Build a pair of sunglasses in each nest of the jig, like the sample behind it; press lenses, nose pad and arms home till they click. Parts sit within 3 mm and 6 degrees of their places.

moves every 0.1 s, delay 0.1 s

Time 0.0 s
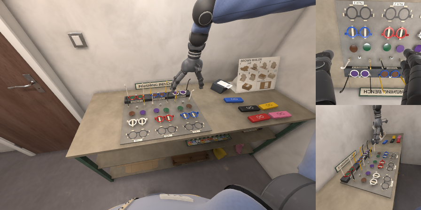C544 R544593383500600499401500489152t500408677i515590678m485590678e635482329

R499499499
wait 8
R500498498t500501500i500499500m500499500
R503497495t500509500i500491500m500491500
R506497492t500512500i500488500m500488500
R505497493t500511500i500489500m500489500
Rt500509499i500490499m500490499
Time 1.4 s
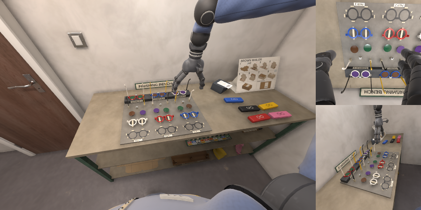C544 R546593381500600499401500489143t500416677i515582679m485582679e637482327

Rt500507499i500489499m500489499
R498499499t500506500i500489500m500489500
Rt500506500i500488500m500488500
Rt500507500i500488500m500488500
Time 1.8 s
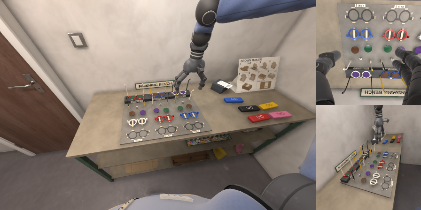C544 R547593381500600499401500489120t500426677i515569678m485569678e638482327

R499498498t500508500i500488500m500488500
R499497498t500508500i500495500m500495500
R499497498t500509500i500495500m500495500
Rt500509500
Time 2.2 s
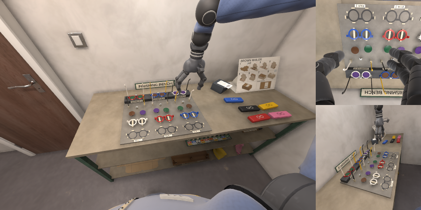C544 R547592381500600499401500489099t500435677i515556678m485556678e638482327

Rt500505500i500499500m500499500
Rt500506500i500492500m500492500
Rt500501500i500499500m500499500
Rt500503500
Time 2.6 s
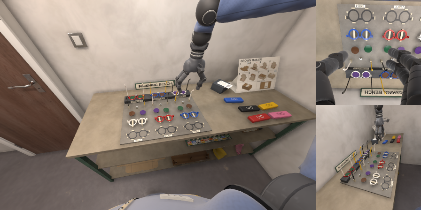C544 R547592381500600499401500489088t500443677i515553678m485553678e638482326

B497500496
Ri500501500m500501500 B489499482
B477499465
B469499454
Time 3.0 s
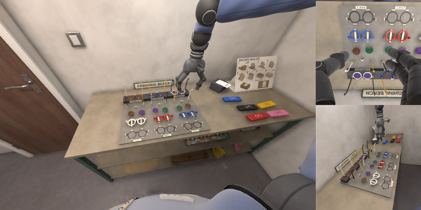C544 R547593380501600499401500489084t500445677i515552678m485552678e639482325

B468498451
B474498460
B485499477
hold
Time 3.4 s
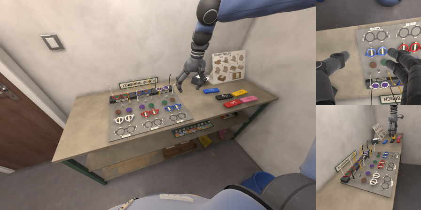C544 R546591381500600500401500489084t500445677i515552678m485552678e637482328

hold
hold
hold
hold
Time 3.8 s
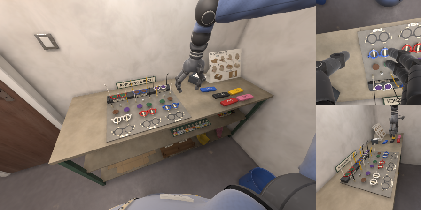C544 R546593381500600499401500489084t500445677i515552678m485552678e638482326

hold
hold
hold
hold
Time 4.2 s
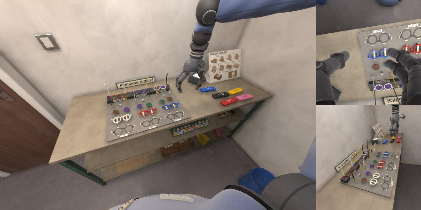C544 R546592381500600499401500489084t500445677i515552678m485552678e638482327

R499498499500499500500
R498498499500493500500
R496498500500486500500
R494499502500482500500
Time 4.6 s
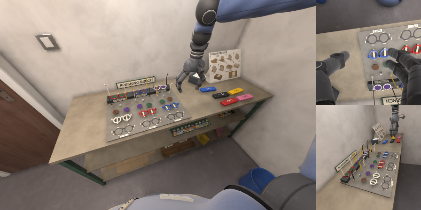C544 R546592381500600499401500485084t500445677i515552678m485552678e638482327

R493499503501482500500
R492498503501482500500e494496502
R492498502500482500500
R492498502500482499500
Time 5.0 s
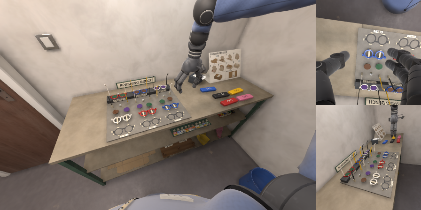C544 R544592382500600500409500459084t500445677i515552678m485552678e635481328

R491498504500482500500
R490498505501483500500
R489498505501483500500e491497505
R488498505500482500500e489495505
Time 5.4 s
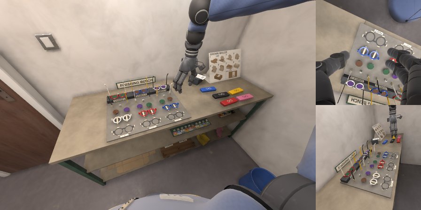C544 R540592384500600499423500436084t500445677i515552678m485552678e631479330

R488498505500482500500
R488498506500482500500
R488498506501482500500
R488498505501482500500
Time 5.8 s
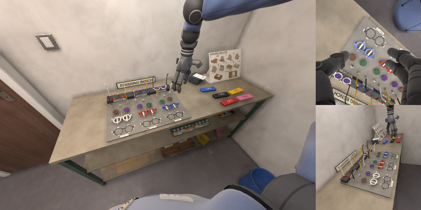C544 R536592387500600499443500418084t500445677i515552678m485552678e626477332

R488498505500483500500e489496505
R489498505500483500500e489496504
R490498504500483500500e491498504
R491498503501482500500e493498503
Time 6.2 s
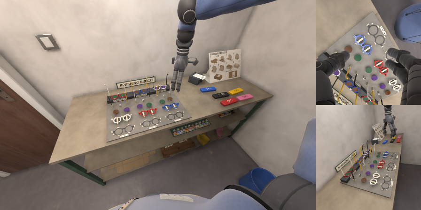C544 R531591390500600500467500406084t500445677i515552678m485552678e620474334

R492498503501482500500e493498503
R492498503500483500500e493498503
R492498503500483500500
R493498503500482500500
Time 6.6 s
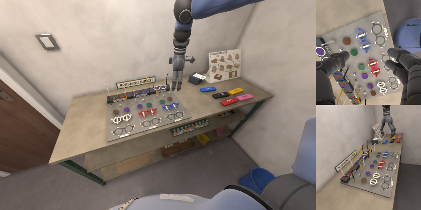C544 R528591392500600500493500400084t500446677i515552678m485552678e616473335

R495498502500482500500
R496498501501482500500
R496498500501484500500
R497499499500491500500e498498500
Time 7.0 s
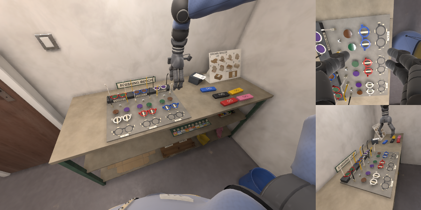C544 R526591394500600500521500402084t500445677i515552678m485552678e614471336

R498499499500497500500
hold
hold
R500509500t500504500i500496500m500496500
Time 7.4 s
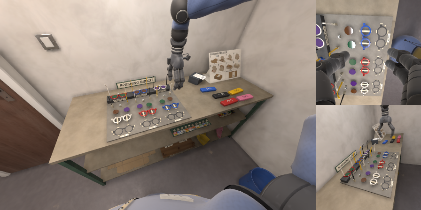C544 R525591394500600500529500404084t500446677i515552678m485552678e613470336

R499521501t500512493i500488491m500488491e507523515
R499533502t500512491i500488490m500488490e510535522
R500540502500499500500t500511487i500487484m500487484e507533521
R501544502t500507490i500496492m500496492e503528518
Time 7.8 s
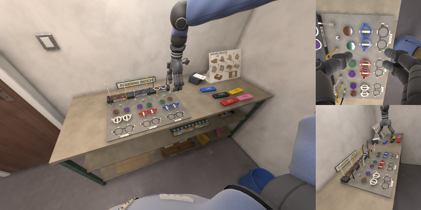C544 R525600395500600500529500404063t500456672i515542671m485542671e615478341

R500544502t500503495i500496492m500496492e500526517
R500545502501499501500i500498497m500498497e500527517
R500546503t500500499e499528517
R501545503500499500500t500501497
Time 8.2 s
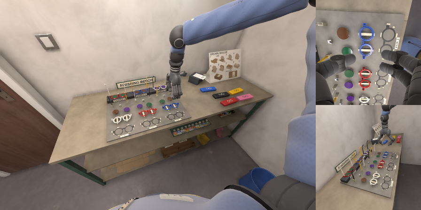C544 R526620396500600500530500405050t500462663i515535661m485535661e614489349

R501542502500499500500t500503496
R500533502t500503502i500497499m500497499e504531513
R499523501t500499503i500499500m500499500e509531510
R500511500t500501499e507522506
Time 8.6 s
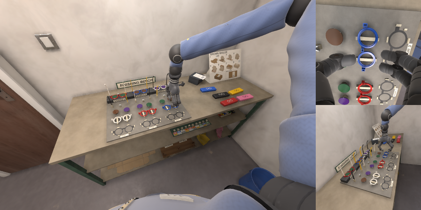C544 R527639397500600499531499405047t500464660i515534660m485534660e613501355

R500503499i500501500m500501500
Rt500501497
hold
R499499499
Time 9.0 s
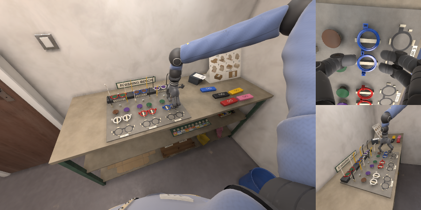C544 R527642398500600500531500405046t500465659i515533660m485533660e615506356

R500505499
R500511499
R500513499
R499512499t500502500i500497500m500497500
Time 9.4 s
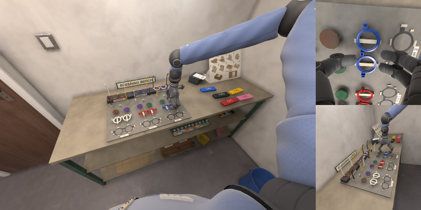C544 R527644398500600500531500405046t500465659i515534660m485534660e615508357

R499509499t500510500i500490500m500490500
R499506499t500501500i500499500m500499500
R499503498t500503500i500498500m500498500
Rt500503500i500496500m500496501
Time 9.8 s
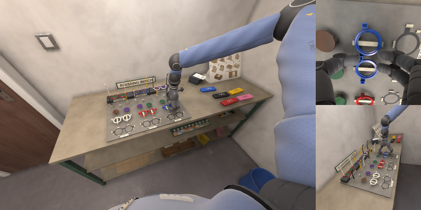C544 R527649398500600500531500405035t500470659i515528660m485528659e614511359

R499501499i500495500m500496501
Rt500499500i500495500
Rt500500499i500499499m500502501
Rt500502498i500498498m500502500
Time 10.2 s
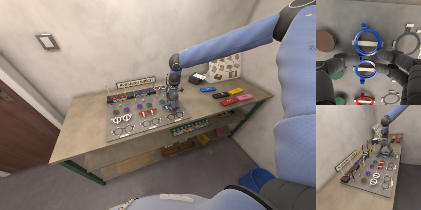C544 R527649398500600500531500405032t500471659i515527661m485524659e614511359

R500499499t500504498
R499491498t500505499i500496499m500500501
R497482497i500496499m500499501
R490482492t500503499m500497500e496490498
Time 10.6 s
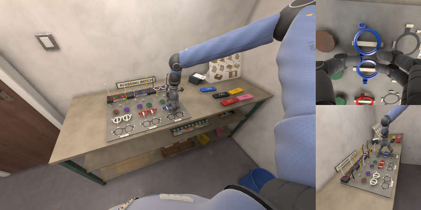C544 R527648397500600500531500405030t500473657i515525659m485525659e615511358

R482489485t500500501i500500501m500499501e490492502
R477495482m500500501
R485498489t500498501i500501501m500501501
R495499496t500501500i500499500m500499500
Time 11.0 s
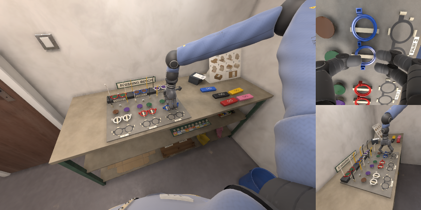C544 R519643392500600500531500405026t500475658i515524660m485524660e610507359

Rt500500501i500499500
Rt500495500i500505500m500505500
R504498502500498500500t500490500i500511500m500510500
R509498506500497500500t500491500i500510500
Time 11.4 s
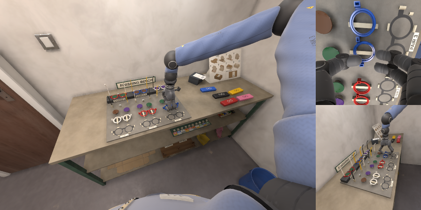C544 R519644392500600500531500405027t500474659i515524660m485524660e610507359

R514497509500496500500
R516497510500495500500
R513498508501496500500m500501500
R509498506501497500500
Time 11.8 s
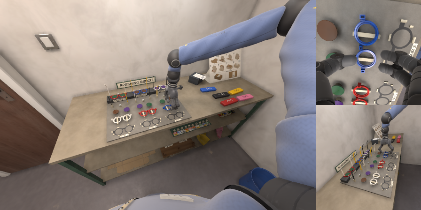C544 R525643396500600500537500407046t500465658i515534660m485533660e614507357

R504498503
R501498500
hold
hold
R499504499500500499500
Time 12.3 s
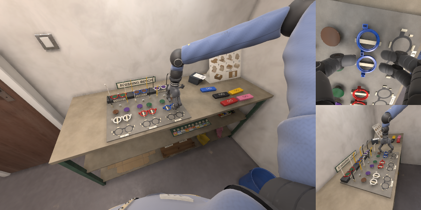C544 R528643397500600500540500408046t500465659i515534660m485533660e616507356

R499509499
R499512499e497507504
R499511499
R499508499
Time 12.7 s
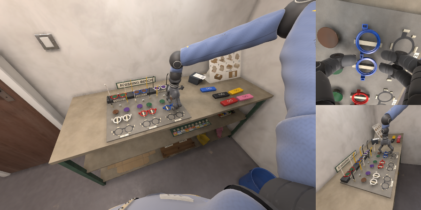C544 R528646397500600500540500408046t500465659i515534660m485533660e615508357

R499505499t500503500i500496500m500496500
R499502499t500510500i500490500m500490500
R499500499t500501500i500499500m500499500
Rt500503500i500498500m500498500
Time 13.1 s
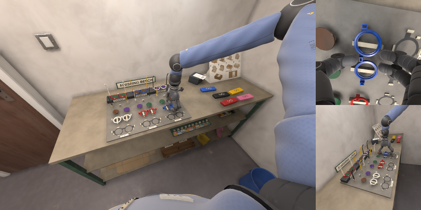C544 R528649397500600500540500408040t500468659i515530660m485530660e614510358

Rt500499500i500499500m500499500
Rt500503499i500496499m500496499
Rt500504498i500495499m500496499
Rt500500499i500499500m500500501
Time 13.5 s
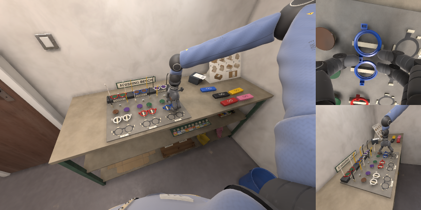C544 R528650397500600500540500408035t500470659i515528660m485527660e614510358

Rt500502500m500499500
R499497499t500503499i500497499m500497499
R499489498t500505499i500496498m500496498
R497481497
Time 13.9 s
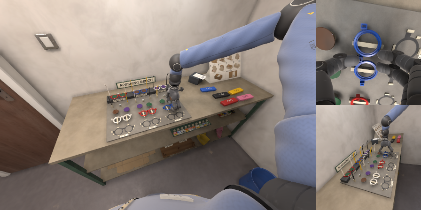C544 R528649397500600500540500408034t500471658i515528660m485527660e614510358

R489482491i500495498m500495498
R480490484
R470496477500501500500e480497508
R462499472499502500500e474498511
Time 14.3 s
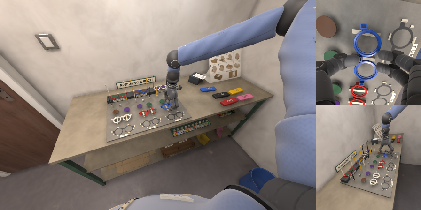C544 R522643393500600500540500408034t500471658i515527660m485527660e612507358

R457500468499503500500e469501513
R456500467500503500500e468503513
R456499467500503500500e467503513
R457500467499503500500e465504513
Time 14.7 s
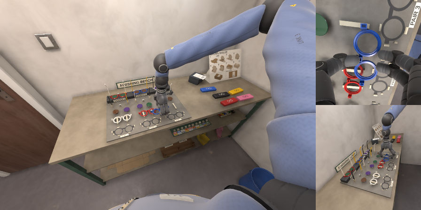C544 R503644380501600500536500407034t500471658i515527660m485527660e599506363

R462502467499503501500e469504510
R469504468500502501500
R483506472
R495508477500501500500
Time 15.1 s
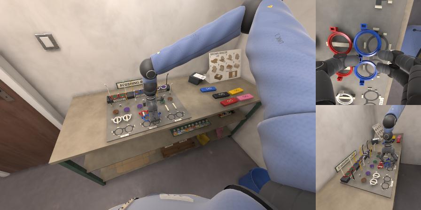C544 R489645367500600500532500405034t500471658i515527660m485527660e585506368

R501505488
R501501496499500501500
hold
R499499499
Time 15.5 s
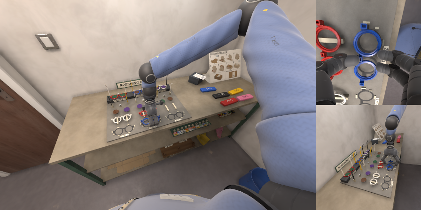C544 R489648362500600500531500405034t500471658i515527660m485527660e583509369

hold
hold
R500504498
R500508496501500499500
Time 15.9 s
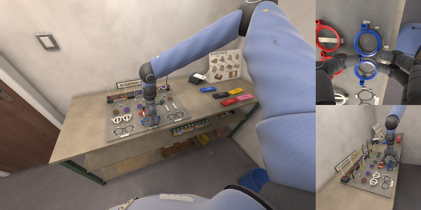C544 R488648362500600500531500405034t500471658i515527660m485527660e583509369

R500508496
R500506497
R500505499
R499503499t500503499i500497499m500496499
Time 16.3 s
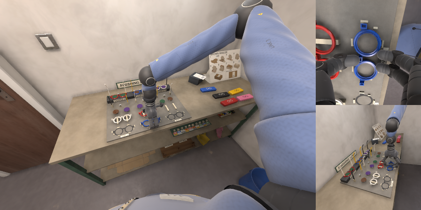C544 R489652361500600500532500405034t500471658i515527660m485527660e582511370

R499502499t500501500i500499500m500499500
Rt500499500i500501500m500501500
Rt500498500i500502500m500502500
Rt500496500i500504500m500504500
hold
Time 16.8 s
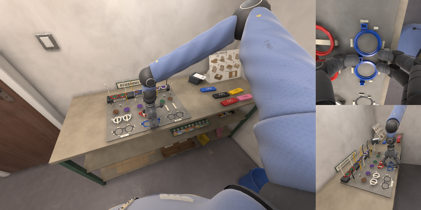C544 R489653361500600500531500405036t500470659i515528660m485528660e582512370

Rm500503500
R499497499t500498500i500503500m500503500
R499487500t500498500e502490496
R499476502
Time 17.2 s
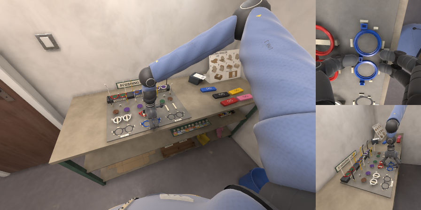C544 R489652361500600500531500405043t500466659i515532660m485532661e582512370

R496474509
R492481519
R488489533
R486495541e490500502
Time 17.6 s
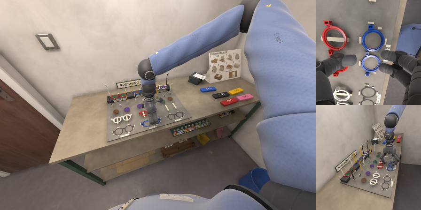C544 R487643366500600500531500405046t500465659i515534661m485533661e582506368

R487497537
R489497527
R495498513
hold
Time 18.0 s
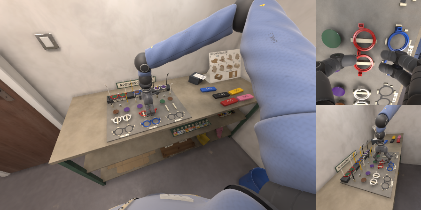C544 R482642381500600499531499405046t500465659i515534661m485533661e578506368

hold
R499499499
hold
hold
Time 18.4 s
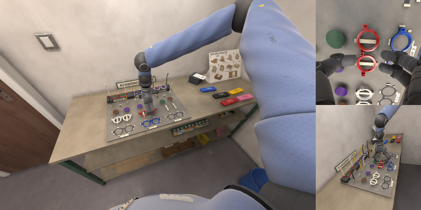C544 R482642383500600500531500405046t500465659i515534661m485533661e578506369

hold
R499499499
R499499500
hold
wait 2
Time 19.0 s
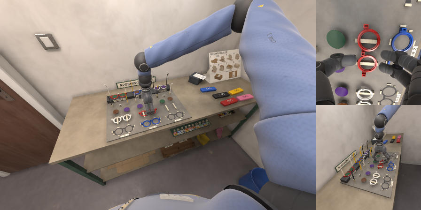C544 R482642383500600500531500405046t500465659i515534661m485533661e578506369

R500506498500499500500
R500513497
R500514498
R499511499
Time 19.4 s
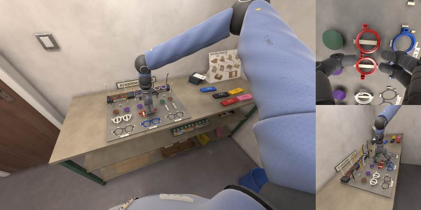C544 R482646382500600500532500405046t500465659i515534661m485533661e577508369

R499508499
R499506499t500503500i500495499m500495499
Rt500510500m500494499
R499500499i500495500
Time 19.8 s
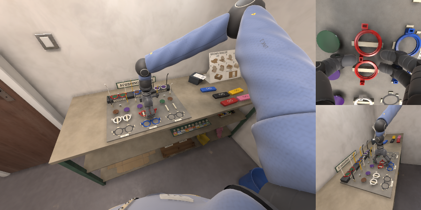C544 R482650382500600500532500405043t500466659i515532660m485531660e577511371

Rt500505500i500495500m500495500
Rt500498500i500499500m500499500
Rt500499499i500498499m500498499
R499500499t500502498i500497498m500497498
Rt500504498
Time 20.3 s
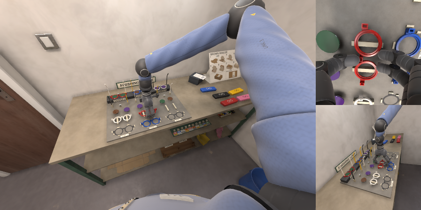C544 R482650383500600500532500405035t500471659i515529660m485528660e577511371

hold
R499497499t500504499i500497499m500496499
R499489498
R497481497i500496499e500488496
R489483491t500504499
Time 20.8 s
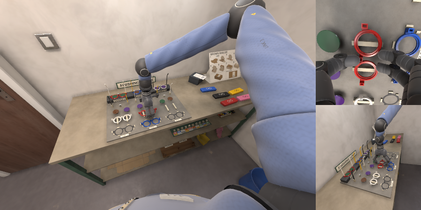C544 R482648382500600500532500405034t500471658i515528660m485528660e577510370

R480490484
R470496477
R463499472e466502504
R458501468e460503504
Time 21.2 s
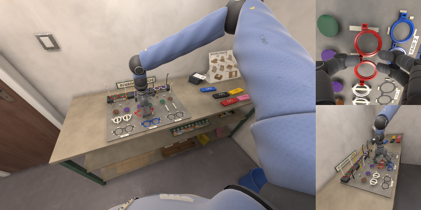C544 R474644377500600500532500405034t500471658i515528660m485528660e570507370

R456500466e458504503
R457500466e458504501
R458500466
R462501468
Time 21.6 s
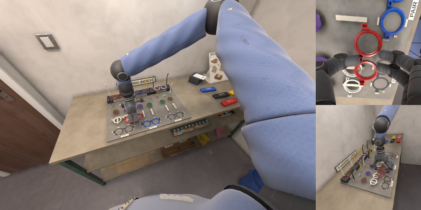C544 R456644363501600500532500405034t500471658i515528660m485528660e551508371

R470504470
R483508473
R496510478
R501506487
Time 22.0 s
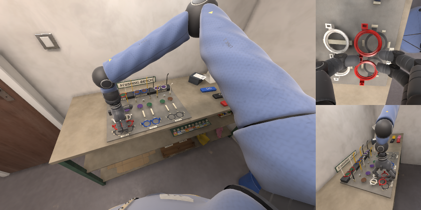C544 R444646350501600500532500405034t500471658i515528660m485528660e538511371

hold
hold
hold
R500503497
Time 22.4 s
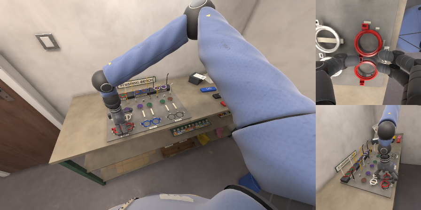C544 R444648347500600500532500405034t500471658i515528660m485528660e537512371

R500507496
R500508497
R500506498e499504501
R499505498e499503501
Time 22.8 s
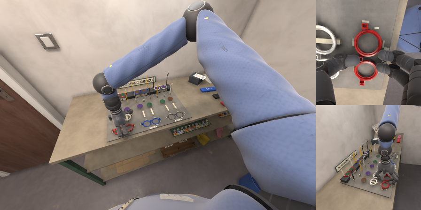C544 R444651346500600500532500405034t500471658i515528660m485528660e536514372

R499503499t500503499i500497499m500497499e499504501
R499502499t500501500i500499500m500499500e501505502
Rt500499500i500501500m500501500e501503501
R499500499t500498500i500502500m500502500
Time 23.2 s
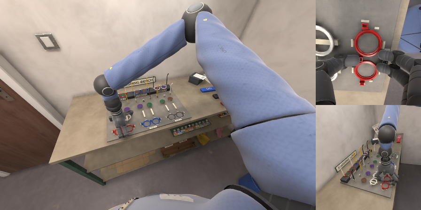C544 R444653346500600500532500405035t500471658i515529660m485528660e536515372

Rt500496500i500504500m500504500
hold
Ri500502500
R500497499t500497500i500502500m500503500
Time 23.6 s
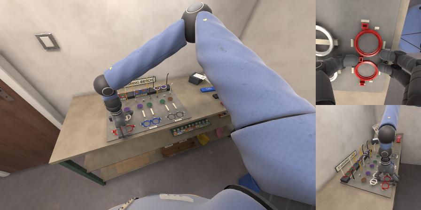C544 R444653346500600500532500405042t500468658i515532660m485531660e535515372

R500486499
R498476502
R495476510
R492481520e503489497
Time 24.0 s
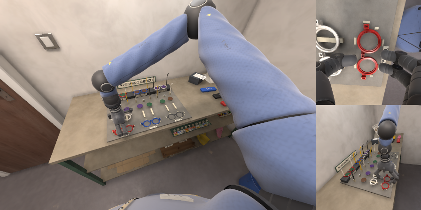C544 R444646347500600500532500405046t500465658i515533660m485534660e537512371

R488489533e500494498
R485495541e496501500
R486497538e494502500
R490497528
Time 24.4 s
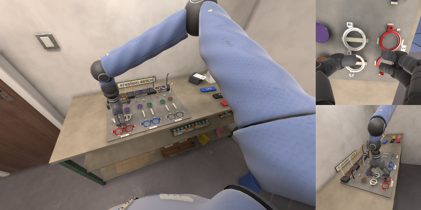C544 R439642362500600499532499405046t500465658i515534660m485534660e537509370

R494498514
hold
hold
hold
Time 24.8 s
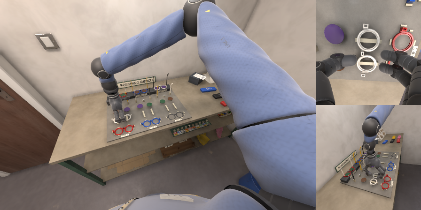C544 R437642368500600500532500405046t500465658i515534660m485534660e535509370

R499506499
R499512499500501500500
R499514498
R500512499
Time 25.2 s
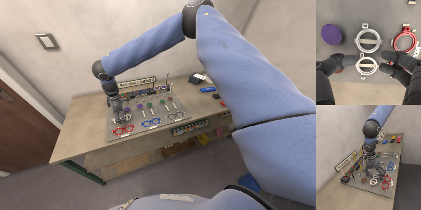C544 R437646368500600500531500405046t500465658i515534660m485534660e535511371

R500509499
R499505499t500502501i500495500m500495500
R499503499t500510501m500490500
Rt500510500i500495500m500495500
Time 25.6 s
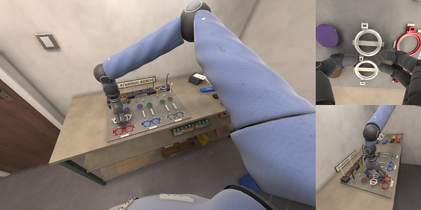C544 R437649368500600500531500405043t500466659i515532660m485532660e534514371

Rt500505500i500495500m500495500
Rt500498499i500499499m500499499
Rt500500498i500497498m500496498
Rt500503498i500496498m500496498
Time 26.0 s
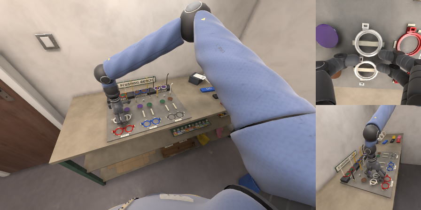C544 R437650368500600500531500405035t500470659i515529660m485528661e534514371

Rt500504498
Rt500505498i500496499m500496498
R500498498
R500490499
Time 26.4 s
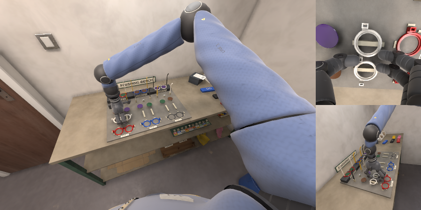C544 R437650368500600500531500405034t500471658i515528660m485527660e534514371

R503482500t500504499m500495499
R512483501
R522490503e522491500
R535495505e533492501
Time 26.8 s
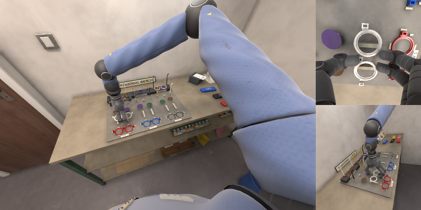C544 R441644368500600500531500405034t500471658i515528660m485527661e538511371

R545498506
R550499507
R552499508
R551499508e549497498
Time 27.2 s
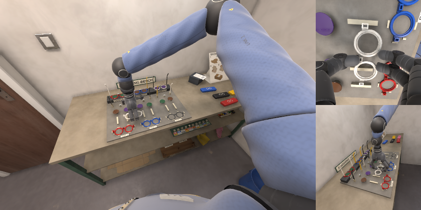C544 R461644371500600500531500405034t500471658i515528660m485527661e555508371

R551500507e548498496
R552499507e549497493
R552500507e549500492
R552499508e550500490
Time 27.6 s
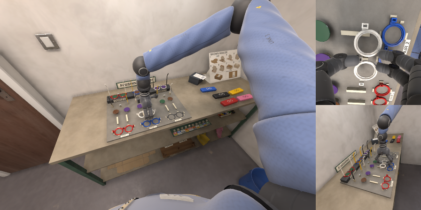C544 R483644375500600500532500405034t500471658i515528660m485527661e577507369

R551499508e549500488
R551499508e548500486
R552499508e548502485
R551499508e548502483
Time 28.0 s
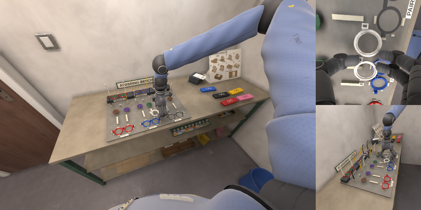C544 R506644378500600500532500405034t500471658i515528660m485527661e598506363

R550500507e544503482
R545501503e542504482
R539503499e535506484
R526506492e525509490
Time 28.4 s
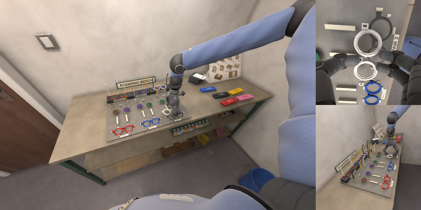C544 R527645381499600500531500405034t500471658i515528660m485527661e618507355

R514509487m500495497e518516496
R504506490e510514500
hold
hold
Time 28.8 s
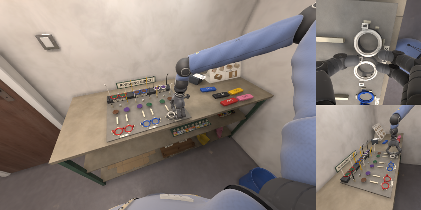C544 R533648377500600500532500405034t500471658i515528660m485527660e626512353

R499498499
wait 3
R500498499
hold
hold
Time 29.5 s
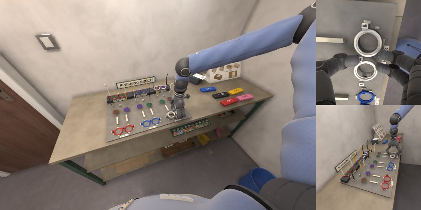C544 R533648377500600500532500405034t500471658i515528660m485527660e626512353

hold
R499503497500499500500
R500508496501498500500
R501509496501498500500
R500506498
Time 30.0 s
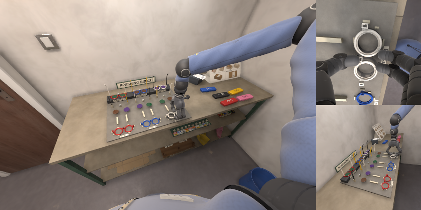C544 R533650377500600500533500406034t500471658i515528660m485527660e626513353

R499504499
R499503499t500503500m500496498
R499502498t500501500i500499500m500499500
Rt500499500i500501500m500501500
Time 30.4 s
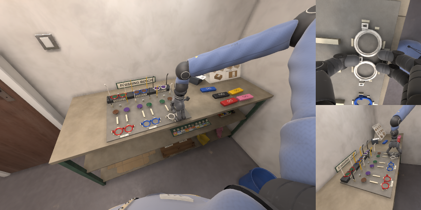C544 R534653376500600500534500406034t500471658i515528660m485527660e626515354

Rt500498499i500503500m500503500
Rt500497499i500504500m500504500
Rt500497500
Rt500498500m500503500
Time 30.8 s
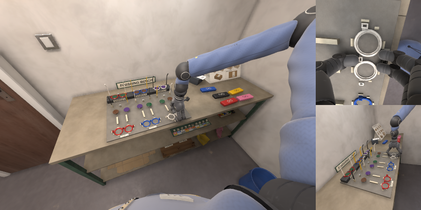C544 R534653376500600500534500406039t500469658i515530660m485529660e626515354

R499497499t500497500i500502500m500504500
R499487500i500502500
R499476502e504487493
R498474510500499500500e501486494
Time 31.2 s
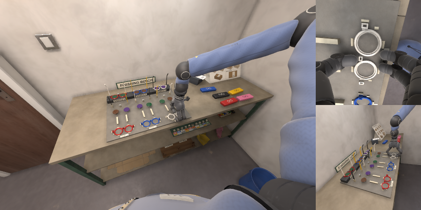C544 R534651376500600500534500406045t500465658i515533660m485533660e626514353

R497480521500498500500e498491498
R496489536500498500500e491497504
R494494547500497500500e485500509
R493496553500496500500e480503512
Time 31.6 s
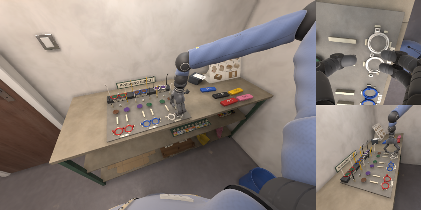C544 R533643386500600500536500407047t500465658i515534660m485534660e624509353

R493496554501496500500e477503513
R492497552501497500500e475503514
R490498549501497500500e472504515
R490499540501497500500
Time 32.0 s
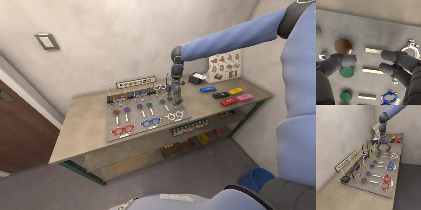C544 R530642409500600499541499409047t500465658i515534660m485534660e615509358

R491499528
R495499514502499500500
R498499503
hold
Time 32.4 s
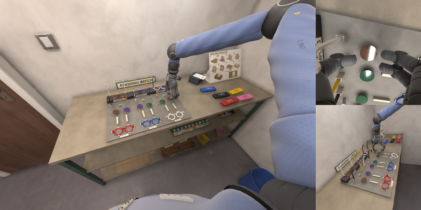C544 R527642422500600499544499410047t500465658i515534660m485534660e607510361

hold
R499506499500501499500
R499512499
R499513498
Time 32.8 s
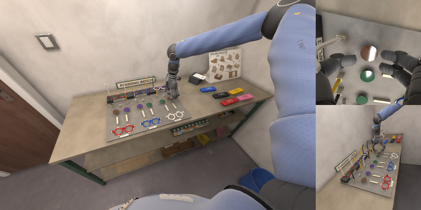C544 R527643422500600500543500410047t500465658i515534660m485534660e606511362

R499510498
R499508499
R499506499t500503501i500496500m500497500
Rt500510501i500495500m500489500
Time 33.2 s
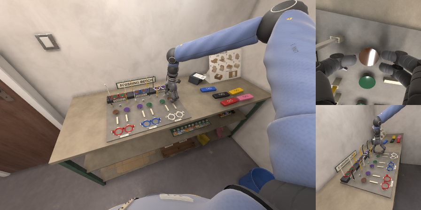C544 R527649422500600500543500410047t500465658i515534660m485534660e606514363

R499500499i500495500m500493500
Rt500505500i500495500m500495500
Rt500498499i500495499
Rt500499498i500499499m500498499
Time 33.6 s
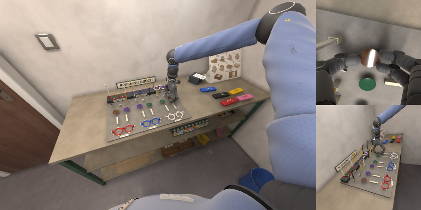C544 R527650422500600500543500410034t500472660i515529661m485528661e606515364

Rt500502498i500499499m500497499
Rt500504498i500499499m500497498
Rt500503499
R500497498t500504499i500498499m500496499
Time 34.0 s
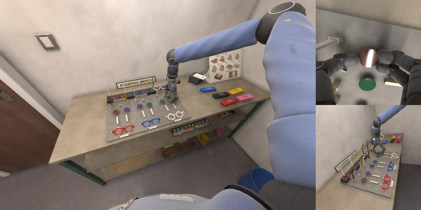C544 R527650422500600500543500410034t500471658i515528660m485526660e606515364

R501490496
R501483493
R503484484e510491493
R504491475500501500500e514494492
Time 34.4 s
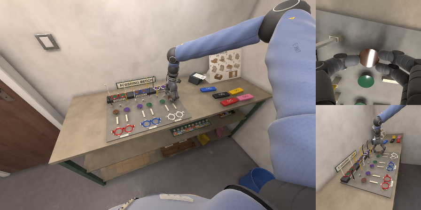C544 R527646420500600500543500410033t500471659i515528660m485526660e607513362

R497496466500504500500i500497499e512499494
R487499460500508500500e506502498
R477500458500511500500m500496498e499504502
R471501457499514500500t500505498e492505506
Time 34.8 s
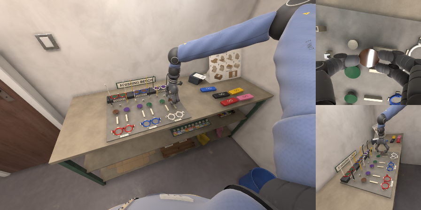C544 R526644407500600501537501407033t500471659i515528660m485526660e612510359

R469502457499515500500e487506508
R468501457499515500500e485504508
R469501457499515500500
R469500458499515500500
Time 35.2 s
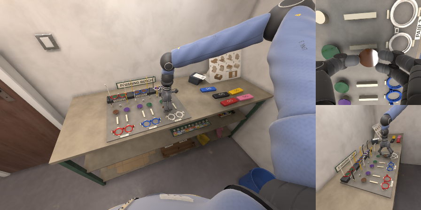C544 R513646389500600501516501401033t500471659i515528660m485526660e606511362

R469501459499514501500
R471501462499512501500
R477501469499507500500e480502507
R483500477
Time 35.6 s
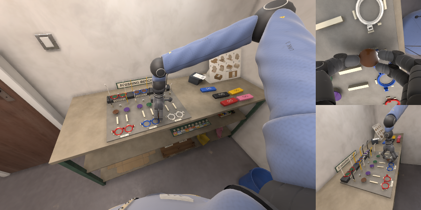C544 R500646372500600501495501400033t500471659i515528660m485526660e597514366

R491499488
hold
R500499499
hold
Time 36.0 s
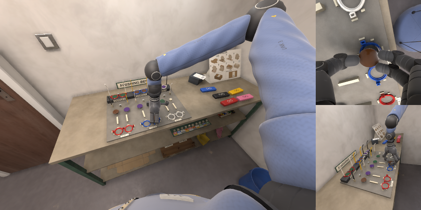C544 R496646366500600500494500400033t500471659i515528660m485526660e592513368

R499499499
R499503497
R499508496
R500509496
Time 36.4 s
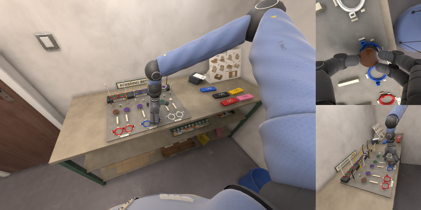C544 R496647366500600500494500400033t500471659i515528660m485526660e592513368

R500507497
R499505499
R499504499t500504499
R499502499t500501500i500499500m500499500
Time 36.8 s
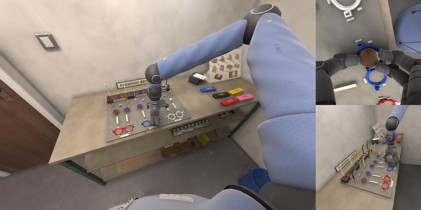C544 R496651365500600500494500400033t500471659i515528660m485526660e592516369

R499501499t500499500i500501500m500501500
Rt500498500i500503500m500503500
Rt500496500i500504500m500504500
hold
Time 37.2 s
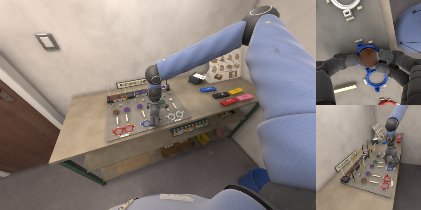C544 R496652365500600500494500400034t500470659i515528660m485526660e592517369

Ri500503500
R500499499t500498500m500502500
R500497499t500498500
R499494500m500502500
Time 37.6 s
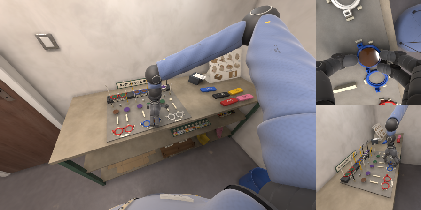C544 R496652365500600500494500400041t500467659i515532659m485530660e592517369

R500494504t500500501i500499500
R501496509t500501500
R501498512
R501500512i500500501e503501500
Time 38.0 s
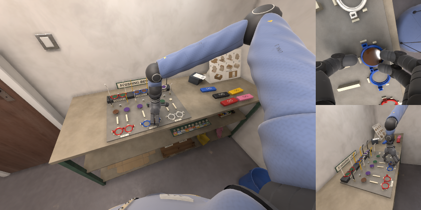C544 R496650368500600500494500400042t500467659i515531659m485531660e593516369

R500503507e501503501
R499506501e501506502
R499507498e500508502
R499509499i500500501e500507502
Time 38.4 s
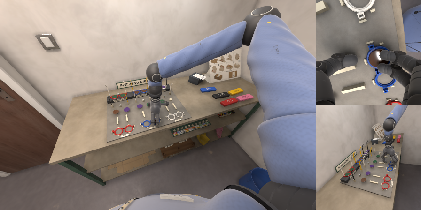C544 R496652371500600499494499400041t500467659i515531659m485531659e593517369

R499511500m500501502
R499512500m500502503
Ri500502504m500502504
Ri500503505m500503505
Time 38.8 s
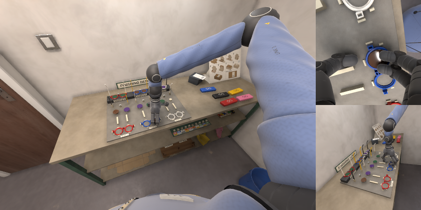C544 R496653371500600498494498400040t500467659i515530656m485529656e592518370

Ri500503506m500504506
Ri500503507m500504507
R499508501t500497500i500507507m500508507
R499499500i500508507m500509507
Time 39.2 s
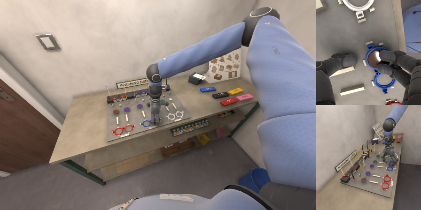C544 R496653371500600498494498400040t500467659i515530657m485530657e592518370

R499489500503500500500i500509507m500510507
R498480502502497500500i500508505m500509505
R495474507502493500500i500502500m500502500
R490479518501488500500i500497496m500497496e494485497
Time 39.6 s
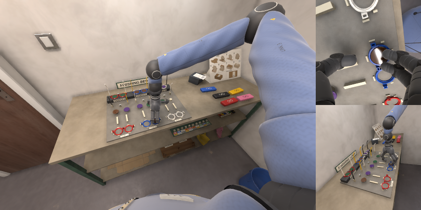C544 R496647372500600499497499400052t500465659i515539665m485539665e593515368

R486489529501485500500i500496496m500495496e486491501
R482495539501484500500i500497497e481496504
R480496544501484500500m500498499e477499505
R480497544500484500500t500500501e475500505
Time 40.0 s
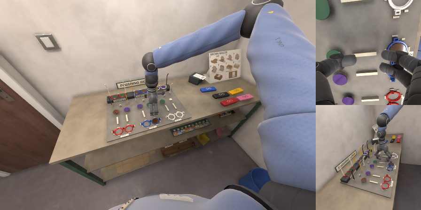C544 R490643386500600500519500402048t500464659i515535660m485535661e588510368

R482498541501485500500t500500501
R487499533502489500500t500501500
R491500523501493500500t500500499
R495499512501496500500
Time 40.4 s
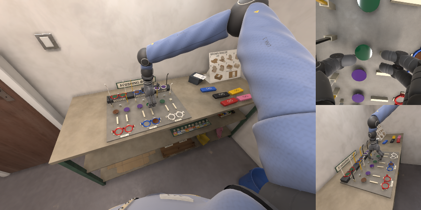C544 R484642402500600499538499408047t500464659i515535660m485534660e578509370

hold
hold
hold
R499505499
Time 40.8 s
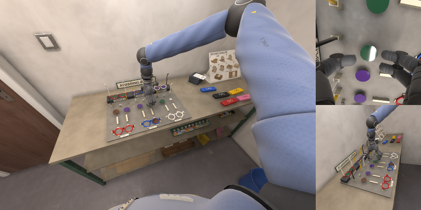C544 R483642404500600500540500408048t500464658i515535660m485534660e576510370

R499511499
R499513499
R499511499
R500509498
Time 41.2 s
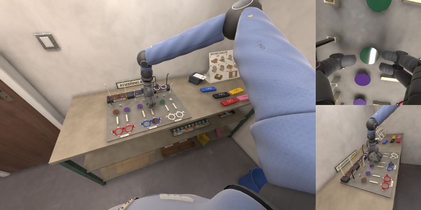C544 R483647404500600500540500408048t500464658i515535660m485534660e575512371

R500506498t500503500i500496500m500496500
R499502499t500511500i500489500m500489500
R499500499t500501499i500498499m500499499
Rt500503500i500498500m500497500
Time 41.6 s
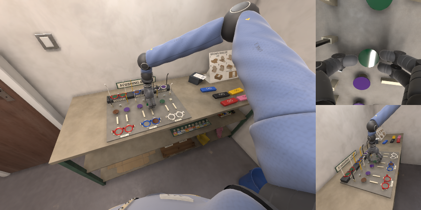C544 R483650404500600500540500408036t500470658i515529660m485529661e575515372

Rt500499500i500499500m500499500
Rt500503500i500497500m500496500
R499499500t500504500i500495500m500495500
Rt500500501i500499500m500499500
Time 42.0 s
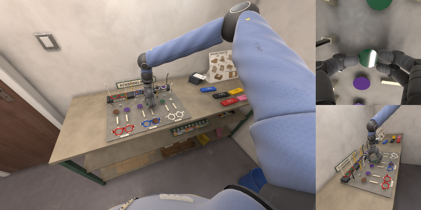C544 R483650404500600500540500408036t500470658i515528660m485527660e575515372

Rt500502499i500499499m500499499
R500498498t500503498i500498498m500497498
R501490496t500504498
R501483492t500504498i500497499e505489496
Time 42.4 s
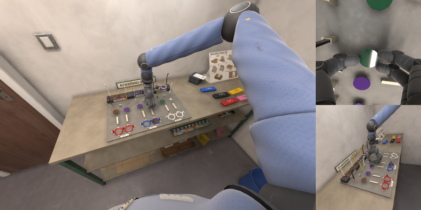C544 R483649404500600500540500408034t500470658i515527659m485526660e575515372

R502485484t500505498i500496499m500496499e506490496
R501492476e506496498
R490496470500502500500e498499500
R478499466500504500500
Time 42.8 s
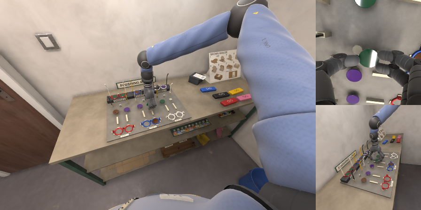C544 R483644397500600501540501408034t500470659i515527659m485526660e578510370

R469501463499507500500
R464500461499511500500
R464500461500513500500
R463501461500513500500e465506504
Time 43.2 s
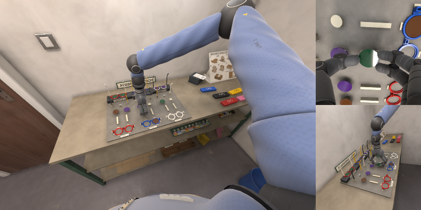C544 R470645381500600501527501404034t500470659i515527660m485526660e570512372

R463501462499512500500
R462500461499512500500
R463501461499512500500
R463501462500512500500
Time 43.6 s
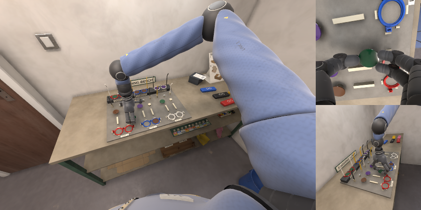C544 R454645365500600500509500400034t500470659i515527660m485526660e554514373

R465501463500511500500e463507499
R467501465499508500500e465507498
R473500471499504501500e471506497
R481500479
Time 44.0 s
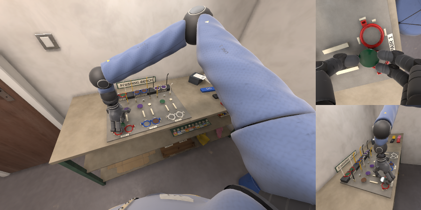C544 R439646350500600500495500400034t500470659i515527660m485526660e537517373

R490499488
R497499496500500500500
hold
hold
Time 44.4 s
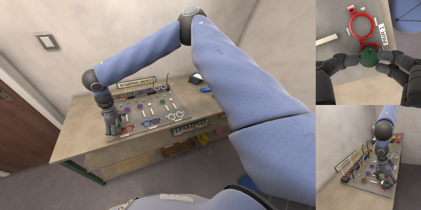C544 R435646346500600500494500400034t500470659i515527660m485526660e531518372

R500504497
R500509495
R500509495
R499507497
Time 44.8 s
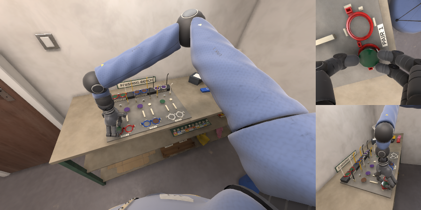C544 R436649345500600500494500400034t500470659i515527660m485526660e531519372

R499505499
R499504499i500497500m500497499
R500503499t500502499i500499500m500499500
Rt500499500i500501500m500501500
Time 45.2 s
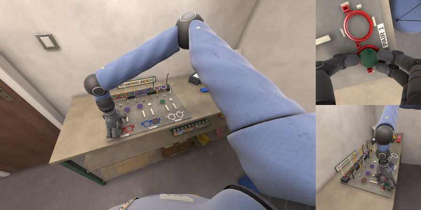C544 R436652344500600500494500400034t500470659i515527660m485526660e530522373

Rt500497500i500502500m500502500
Rt500496500i500504500m500504500
Ri500503500m500504500
hold
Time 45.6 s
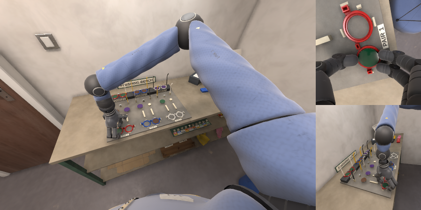C544 R436652345500600500494500400039t500468659i515529660m485529660e530522373

R499499499m500502500
R499497499
R499494500
R500494505t500501500
R501496510
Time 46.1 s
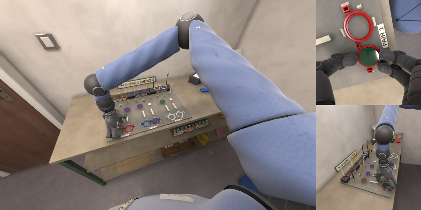C544 R436651345500600500494500400042t500466659i515531660m485531660e531521373

R501499512i500501500
R500501512
R499504507
R499506501
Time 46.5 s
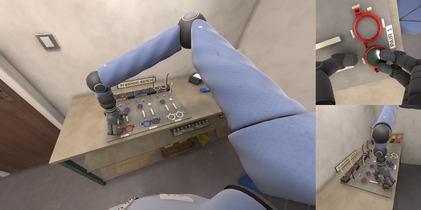C544 R436650350500600500494500400041t500467659i515531660m485531660e533521373

R499507499
R499509499
R500511500
R500512500i500502503m500502503
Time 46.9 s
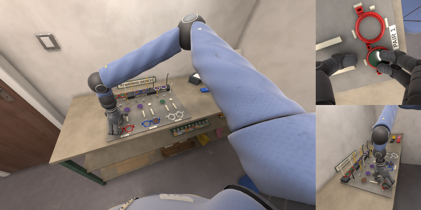C544 R436652350500600499494499400040t500467659i515530658m485530658e532523374

Ri500502504
Ri500503505m500503505
Ri500503506
Ri500503507m500504506
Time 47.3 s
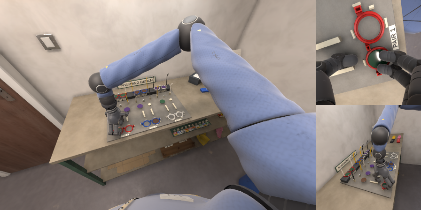C544 R436653350500600498494498400040t500467659i515530656m485530657e532524374

R500508501t500497500i500507507m500508507
R500498501i500508507m500509507e498494498
R499487501i500509507m500509506
R497480502502499500500m500508504
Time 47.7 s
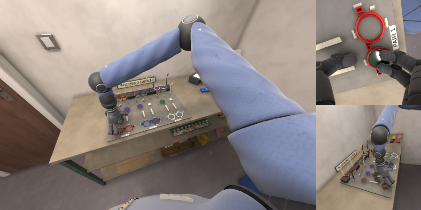C544 R436652351500600498494498400044t500465659i515532660m485532660e533522374

R494475508502497500500i500501499m500501499
R489481520501496500500i500497497m500497497
R484491531501495500500i500496496m500496496
R480496540501494500500m500497498e487498497
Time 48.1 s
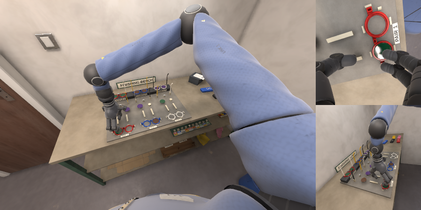C544 R434643355500600500498500400050t500464659i515537663m485537662e533516372

R477497544501493500500e482498496
R478497545501493500500e481500496
R481498542501494500500e482502496
R485499534501496500500
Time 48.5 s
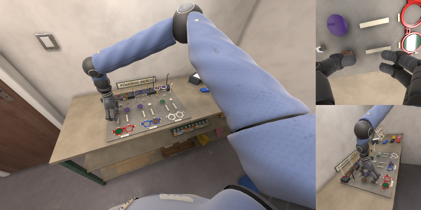C544 R425643374500600500508500400048t500464659i515534660m485535660e526515370

R490499525501497500500
R495500511
R498499503
hold
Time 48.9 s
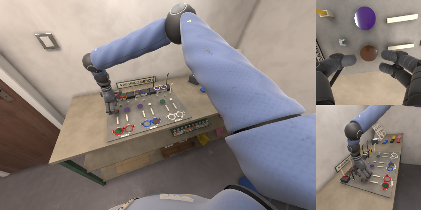C544 R421642385501600500512499401048t500464659i515534660m485534660e521516369

hold
R500506498
R500512497500500501500
R500514498
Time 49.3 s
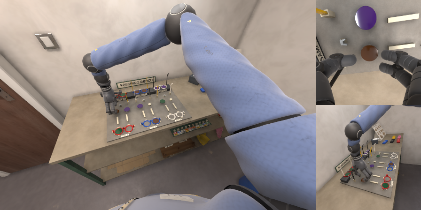C544 R421643385500600500512500401048t500464659i515534660m485534660e521516369

R500511499
R499508499
R499506499t500503500i500496500m500496500
R500503499t500511500i500489500m500489500
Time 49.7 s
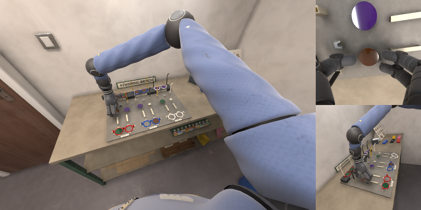C544 R421649385499600500512500401048t500464659i515534660m485534660e521520370

Rt500501500i500499499m500499499
Rt500504500i500498500m500497500
Rt500499500i500499500m500499500
Rt500503499i500496499m500496499
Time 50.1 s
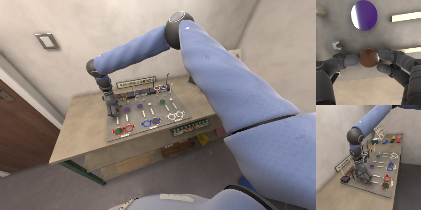C544 R421650385499600500512500401038t500469659i515530660m485530660e521521370

Rt500502500i500497500m500497500
Rt500504500i500496500m500496500
Rt500501500i500499500m500499500
R500498499t500503498i500498499m500498499
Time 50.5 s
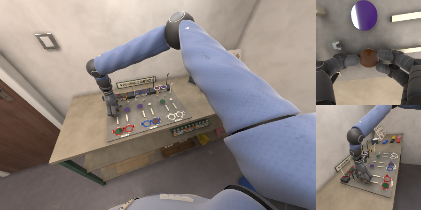C544 R421650385499600500512500401034t500471659i515527660m485527660e521521370

R500491496
R502484492
R506485484
R511492477m500497499e510494501
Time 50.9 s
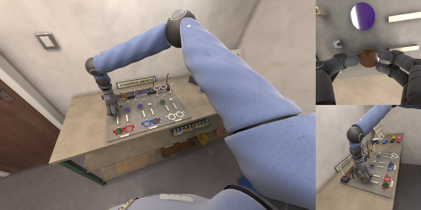C544 R421646384499600500512500401034t500471659i515527660m485527660e522518370

R523497476500501499500t500505499i500496499m500496499e520494503
R536499479500503500500e532497506
R545501483499505500500e542500508
R549501485499505500500e545501507
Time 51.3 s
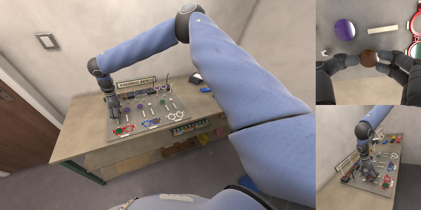C544 R431645375499600501510501401033t500471659i515527660m485527660e532515371

R551502485499505499500e546500505
R551502485499506499500
R549502486499506499500
R549502486500506499500
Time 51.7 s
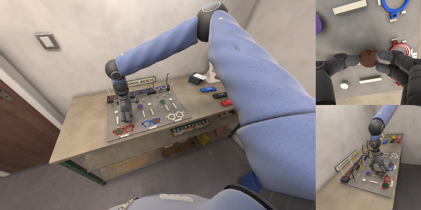C544 R455646368499600501501501400033t500471659i515527660m485527660e557515373

R548501486500505499500e545501499
R545501487499504500500e544501497
R536501489e535500496
R526501492t500505497i500495498m500495498
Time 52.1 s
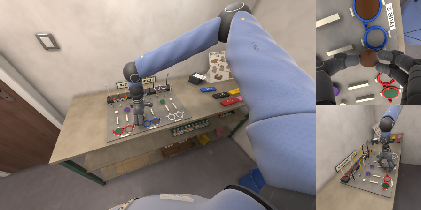C544 R473647363499600501495501400033t500471659i515527660m485527660e571515373

R512499495
R503499498
hold
R499499499500501499500
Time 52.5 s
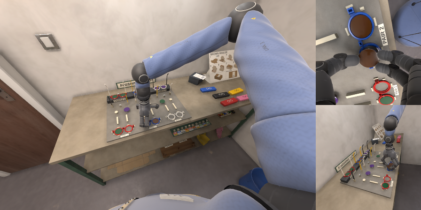C544 R480647361499600500494500400033t500471659i515527660m485526660e578515372

hold
hold
R500502498
R500505496500499500500
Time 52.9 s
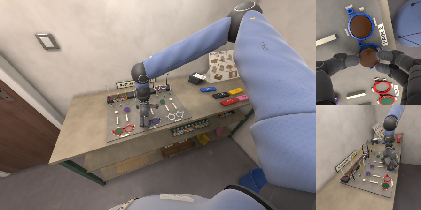C544 R480647361500600500493500400033t500471659i515527660m485526660e577515372

R499507496
R499507498
R499506499
R499504499t500504498i500497499m500497499
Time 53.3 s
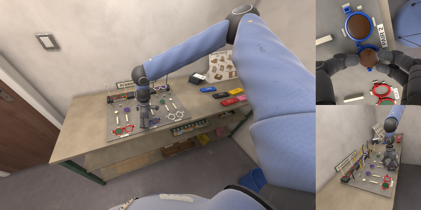C544 R480650360500600500494500400033t500471659i515527660m485526660e577517372

Rt500501500i500499500m500499500
R499500499t500499500i500501500m500501500
Rt500498500i500502500m500502500
Rt500496500i500504500m500504500
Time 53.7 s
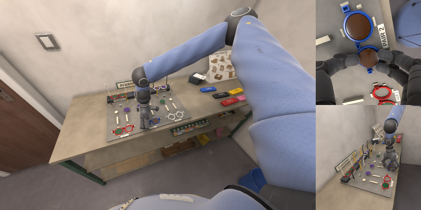C544 R480652360500600500494500400034t500471659i515527660m485527660e577518373

Ri500504500m500504500
hold
hold
R500497499
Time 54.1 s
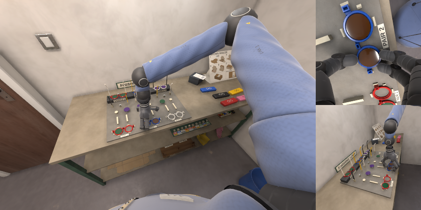C544 R480652360500600500494500400041t500467659i515531660m485531660e577518373

R500494500
R500494504
R500496510
R500499513
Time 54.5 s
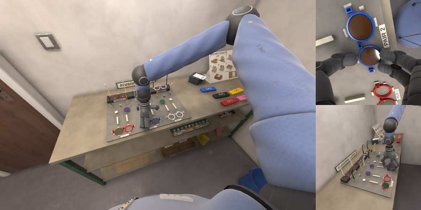C544 R481650361500600500494500400042t500467659i515531660m485531660e577517373

R500501512
R500503506
R500505501
R499507499
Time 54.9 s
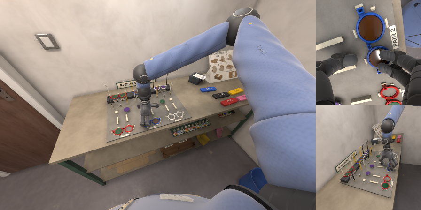C544 R481651365500600500494500400042t500467659i515531660m485531660e578518372

R499509499t500500499e498506502
R499510499m500501501e497506502
R499511500i500502503m500502503
hold
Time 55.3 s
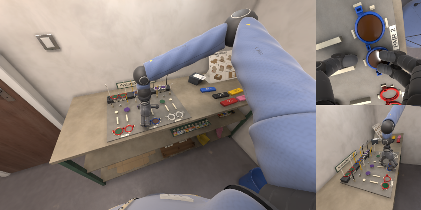C544 R481653366500600499494499400040t500467658i515530657m485530657e578519374

R500510500i500503505m500503505
hold
Ri500503506m500504505
R499508500t500497501i500507507m500508506
R500498500t500497500i500508507m500509506
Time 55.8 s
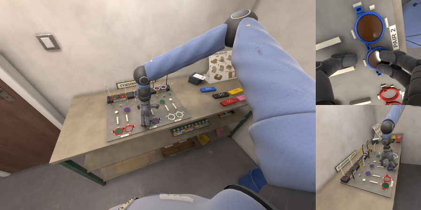C544 R481653366500600498494498400040t500467658i515530657m485530657e578520374

R499487500i500509507m500509506
R497479503t500499500i500508505m500508504
R493474508502498500500i500502500m500501500
R488481519501497500500i500497496m500497497e492487497
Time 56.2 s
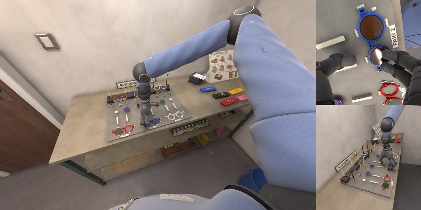C544 R480648366500600499494499400051t500464658i515538664m485538663e579516372

R482490530501496500500i500496496m500496497
R478495540500496499500m500497498
R476497544500496499500m500498499
R477498543501496500500e477502503
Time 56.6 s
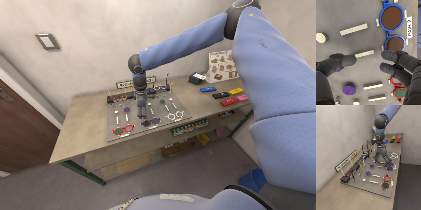C544 R474642379500600500500500400048t500464659i515535660m485535661e572512372

R480498541501496501500e478501502
R484498535501497501500e482503502
R490499524501498500500
R495500512
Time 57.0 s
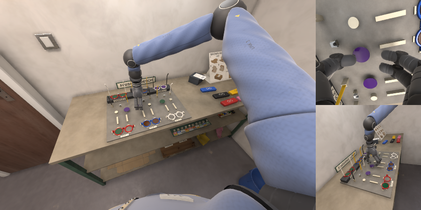C544 R466642397500600499505499400048t500464659i515535660m485534660e563513372

R498499503
hold
R499498499501500500500
R499500498
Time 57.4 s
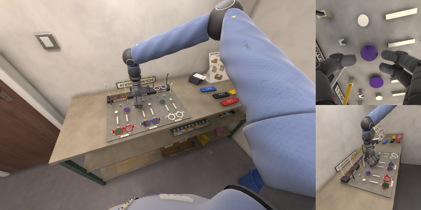C544 R465642400500600499506499400048t500464659i515535660m485534660e561513373

R499506498
R499511498501500500500
R499513499
R499511499
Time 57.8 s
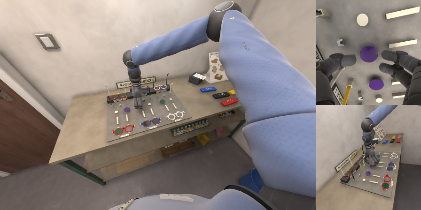C544 R465645400500600500506500400048t500464659i515535660m485534660e561515373

R499509499
R500506499t500504500i500496500m500496500
R500502499t500511500i500489500m500489500
R499500499t500501500i500499499m500499499
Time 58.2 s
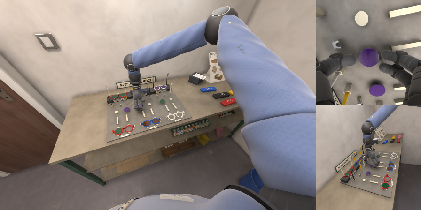C544 R465649400500600501506501400047t500465659i515534660m485534660e560518374

Rt500504500i500498500m500498500
Rt500503500i500495500m500496500
R500499499i500495500m500495500
Ri500495500m500495500
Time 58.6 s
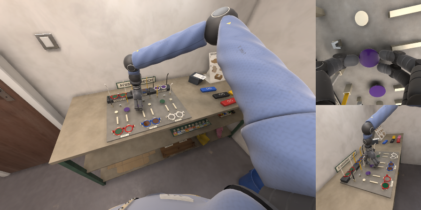C544 R464650400500600501506501400036t500471659i515529660m485529660e560518374

Rt500500499i500499499m500500499
Rt500503498i500498499m500499499
R499498499t500505497i500497498m500497498
R500490496t500503498i500498499m500498499
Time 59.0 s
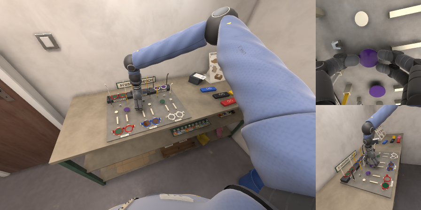C544 R465650400500600501506501400034t500471659i515527660m485527660e560518374

R502483492t500504498i500496499m500497499
R506485484
R511491477
R523497476e524496497
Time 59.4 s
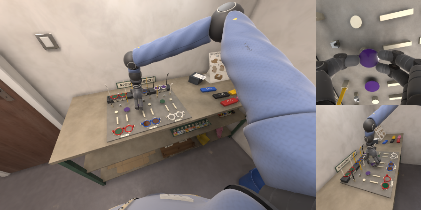C544 R467645395500600501506501400034t500471659i515527660m485527660e563515373

R536499479499502500500e535498496
R545500482499503500500e544499494
R549501485499504500500e548500492
R550501486499504500500
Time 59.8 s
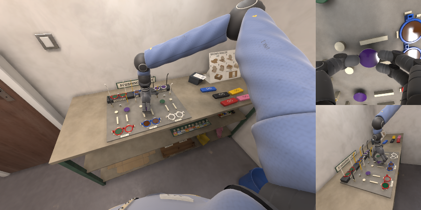C544 R483645387500600501503501400034t500471659i515527660m485527660e578513371

R550501486500504499500
R549502486500503499500
R549501486499503500500e548503484
R549501487499504500500e548502482
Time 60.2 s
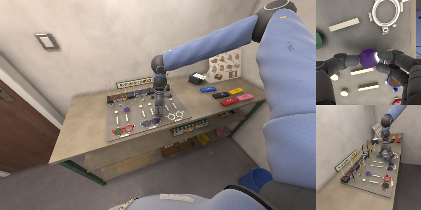C544 R505646381499600501498501400034t500471659i515527660m485527660e599513366

R546500488500503499500e544503482
R537501490500502499500e534505485
R525500492e526502488
R512499495
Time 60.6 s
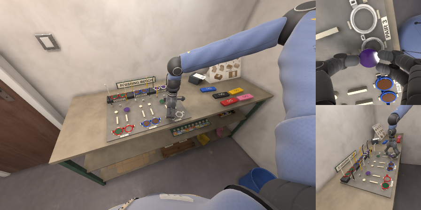C544 R523647377499600501494501400034t500471659i515527660m485527660e618514358

R503499498
hold
hold
R500502498
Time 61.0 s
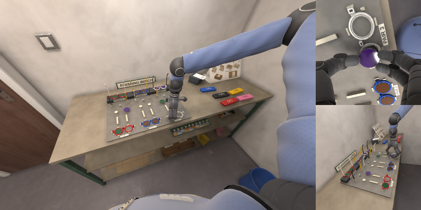C544 R525647376500600501494501400034t500471659i515527660m485527660e621514356

R500506496
R500507496
R500506498
R499505499
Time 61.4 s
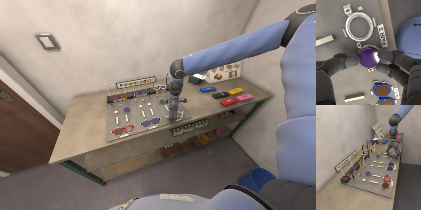C544 R525650375500600501494501400034t500471659i515527660m485527660e621516357

R499504499t500504499
R499503499t500501500i500499500m500499500
Rt500499500i500501500m500501500
Rt500498500i500503500m500503500
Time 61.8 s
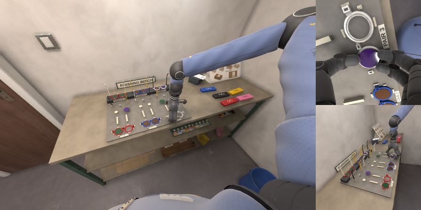C544 R525652375500600500494500400034t500471659i515527660m485527660e621517358

R499499499t500496500i500504500m500504500
hold
hold
Ri500502501
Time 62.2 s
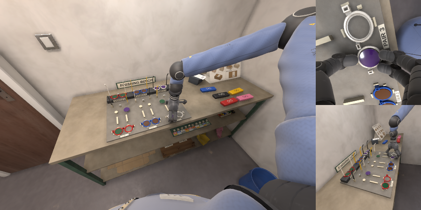C544 R525652375500600501494501400040t500467659i515530660m485530660e620517358

Ri500502501
R499496499
R499494500i500503501
R500494504i500501500
R500496509i500500499
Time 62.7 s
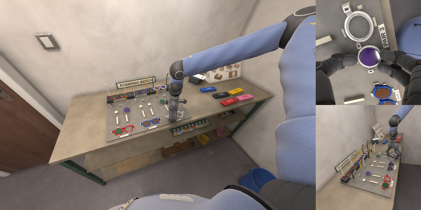C544 R525651375500600501494501400042t500467659i515532661m485531660e621517357

R500498512i500499499
R500501511
R500503507m500501500
R500505502
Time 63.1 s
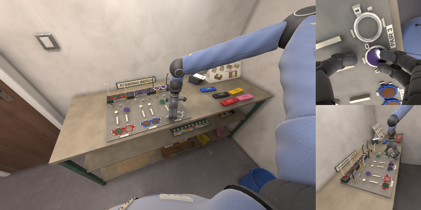C544 R526650380500600500494500400042t500467659i515532660m485531660e621517357

R499507499
R499508499500500500500e499505502
R499510500i500500502
R500511500i500501503m500502503
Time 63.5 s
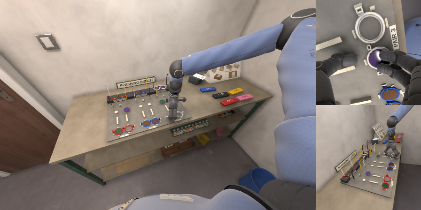C544 R526652381500600500494500400041t500467659i515530658m485530658e620518359

Ri500501504
R500510500i500502505m500503505
Ri500502506m500504506
Ri500503506
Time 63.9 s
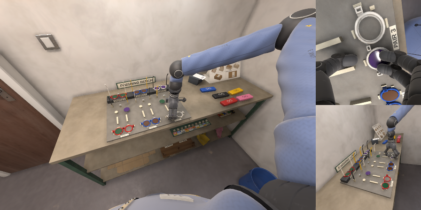C544 R526653381500600498494498400041t500467659i515530657m485530657e620519359

R499507500t500498500i500506507m500508507
R499498500i500507507m500509507
R499487500i500508507m500510506
R497479502502499500500
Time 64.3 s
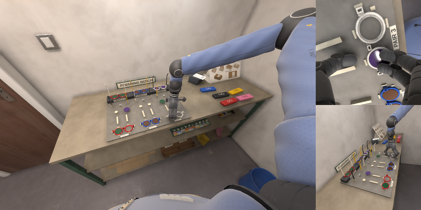C544 R526652381500600498494498400044t500466659i515532660m485532660e620518359

R494474507502498500500i500502499m500501499e497483496
R488480518501497499500i500498497m500497497e488488503
R483489529500496499500i500497496m500496497e480496509
R479496537500495500500e475500512
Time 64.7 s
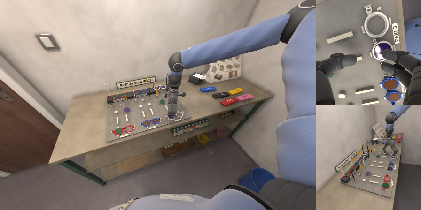C544 R523643386500600500497500400050t500465659i515537663m485537663e617512358

R477497542501495500500e471500513
R477497542501496500500t500499500i500499499m500499499e470503514
R479497540501496500500e471504513
R485498533501496500500e477504510
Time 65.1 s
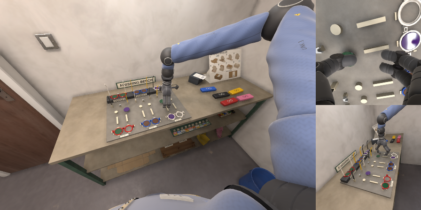C544 R514642403500600499504499400048t500465659i515534660m485535661e605512363

R490500524e484504507
R495499511501499500500
hold
R499498499
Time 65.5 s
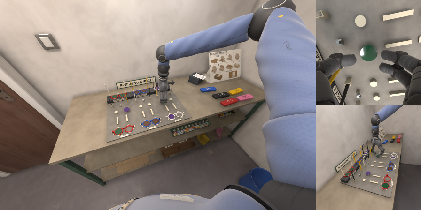C544 R510643414500600499508499400048t500464659i515534660m485534660e598512366

R499499499
hold
hold
R499505499
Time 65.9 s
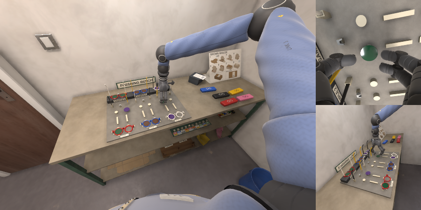C544 R510643414500600500508500400048t500464659i515534660m485534660e597512366

R500512498
R500514498
R499512499
R499508500
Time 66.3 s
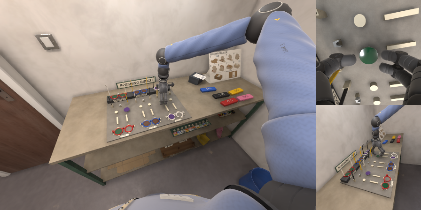C544 R510647414500600500508500400048t500464659i515534660m485534660e597515367

R499505499t500504500i500496500m500496500
R499502499t500511500i500489500m500489500
Rt500501500i500499500m500499500
R499499499t500504500i500498500m500498500
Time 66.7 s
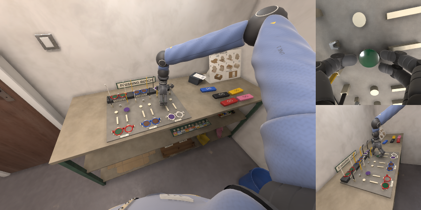C544 R510650414500600500508500400041t500468659i515531660m485531660e597517367

Rt500499499i500499500m500499500
Rt500503498i500496499m500496499
Rt500502500i500497500m500497500
Rt500504500i500496500m500496500
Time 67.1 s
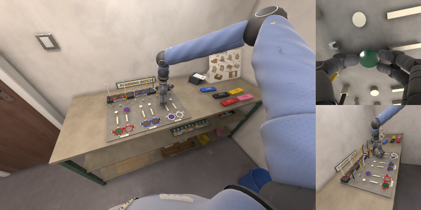C544 R510650414500600500508500400035t500470658i515528660m485528660e597517368

Rt500501500i500499500m500499500
R500497498t500502499i500498499m500498499
R500490496
R501483493t500504499i500497499m500497499
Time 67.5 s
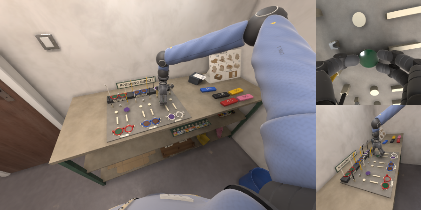C544 R510650414500600500508500400034t500471659i515527660m485527660e597517367

R502484486t500504498
R501491477e509495495
R492496471e502497498
R479499467e491500503
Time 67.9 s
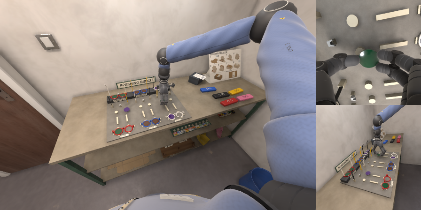C544 R511645408500600500508500400034t500471659i515527660m485527660e600513365

R467500465500501500500e482502507
R462501464500503500500e477502508
R461500463499503500500
R461500463499503500500
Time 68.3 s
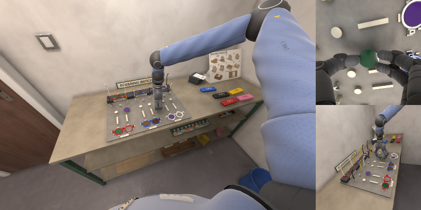C544 R498645394500600501506501400034t500471659i515527660m485527660e593513367

R460500464499503500500
R460501463499504500500e466503508
R460501463500504501500
R460500463500503500500
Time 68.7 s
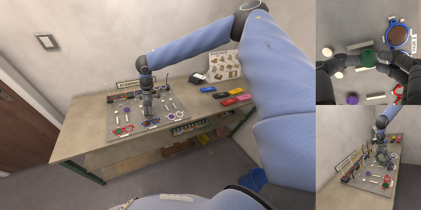C544 R481645378500600500500500400034t500471659i515527660m485527660e579513371

R460500463500503500500
R461501464500503500500e460504504
R462501465499502501500e461504502
R464500467499502501500
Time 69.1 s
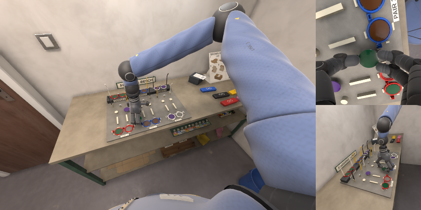C544 R464646363501600501495501400034t500471659i515527660m485527660e562515373

R472500473
R479500480
R489500489
R496499496
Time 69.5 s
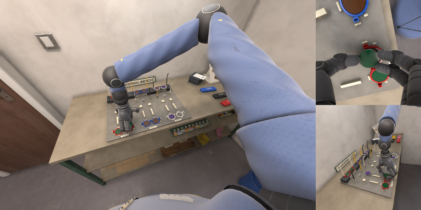C544 R452646352500600500494500400034t500471659i515527660m485527660e548516374

hold
hold
R500504498
R500508496
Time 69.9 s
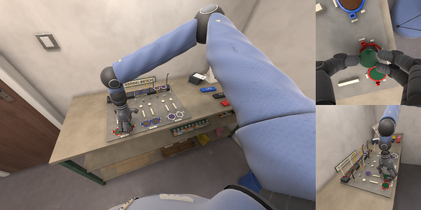C544 R451646351500600500494500400034t500471659i515527660m485527660e547516374

R500509496
R500507498
R500506499
R499504499t500503498i500498499m500498499
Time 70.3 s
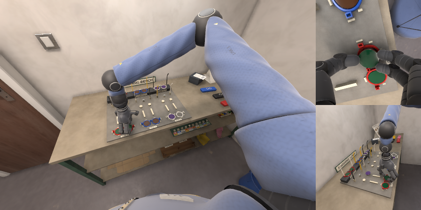C544 R451650350500600500494500400034t500471659i515527660m485527660e547519374

R499502499t500501500i500499500m500499500
R499501499t500499500i500501500m500501500
Rt500498500i500502500m500502500
Rt500496500i500504500m500504500
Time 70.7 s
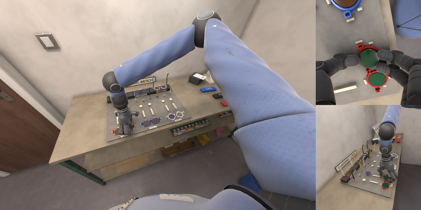C544 R451652350500600500494500400034t500471659i515527660m485527660e546520375

Rm500504500
Ri500504500
Rm500503500
hold
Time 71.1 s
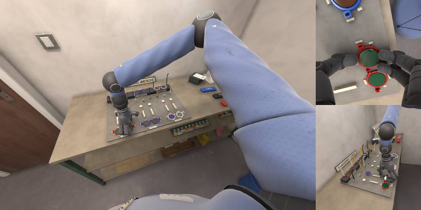C544 R451652350500600500494500400040t500467659i515530660m485530660e546520375

Ri500502501m500502501
R500497499
R500495500
R499494505
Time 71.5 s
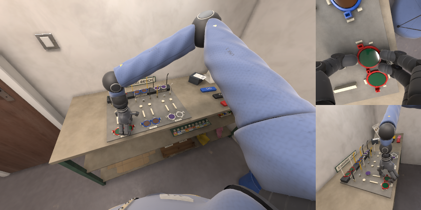C544 R451651350500600500494500400043t500466659i515532660m485532661e547520375

R499496510i500499500m500499500
R500499512t500501500
R500501511e502499500
R500503506e499501500
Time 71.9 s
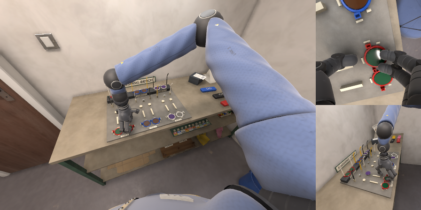C544 R452651355500600500494500400042t500467659i515532660m485532661e548519374

R499505501
R499508499
R499509500
R500511500m500501501
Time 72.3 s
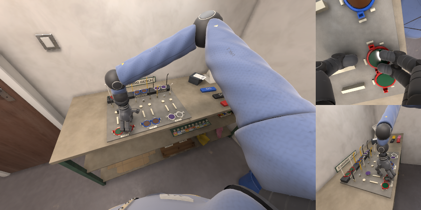C544 R451652356499600499494499400040t500467659i515530658m485530659e548520375

R500512500501500499500i500502502m500501502
R499511501i500502504m500502503
Ri500503505m500502505
R500510501i500503506
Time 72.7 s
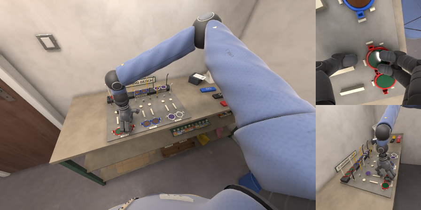C544 R451653356500600498494498400040t500467659i515530657m485530657e547521376

Rm500503506
R500508501t500497500i500507507m500506507
R500499501502499500500i500508507m500507507
R499488501502496500500i500509507m500508507
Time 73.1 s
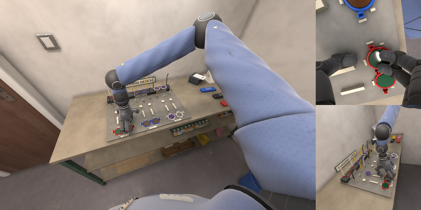C544 R451652356500600498494498400042t500466659i515531659m485531659e548521376

R498480502503491500500m500507504
R496475507502486500500i500502500m500501499
R492480519501484500500i500497497m500497497e498483495
R488489532501484500500i500496496m500497496e493488496
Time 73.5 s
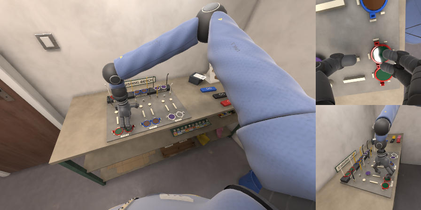C544 R451644359500600499510499401051t500465659i515538664m485537663e549515373

R485495541501484499500m500498498e489496498
R484497546501484500500m500499499e487497498
R484498546500485500500
R485497543501485500500
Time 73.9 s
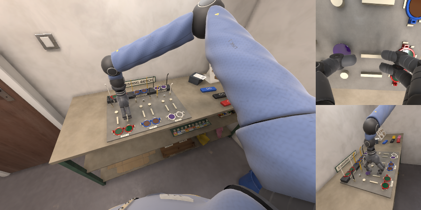C544 R445643377500600499534499406048t500464659i515535660m485535661e544511372

R488499534501484500500
R490500524501485500500
R495500512501491500500
hold
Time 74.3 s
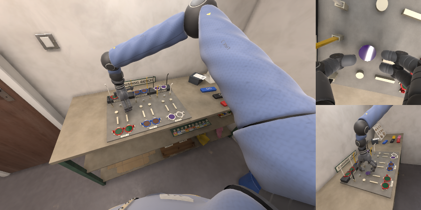C544 R440643391501600499553499416048t500464659i515535660m485535660e538511371

R500499498501500501500
R499499498
R499500499
R499505498
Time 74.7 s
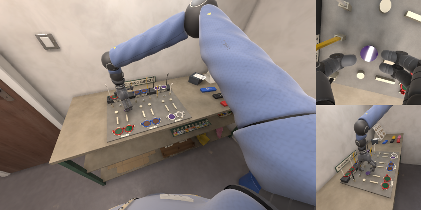C544 R440642391500600500554500416048t500464659i515535660m485535660e538511371

R499511497
R499513498
R499512499501501500500
R499508499
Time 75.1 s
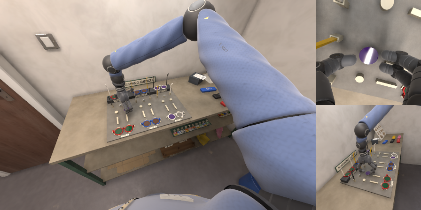C544 R440647391500600500554500416048t500464659i515535660m485535660e537513372

R499506499t500503500i500496500m500496500e496503500
R500503499t500511500i500489500m500489500e498502500
Rt500501500i500499499m500499499
R499499499t500504500i500498500m500497500
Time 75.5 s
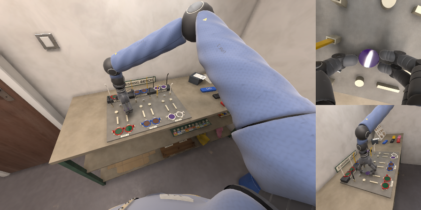C544 R440650391500600501554500416036t500470659i515529660m485529661e537514372

Rt500499500i500499500m500499500
Rt500503499i500496499m500496499
Rt500502500i500497500m500497500
Rt500504500i500495500m500496500
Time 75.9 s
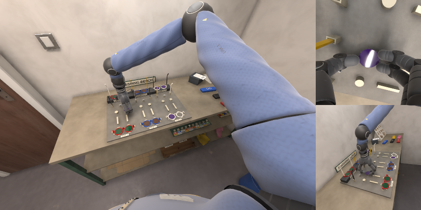C544 R440650391500600501554500416035t500470659i515528660m485527660e537514372

Rt500501499i500499500m500499500
R500498498t500503498i500498499m500498499
R501491496t500505497i500497498m500496498
R502483492t500503499i500499499m500498499
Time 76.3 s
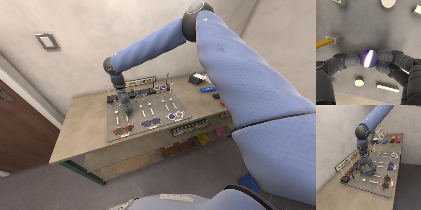C544 R440649390500600500554500416034t500471659i515527660m485527660e537514372

R506485485
R513492480t500503498i500498499
R526497483
R538499489e535496502
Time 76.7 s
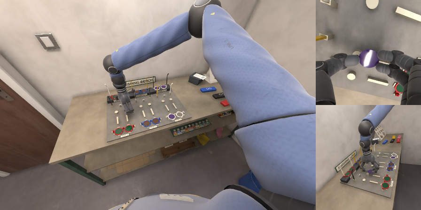C544 R445644384500600501554501416034t500471659i515527660m485527660e541511371

R548500494499504500500e544497501
R553500497499508500500e551501501
R553500499499511500500e550502499
R553500499499513499500
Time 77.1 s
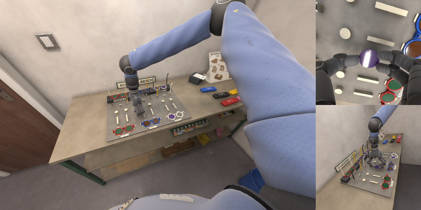C544 R466645382499600501547501412034t500471658i515527660m485527660e560509371

R552500498500514499500
R553500498500514500500
R554500498500514500500e553503490
R554501499499513499500e549501488
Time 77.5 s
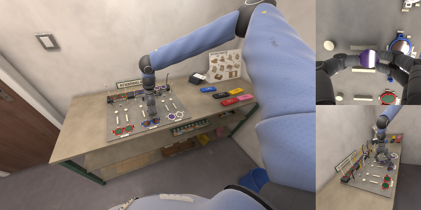C544 R489645382499600501527501404034t500471658i515527660m485527660e583510369

R553501498499513499500
R553500499500514499500
R553500499500514499500e551505482
R553500499500513500500e550505479
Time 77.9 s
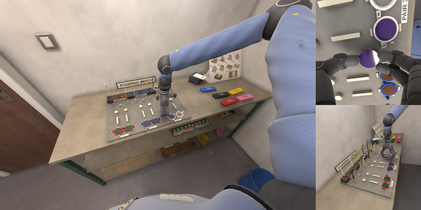C544 R513646382499600501507501400034t500471658i515527660m485527660e605511363

R552500498500510500500e548505477
R550500498500506499500
R538500499500503499500
R527499499
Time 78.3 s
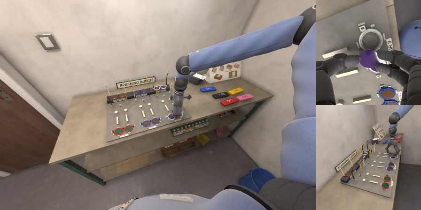C544 R535647381499600501494501400034t500471658i515527660m485527660e626513353

R514499499
hold
hold
hold
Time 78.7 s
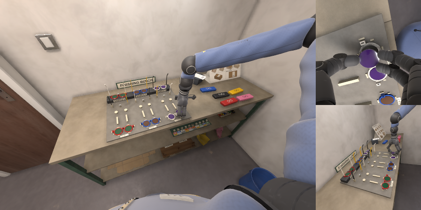C544 R540647381499600501493501400034t500471658i515527660m485527660e633514349

R501503497
R502507496
R501508497
R499506498
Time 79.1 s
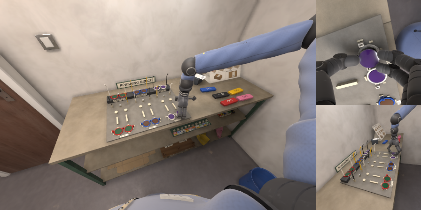C544 R541649380500600500493500400034t500471658i515527660m485527660e633515349

R499504499
R499504499t500502499i500499499
Rt500501500i500499500m500499500e498501501
R499501499t500499500i500501500m500501500
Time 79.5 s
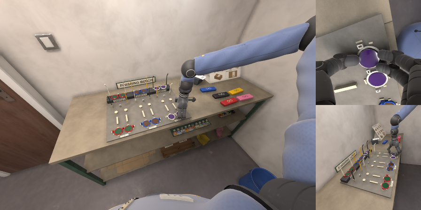C544 R541652380500600500493500400034t500471658i515527660m485527660e633517350

Rt500498500i500503500m500503500
Rt500496500i500504500m500504500
Rt500497500
Ri500503501m500503501
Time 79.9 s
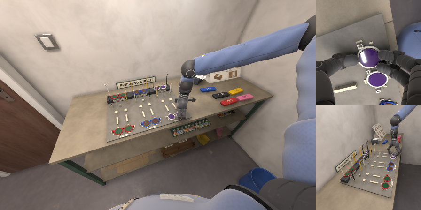C544 R541652380500600500494500400038t500468659i515529659m485529660e633517350

Rm500503501
Ri500503501
R500497498
R500494499m500503501
R499494504m500501501
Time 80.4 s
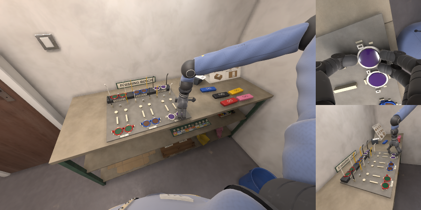C544 R541652380500600500494500400042t500467659i515531660m485531660e633517350

R499495510i500499500m500499500
R499498512
R499500512e495500503
R499503506
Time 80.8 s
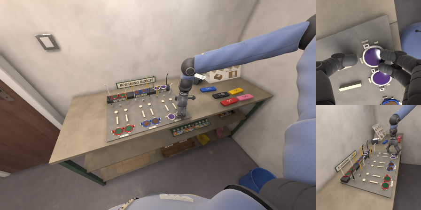C544 R541650384500600500494500400042t500467659i515532660m485532661e632516350

R500505502500500500500
R500507499
R500509499
R500511499i500501502m500501501
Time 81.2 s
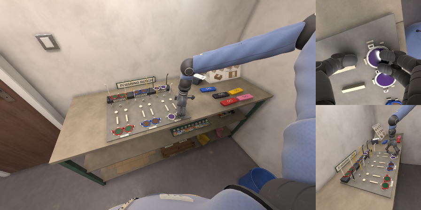C544 R541652386500600500494500400041t500467659i515530659m485530659e631517351

R500512500i500502503m500502503
hold
Ri500503505m500503505
R500510501i500504506m500504506
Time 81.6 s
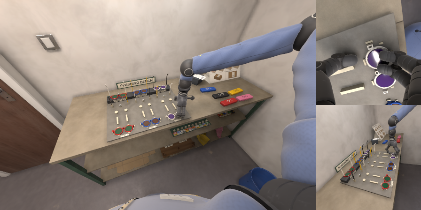C544 R541653386500600499494499400040t500467659i515530656m485530656e631518352

R500510501502500499500i500504507
Rm500504507
R500509500i500504507m500504507
R500502501i500504508m500505508
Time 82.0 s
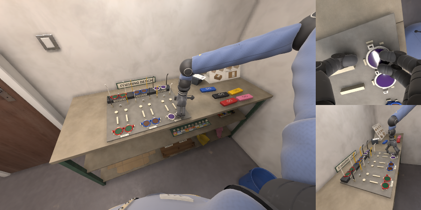C544 R541653386500600498494498400041t500467659i515530657m485530657e630517353

R499492503i500505507
R499480504i500504506
R498470503i500502502e503483492
R497467502i500497497m500497497
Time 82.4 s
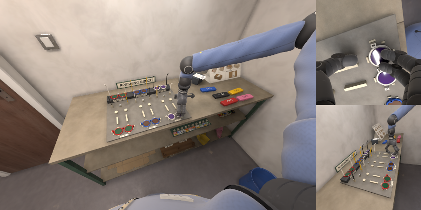C544 R541649387500600499494499400046t500467659i515535665m485535665e631515350

R497473502i500496495m500496495
R498486501
hold
hold
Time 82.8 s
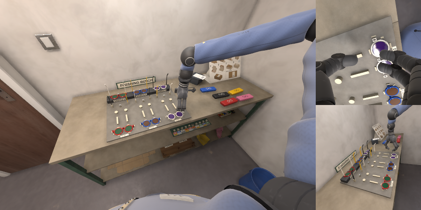C544 R540638389500600500494500400042t500467659i515531661m485531661e631509348

hold
hold
Rt500494507i500507506m500507507
R499498499t500476518i500525517m500525517
Rt500455519i500546518m500546518
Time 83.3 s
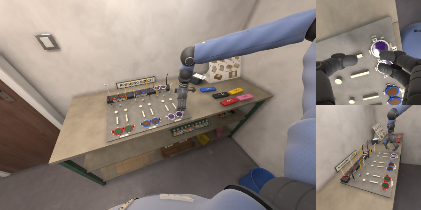C544 R540638388500600500494500400044t500466660i515532662m485532661e631509348

Rt500455512i500550511m500550511
Rt500464501m500534502
Ri500517498m500516498
hold
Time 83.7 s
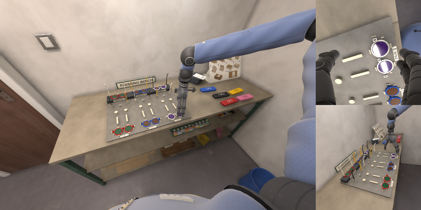C544 R540638389500600500494500400147t500416679i515586679m485586679e631509348

Rt500497499
Rt500504500i500496500m500496500
R498499501t500512500i500488500m500488500
R496499504i500488500m500488500
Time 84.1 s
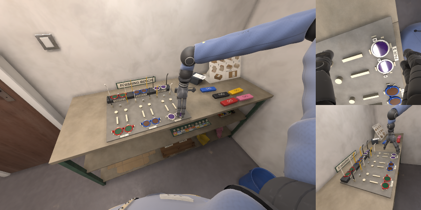C544 R540638389500600500494500400152t500409677i515590678m485589678e631509348

R493499506t500510499i500489499m500489499
R492499507t500507499i500489499m500489499
R491499508t500506500i500489500m500488500
R491498509t500506500i500488500m500487500
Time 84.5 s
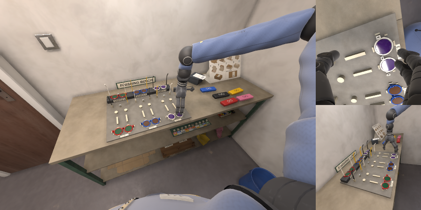C544 R538638392500600500494500400125t500424677i515572678m485571678e627509350

R490498511t500507500i500487500m500487500
R489498512t500508500i500488500m500488500e488499507
R488499513t500508500i500488500m500487500
R487498514t500508500i500488500m500487500
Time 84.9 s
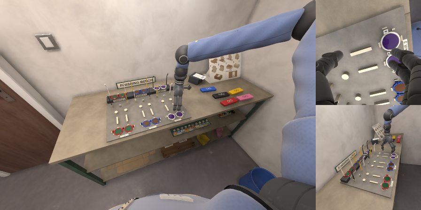C544 R534638396500600500494500400104t500431677i515559678m485558678e623509353

R487499513500501500500t500509500i500488500m500488500
R487499513t500510500i500488500m500488500
R488499513t500510500i500488500m500488500
R488499513501501500500t500510500i500488500m500488500
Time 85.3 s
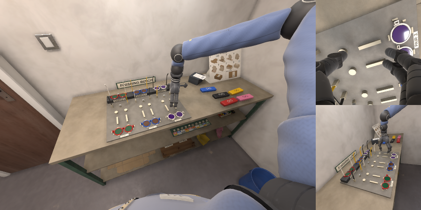C544 R529639403500600499493499400080t500442677i515545678m485544678e617509356

R488498514t500511500i500488500m500488500
R487498514t500512500i500488500m500488500e485501507
R487499513500501500500t500512500i500488500m500488500e485501507
R488499513t500512500i500489500m500494500e486503507
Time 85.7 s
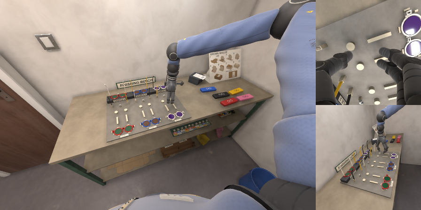C544 R524638409500600500492500400053t500455677i515531678m485530678e611509359

R489499514501501500500t500512500i500495500m500495500e487504507
R489499515501501500500t500513500i500496500m500497500e487504507
R490499515t500513500i500498500m500497500
R491499515500501500500t500502499i500496499
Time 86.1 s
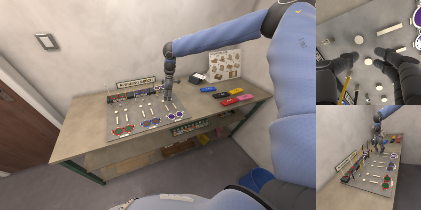C544 R519638415500600500490500400030t500469677i515522678m485522678e605510362

R492499515t500503498i500495499m500495499
R493499516501501500500t500502500i500499500m500499500
R494499515t500506499i500499499m500498499
R494498514501501500500t500508499i500498499m500497499
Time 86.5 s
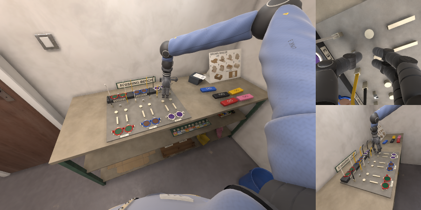C544 R516639423500600499489499401020t500476676i515518677m485518678e599511365

R494499513t500501501i500502501m500502501
R494499511500501500500t500499500i500500501m500500501
R496499509t500497501i500503501m500503501
R496498508
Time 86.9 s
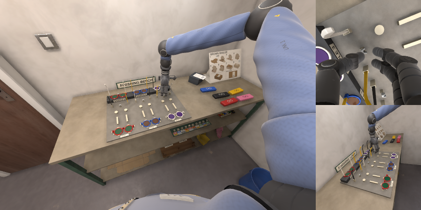C544 R514639429500600499488499401016t500480676i515519678m485519678e595512367

R497498506
R497499504e493500502
R498499502
hold
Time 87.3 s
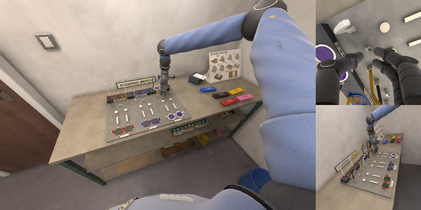C544 R513639432500600499487499401019t500478676i515520678m485520678e592512367

hold
R501503499501501500500
R501508498
R500511498
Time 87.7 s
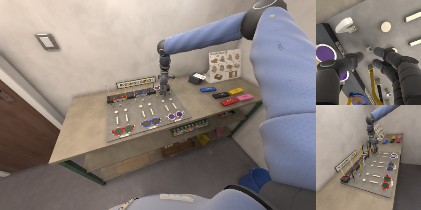C544 R513640432500600500487500401019t500478676i515520678m485520678e592512367

R499511499t500504500i500496500m500496500
R499509499i500495500m500495500
R499506499t500504500m500495500
R499503499t500504500i500495500m500495500
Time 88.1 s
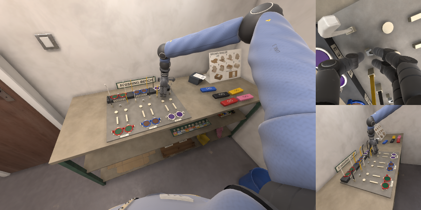C544 R513645432500600500487500401014t500481676i515518678m485518678e592515368

Rt500504500i500495500m500495500
Rt500504500i500495500m500495500
Rt500501500i500500499m500495500
Rt500499500m500495500
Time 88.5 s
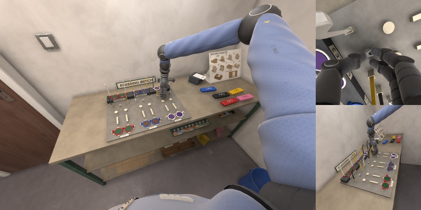C544 R513646432500600500487500401006t500485677i515514679m485512678e592516369

Rt500503499i500496499m500499499
R499497499t500506498i500493499m500498498
R499490498t500509497i500492498m500497498
R500482496t500507497i500492497
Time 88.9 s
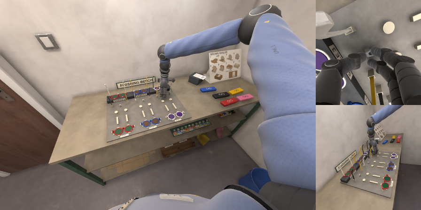C544 R513646432500600500487500401003t500485676i515514678m485508677e592516368

R503483488i500491497m500497499
R506489479
R510495468499501500500i500490496e519495492
R514498459498502500500
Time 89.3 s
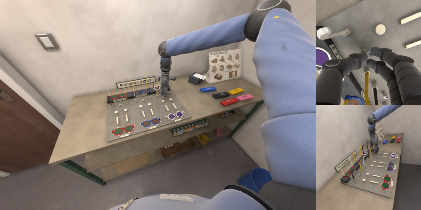C544 R515640427500600501487501401000t500487676i515514679m485505676e597513366

R515501453497502499500
R516502451497502499500
R516504451497502499500e526503490
R515505452496502500500e524503490
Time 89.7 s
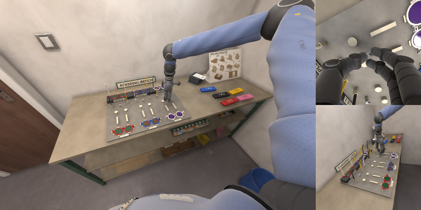C544 R521641408501600498484498401000t500487676i515514679m485505676e608511361

R514505453
R514505456497501499500
R512504464
R507502474
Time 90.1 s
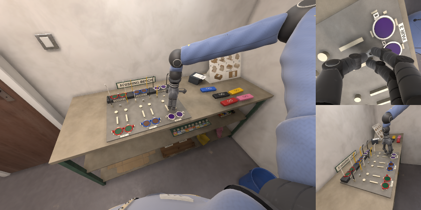C544 R528643389501600495482495402000t500487676i515514679m485505676e619512357

R504500486
R501499495499500500500
hold
hold
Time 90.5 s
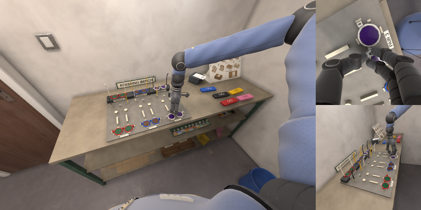C544 R530644382501600494481494402000t500487676i515514679m485505676e622513355

R500499496499503499500
R501500494498505498500e497500502
R501501495498504499500
R499501497
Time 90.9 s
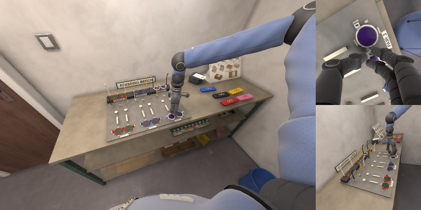C544 R530644381502600492478493403000t500487676i515514679m485505676e622513355

R500502498
R500503499
R499503499
R499503499t500505499i500489496
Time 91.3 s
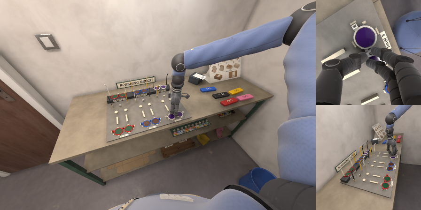C544 R531646380502600491476492403000t500487676i515514679m485505676e622514356

hold
R499500499
hold
hold
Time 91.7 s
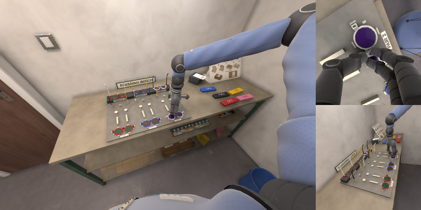C544 R531647380502600491476492403000t500487676i515514679m485505676e622515356

Rt500504499i500492497
Rt500501500i500497499
Rt500499500i500501500m500501500
Rt500498500i500502500m500503500
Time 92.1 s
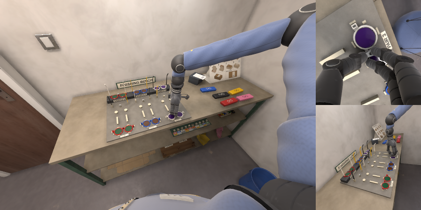C544 R531647380502600491476492403001t500486677i515515679m485505676e622515356

R499498499t500496500i500503500m500504500
R499496499t500495500i500504500m500505500
R499493499m500508501
R500490498501499500500t500498500i500501500m500508502
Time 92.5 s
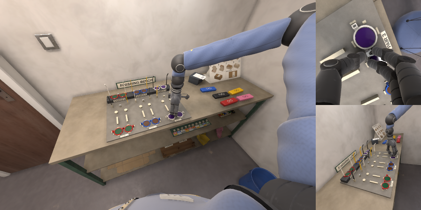C544 R531646380502600491476492403009t500482677i515518679m485509676e622514356

R500488494505494501500i500499499m500507502
R500488490508490502500
R502492487506493502500
R502496486e510498493
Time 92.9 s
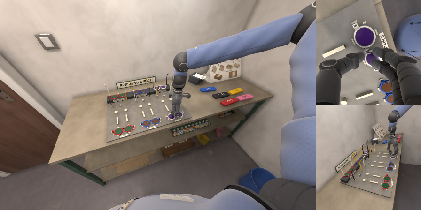C544 R531642378501600499486499401014t500481677i515517678m485517678e625512353

R501500490
R499503496
R499504499
R499504499
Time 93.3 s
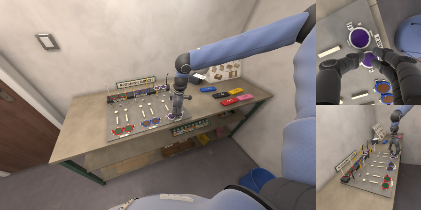C544 R532643375500600500486500401014t500481677i515517678m485517678e627511352

R499504499
R499507498
R499509498
R499510498
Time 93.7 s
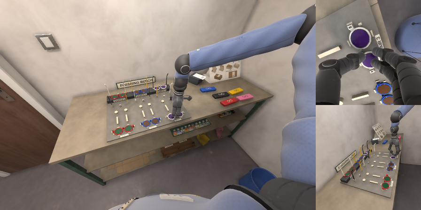C544 R531643376500600501486501401012t500482675i515517678m485517678e627512353

Rt500498502
Rt500497502
Rt500497503
Rt500496503
R499507497t500493503i500503500m500503500
R497499497t500492503
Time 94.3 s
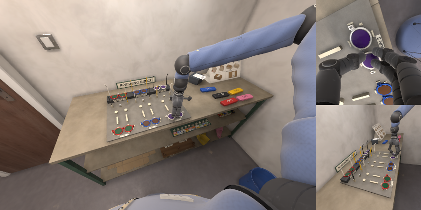C544 R531644376501600502486502401012t500483675i515517678m485517678e626512353

R494491499t500491503
R483487506t500493503
R472488510t500499500e477492511
R462493514500499500500t500503499e466494517
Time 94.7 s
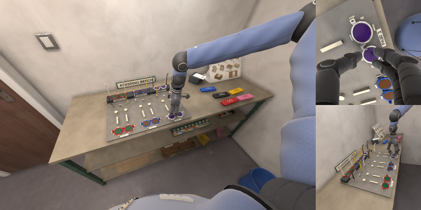C544 R526640377500600500486500401023t500474678i515520678m485520678e624511353

R455496518t500504498e459498520
R452498520e456501520
R452497521e456502518
R453497520e455504517
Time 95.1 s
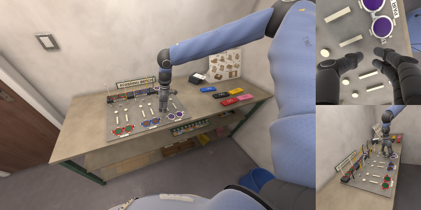C544 R508639386500600499487499401020t500478677i515520678m485520678e606508361

R452498519e456503515
R451498519
R453497520
R456498524
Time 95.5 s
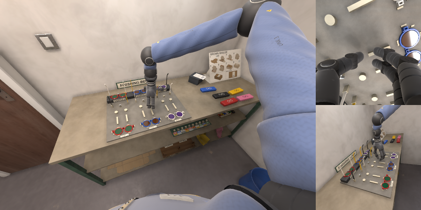C544 R487639395500600499487499401019t500478677i515520678m485520678e586509368

R460499528
R467499534e462505506
R476499536
R484499533
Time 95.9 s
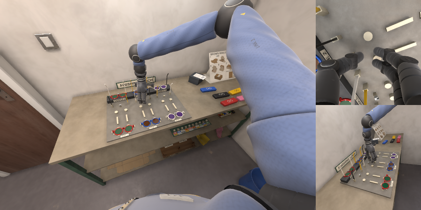C544 R471639410500600499487499401019t500478677i515520678m485520678e564511372

R491500524
R496499512
R499498503
hold
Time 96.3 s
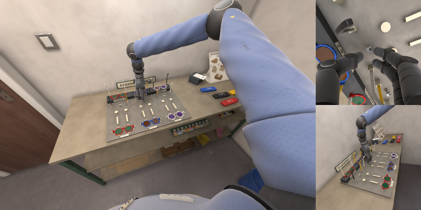C544 R468639417500600499487499401019t500478677i515520678m485520678e560513372

hold
R499504499
R500509498
R500512498
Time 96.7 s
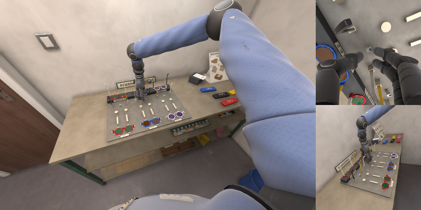C544 R468640417500600500487500401019t500478677i515520678m485520678e561513373

R500511499501501500500t500504500i500496500m500496500
R499509499t500505500i500495500
R499506499t500505500m500496500
R499503499t500505500i500495500m500495500
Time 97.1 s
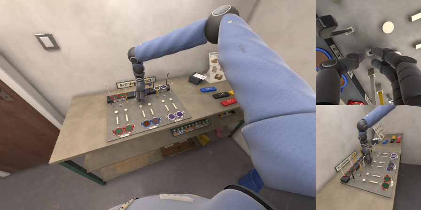C544 R468645417500600500486500401013t500482677i515517678m485517678e561517374

R500501499t500505500i500495500m500495500
Rt500505500i500495500m500495500
Rt500499500i500500499m500495500
R499499499t500499500i500500499m500495500
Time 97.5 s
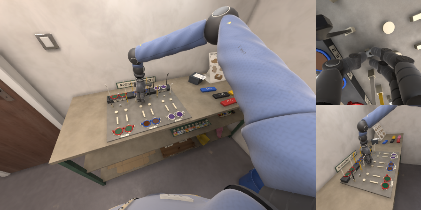C544 R469646417500600500486500401005t500486677i515515679m485512678e561517374

Rt500502499i500497499m500500499
R499498499t500506498i500495499m500499499
R499490498t500509497i500493498m500498498
R500482496t500509496i500492497m500496498e500489497
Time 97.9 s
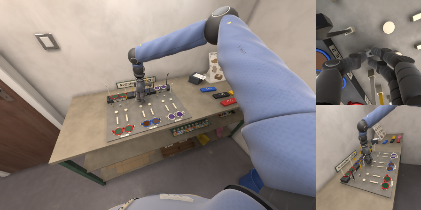C544 R469646417500600500486500401003t500486677i515515679m485509677e561517374

R503483489t500508497i500491497
R506489479
R510495468498501499500t500506498
R513498459497502499500
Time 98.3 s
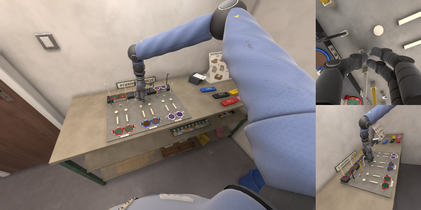C544 R471640411500600501486500401000t500488676i515515679m485506675e564513372

R515501453497503499500e521500498
R515502451497504499500e519501498
R516503451496504499500e519504499
R515505451496503499500e518507500
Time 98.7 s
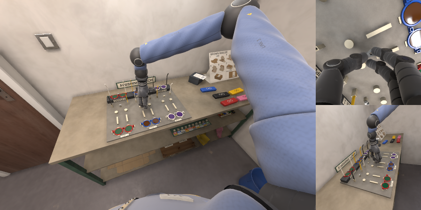C544 R477641391501600497481497402000t500488676i515515679m485506675e573511371

R515505453496503499500e516505499
R514504456496503499500e514506499
R511502465497502499500
R507502474
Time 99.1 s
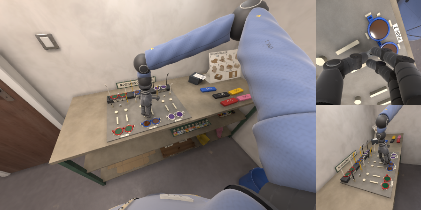C544 R484643372502600493477493403000t500488676i515515679m485506675e580513371

R504501486
hold
R499499499
R499499499
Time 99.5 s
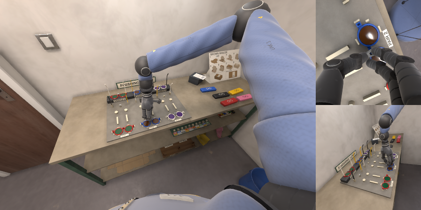C544 R485643367502600492476493403000t500488676i515515679m485506675e582514370

R500499498
R501500496499499499500
R501501494497499498500
R501502495498499499500
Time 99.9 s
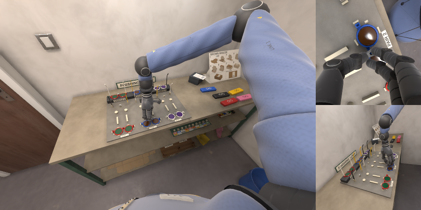C544 R485644366503599490477491403000t500488676i515515679m485506675e582514371

R500502497
R500503498
R500503499
R499503499t500505498i500489496
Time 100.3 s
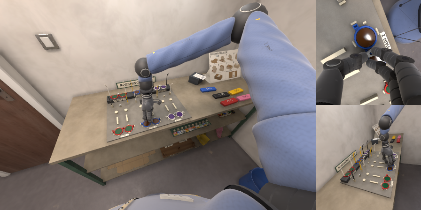C544 R486645365503599489478490403000t500488676i515515679m485506675e582515371

R499503499
R499502499
hold
hold
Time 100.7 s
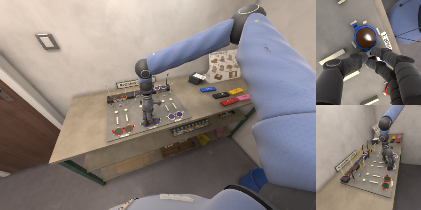C544 R486647365504599489478490403000t500488676i515515679m485506675e582516371

R499500499t500504498i500492497
Rt500501499i500497499
Rt500499500i500501500m500501500
R499498499t500498500i500502500m500503500
R499497499t500497500i500503500m500504500
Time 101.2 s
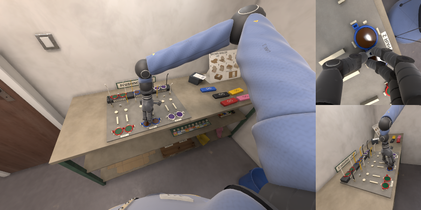C544 R486647365504599489478490403001t500487676i515516679m485506675e582517371

R500496499t500496500i500504500m500505500
R500493499
R499491498t500497500i500500499m500505501
R499491496503497501500m500505502
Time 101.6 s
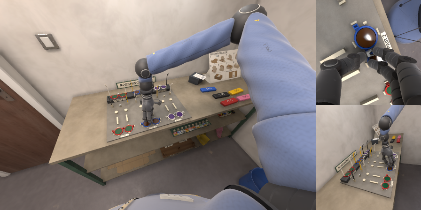C544 R486646365503599489478490403009t500483676i515519679m485510675e582516371

R500493494506495502500m500505502
R501493494507494502500i500499500m500504502e506491496
R501494493507495502500m500503501e504491496
R501496489504497502500
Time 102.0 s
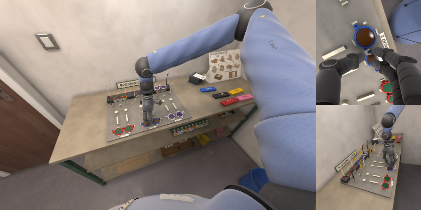C544 R486643364502600496484497401013t500482676i515518678m485515677e583512370

R501498486
R500500489
R499502495
R499504498
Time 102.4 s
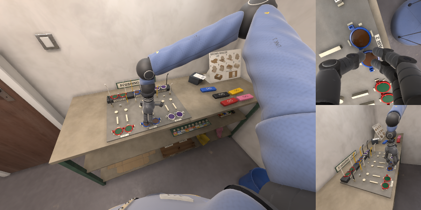C544 R487642360500600500487500401013t500482676i515518678m485517678e584511369

R499504499
R499505499
R499507499t500499501
R499509499t500498502
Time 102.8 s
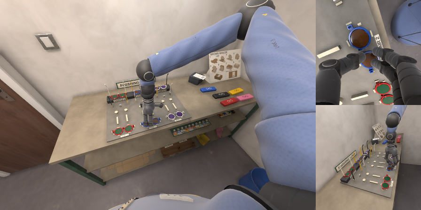C544 R487643360500600500486500401012t500483675i515518678m485517678e584512370

R499510498t500497502
Rt500496503
Rt500495503
hold
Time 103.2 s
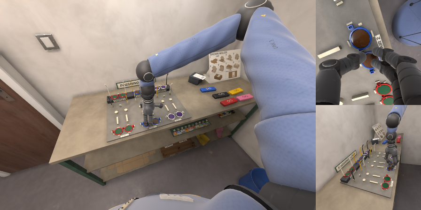C544 R486644361500600501486501401011t500484675i515518678m485517678e583512370

Rt500494504
R499508497t500491504i500502500m500503500
R497500498t500489504
R494491500t500489504
R484488506t500490503e490492499
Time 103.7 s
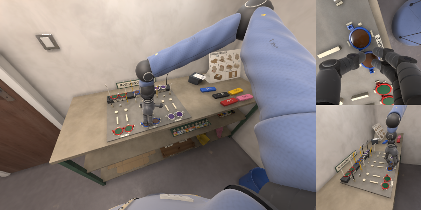C544 R486643360500600501486501401019t500478677i515519678m485519678e583512370

R473489510t500500499e478494502
R462493515t500504498e468500505
R455496518t500506498
R451497521
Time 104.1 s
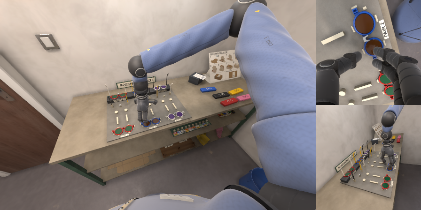C544 R476640365500600500486500401023t500475678i515520678m485520678e574510371

R452498520501500500500
R452499520e456504502
R453498519e456503500
R452497520e456505499
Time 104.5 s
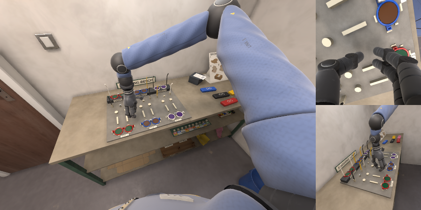C544 R455639374501600499486499401019t500478677i515520678m485520678e555511372

R452498521e456506498
R455499524
R460498528
R468499534
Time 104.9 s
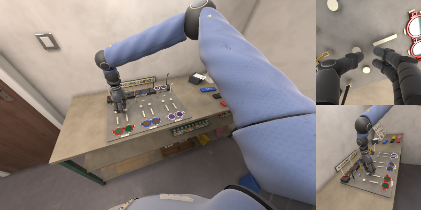C544 R435639384501600499486499401019t500478677i515520678m485520678e536513371

R476500537
R485500533
R491499524
R496499513
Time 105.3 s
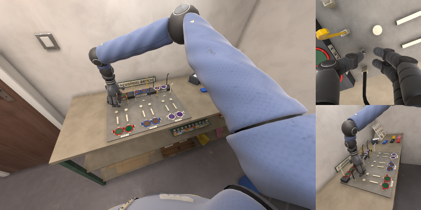C544 R425639399501600499486499401019t500478677i515520678m485520678e524516370

hold
hold
hold
hold
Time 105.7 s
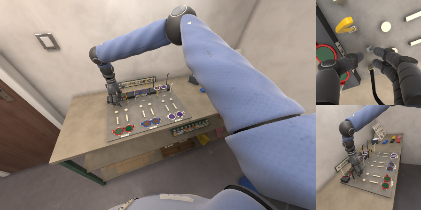C544 R424639402500600500486500401019t500478677i515520678m485520678e522517369

hold
hold
hold
R500500499
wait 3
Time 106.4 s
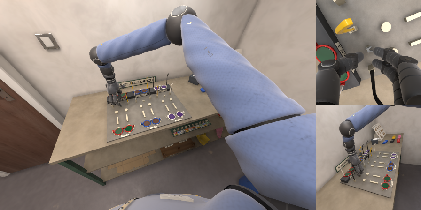C544 R424639402500600500486500401019t500478677i515520678m485520678e522517369

R500503498
R500508498
R500511498
R499511499t500505500i500495500m500496500e495508501
R499509499t500506500m500495500e495505500
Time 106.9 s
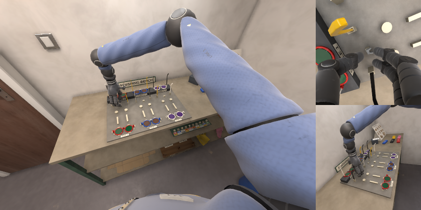C544 R424643402500600500486500401019t500478677i515520678m485520678e522519370

R499506498t500506500i500495500e497506501
R500503498t500506500i500494500m500495500
R500501499t500506500i500494500m500495500
Rt500501499i500499499m500495500
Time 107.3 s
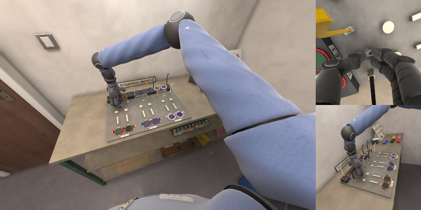C544 R424646402500600500486500401008t500485677i515515678m485515678e521520370

Ri500500499m500495500
Rm500495500
Rt500503499i500497499m500500499
R500497499t500506499i500494499m500499499
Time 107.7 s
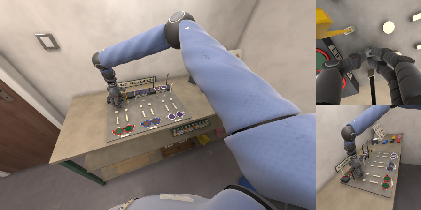C544 R424646402500600500486500401005t500485677i515515679m485509678e521520370

R500490498t500509497i500492497m500498498
R500483496i500492497m500496498
R503484489i500491497
R506489480
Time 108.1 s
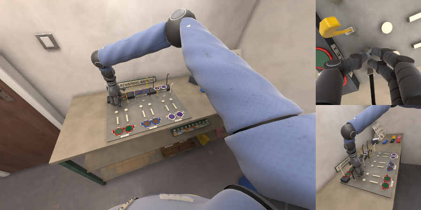C544 R424643401500600500486500401000t500488676i515515679m485507676e522518370

R510494469499501499500
R514498460497502498500
R515501454496503498500e515500503
R516503452496503499500t500504499m500499500e514502503
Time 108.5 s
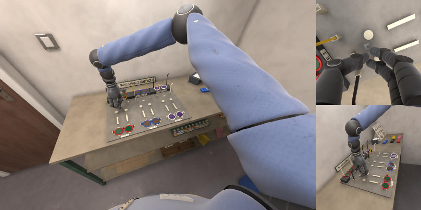C544 R428640389501600499485499401000t500492675i515509677m485506676e528516371

R516503451495502498500e514505504
R513503461496502498500e509507504
R506502480497501499500m500498500e504504502
R500500495t500503499e500503501
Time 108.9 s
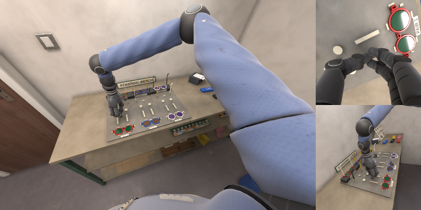C544 R435641370503600494481495402000t500493675i515507676m485506676e534516372

Ri500498500
R499499499500500500500t500501500i500499500m500499500
R500499502501502503500t500499500i500501500m500501500
R499499507502506506500t500493501i500507501m500507501
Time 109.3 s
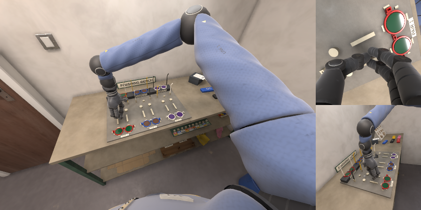C544 R435642369502600493481493402000t500493675i515507677m485506677e536517372

R499499513503508509500t500487501i500511501m500512501
R499499517503510511500t500487501i500511501m500512501
R499499520502511512500
R498499523502511513500
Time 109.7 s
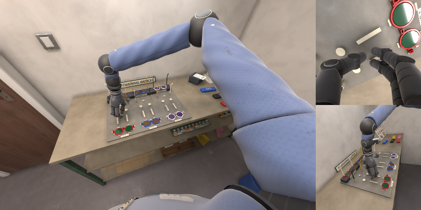C544 R435642374490599497471494404011t500482676i515516678m485516677e546520375

R497499524502511513500
R497500524502511513500i500501500e537521504
R498500521501510514500e538521502
R498499518500510514500e538526502
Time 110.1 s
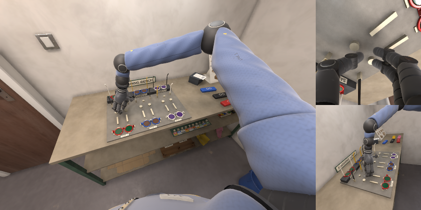C544 R433642385472596503457490410019t500478676i515520678m485519678e561528377

R499499514500510514500e538529501
R499499510500510514500e538527499
R500500505500507510500e526523499
Re513511499
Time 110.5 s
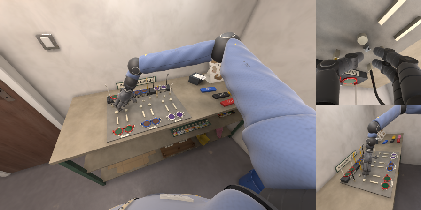C544 R433642392454589508447480418019t500478676i515520678m485520678e576538377

hold
hold
R499498499
hold
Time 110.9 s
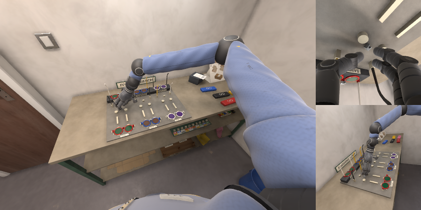C544 R432641393451587510446478419019t500478676i515520678m485520678e579540376

hold
R499500498
hold
hold
hold
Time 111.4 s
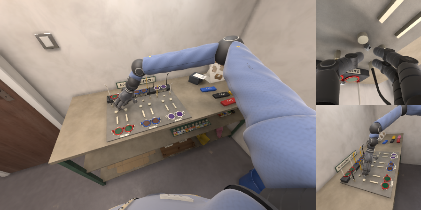C544 R432642393451587510446478419019t500478676i515520678m485520678e579540376

R498504501
R496508502
R494510501500500501500
R494508500
R495507500500500500500
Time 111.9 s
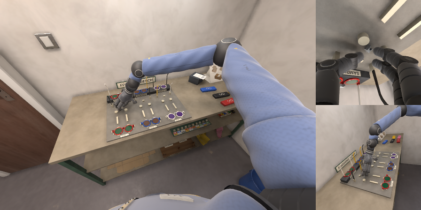C544 R431645394451587509446478419019t500478676i515520678m485520678e578543377

R496505500
hold
R499501499
Rt500502501i500496500m500497500
Rt500503501i500495500m500496500
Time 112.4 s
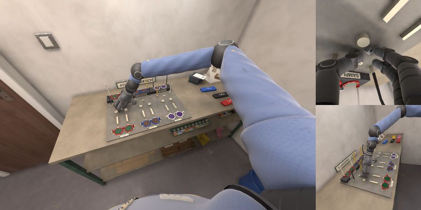C544 R430647394451587509446478419018t500479676i515520678m485520678e577544377

Rt500503501
Rt500504500i500495500m500496500
Rt500504500i500495500m500496500
Rt500504500i500495500m500496500
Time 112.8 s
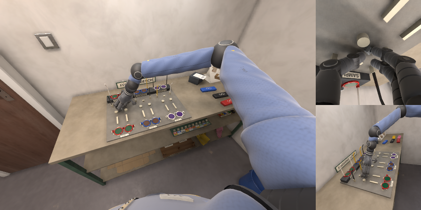C544 R430647394451587510446478419010t500483676i515515678m485516678e576544377

Rt500504500i500495500m500496500
Rt500504500i500495500m500496500
Rt500502500i500498499m500496500
Rt500499500i500499499m500496500
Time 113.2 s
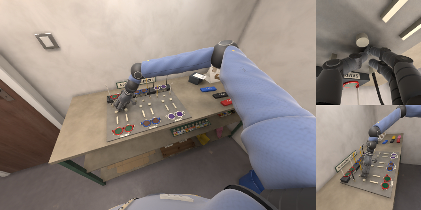C544 R430647394451586509446478419001t500488676i515512679m485511678e576544377

Rt500501499i500496498m500499499
Rt500502499i500496499
hold
hold
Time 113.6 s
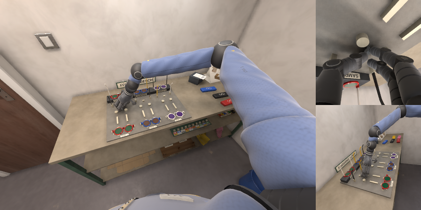C544 R430647394451586509446477419000t500488676i515512678m485508677e577545377

R500499499501499500500
R501499498501497499500
R502499496501492499500i500496499
R503499494500487500500
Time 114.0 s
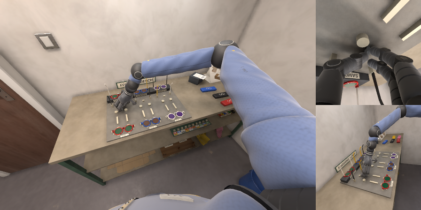C544 R430647394451587509447478418000t500489676i515512678m485509677e577544377

R503499493500484500500e504496499
R503499492500482500500
R500499490500483500500
R498499490500484500500
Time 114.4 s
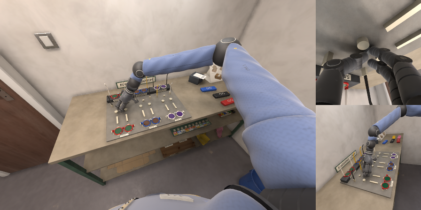C544 R431646391450587497467478408000t500489676i515511678m485509677e578541377

R497499489500484500500
R496500489500484499500
R496500488500486499500
R497500489500488500500
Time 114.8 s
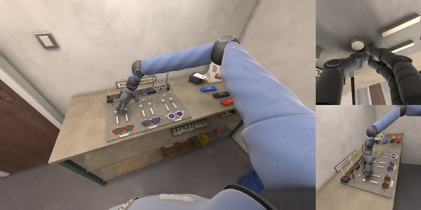C544 R431646386452587485490478403000t500489676i515511678m485509677e575540377

R500500490500491500500e495497501
R501500492500494500500e497497501
R501500493500496500500e497498500
Ri500498499
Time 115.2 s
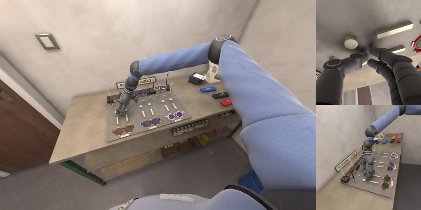C544 R430648382455587479504478402000t500489676i515510678m485509677e572540377

R500500497t500499500i500501500m500503501
Rt500494501i500505500m500507501
Rt500491501i500508500m500509501
Rt500491500i500508500m500508500
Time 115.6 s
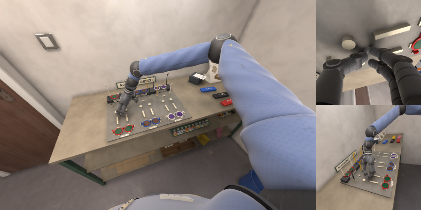C544 R431648381455586478506478403001t500487676i515511678m485511677e572538377

Rt500494500i500507500m500505500
Rt500495500i500503500
Rt500496501
hold
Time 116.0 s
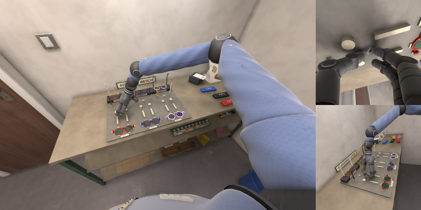C544 R431648381455586478506478403017t500480676i515520678m485519678e572538377

R501496500
R502493501
R504490501t500500501
R504489501500500499500t500502500
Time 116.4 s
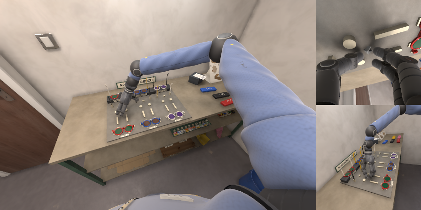C544 R432646382455586478505478403019t500477677i515519678m485519678e573538377

R502492500501505495500
R499496498501510491500
R498498496502513489500
R498497496502514488500
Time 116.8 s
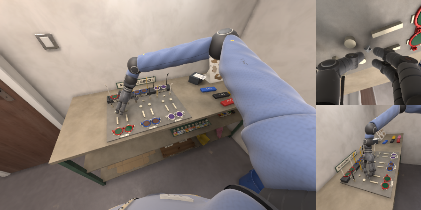C544 R433644382461590483494479402018t500479677i515519678m485519678e571534377

R499497495502515488500
R499498495502515488500
R499498496502515488500
R498497497502514488500e465485497
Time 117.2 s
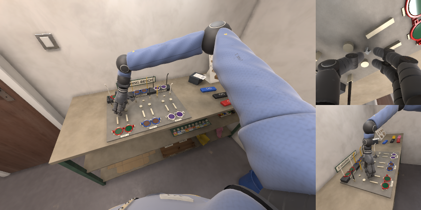C544 R433643381474596493469485406017t500479677i515519678m485519678e560528376

R498498496502514487500
R498498497502515487500
R498499497502515487500
R498499497502513488500
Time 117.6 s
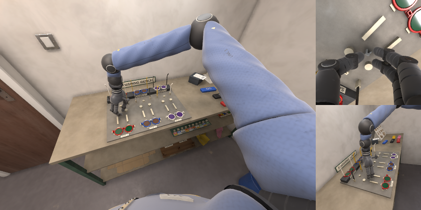C544 R433643380491600499447494415017t500479677i515519678m485519678e546522375

R498499498501508493500
hold
hold
R500499499
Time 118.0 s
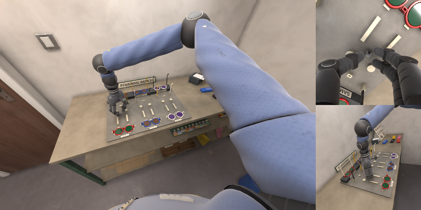C544 R433643379499600500439500421017t500479677i515519678m485519678e536520373

hold
hold
hold
R499498499
hold
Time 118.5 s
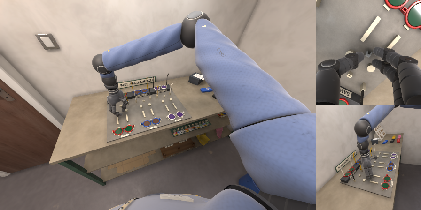C544 R433643379499600500439500421017t500479677i515519678m485519678e536520373

hold
hold
R499504500499499501500
R500509501499498502500
R501511500499498502500
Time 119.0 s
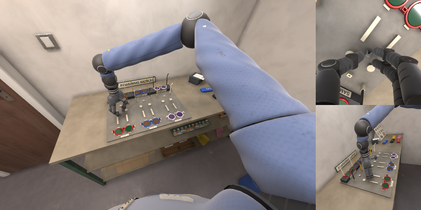C544 R433643380499600500440499420017t500479677i515519678m485519678e536521374

R500510499e502508502
R499508499e497503500
R499505499t500504500i500496500m500497500e497503500
R499502499t500505500m500496500e499505501
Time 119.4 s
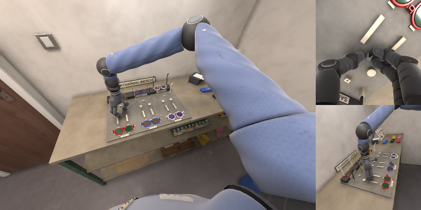C544 R433648380497600499441497419017t500479677i515519678m485519678e537523374

R500501499t500505500i500496500m500496500
Rt500505500i500496500m500496500
Rt500505500i500496500m500496500
Rt500502500i500496500m500499500
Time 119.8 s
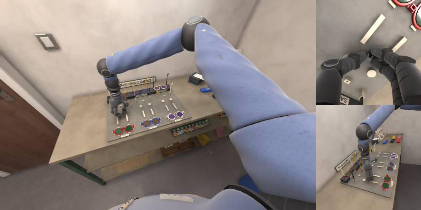C544 R433648380497600499441497419008t500484677i515515678m485515678e537524374

Rt500499500i500495500m500501500
Ri500495500
Ri500495500
Rt500502499i500500499m500498499
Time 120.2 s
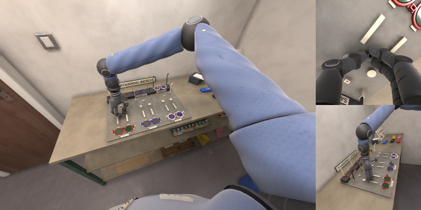C544 R433648380497600499441498419005t500485677i515510678m485516678e537524374

Rt500505498i500499498m500495498
R499499499t500508497i500498498m500493498
Ri500497499
hold
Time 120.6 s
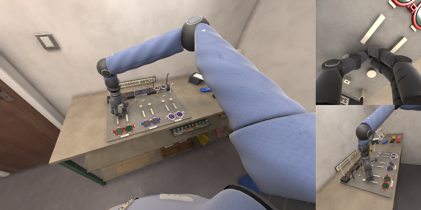C544 R433648380497600499441497419002t500487676i515508676m485515678e537524374

Rm500493497
Rm500492497
hold
hold
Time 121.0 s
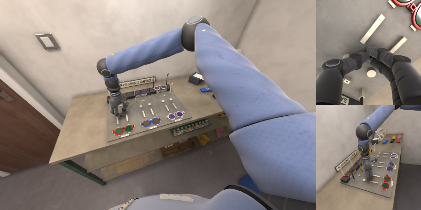C544 R433648380497600499441497419000t500488675i515506676m485515678e537524374

R500495499
R500491499
R499487499
R499487497499500499500
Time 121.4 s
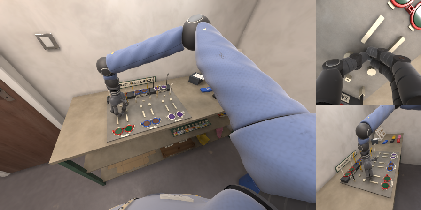C544 R433646380497600499441497419000t500488675i515505676m485515678e538523374

R502491492494500498500
R504497486489500498500
R508500480485501497500
R510500474483501496500e497502500
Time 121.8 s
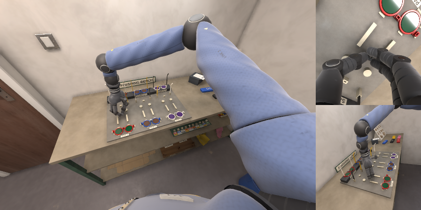C544 R435643375499599488441489420000t500488675i515505676m485515678e538523374

R511499469482501495500e494495498
R512499466482501495500e495503500
R512500468482501495500e496511502
R511501473481501495500e492505500
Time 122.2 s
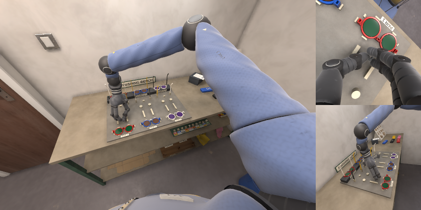C544 R440643362505593463438473426000t500488675i515505676m485515678e538523374

R508501479481500495500e486505499
R505500485483500495500e482509499
R502500491489500497500
hold
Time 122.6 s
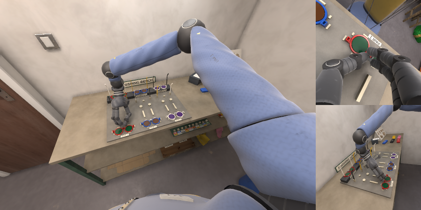C544 R443643353510580441435460435000t500488675i515505676m485515678e534526374

R500499499499500499500
hold
hold
hold
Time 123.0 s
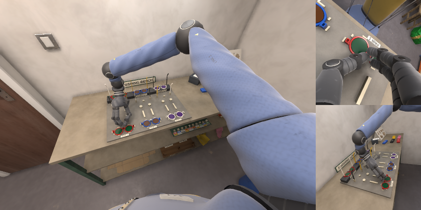C544 R444643353510579439435459436000t500488675i515505676m485515678e533527374

R500500496501501500500
R500500494502502500500
R501500493502503500500
R501501495
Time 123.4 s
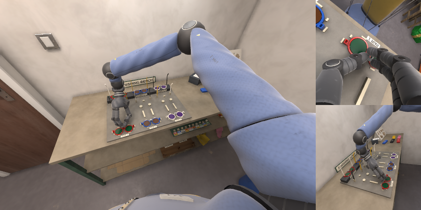C544 R444644352509580440434460437000t500488675i515505676m485515678e535527375

R500503496500501500500
R499502497
R499501498
R499501499t500504499m500491497
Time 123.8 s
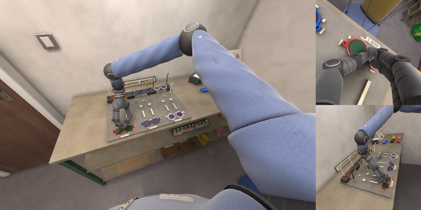C544 R444645351508580440433460438000t500488675i515505676m485515678e537529375

hold
R499501499
hold
R500500499
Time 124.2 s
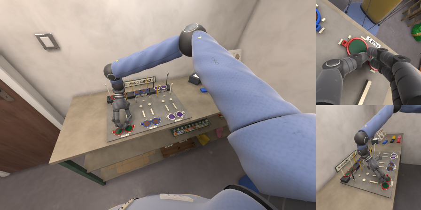C544 R444646351508580440433460438000t500487676i515505676m485514678e537530375

R500501499
R499501499
R499499499
hold
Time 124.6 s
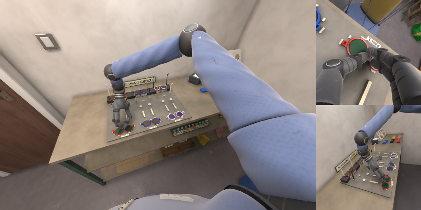C544 R444646351508580440433460438000t500488676i515505676m485515678e536530376

hold
hold
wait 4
R499500498
R499501498
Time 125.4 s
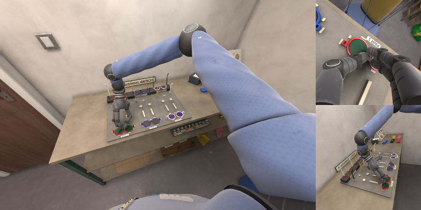C544 R444646351508580440433460438000t500488676i515505676m485515678e537530375

hold
R499501499
hold
hold
R499501498501500497500
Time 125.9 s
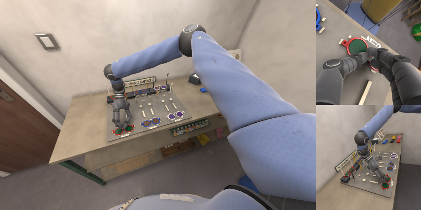C544 R444646351508580440433460438000t500488676i515505676m485515678e536530376

R498501498503500494500
R497501498503500492500e473490493
R497501498503500492500e473487492
hold
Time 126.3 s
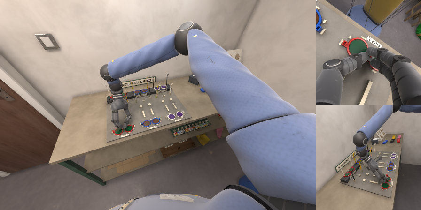C544 R444646351514581443430467437000t500489675i515505676m485515678e530527374

hold
hold
Rt500503499m500495498
R499500499t500499500m500499500
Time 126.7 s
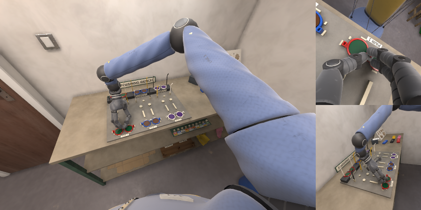C544 R443646351517581444429470436000t500488676i515505676m485515678e526525373

Rt500498500i500502500m500501500
R499499498t500497500i500503500m500503500
R499497498t500496500i500505500m500505500
R499495499
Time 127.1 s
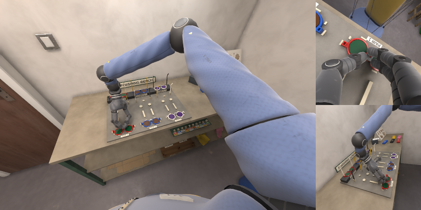C544 R443646351517581444429470436003t500486676i515507676m485516678e526525373

R500492499t500497500m500501500e496491497
R500491498501500500500i500506501m500498500e497486496
R498492496507501501500i500506502m500498500e506487498
R496495494513502503500i500506502e516491501
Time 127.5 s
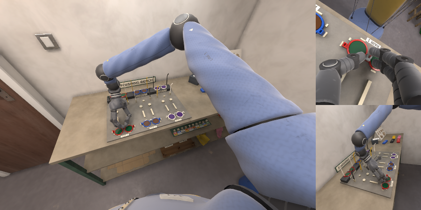C544 R443644350517581444429471436011t500482676i515511676m485519678e526521372

R495496493515502505500e518491501
R496497493516502505500
R496496493516503505500
R495496493516503504500i500501500
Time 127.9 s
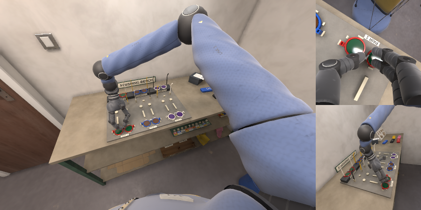C544 R442642349511592462428481433013t500482676i515517678m485518678e533516372

R495497493516502504500
R495498492516502505500t500499500
R495497493516502505500
R496497494515502504500e493486494
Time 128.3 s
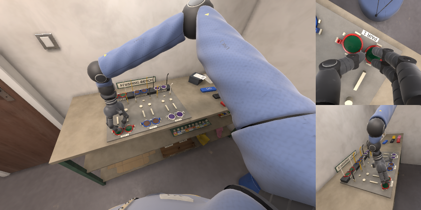C544 R440641347504599486427493432014t500481676i515517678m485518678e535511371

R497498495509501503500
R499498497
R500499499501500500500
hold
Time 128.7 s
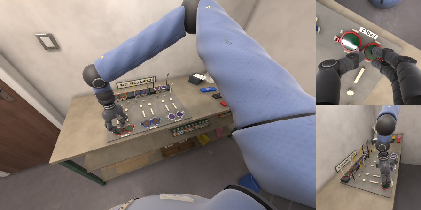C544 R439641346500600500426500433014t500481676i515517678m485518678e534507369

hold
R500502500
R500505501
R500506500
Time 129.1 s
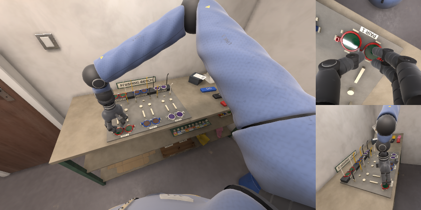C544 R439641346500600501426500433014t500481676i515517678m485518678e533507369

R499505499
R499505499
R499507499t500500501
R499508499
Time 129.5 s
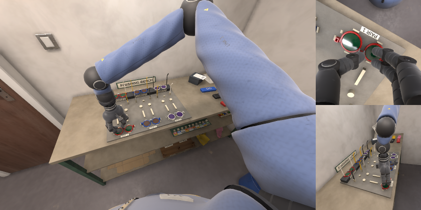C544 R439643347500600501426501433014t500481676i515517678m485518678e532508369

R498510498
R498510498t500498502
hold
Rt500497503
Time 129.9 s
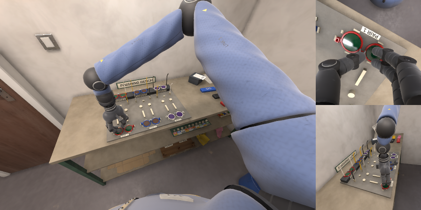C544 R439644347501600502426502433013t500482675i515517678m485518678e531509370

hold
R498507498i500501500
R497499500t500496503
R497488504498501501500t500496503
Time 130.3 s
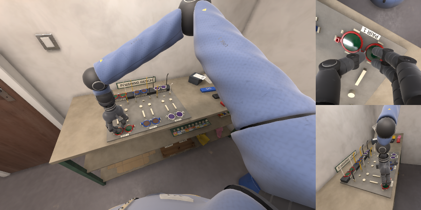C544 R439644347501600502426502433013t500482676i515518678m485518678e531508370

R498474512499506501500e514487498
R500463519499511502500t500500499e519481496
R502462525499514501500t500502498
R502464531499516501500
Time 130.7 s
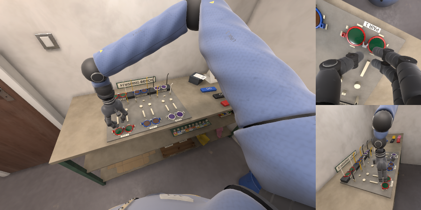C544 R439634352500600500420500440017t500479678i515518678m485518678e536503368

R502467533499518501500
R503468534500518500500
R503470534500517500500
R505472536500517500500e511491497
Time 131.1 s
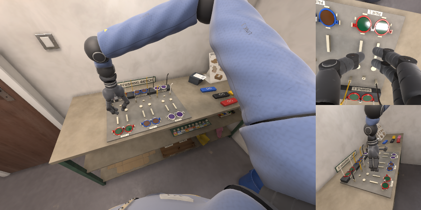C544 R440620366499600499408498462015t500481677i515518678m485518678e544498367

R508480539500517500500e511496499
R510487542500518500500e511502502
R512494544499518501500e511507504
R513498544500517501500e507500500
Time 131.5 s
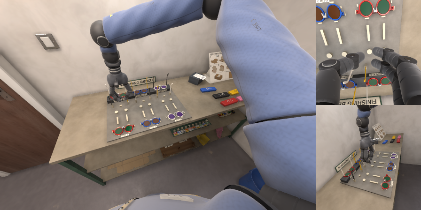C544 R444611386498600498400497491015t500481677i515518678m485518678e551497367

R514499543500517500500e503494497
R514497542500517500500e503499500
R514498542501518500500e504508504
R513500539500518501500e504511505
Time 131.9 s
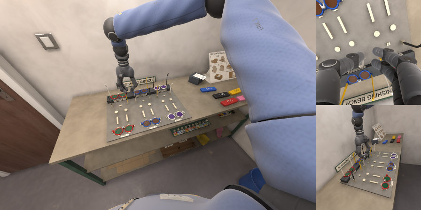C544 R450610403497600497401497514015t500481677i515518678m485518678e552495366

R510499531500517501500e502511505
R506498521501516500500
R502499510501510500500
hold
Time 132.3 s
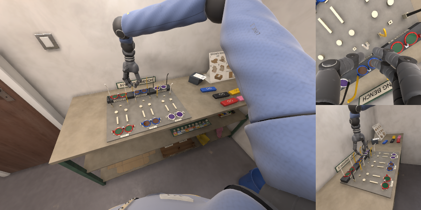C544 R455610416495600498408496539015t500481677i515518678m485518678e554499367

hold
hold
R499505498
R500512497
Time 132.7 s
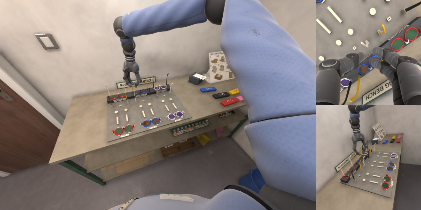C544 R455610417495600498409496541015t500481677i515518678m485518678e554499368

R500519498
R499523499
R499525499
R499522498t500504500i500496500m500496500e497514505
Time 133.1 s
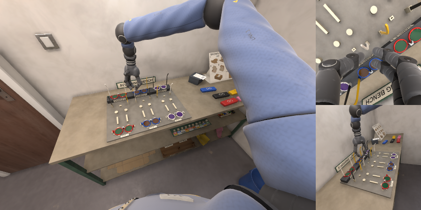C544 R455618417495600498409496541015t500481677i515518678m485518678e554504370

R499516498t500505500i500495500m500495500
R499511498t500505500i500495500m500495500
R499505499500501500500t500505500i500495500m500495500
R500502499t500505500i500495500m500495500
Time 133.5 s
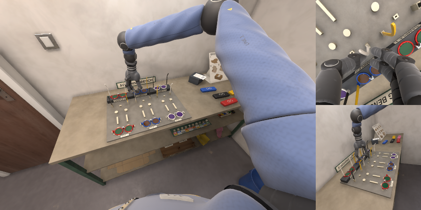C544 R455627417495600498409496541006t500485677i515514678m485513678e554509371

R499501499t500505500i500495500m500495500
Rt500504500i500495500m500495500
Rt500507497i500495498m500495498
Rt500515492i500488494m500489494
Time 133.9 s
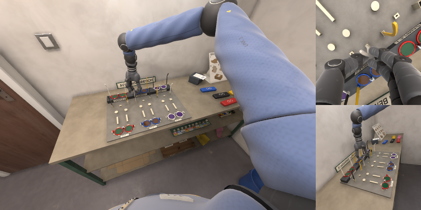C544 R455627417495600498409496542000t500490677i515510678m485508678e554509371

Rt500522487i500482490m500484491
Ri500482491m500485492
R500497499t500520489
R500486498m500487494
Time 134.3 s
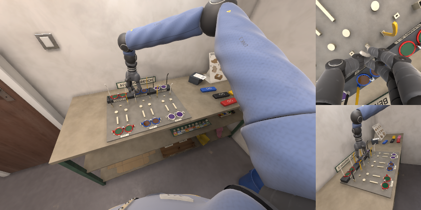C544 R455628417495600498409496542000t500494675i515508677m485503675e554509371

R499475498
R500470496
R502472491t500519490e503484494
R505478479e510485494
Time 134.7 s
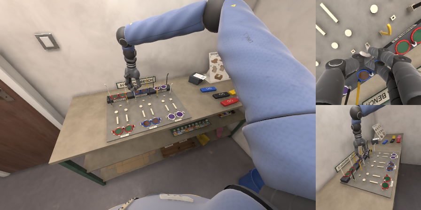C544 R455619416495600498409496542000t500494674i515508677m485503675e555505370

R506485468e515490496
R500492460e512496498
R489495458499501501500e502500500
R475499457499502501500e491504502
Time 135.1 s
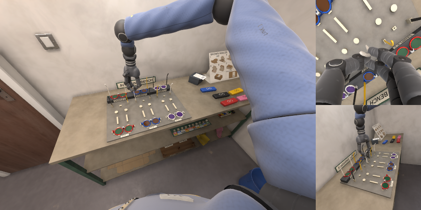C544 R457613405495600499409496542000t500494675i515508677m485503676e561499368

R467502457499502501500e481506503
R463503457499502501500e476507503
R464503457499502501500e474507502
R464503456498502501500i500482491e473508502
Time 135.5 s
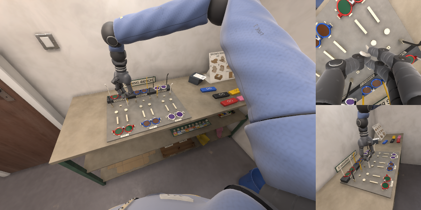C544 R444613387493600498411495545000t500494675i515508677m485503676e554500368

R465503457498502501500e473507501
R468504457499502501500e474508501
R473506457499502502500e478509501
R485510458
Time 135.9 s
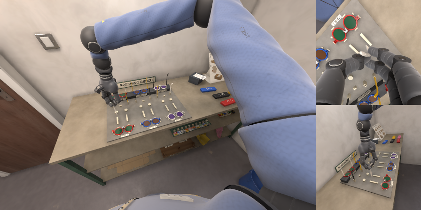C544 R429615368492600497412494548000t500494675i515508677m485503676e542502368

R495513459
R503514466
R506511475
R504506486
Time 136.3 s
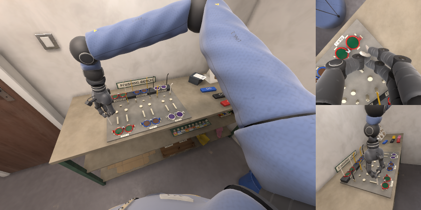C544 R426621352491600497413493549000t500494675i515508677m485503676e538506369

hold
hold
R499499499
R500499498500501500500
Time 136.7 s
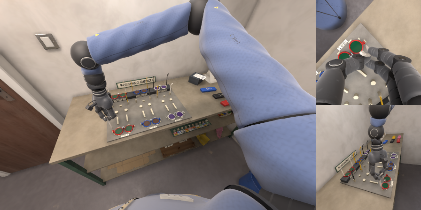C544 R427622348490599497413493549000t500494675i515508677m485503676e538508370

R503500493500502501500e505500501
R506501488501502502500
R505502490
R501503494
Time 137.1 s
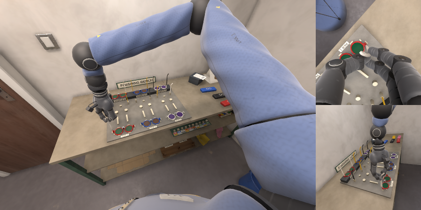C544 R429623346489599497414492550000t500494675i515508677m485503676e540508370

R499503497
R499504498
R499503499
R499503499t500518490i500481490
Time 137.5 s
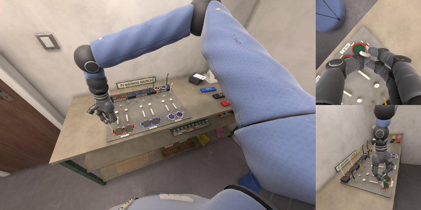C544 R429625345489599498414491551000t500494675i515508677m485503676e540509371

hold
hold
hold
R499502499
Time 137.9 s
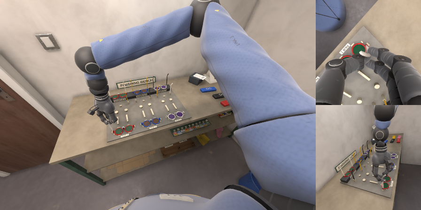C544 R429626345489599498414491551000t500494675i515508677m485503676e540510371

R499504499
R500506499
R500506499
hold
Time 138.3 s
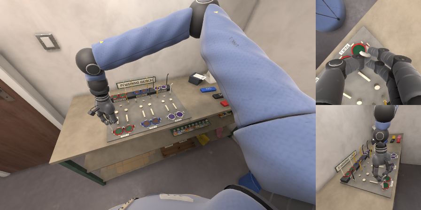C544 R429627345488599498414491551000t500494674i515508677m485503676e540511371

hold
R499503499
R500501499t500513494i500485494m500490496
R500501499t500505498i500495498m500497498
Rt500499500i500501500m500501500
R499500498t500498500i500502500m500502500
Rt500497500i500503500m500503500
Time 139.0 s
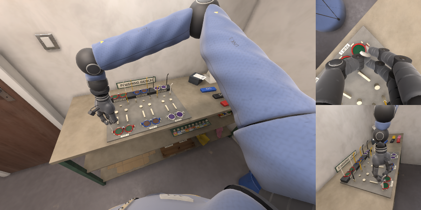C544 R429627345488599497414491551000t500493675i515509677m485504676e540511371

Rt500496500i500504500m500504500
Rt500490501i500508500m500510501
Rt500488502i500509501m500510502
Rt500492502i500505501m500509502
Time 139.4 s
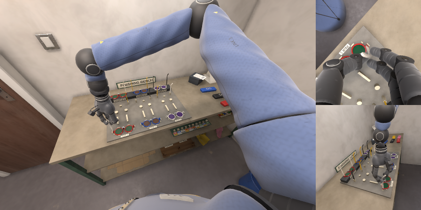C544 R429627345489599498414491551000t500488675i515513677m485509676e539511371

R499497499i500501501
R499486499
R499474500
R499468501e505480493
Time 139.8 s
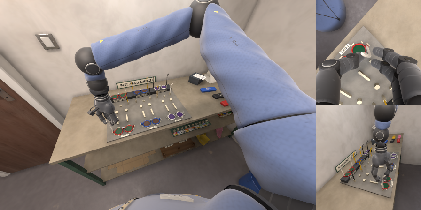C544 R429625345489599498414491551015t500480677i515518678m485517678e540510371

R498469505e504480492
R494477516500499499500
R489487528500498498500
R485494539500498498500
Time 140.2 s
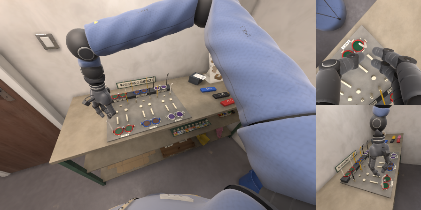C544 R428612349489599498414492550015t500480677i515518678m485517678e541501368

R483498546501498498500e485499498
R482499550501498498500e482499497
R482498550502497499500e479499496
R482498549502497499500e477501496
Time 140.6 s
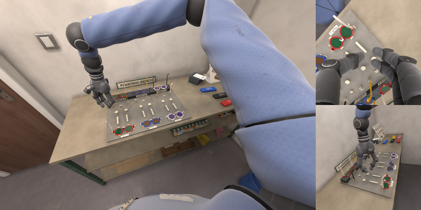C544 R422611368492600497412494547015t500480677i515518678m485517678e535500366

R483498550502498499500e473502495
R483499550502498498500e470504494
R484499545502497499500e469505494
R486498537501498499500
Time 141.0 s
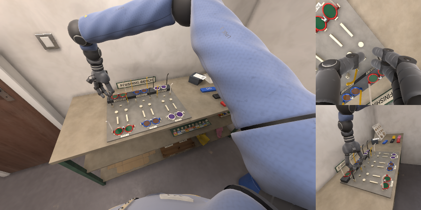C544 R415611390494600497410496544015t500480677i515518678m485517678e524501364

R490498527
R495499513
R499499503
hold
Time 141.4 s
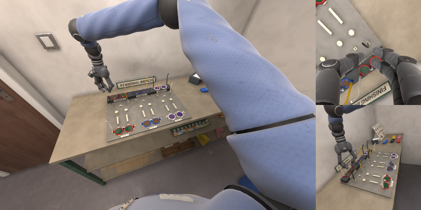C544 R411611402495600497409497542015t500480677i515518678m485517678e516502362

hold
R499499499501500500500
hold
R499503499
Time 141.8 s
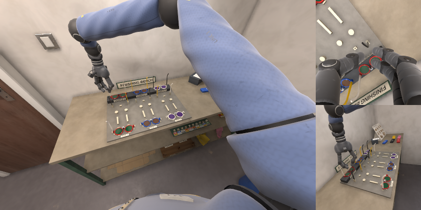C544 R411610402495600498409496542015t500480677i515518678m485517678e515502362

R499508498
R499515499
R499522499
R499525499
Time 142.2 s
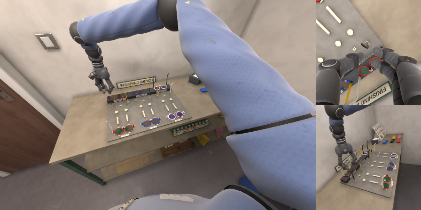C544 R411614402495600498409496542015t500480677i515518678m485517678e515504363

R499523499e498514504
R500518499t500505500i500495500m500495500
R500513498
R500508498t500505500i500495500m500495500
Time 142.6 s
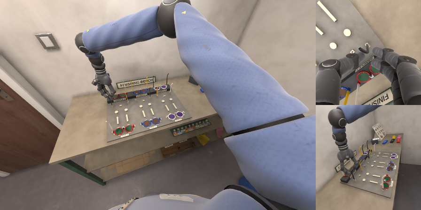C544 R410624402495600498409496542013t500481677i515517678m485517678e514510365

R500504499t500505500i500495500m500495500
R500502499t500505500i500495500m500495500
Rt500505500i500495500m500495500
Rt500503499i500497499m500498499
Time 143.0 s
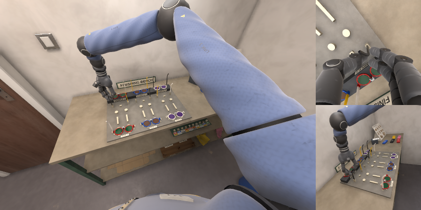C544 R410627402495600498409496542000t500488677i515511678m485511678e514512366

Rt500511495i500491496m500492496
Rt500519490i500485492m500486493
Rt500523487i500481491m500483492
Rt500520488m500486493
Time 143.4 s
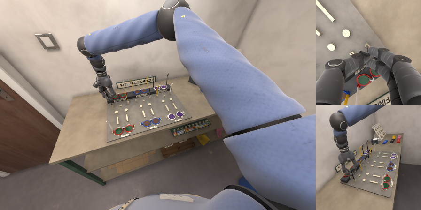C544 R410628402495600498409496542000t500493675i515508678m485505676e514512366

R500499499t500520489
hold
R500499499
Ri500481491
hold
R500499499t500519490
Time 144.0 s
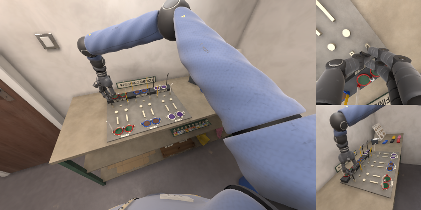C544 R411628402495600498409496542000t500494675i515508677m485503675e515512366

hold
R500497499
R500487499
R500477498
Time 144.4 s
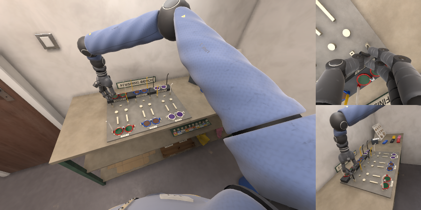C544 R411627402495600498409496542000t500494675i515508677m485503675e515512366

R501471496
R502471492
R506477483e509485497
R511486474e516488500
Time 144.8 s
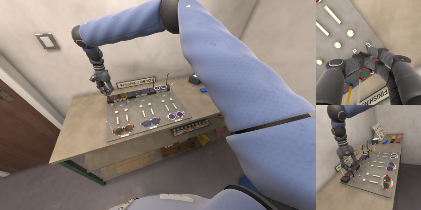C544 R411615400495600499409496542000t500494675i515508677m485503675e517506364

R519491474500499500500e524491503
R527494479
R538497490
R546499499
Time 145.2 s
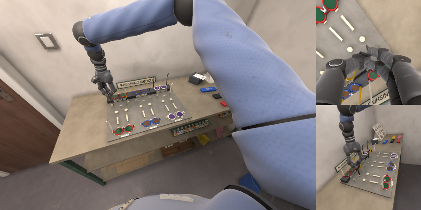C544 R421612390495600499409495541000t500494675i515508677m485503675e527500365

R551500503499501500500e549499507
R553500504e551499505
R553500504499502500500e552500503
R552500504e551501501
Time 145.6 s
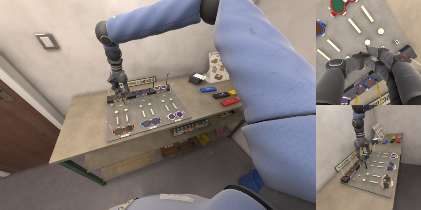C544 R443613392494600499410495542000t500494675i515508677m485503675e549499367

R551500505499501500500e550502499
R551500505500501501500e551502497
R551500504500502501500e550503495
R552500504e549504494
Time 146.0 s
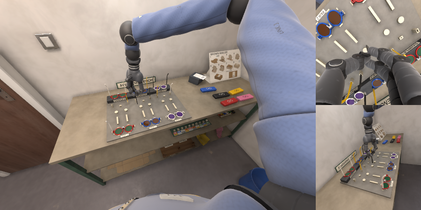C544 R466613394492600499411493544000t500494675i515508677m485503675e572499367

R551501504499501500500e547505492
R552501505499502500500e548504490
R552500505e548505488
R551499505500501500500e546505486
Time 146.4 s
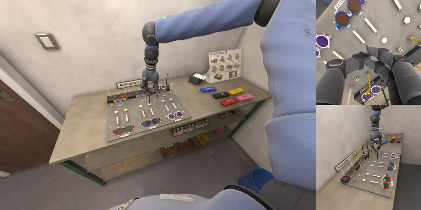C544 R489614396491600498412493547000t500494675i515508677m485503675e594500362

R552500504500501500500e546506484
R551500504500502500500e544506483
R551500504499502500500e543507482
R551500504499501500500e542508481
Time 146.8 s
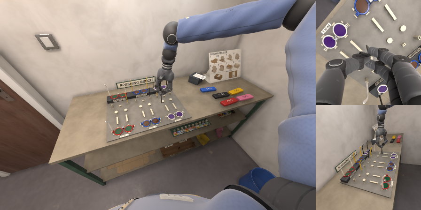C544 R512615398490599499413492549000t500494675i515508677m485503675e614502355

R552500505500501500500e541508479
R551500504500502500500e539508478
R547502500e536509479
R540504495e533509480
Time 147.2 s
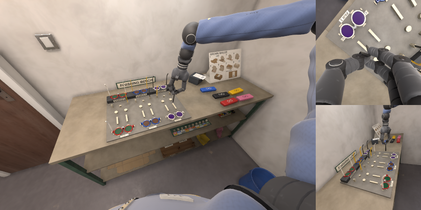C544 R535615400488599498414491551000t500494675i515508677m485503675e632505346

R531509485500500500500e528511482
R522513476i500480490
R515513474
R509510477
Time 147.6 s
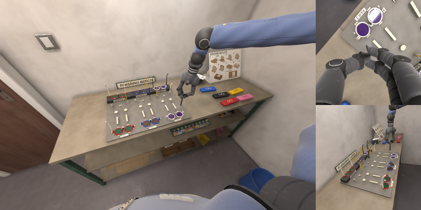C544 R547620393488599498414491551000t500494675i515508677m485503675e645509337

R503505487
hold
hold
hold
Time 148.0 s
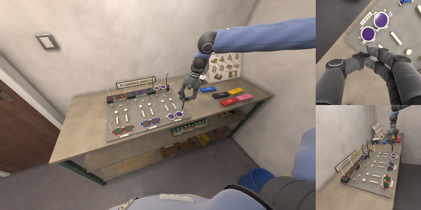C544 R549623389488599498414491551000t500494675i515507677m485503675e649512335

R501500492500502499500
R503501487500503498500
R502502490
R501502495
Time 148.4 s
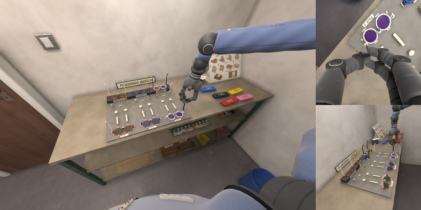C544 R550623386490599498415492553000t500494675i515507677m485503675e649512334

R500503498
R499503499
R499503499e500500500
R499502498
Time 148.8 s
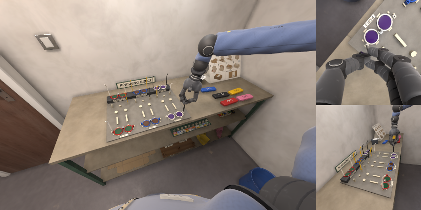C544 R550625385490599498415492553000t500494675i515507677m485503675e650513334

hold
R499499499
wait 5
R498498498
hold
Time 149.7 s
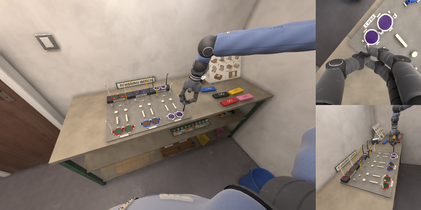C544 R550626385490599498415492553000t500494675i515507677m485503675e649513334

hold
hold
R499501499t500518491
R499504499
R499505499
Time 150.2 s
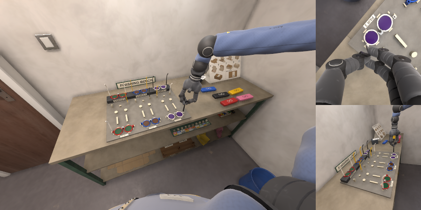C544 R550626385490599498415492553000t500494675i515507677m485503675e649513335

R499506499
hold
hold
hold
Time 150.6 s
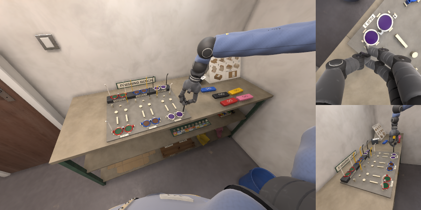C544 R550627386490599498415492553000t500494675i515507677m485503675e649513335

R500503498
R500501498t500513494i500485493m500490496
R500500498t500505498i500494498m500497499
R499500498t500499500i500501500m500501500
R499500498t500498500i500502500m500502500
R499499498t500497500i500503500m500503500
Rt500496500i500504500m500504500
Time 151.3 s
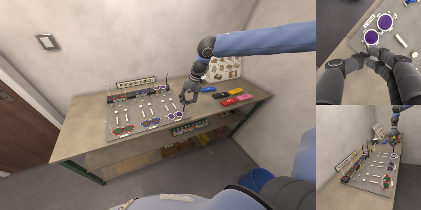C544 R550627385490599498415492553000t500492675i515509677m485505676e649513335

Rt500490501i500509500m500510501
Rt500488501i500510501m500510502
Rt500492501i500506501m500509502
R499497499i500501500
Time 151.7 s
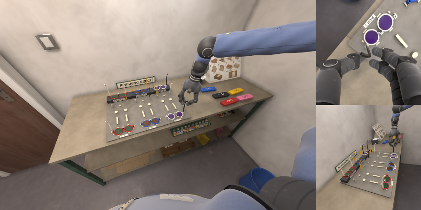C544 R550627385490599498415492553014t500480676i515519678m485515677e649513335

R499487499i500499500
R499475499t500501500
R498467500m500501500e500486494
R495466503e496484496
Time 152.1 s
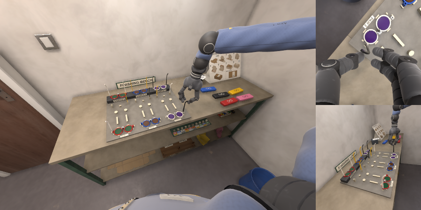C544 R550620385490599498415492553015t500480676i515518678m485517678e650511333

R487475510500499499500e487487506
R480486517500498499500e478490515
R471494525500498499500e469491523
R465497531500497499500
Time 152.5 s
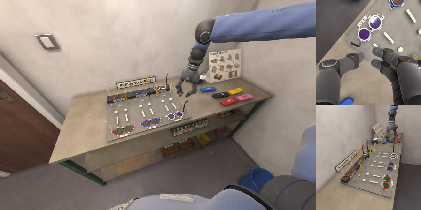C544 R543611391491600498415493551014t500481676i515518678m485518678e644505336

R462498534501497499500
R461498534501497499500
R460498533501497499500e454495527
R460497534501497499500e452495525
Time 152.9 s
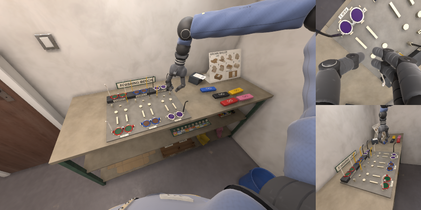C544 R528611406492600497412495547014t500481676i515518678m485518678e626502348

R460497535502497499500e452498523
R461498534502498499500e451501522
R463498533502498499500e452500519
R466497531501497499500e455503517
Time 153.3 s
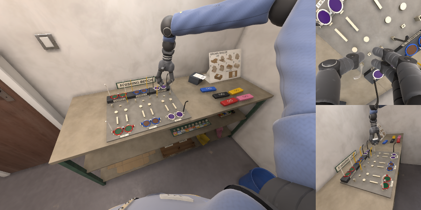C544 R511611422494600497410496544014t500481676i515518678m485518678e604500358

R472498524e463504513
R480499517
R490498508502500500500
R496498502
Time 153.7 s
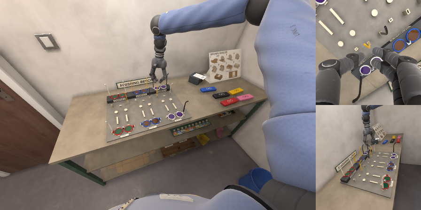C544 R501611431495600497409497542014t500481676i515518678m485518678e588500364

hold
hold
R499504499
R498511499
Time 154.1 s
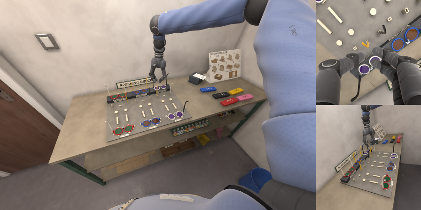C544 R500611432495600499409496542014t500481676i515518678m485518678e587500364

R498519499
R499523499
R500524499
R499522499t500503500i500496500m500496500
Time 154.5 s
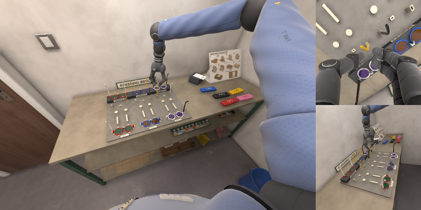C544 R500620432495600498409496542014t500481676i515518678m485518678e587504366

R499516498t500504500i500495500e499510504
R499509498t500504500m500496500
R499504499t500504500i500495500m500495500
R499503499t500504500i500495500
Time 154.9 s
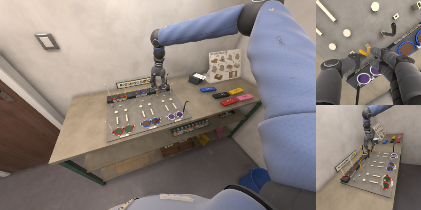C544 R500627432495600498409496542007t500485676i515514678m485514678e587508367

Rt500504500i500495500m500495500
R499500499t500504500i500495500m500495500
Rt500504500
Rt500508496i500494497m500494497
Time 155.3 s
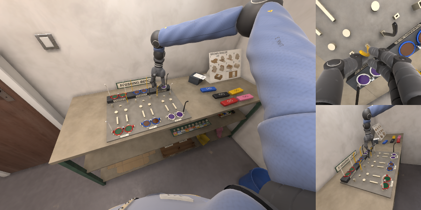C544 R500627432495600499409496542000t500489676i515509678m485508678e587509368

Rt500516492i500487493m500489494
Rt500522487i500481490m500484491
R499497499t500519489m500486493
R500487499t500519490i500481491
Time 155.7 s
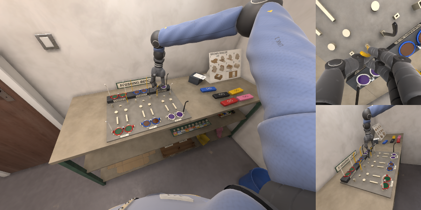C544 R500627432495600499409496542000t500493674i515508677m485503675e587509368

R500476498
R500470496
R501470491
R505478480499501500500e513489492
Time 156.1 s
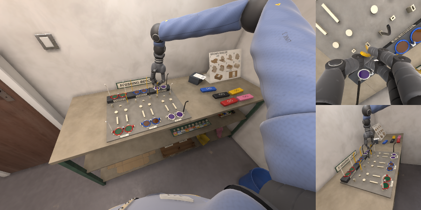C544 R500618431495600499409496542000t500494674i515507677m485503675e588505366

R509486468499502501500e523491490
R507492456500503501500e529495489
R503496448499503501500
R497500445499503501500
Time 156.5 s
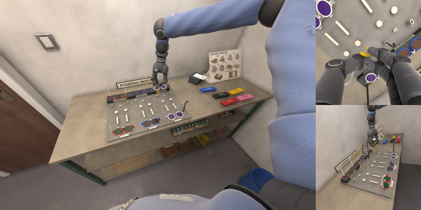C544 R503613416494600499411495545000t500494674i515507677m485503675e597500361

R493504445499504502500e520506495
R493506446498504502500e517506496
R495508445498504502500e516510497
R500513448498504501500e518512497
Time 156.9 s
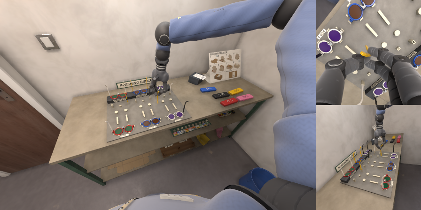C544 R501615393491600499414493550000t500494674i515507677m485503675e607502358

R505516453498503501500e519513497
R507515462e516512498
R506512473e512510499
R503506486e509506499
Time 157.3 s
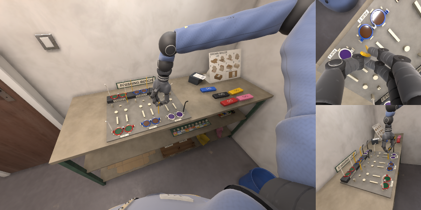C544 R503621375490599499416492553000t500494674i515507677m485503675e613505357

hold
R499499499500500500500
hold
hold
R502500494500500502500
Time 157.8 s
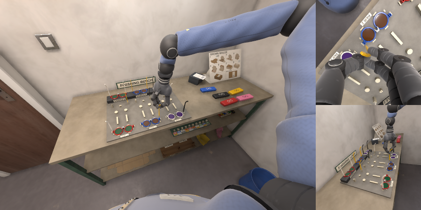C544 R504622373490599498416492553000t500494674i515507677m485503675e615507357

R505501490500500503500
R505502491
R501503495t500517491i500480490
R498503498
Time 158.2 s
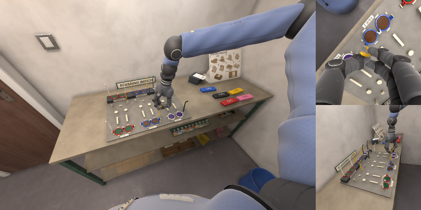C544 R505623371487599498416490553000t500494674i515507677m485503675e619508355

R498503499
R499503499
R500502499
hold
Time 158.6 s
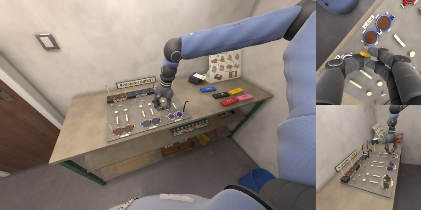C544 R505625370487599498416490553000t500494674i515507677m485503675e619510356

hold
hold
R499502499
R499505499
R499506499
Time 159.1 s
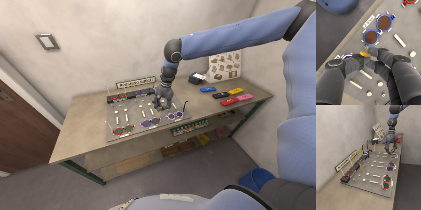C544 R505626370487599498416490553000t500494674i515507677m485503675e619510356

R499507499
hold
R500506498
Rt500519490i500483492
hold
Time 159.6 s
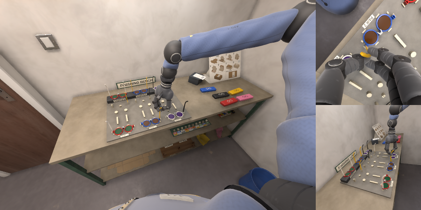C544 R505627371487599498416490553000t500494674i515507677m485503675e619511357

R499505498
R499502498
R500500499t500514493i500486494m500491496
R500499499t500505498i500495499m500497499
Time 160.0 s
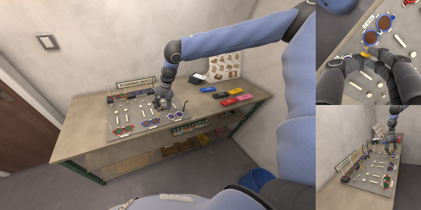C544 R505627371487599498416490553000t500494674i515507677m485503675e619511357

R499499498t500499500i500501500m500501500
R499499498t500498500i500502500m500502500
Rt500497499i500503499m500503499
Rt500496500i500504500m500504500
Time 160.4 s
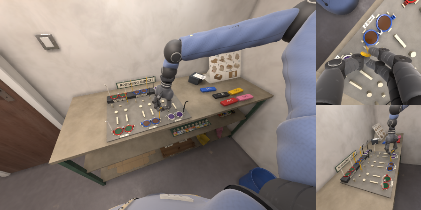C544 R505626370487599498416490553000t500492675i515509678m485505676e619511356

Rt500490501i500508500m500510501
R499498499t500490502i500509501m500510503
Rt500493502i500505501m500509502e502499499
hold
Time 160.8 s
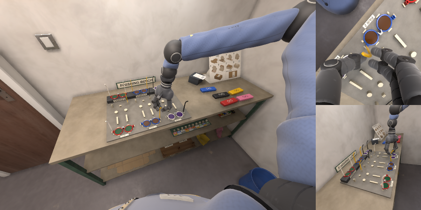C544 R505626370487599498416490553008t500484675i515516677m485512676e619511356

Rm500503501
R499497499
R499487499
R499475499
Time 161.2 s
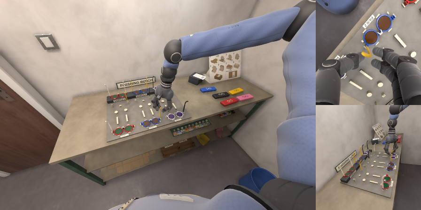C544 R505626370487599498416490553015t500481676i515518678m485518678e619510356

R499467501e506482490
R497467505
R492477516500498499500
R488489527500497498500
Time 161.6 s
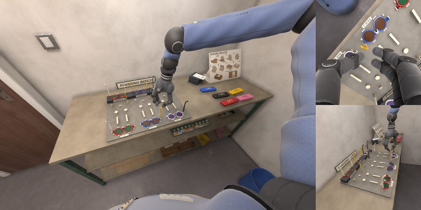C544 R505614372487599499416489553015t500481676i515518678m485518678e619503353

R484495539500497498500e475496511
R481497546501497498500e469496513
R480498548501497498500e466496513
R480498549501497498500
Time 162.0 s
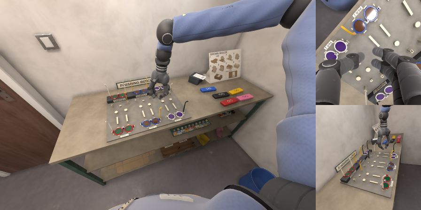C544 R499611387489599497413492549015t500481676i515518678m485518678e609501357

R481497549502497498500
R481498550502497497500
R481499548502497497500e458500512
R481498545502497498500e459499510
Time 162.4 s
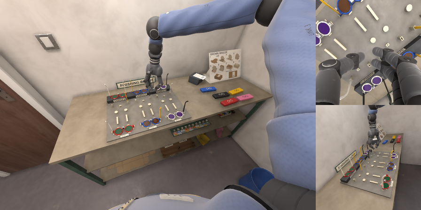C544 R491611409493600497411495545015t500481676i515518678m485518678e592500363

R485497537502498499500e466501508
R490498525502499499500
R495499512
R498499503
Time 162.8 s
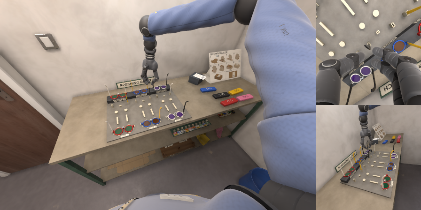C544 R485610426495600498409496542015t500481676i515518678m485518678e577500366

hold
hold
R498505499
R497511499
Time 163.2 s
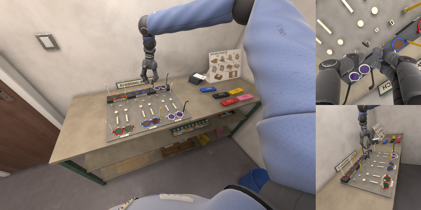C544 R485610427495600498409496542015t500481676i515518678m485518678e577500366

R497519499
R498523499
R499525499
R500522499t500504500i500495500m500496500e499514505
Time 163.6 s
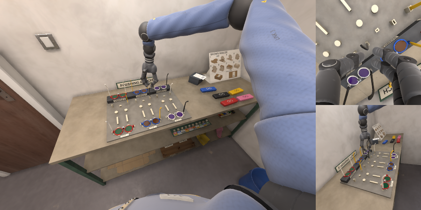C544 R484618427495600498409496542015t500481676i515518678m485518678e577504368

R499515498t500505500m500495500
R499509498i500494500m500495500
R499505499t500505500i500494500m500495500
R499503499t500505500i500494500m500495500
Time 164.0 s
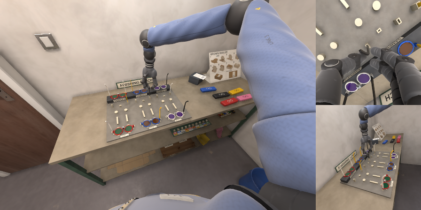C544 R484626427495600499409496542006t500485676i515514678m485514678e576508369

R499501499t500505500i500494500m500495500
R499500499t500501500i500498500m500499500
Rt500509496i500492497m500493497
Rt500517491i500486493m500487494
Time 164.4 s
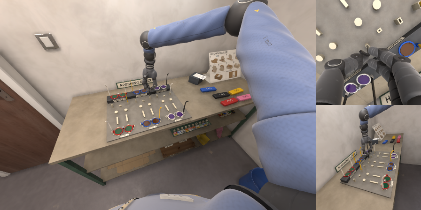C544 R484627427495600499409496542000t500490677i515509679m485509678e577509370

Rt500523487i500481490m500482491
Rt500520489i500481490m500486493
R499496499t500520489i500480490m500487493
R499486499
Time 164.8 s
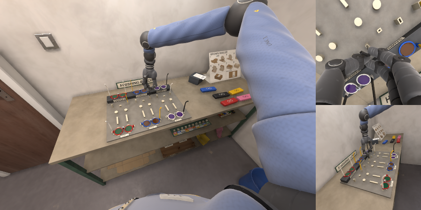C544 R484627427495600499409496542000t500493675i515507678m485503675e577509370

R500475498
R500470495
R502471491t500519490e504485494
R507478480499500500500e514488493
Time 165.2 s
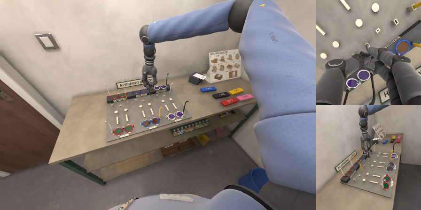C544 R485619426495600499409496542000t500494675i515507678m485503675e578505368

R513486468499501501500e527493492
R522493460500503502500e541497489
R530496457499504503500
R535500458499504503500
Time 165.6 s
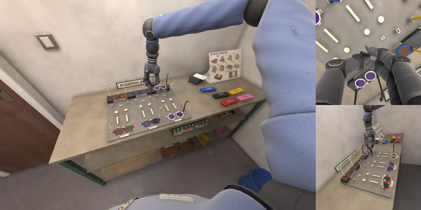C544 R490613414493600499410494544000t500494675i515507678m485503675e590500364

R539504461499504502500
R538506462498503502500e551509482
R536508460498503502500e549510481
R531512458499503502500e545514482
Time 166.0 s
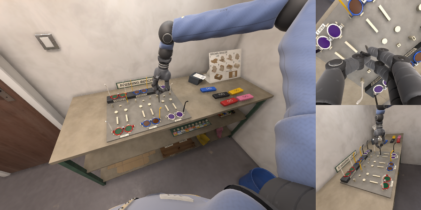C544 R506614398489599499413491549000t500494675i515507678m485503675e612503356

R525516458499503502500e539516484
R516515466
R509512474
R503506486
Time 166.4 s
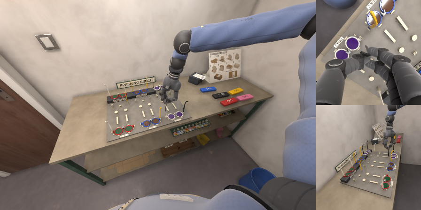C544 R517621381486599499415489552000t500494675i515507678m485503675e628508350

R500501495
hold
hold
R501499495499501500500
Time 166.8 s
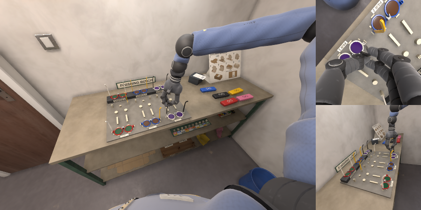C544 R518623378487599499415489552000t500494675i515507678m485503675e630509349

R502500491
R502502492
R500503495
R499503497
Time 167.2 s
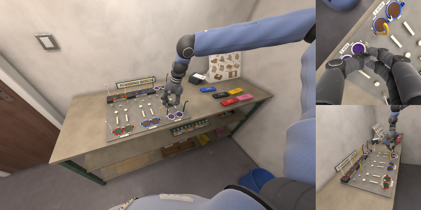C544 R519623376486599498416489553000t500494675i515507678m485503675e631510349

R499503499
R499503499t500518491i500479490
R499502499
hold
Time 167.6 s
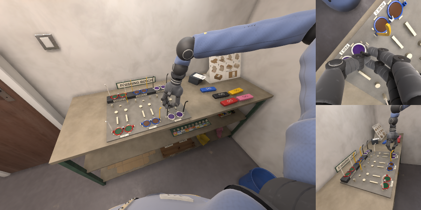C544 R519625375486599498416490553000t500494675i515507678m485503675e631511349

hold
hold
R500502499
R500504499
R499505499
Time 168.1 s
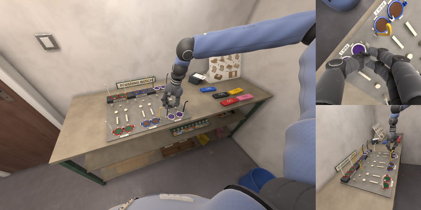C544 R519626375487599498416490553000t500494675i515507678m485503675e631512349

R499506499
hold
R500505498
Ri500479489m500487494
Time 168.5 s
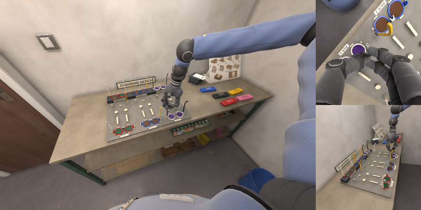C544 R519627376486599498416489553000t500494675i515507678m485503675e631513350

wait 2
R500502498e499500500
R500500498t500513493i500484492m500490495e500498499
R499500498t500505498i500494498m500497499
R499499498t500499500i500501500m500501500
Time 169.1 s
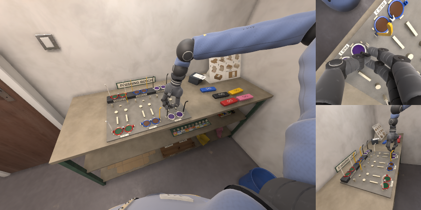C544 R519627375486599498416489553000t500494675i515507677m485503676e631512349

Rt500498500i500502500m500502500
R499499498t500497500i500503500m500503500
Rt500496500i500503500m500504500
Rt500491501i500509500m500510501
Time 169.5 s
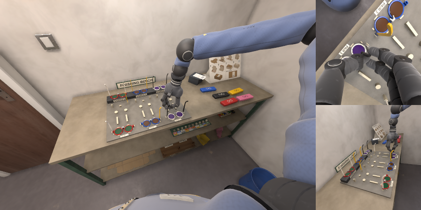C544 R519626375486599498416490553000t500492675i515510678m485505676e631512349

Rt500491501i500509499m500510501
Rt500493501i500506500m500509502
R499497499
R499487499t500498501i500500501m500503501
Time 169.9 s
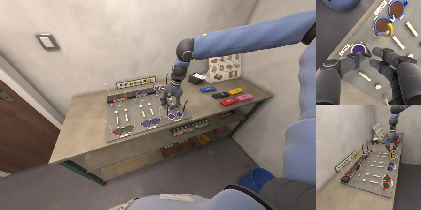C544 R519626375486599498416490553012t500482676i515518677m485515677e631511349

R500475500
R500469501i500499500
R500469504e502485492
R501477514500499499500e498487496
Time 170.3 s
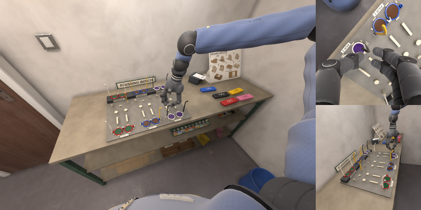C544 R519618375486599498416489553015t500480677i515519678m485518678e632508347

R502486526e494493501
R504494538500498498500e490498506
R506498546501497497500e488499508
R506498549501497498500e484500510
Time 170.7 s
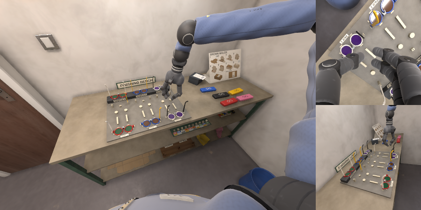C544 R521611386488599498415491552015t500480677i515518678m485518678e629503347

R507497550501497498500e483499510
R507498550501497497500e480499512
R506498550502497497500e477500513
R506498551502497497500e475500513
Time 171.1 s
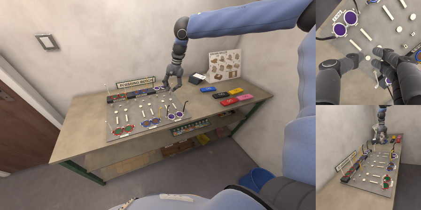C544 R524611408491599497412493547015t500480677i515518678m485518678e621502351

R507498550502497498500e474500513
R507498549502497498500e472500514
R506498546502497498500
R504498536
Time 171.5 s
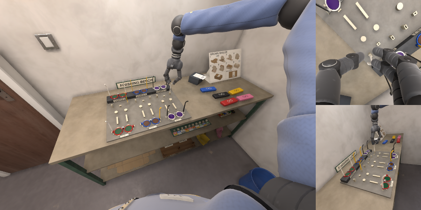C544 R528611430493600497410495543015t500480677i515518678m485518678e610501357

R503498525
R501498512501500499500
hold
hold
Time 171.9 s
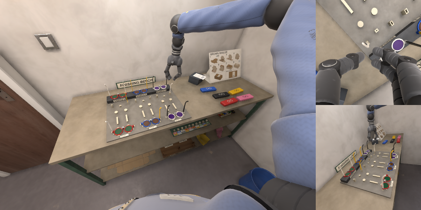C544 R530611442494600497409496542015t500480677i515518678m485518678e603502360

hold
R498505499
R497512499
R498519499
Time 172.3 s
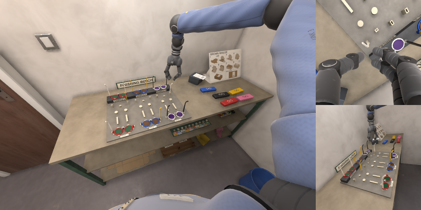C544 R530611442495600498409496542015t500480677i515518678m485518678e603503360

R499522499501500500500e500513505
R500524498e500513505
R499521498t500505500i500496500m500496500
R499515499t500506500i500495500m500495500
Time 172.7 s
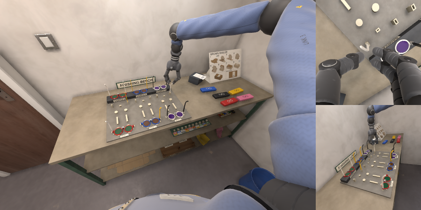C544 R529621442495600498409496542015t500480677i515518678m485518678e603507362

R499510499i500495500m500495500
R499505499t500506500i500495500m500495500
R499502499t500506500i500495500m500495500
R499500499i500495500m500495500
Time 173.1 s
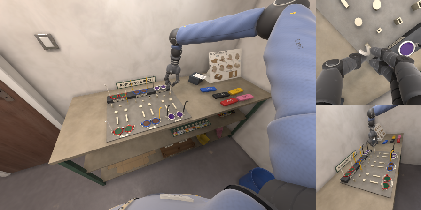C544 R529627442495600498409496542004t500487677i515513678m485513678e603510363

Rt500501500i500499500m500499500
Rt500509496i500493497m500493497
R500499499t500518490i500486493m500487493
Rt500524486i500481490m500482491
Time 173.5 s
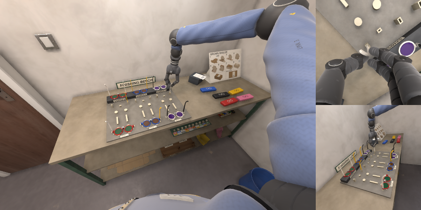C544 R529627442495600499409496542000t500491677i515510678m485508678e604511363

Rt500521488m500485493
R499496499
R499486498
R499476498i500482492
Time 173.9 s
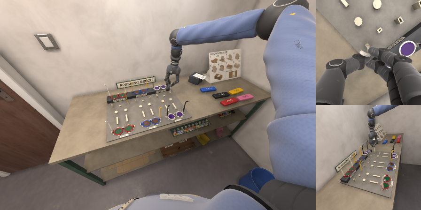C544 R529627442495600499409496542000t500494675i515509677m485503676e604510362

R500471496
R501472492e500486495
R505477482
R506484471
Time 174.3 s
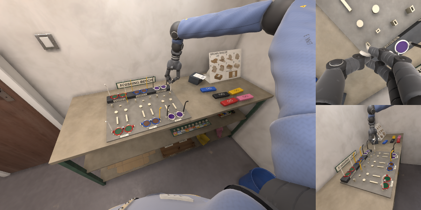C544 R530617440495600499409496542000t500495675i515509677m485504676e605505360

R500491465
R489493464e509496494
R474497465e497497500
R463499467499501501500e490501505
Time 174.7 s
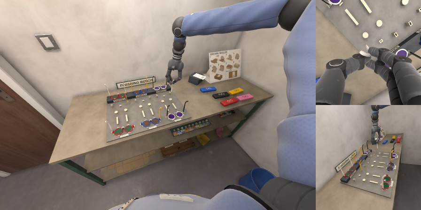C544 R529612427495600499409496542000t500495675i515509677m485504676e612502356

R457501468499502501500e488504507
R456501467499502502500e486504508
R457501467499502502500e485504508
R458501467499502502500e484505509
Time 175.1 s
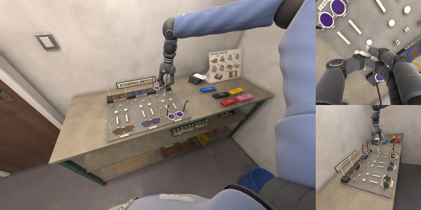C544 R512613413494600499410495544000t500495675i515509677m485504676e608501358

R457501467499502502500t500519490i500481491e482505509
R456501467499502502500e480504509
R456500467500502502500e478503509
R457500467500502502500e476505510
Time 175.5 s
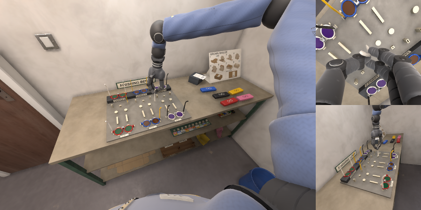C544 R494614400492600499412493547000t500495675i515508677m485503676e599501361

R457501466499502502500e475505510
R457502467499502502500e473507510
R456501468499502502500e471505509
R458501467499502502500e471505508
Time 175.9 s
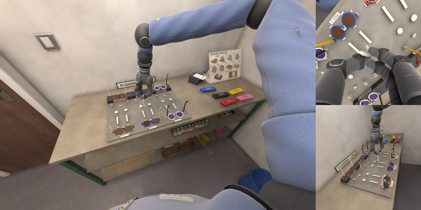C544 R475615386490599499414491550000t500495675i515508677m485504676e587503365

R463502466500502502500e474505507
R470505466500502502500e479507506
R483509465e488509505
R495513463e496510504
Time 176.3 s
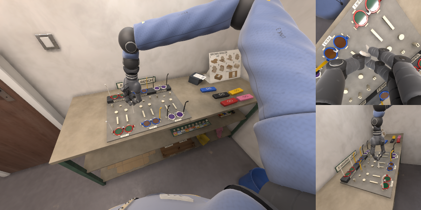C544 R459616372487599499415490552000t500495675i515508677m485504676e575504368

R503512468e502509503
R505510475
R503505487
hold
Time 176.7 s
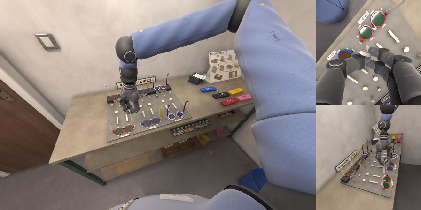C544 R459621359487599499416489552000t500495675i515508677m485504676e574506369

R499499499
hold
hold
hold
R501501495499499498500
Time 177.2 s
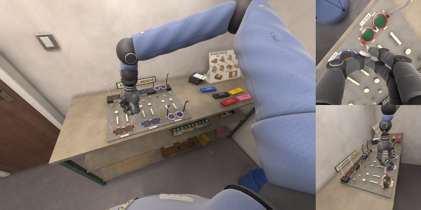C544 R459622358487599499416489552000t500495675i515508677m485504676e574507370

R503503491499498497500
R502503491
R501503494
R500503497t500518490i500480490
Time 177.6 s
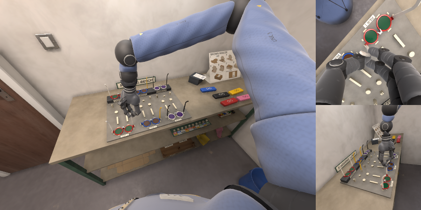C544 R460623356489599498414492551000t500495675i515508677m485504676e573507370

R499503499
R499503499
R499502499
R499501499
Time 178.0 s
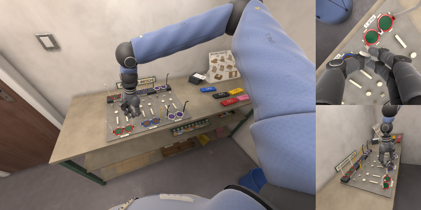C544 R460625355489599498414492551000t500494675i515508677m485503676e572508370

hold
hold
hold
R499501499
R499504499
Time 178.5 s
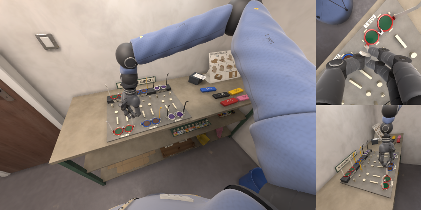C544 R460626355489599498414492551000t500494675i515508677m485503676e572509370

R499506498
R500507498
R500507499
R500506499500500499500
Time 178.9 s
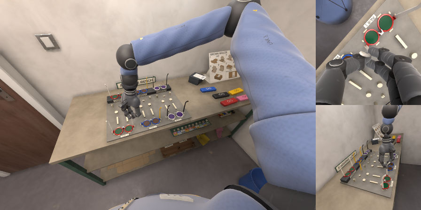C544 R460627356489599498414491551000t500495674i515508677m485504676e572510371

hold
hold
R499503498
R500500498t500513493i500485493m500490495
R500500498t500505498i500495498m500497499
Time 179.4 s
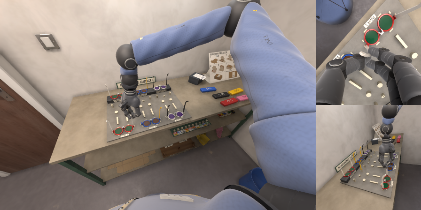C544 R460627356489599497414492551000t500495674i515508677m485504676e572510371

R499500498t500499500i500501500m500501500
Rt500498500i500502500m500502500e500498500
R499499499t500497500i500503500m500503500
Rt500496500i500504500m500504500
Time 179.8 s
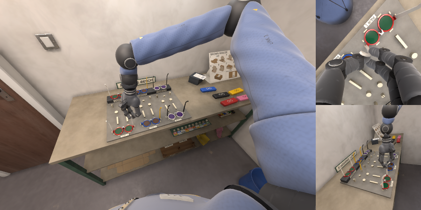C544 R460627355489599497414492551000t500493675i515510677m485505676e572509371

Rt500489501i500509500m500510501
Rt500487502i500510501m500510502
Rt500492501i500506501m500508502
R499497498i500500501m500505501
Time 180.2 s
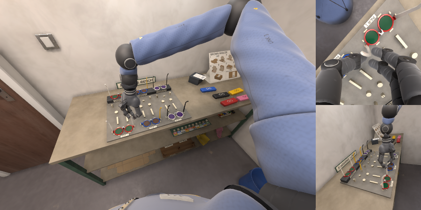C544 R460627355490599498414492551009t500483676i515518677m485513677e572508371

R499487498
R499475499i500498500
R499468502
R497469506e504482492
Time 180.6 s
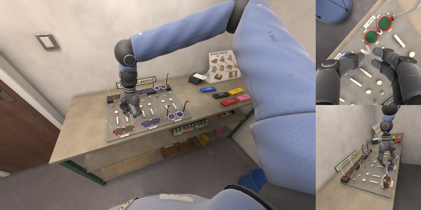C544 R460621355489599498414492551015t500481676i515518678m485518678e573505369

R493478516500499499500
R488488527500498499500
R484495538500497498500
R481497546501497498500e478499502
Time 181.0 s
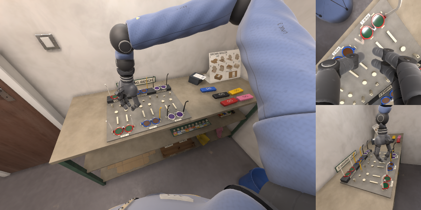C544 R458612363490599497414493550015t500481676i515518678m485518678e571500367

R480498549501497499500e475498501
R480498549502497499500e474500501
R480498549502498499500e471501501
R480498549502498499500
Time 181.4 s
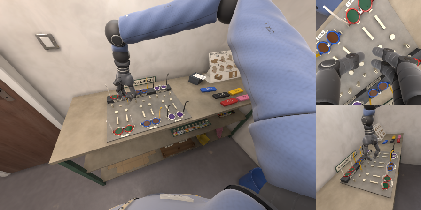C544 R450611383493600497411495546015t500481676i515518678m485518678e561499368

R481498548502497498500
R482499545
R484498536502498499500e471503499
R490498525e479502499
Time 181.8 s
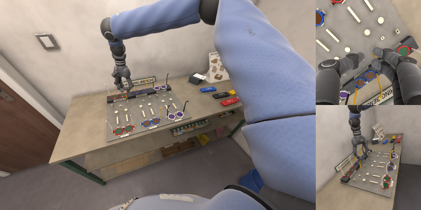C544 R443611404495600497410497543015t500481676i515518678m485518678e547500368

R494498513e488503500
Re496503501
hold
hold
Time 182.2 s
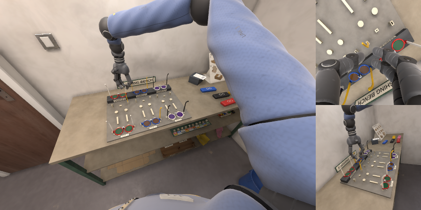C544 R440611412495600498409497541015t500481676i515518678m485518678e542500367

hold
hold
R499500499
hold
hold
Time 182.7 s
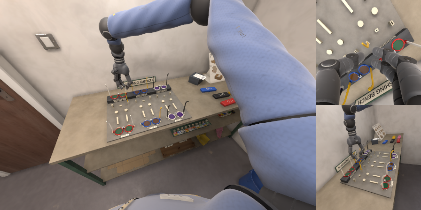C544 R440611412495600498409496541015t500481676i515518678m485518678e542500367

hold
R499504499
R498511499
R498519499
R499524499
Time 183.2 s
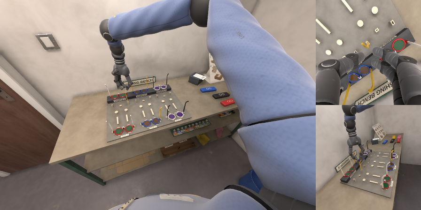C544 R440614412495600498409496541015t500481676i515518678m485518678e541503369

R499524499e498515505
R499521499t500503500i500496500m500497500
R499515498t500504500i500495500m500496500
R499510499i500495500m500496500
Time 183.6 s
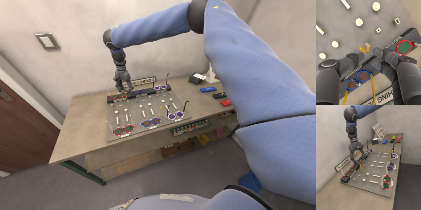C544 R440624412495600498409497541014t500481676i515517678m485518678e541507370

R499505499t500504500i500495500m500496500
R499503499t500504500i500495500m500496500
R500501499i500495500m500496500
R500500499t500504500i500495500m500496500
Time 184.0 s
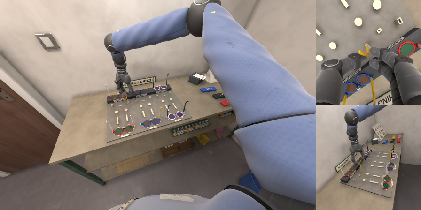C544 R440627412495600498409496541004t500486676i515511678m485513678e541510371

Rt500504500m500496500
Rm500496501
Rt500503499i500496498m500498499
Rt500511494i500488494m500492495
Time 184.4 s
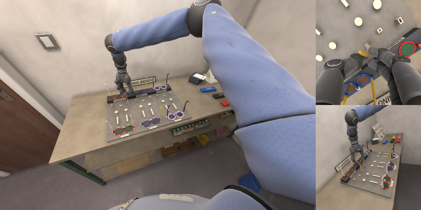C544 R440627412495600498409496541000t500489676i515508679m485508678e541510371

R499498499t500520489i500482491m500486492
R499488498t500521488i500481490m500486492
R499476498i500481490
R500469496t500519490i500480491
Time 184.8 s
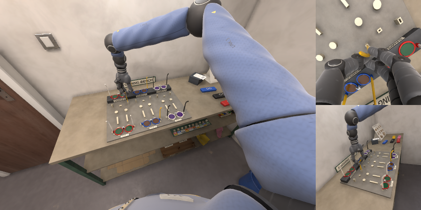C544 R440626412495600498409496541000t500493675i515507678m485503675e541509370

R502470491t500518490m500489495e504484494
R507479480500501500500e513487496
R512487469499502501500i500480490e523492499
R521493461499502501500e534496501
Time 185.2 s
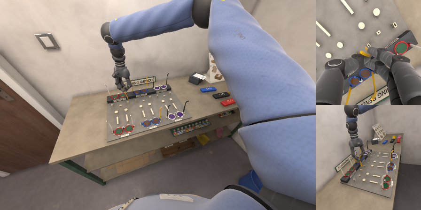C544 R441614408495600499409496542000t500493674i515507678m485503675e545502368

R530496458499503501500e542499501
R535500459499503502500e547502500
R539504461498503502500
R539506461498503501500
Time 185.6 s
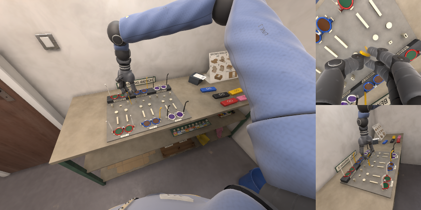C544 R453613391492600499411494545000t500493674i515506678m485502675e563500368

R536508461498503501500
R530512459499503501500e536510498
R524516458499503501500e528511499
R515515465e517510501
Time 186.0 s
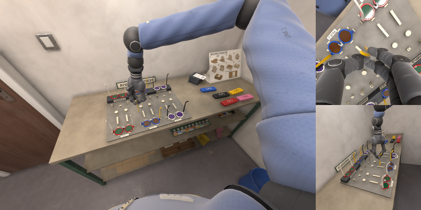C544 R468617374490599499414492550000t500493674i515506678m485502675e581503367

R509512475e509508501
R503506486
R500501495
hold
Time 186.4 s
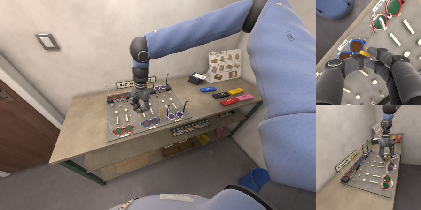C544 R473622363489599498414492551000t500493674i515506678m485502675e586505367

hold
hold
R502499497498501503500
R504499495497503506500
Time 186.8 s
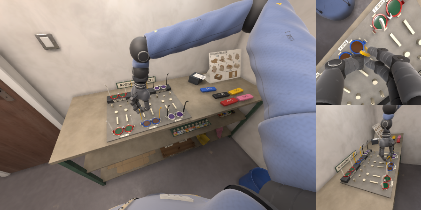C544 R473622363489599498414492551000t500493674i515506678m485502675e586506367

R504500493
R501501493
R497503494500500500500
R497503495t500518491i500479489
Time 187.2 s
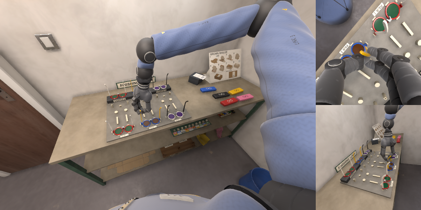C544 R474623361484599496416489554000t500493674i515506678m485502675e592509366

R499503497
R500503499
R500503499
R499502499
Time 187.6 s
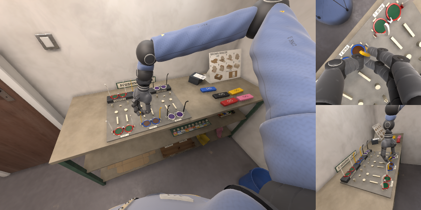C544 R474625360484599496416489554000t500493675i515506678m485502675e592510367

R499501499
hold
R499499499
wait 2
R499502499
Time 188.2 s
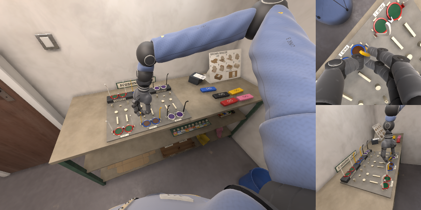C544 R474626360484599496416489554000t500493675i515506678m485502675e592511367

R499504499
R499505499
R499507499
hold
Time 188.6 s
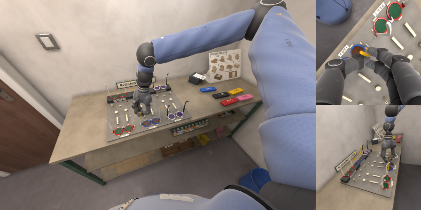C544 R474627360484599496416488554000t500493674i515506677m485503675e592512368

hold
R500505498
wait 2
R500503498
R500501498t500513494i500483492m500491496
R500500498t500504498i500494498m500497499
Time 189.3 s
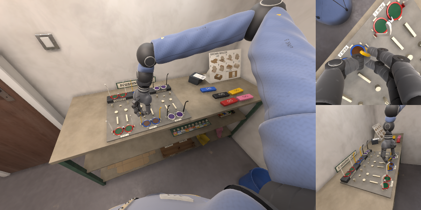C544 R474627360483599496416488554000t500493674i515506677m485503675e592512368

Rt500499500i500501500m500501500
R500500498t500498500i500502500m500502500
Rt500497500i500503500m500503500
R499499499t500496500i500503500m500504500
R499499499t500490501i500510500m500510502
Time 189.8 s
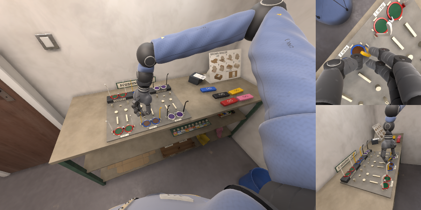C544 R474627360484599496416489554000t500490675i515510678m485505675e592512368

Rt500489501i500510499m500510502
Rt500493502i500507500m500509502
R499497499t500498501i500502500
R499487499m500503501e503490496
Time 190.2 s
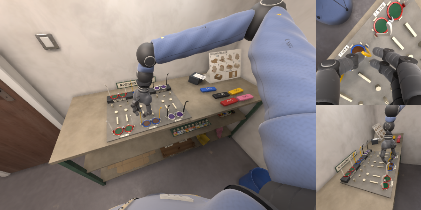C544 R474627360484599496416489554014t500480676i515519678m485515677e592512368

R499475499t500495500i500504500m500507500
R501462500t500487500i500513500m500515500
R503454502t500479500i500521500m500522500
R509452509t500477500i500523500m500524500e517475484
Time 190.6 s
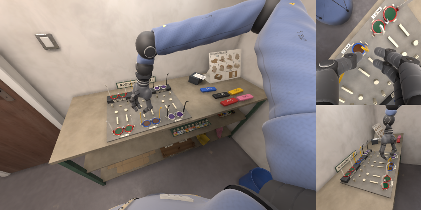C544 R475614360484599496416488554030t500473677i515525678m485525678e593506365

R516455516m500517500e521477483
R519457520i500509500m500509500e523481483
R519462520e519485485
R515470516e515488488
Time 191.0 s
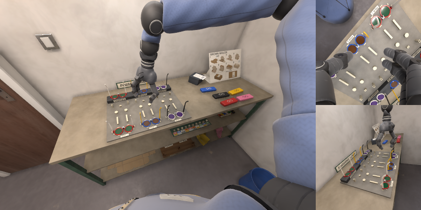C544 R482595368483598496417488554069t500454677i515544678m485545678e602495358

R510478511
R505488505
hold
hold
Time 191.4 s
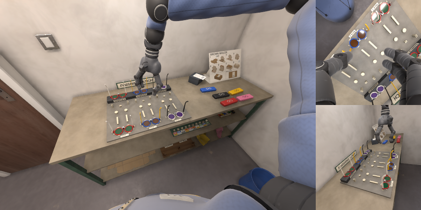C544 R486588372483598495416488554069t500453676i515545678m485545678e606491354

hold
hold
hold
hold
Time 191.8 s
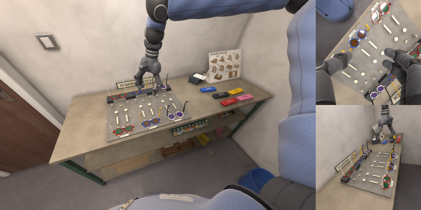C544 R486588372484599495416488554069t500453676i515545678m485545678e606491354

hold
hold
hold
hold
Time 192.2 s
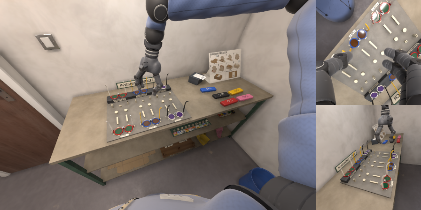C544 R486588372484599496416488554069t500453676i515545678m485545678e606491354

done
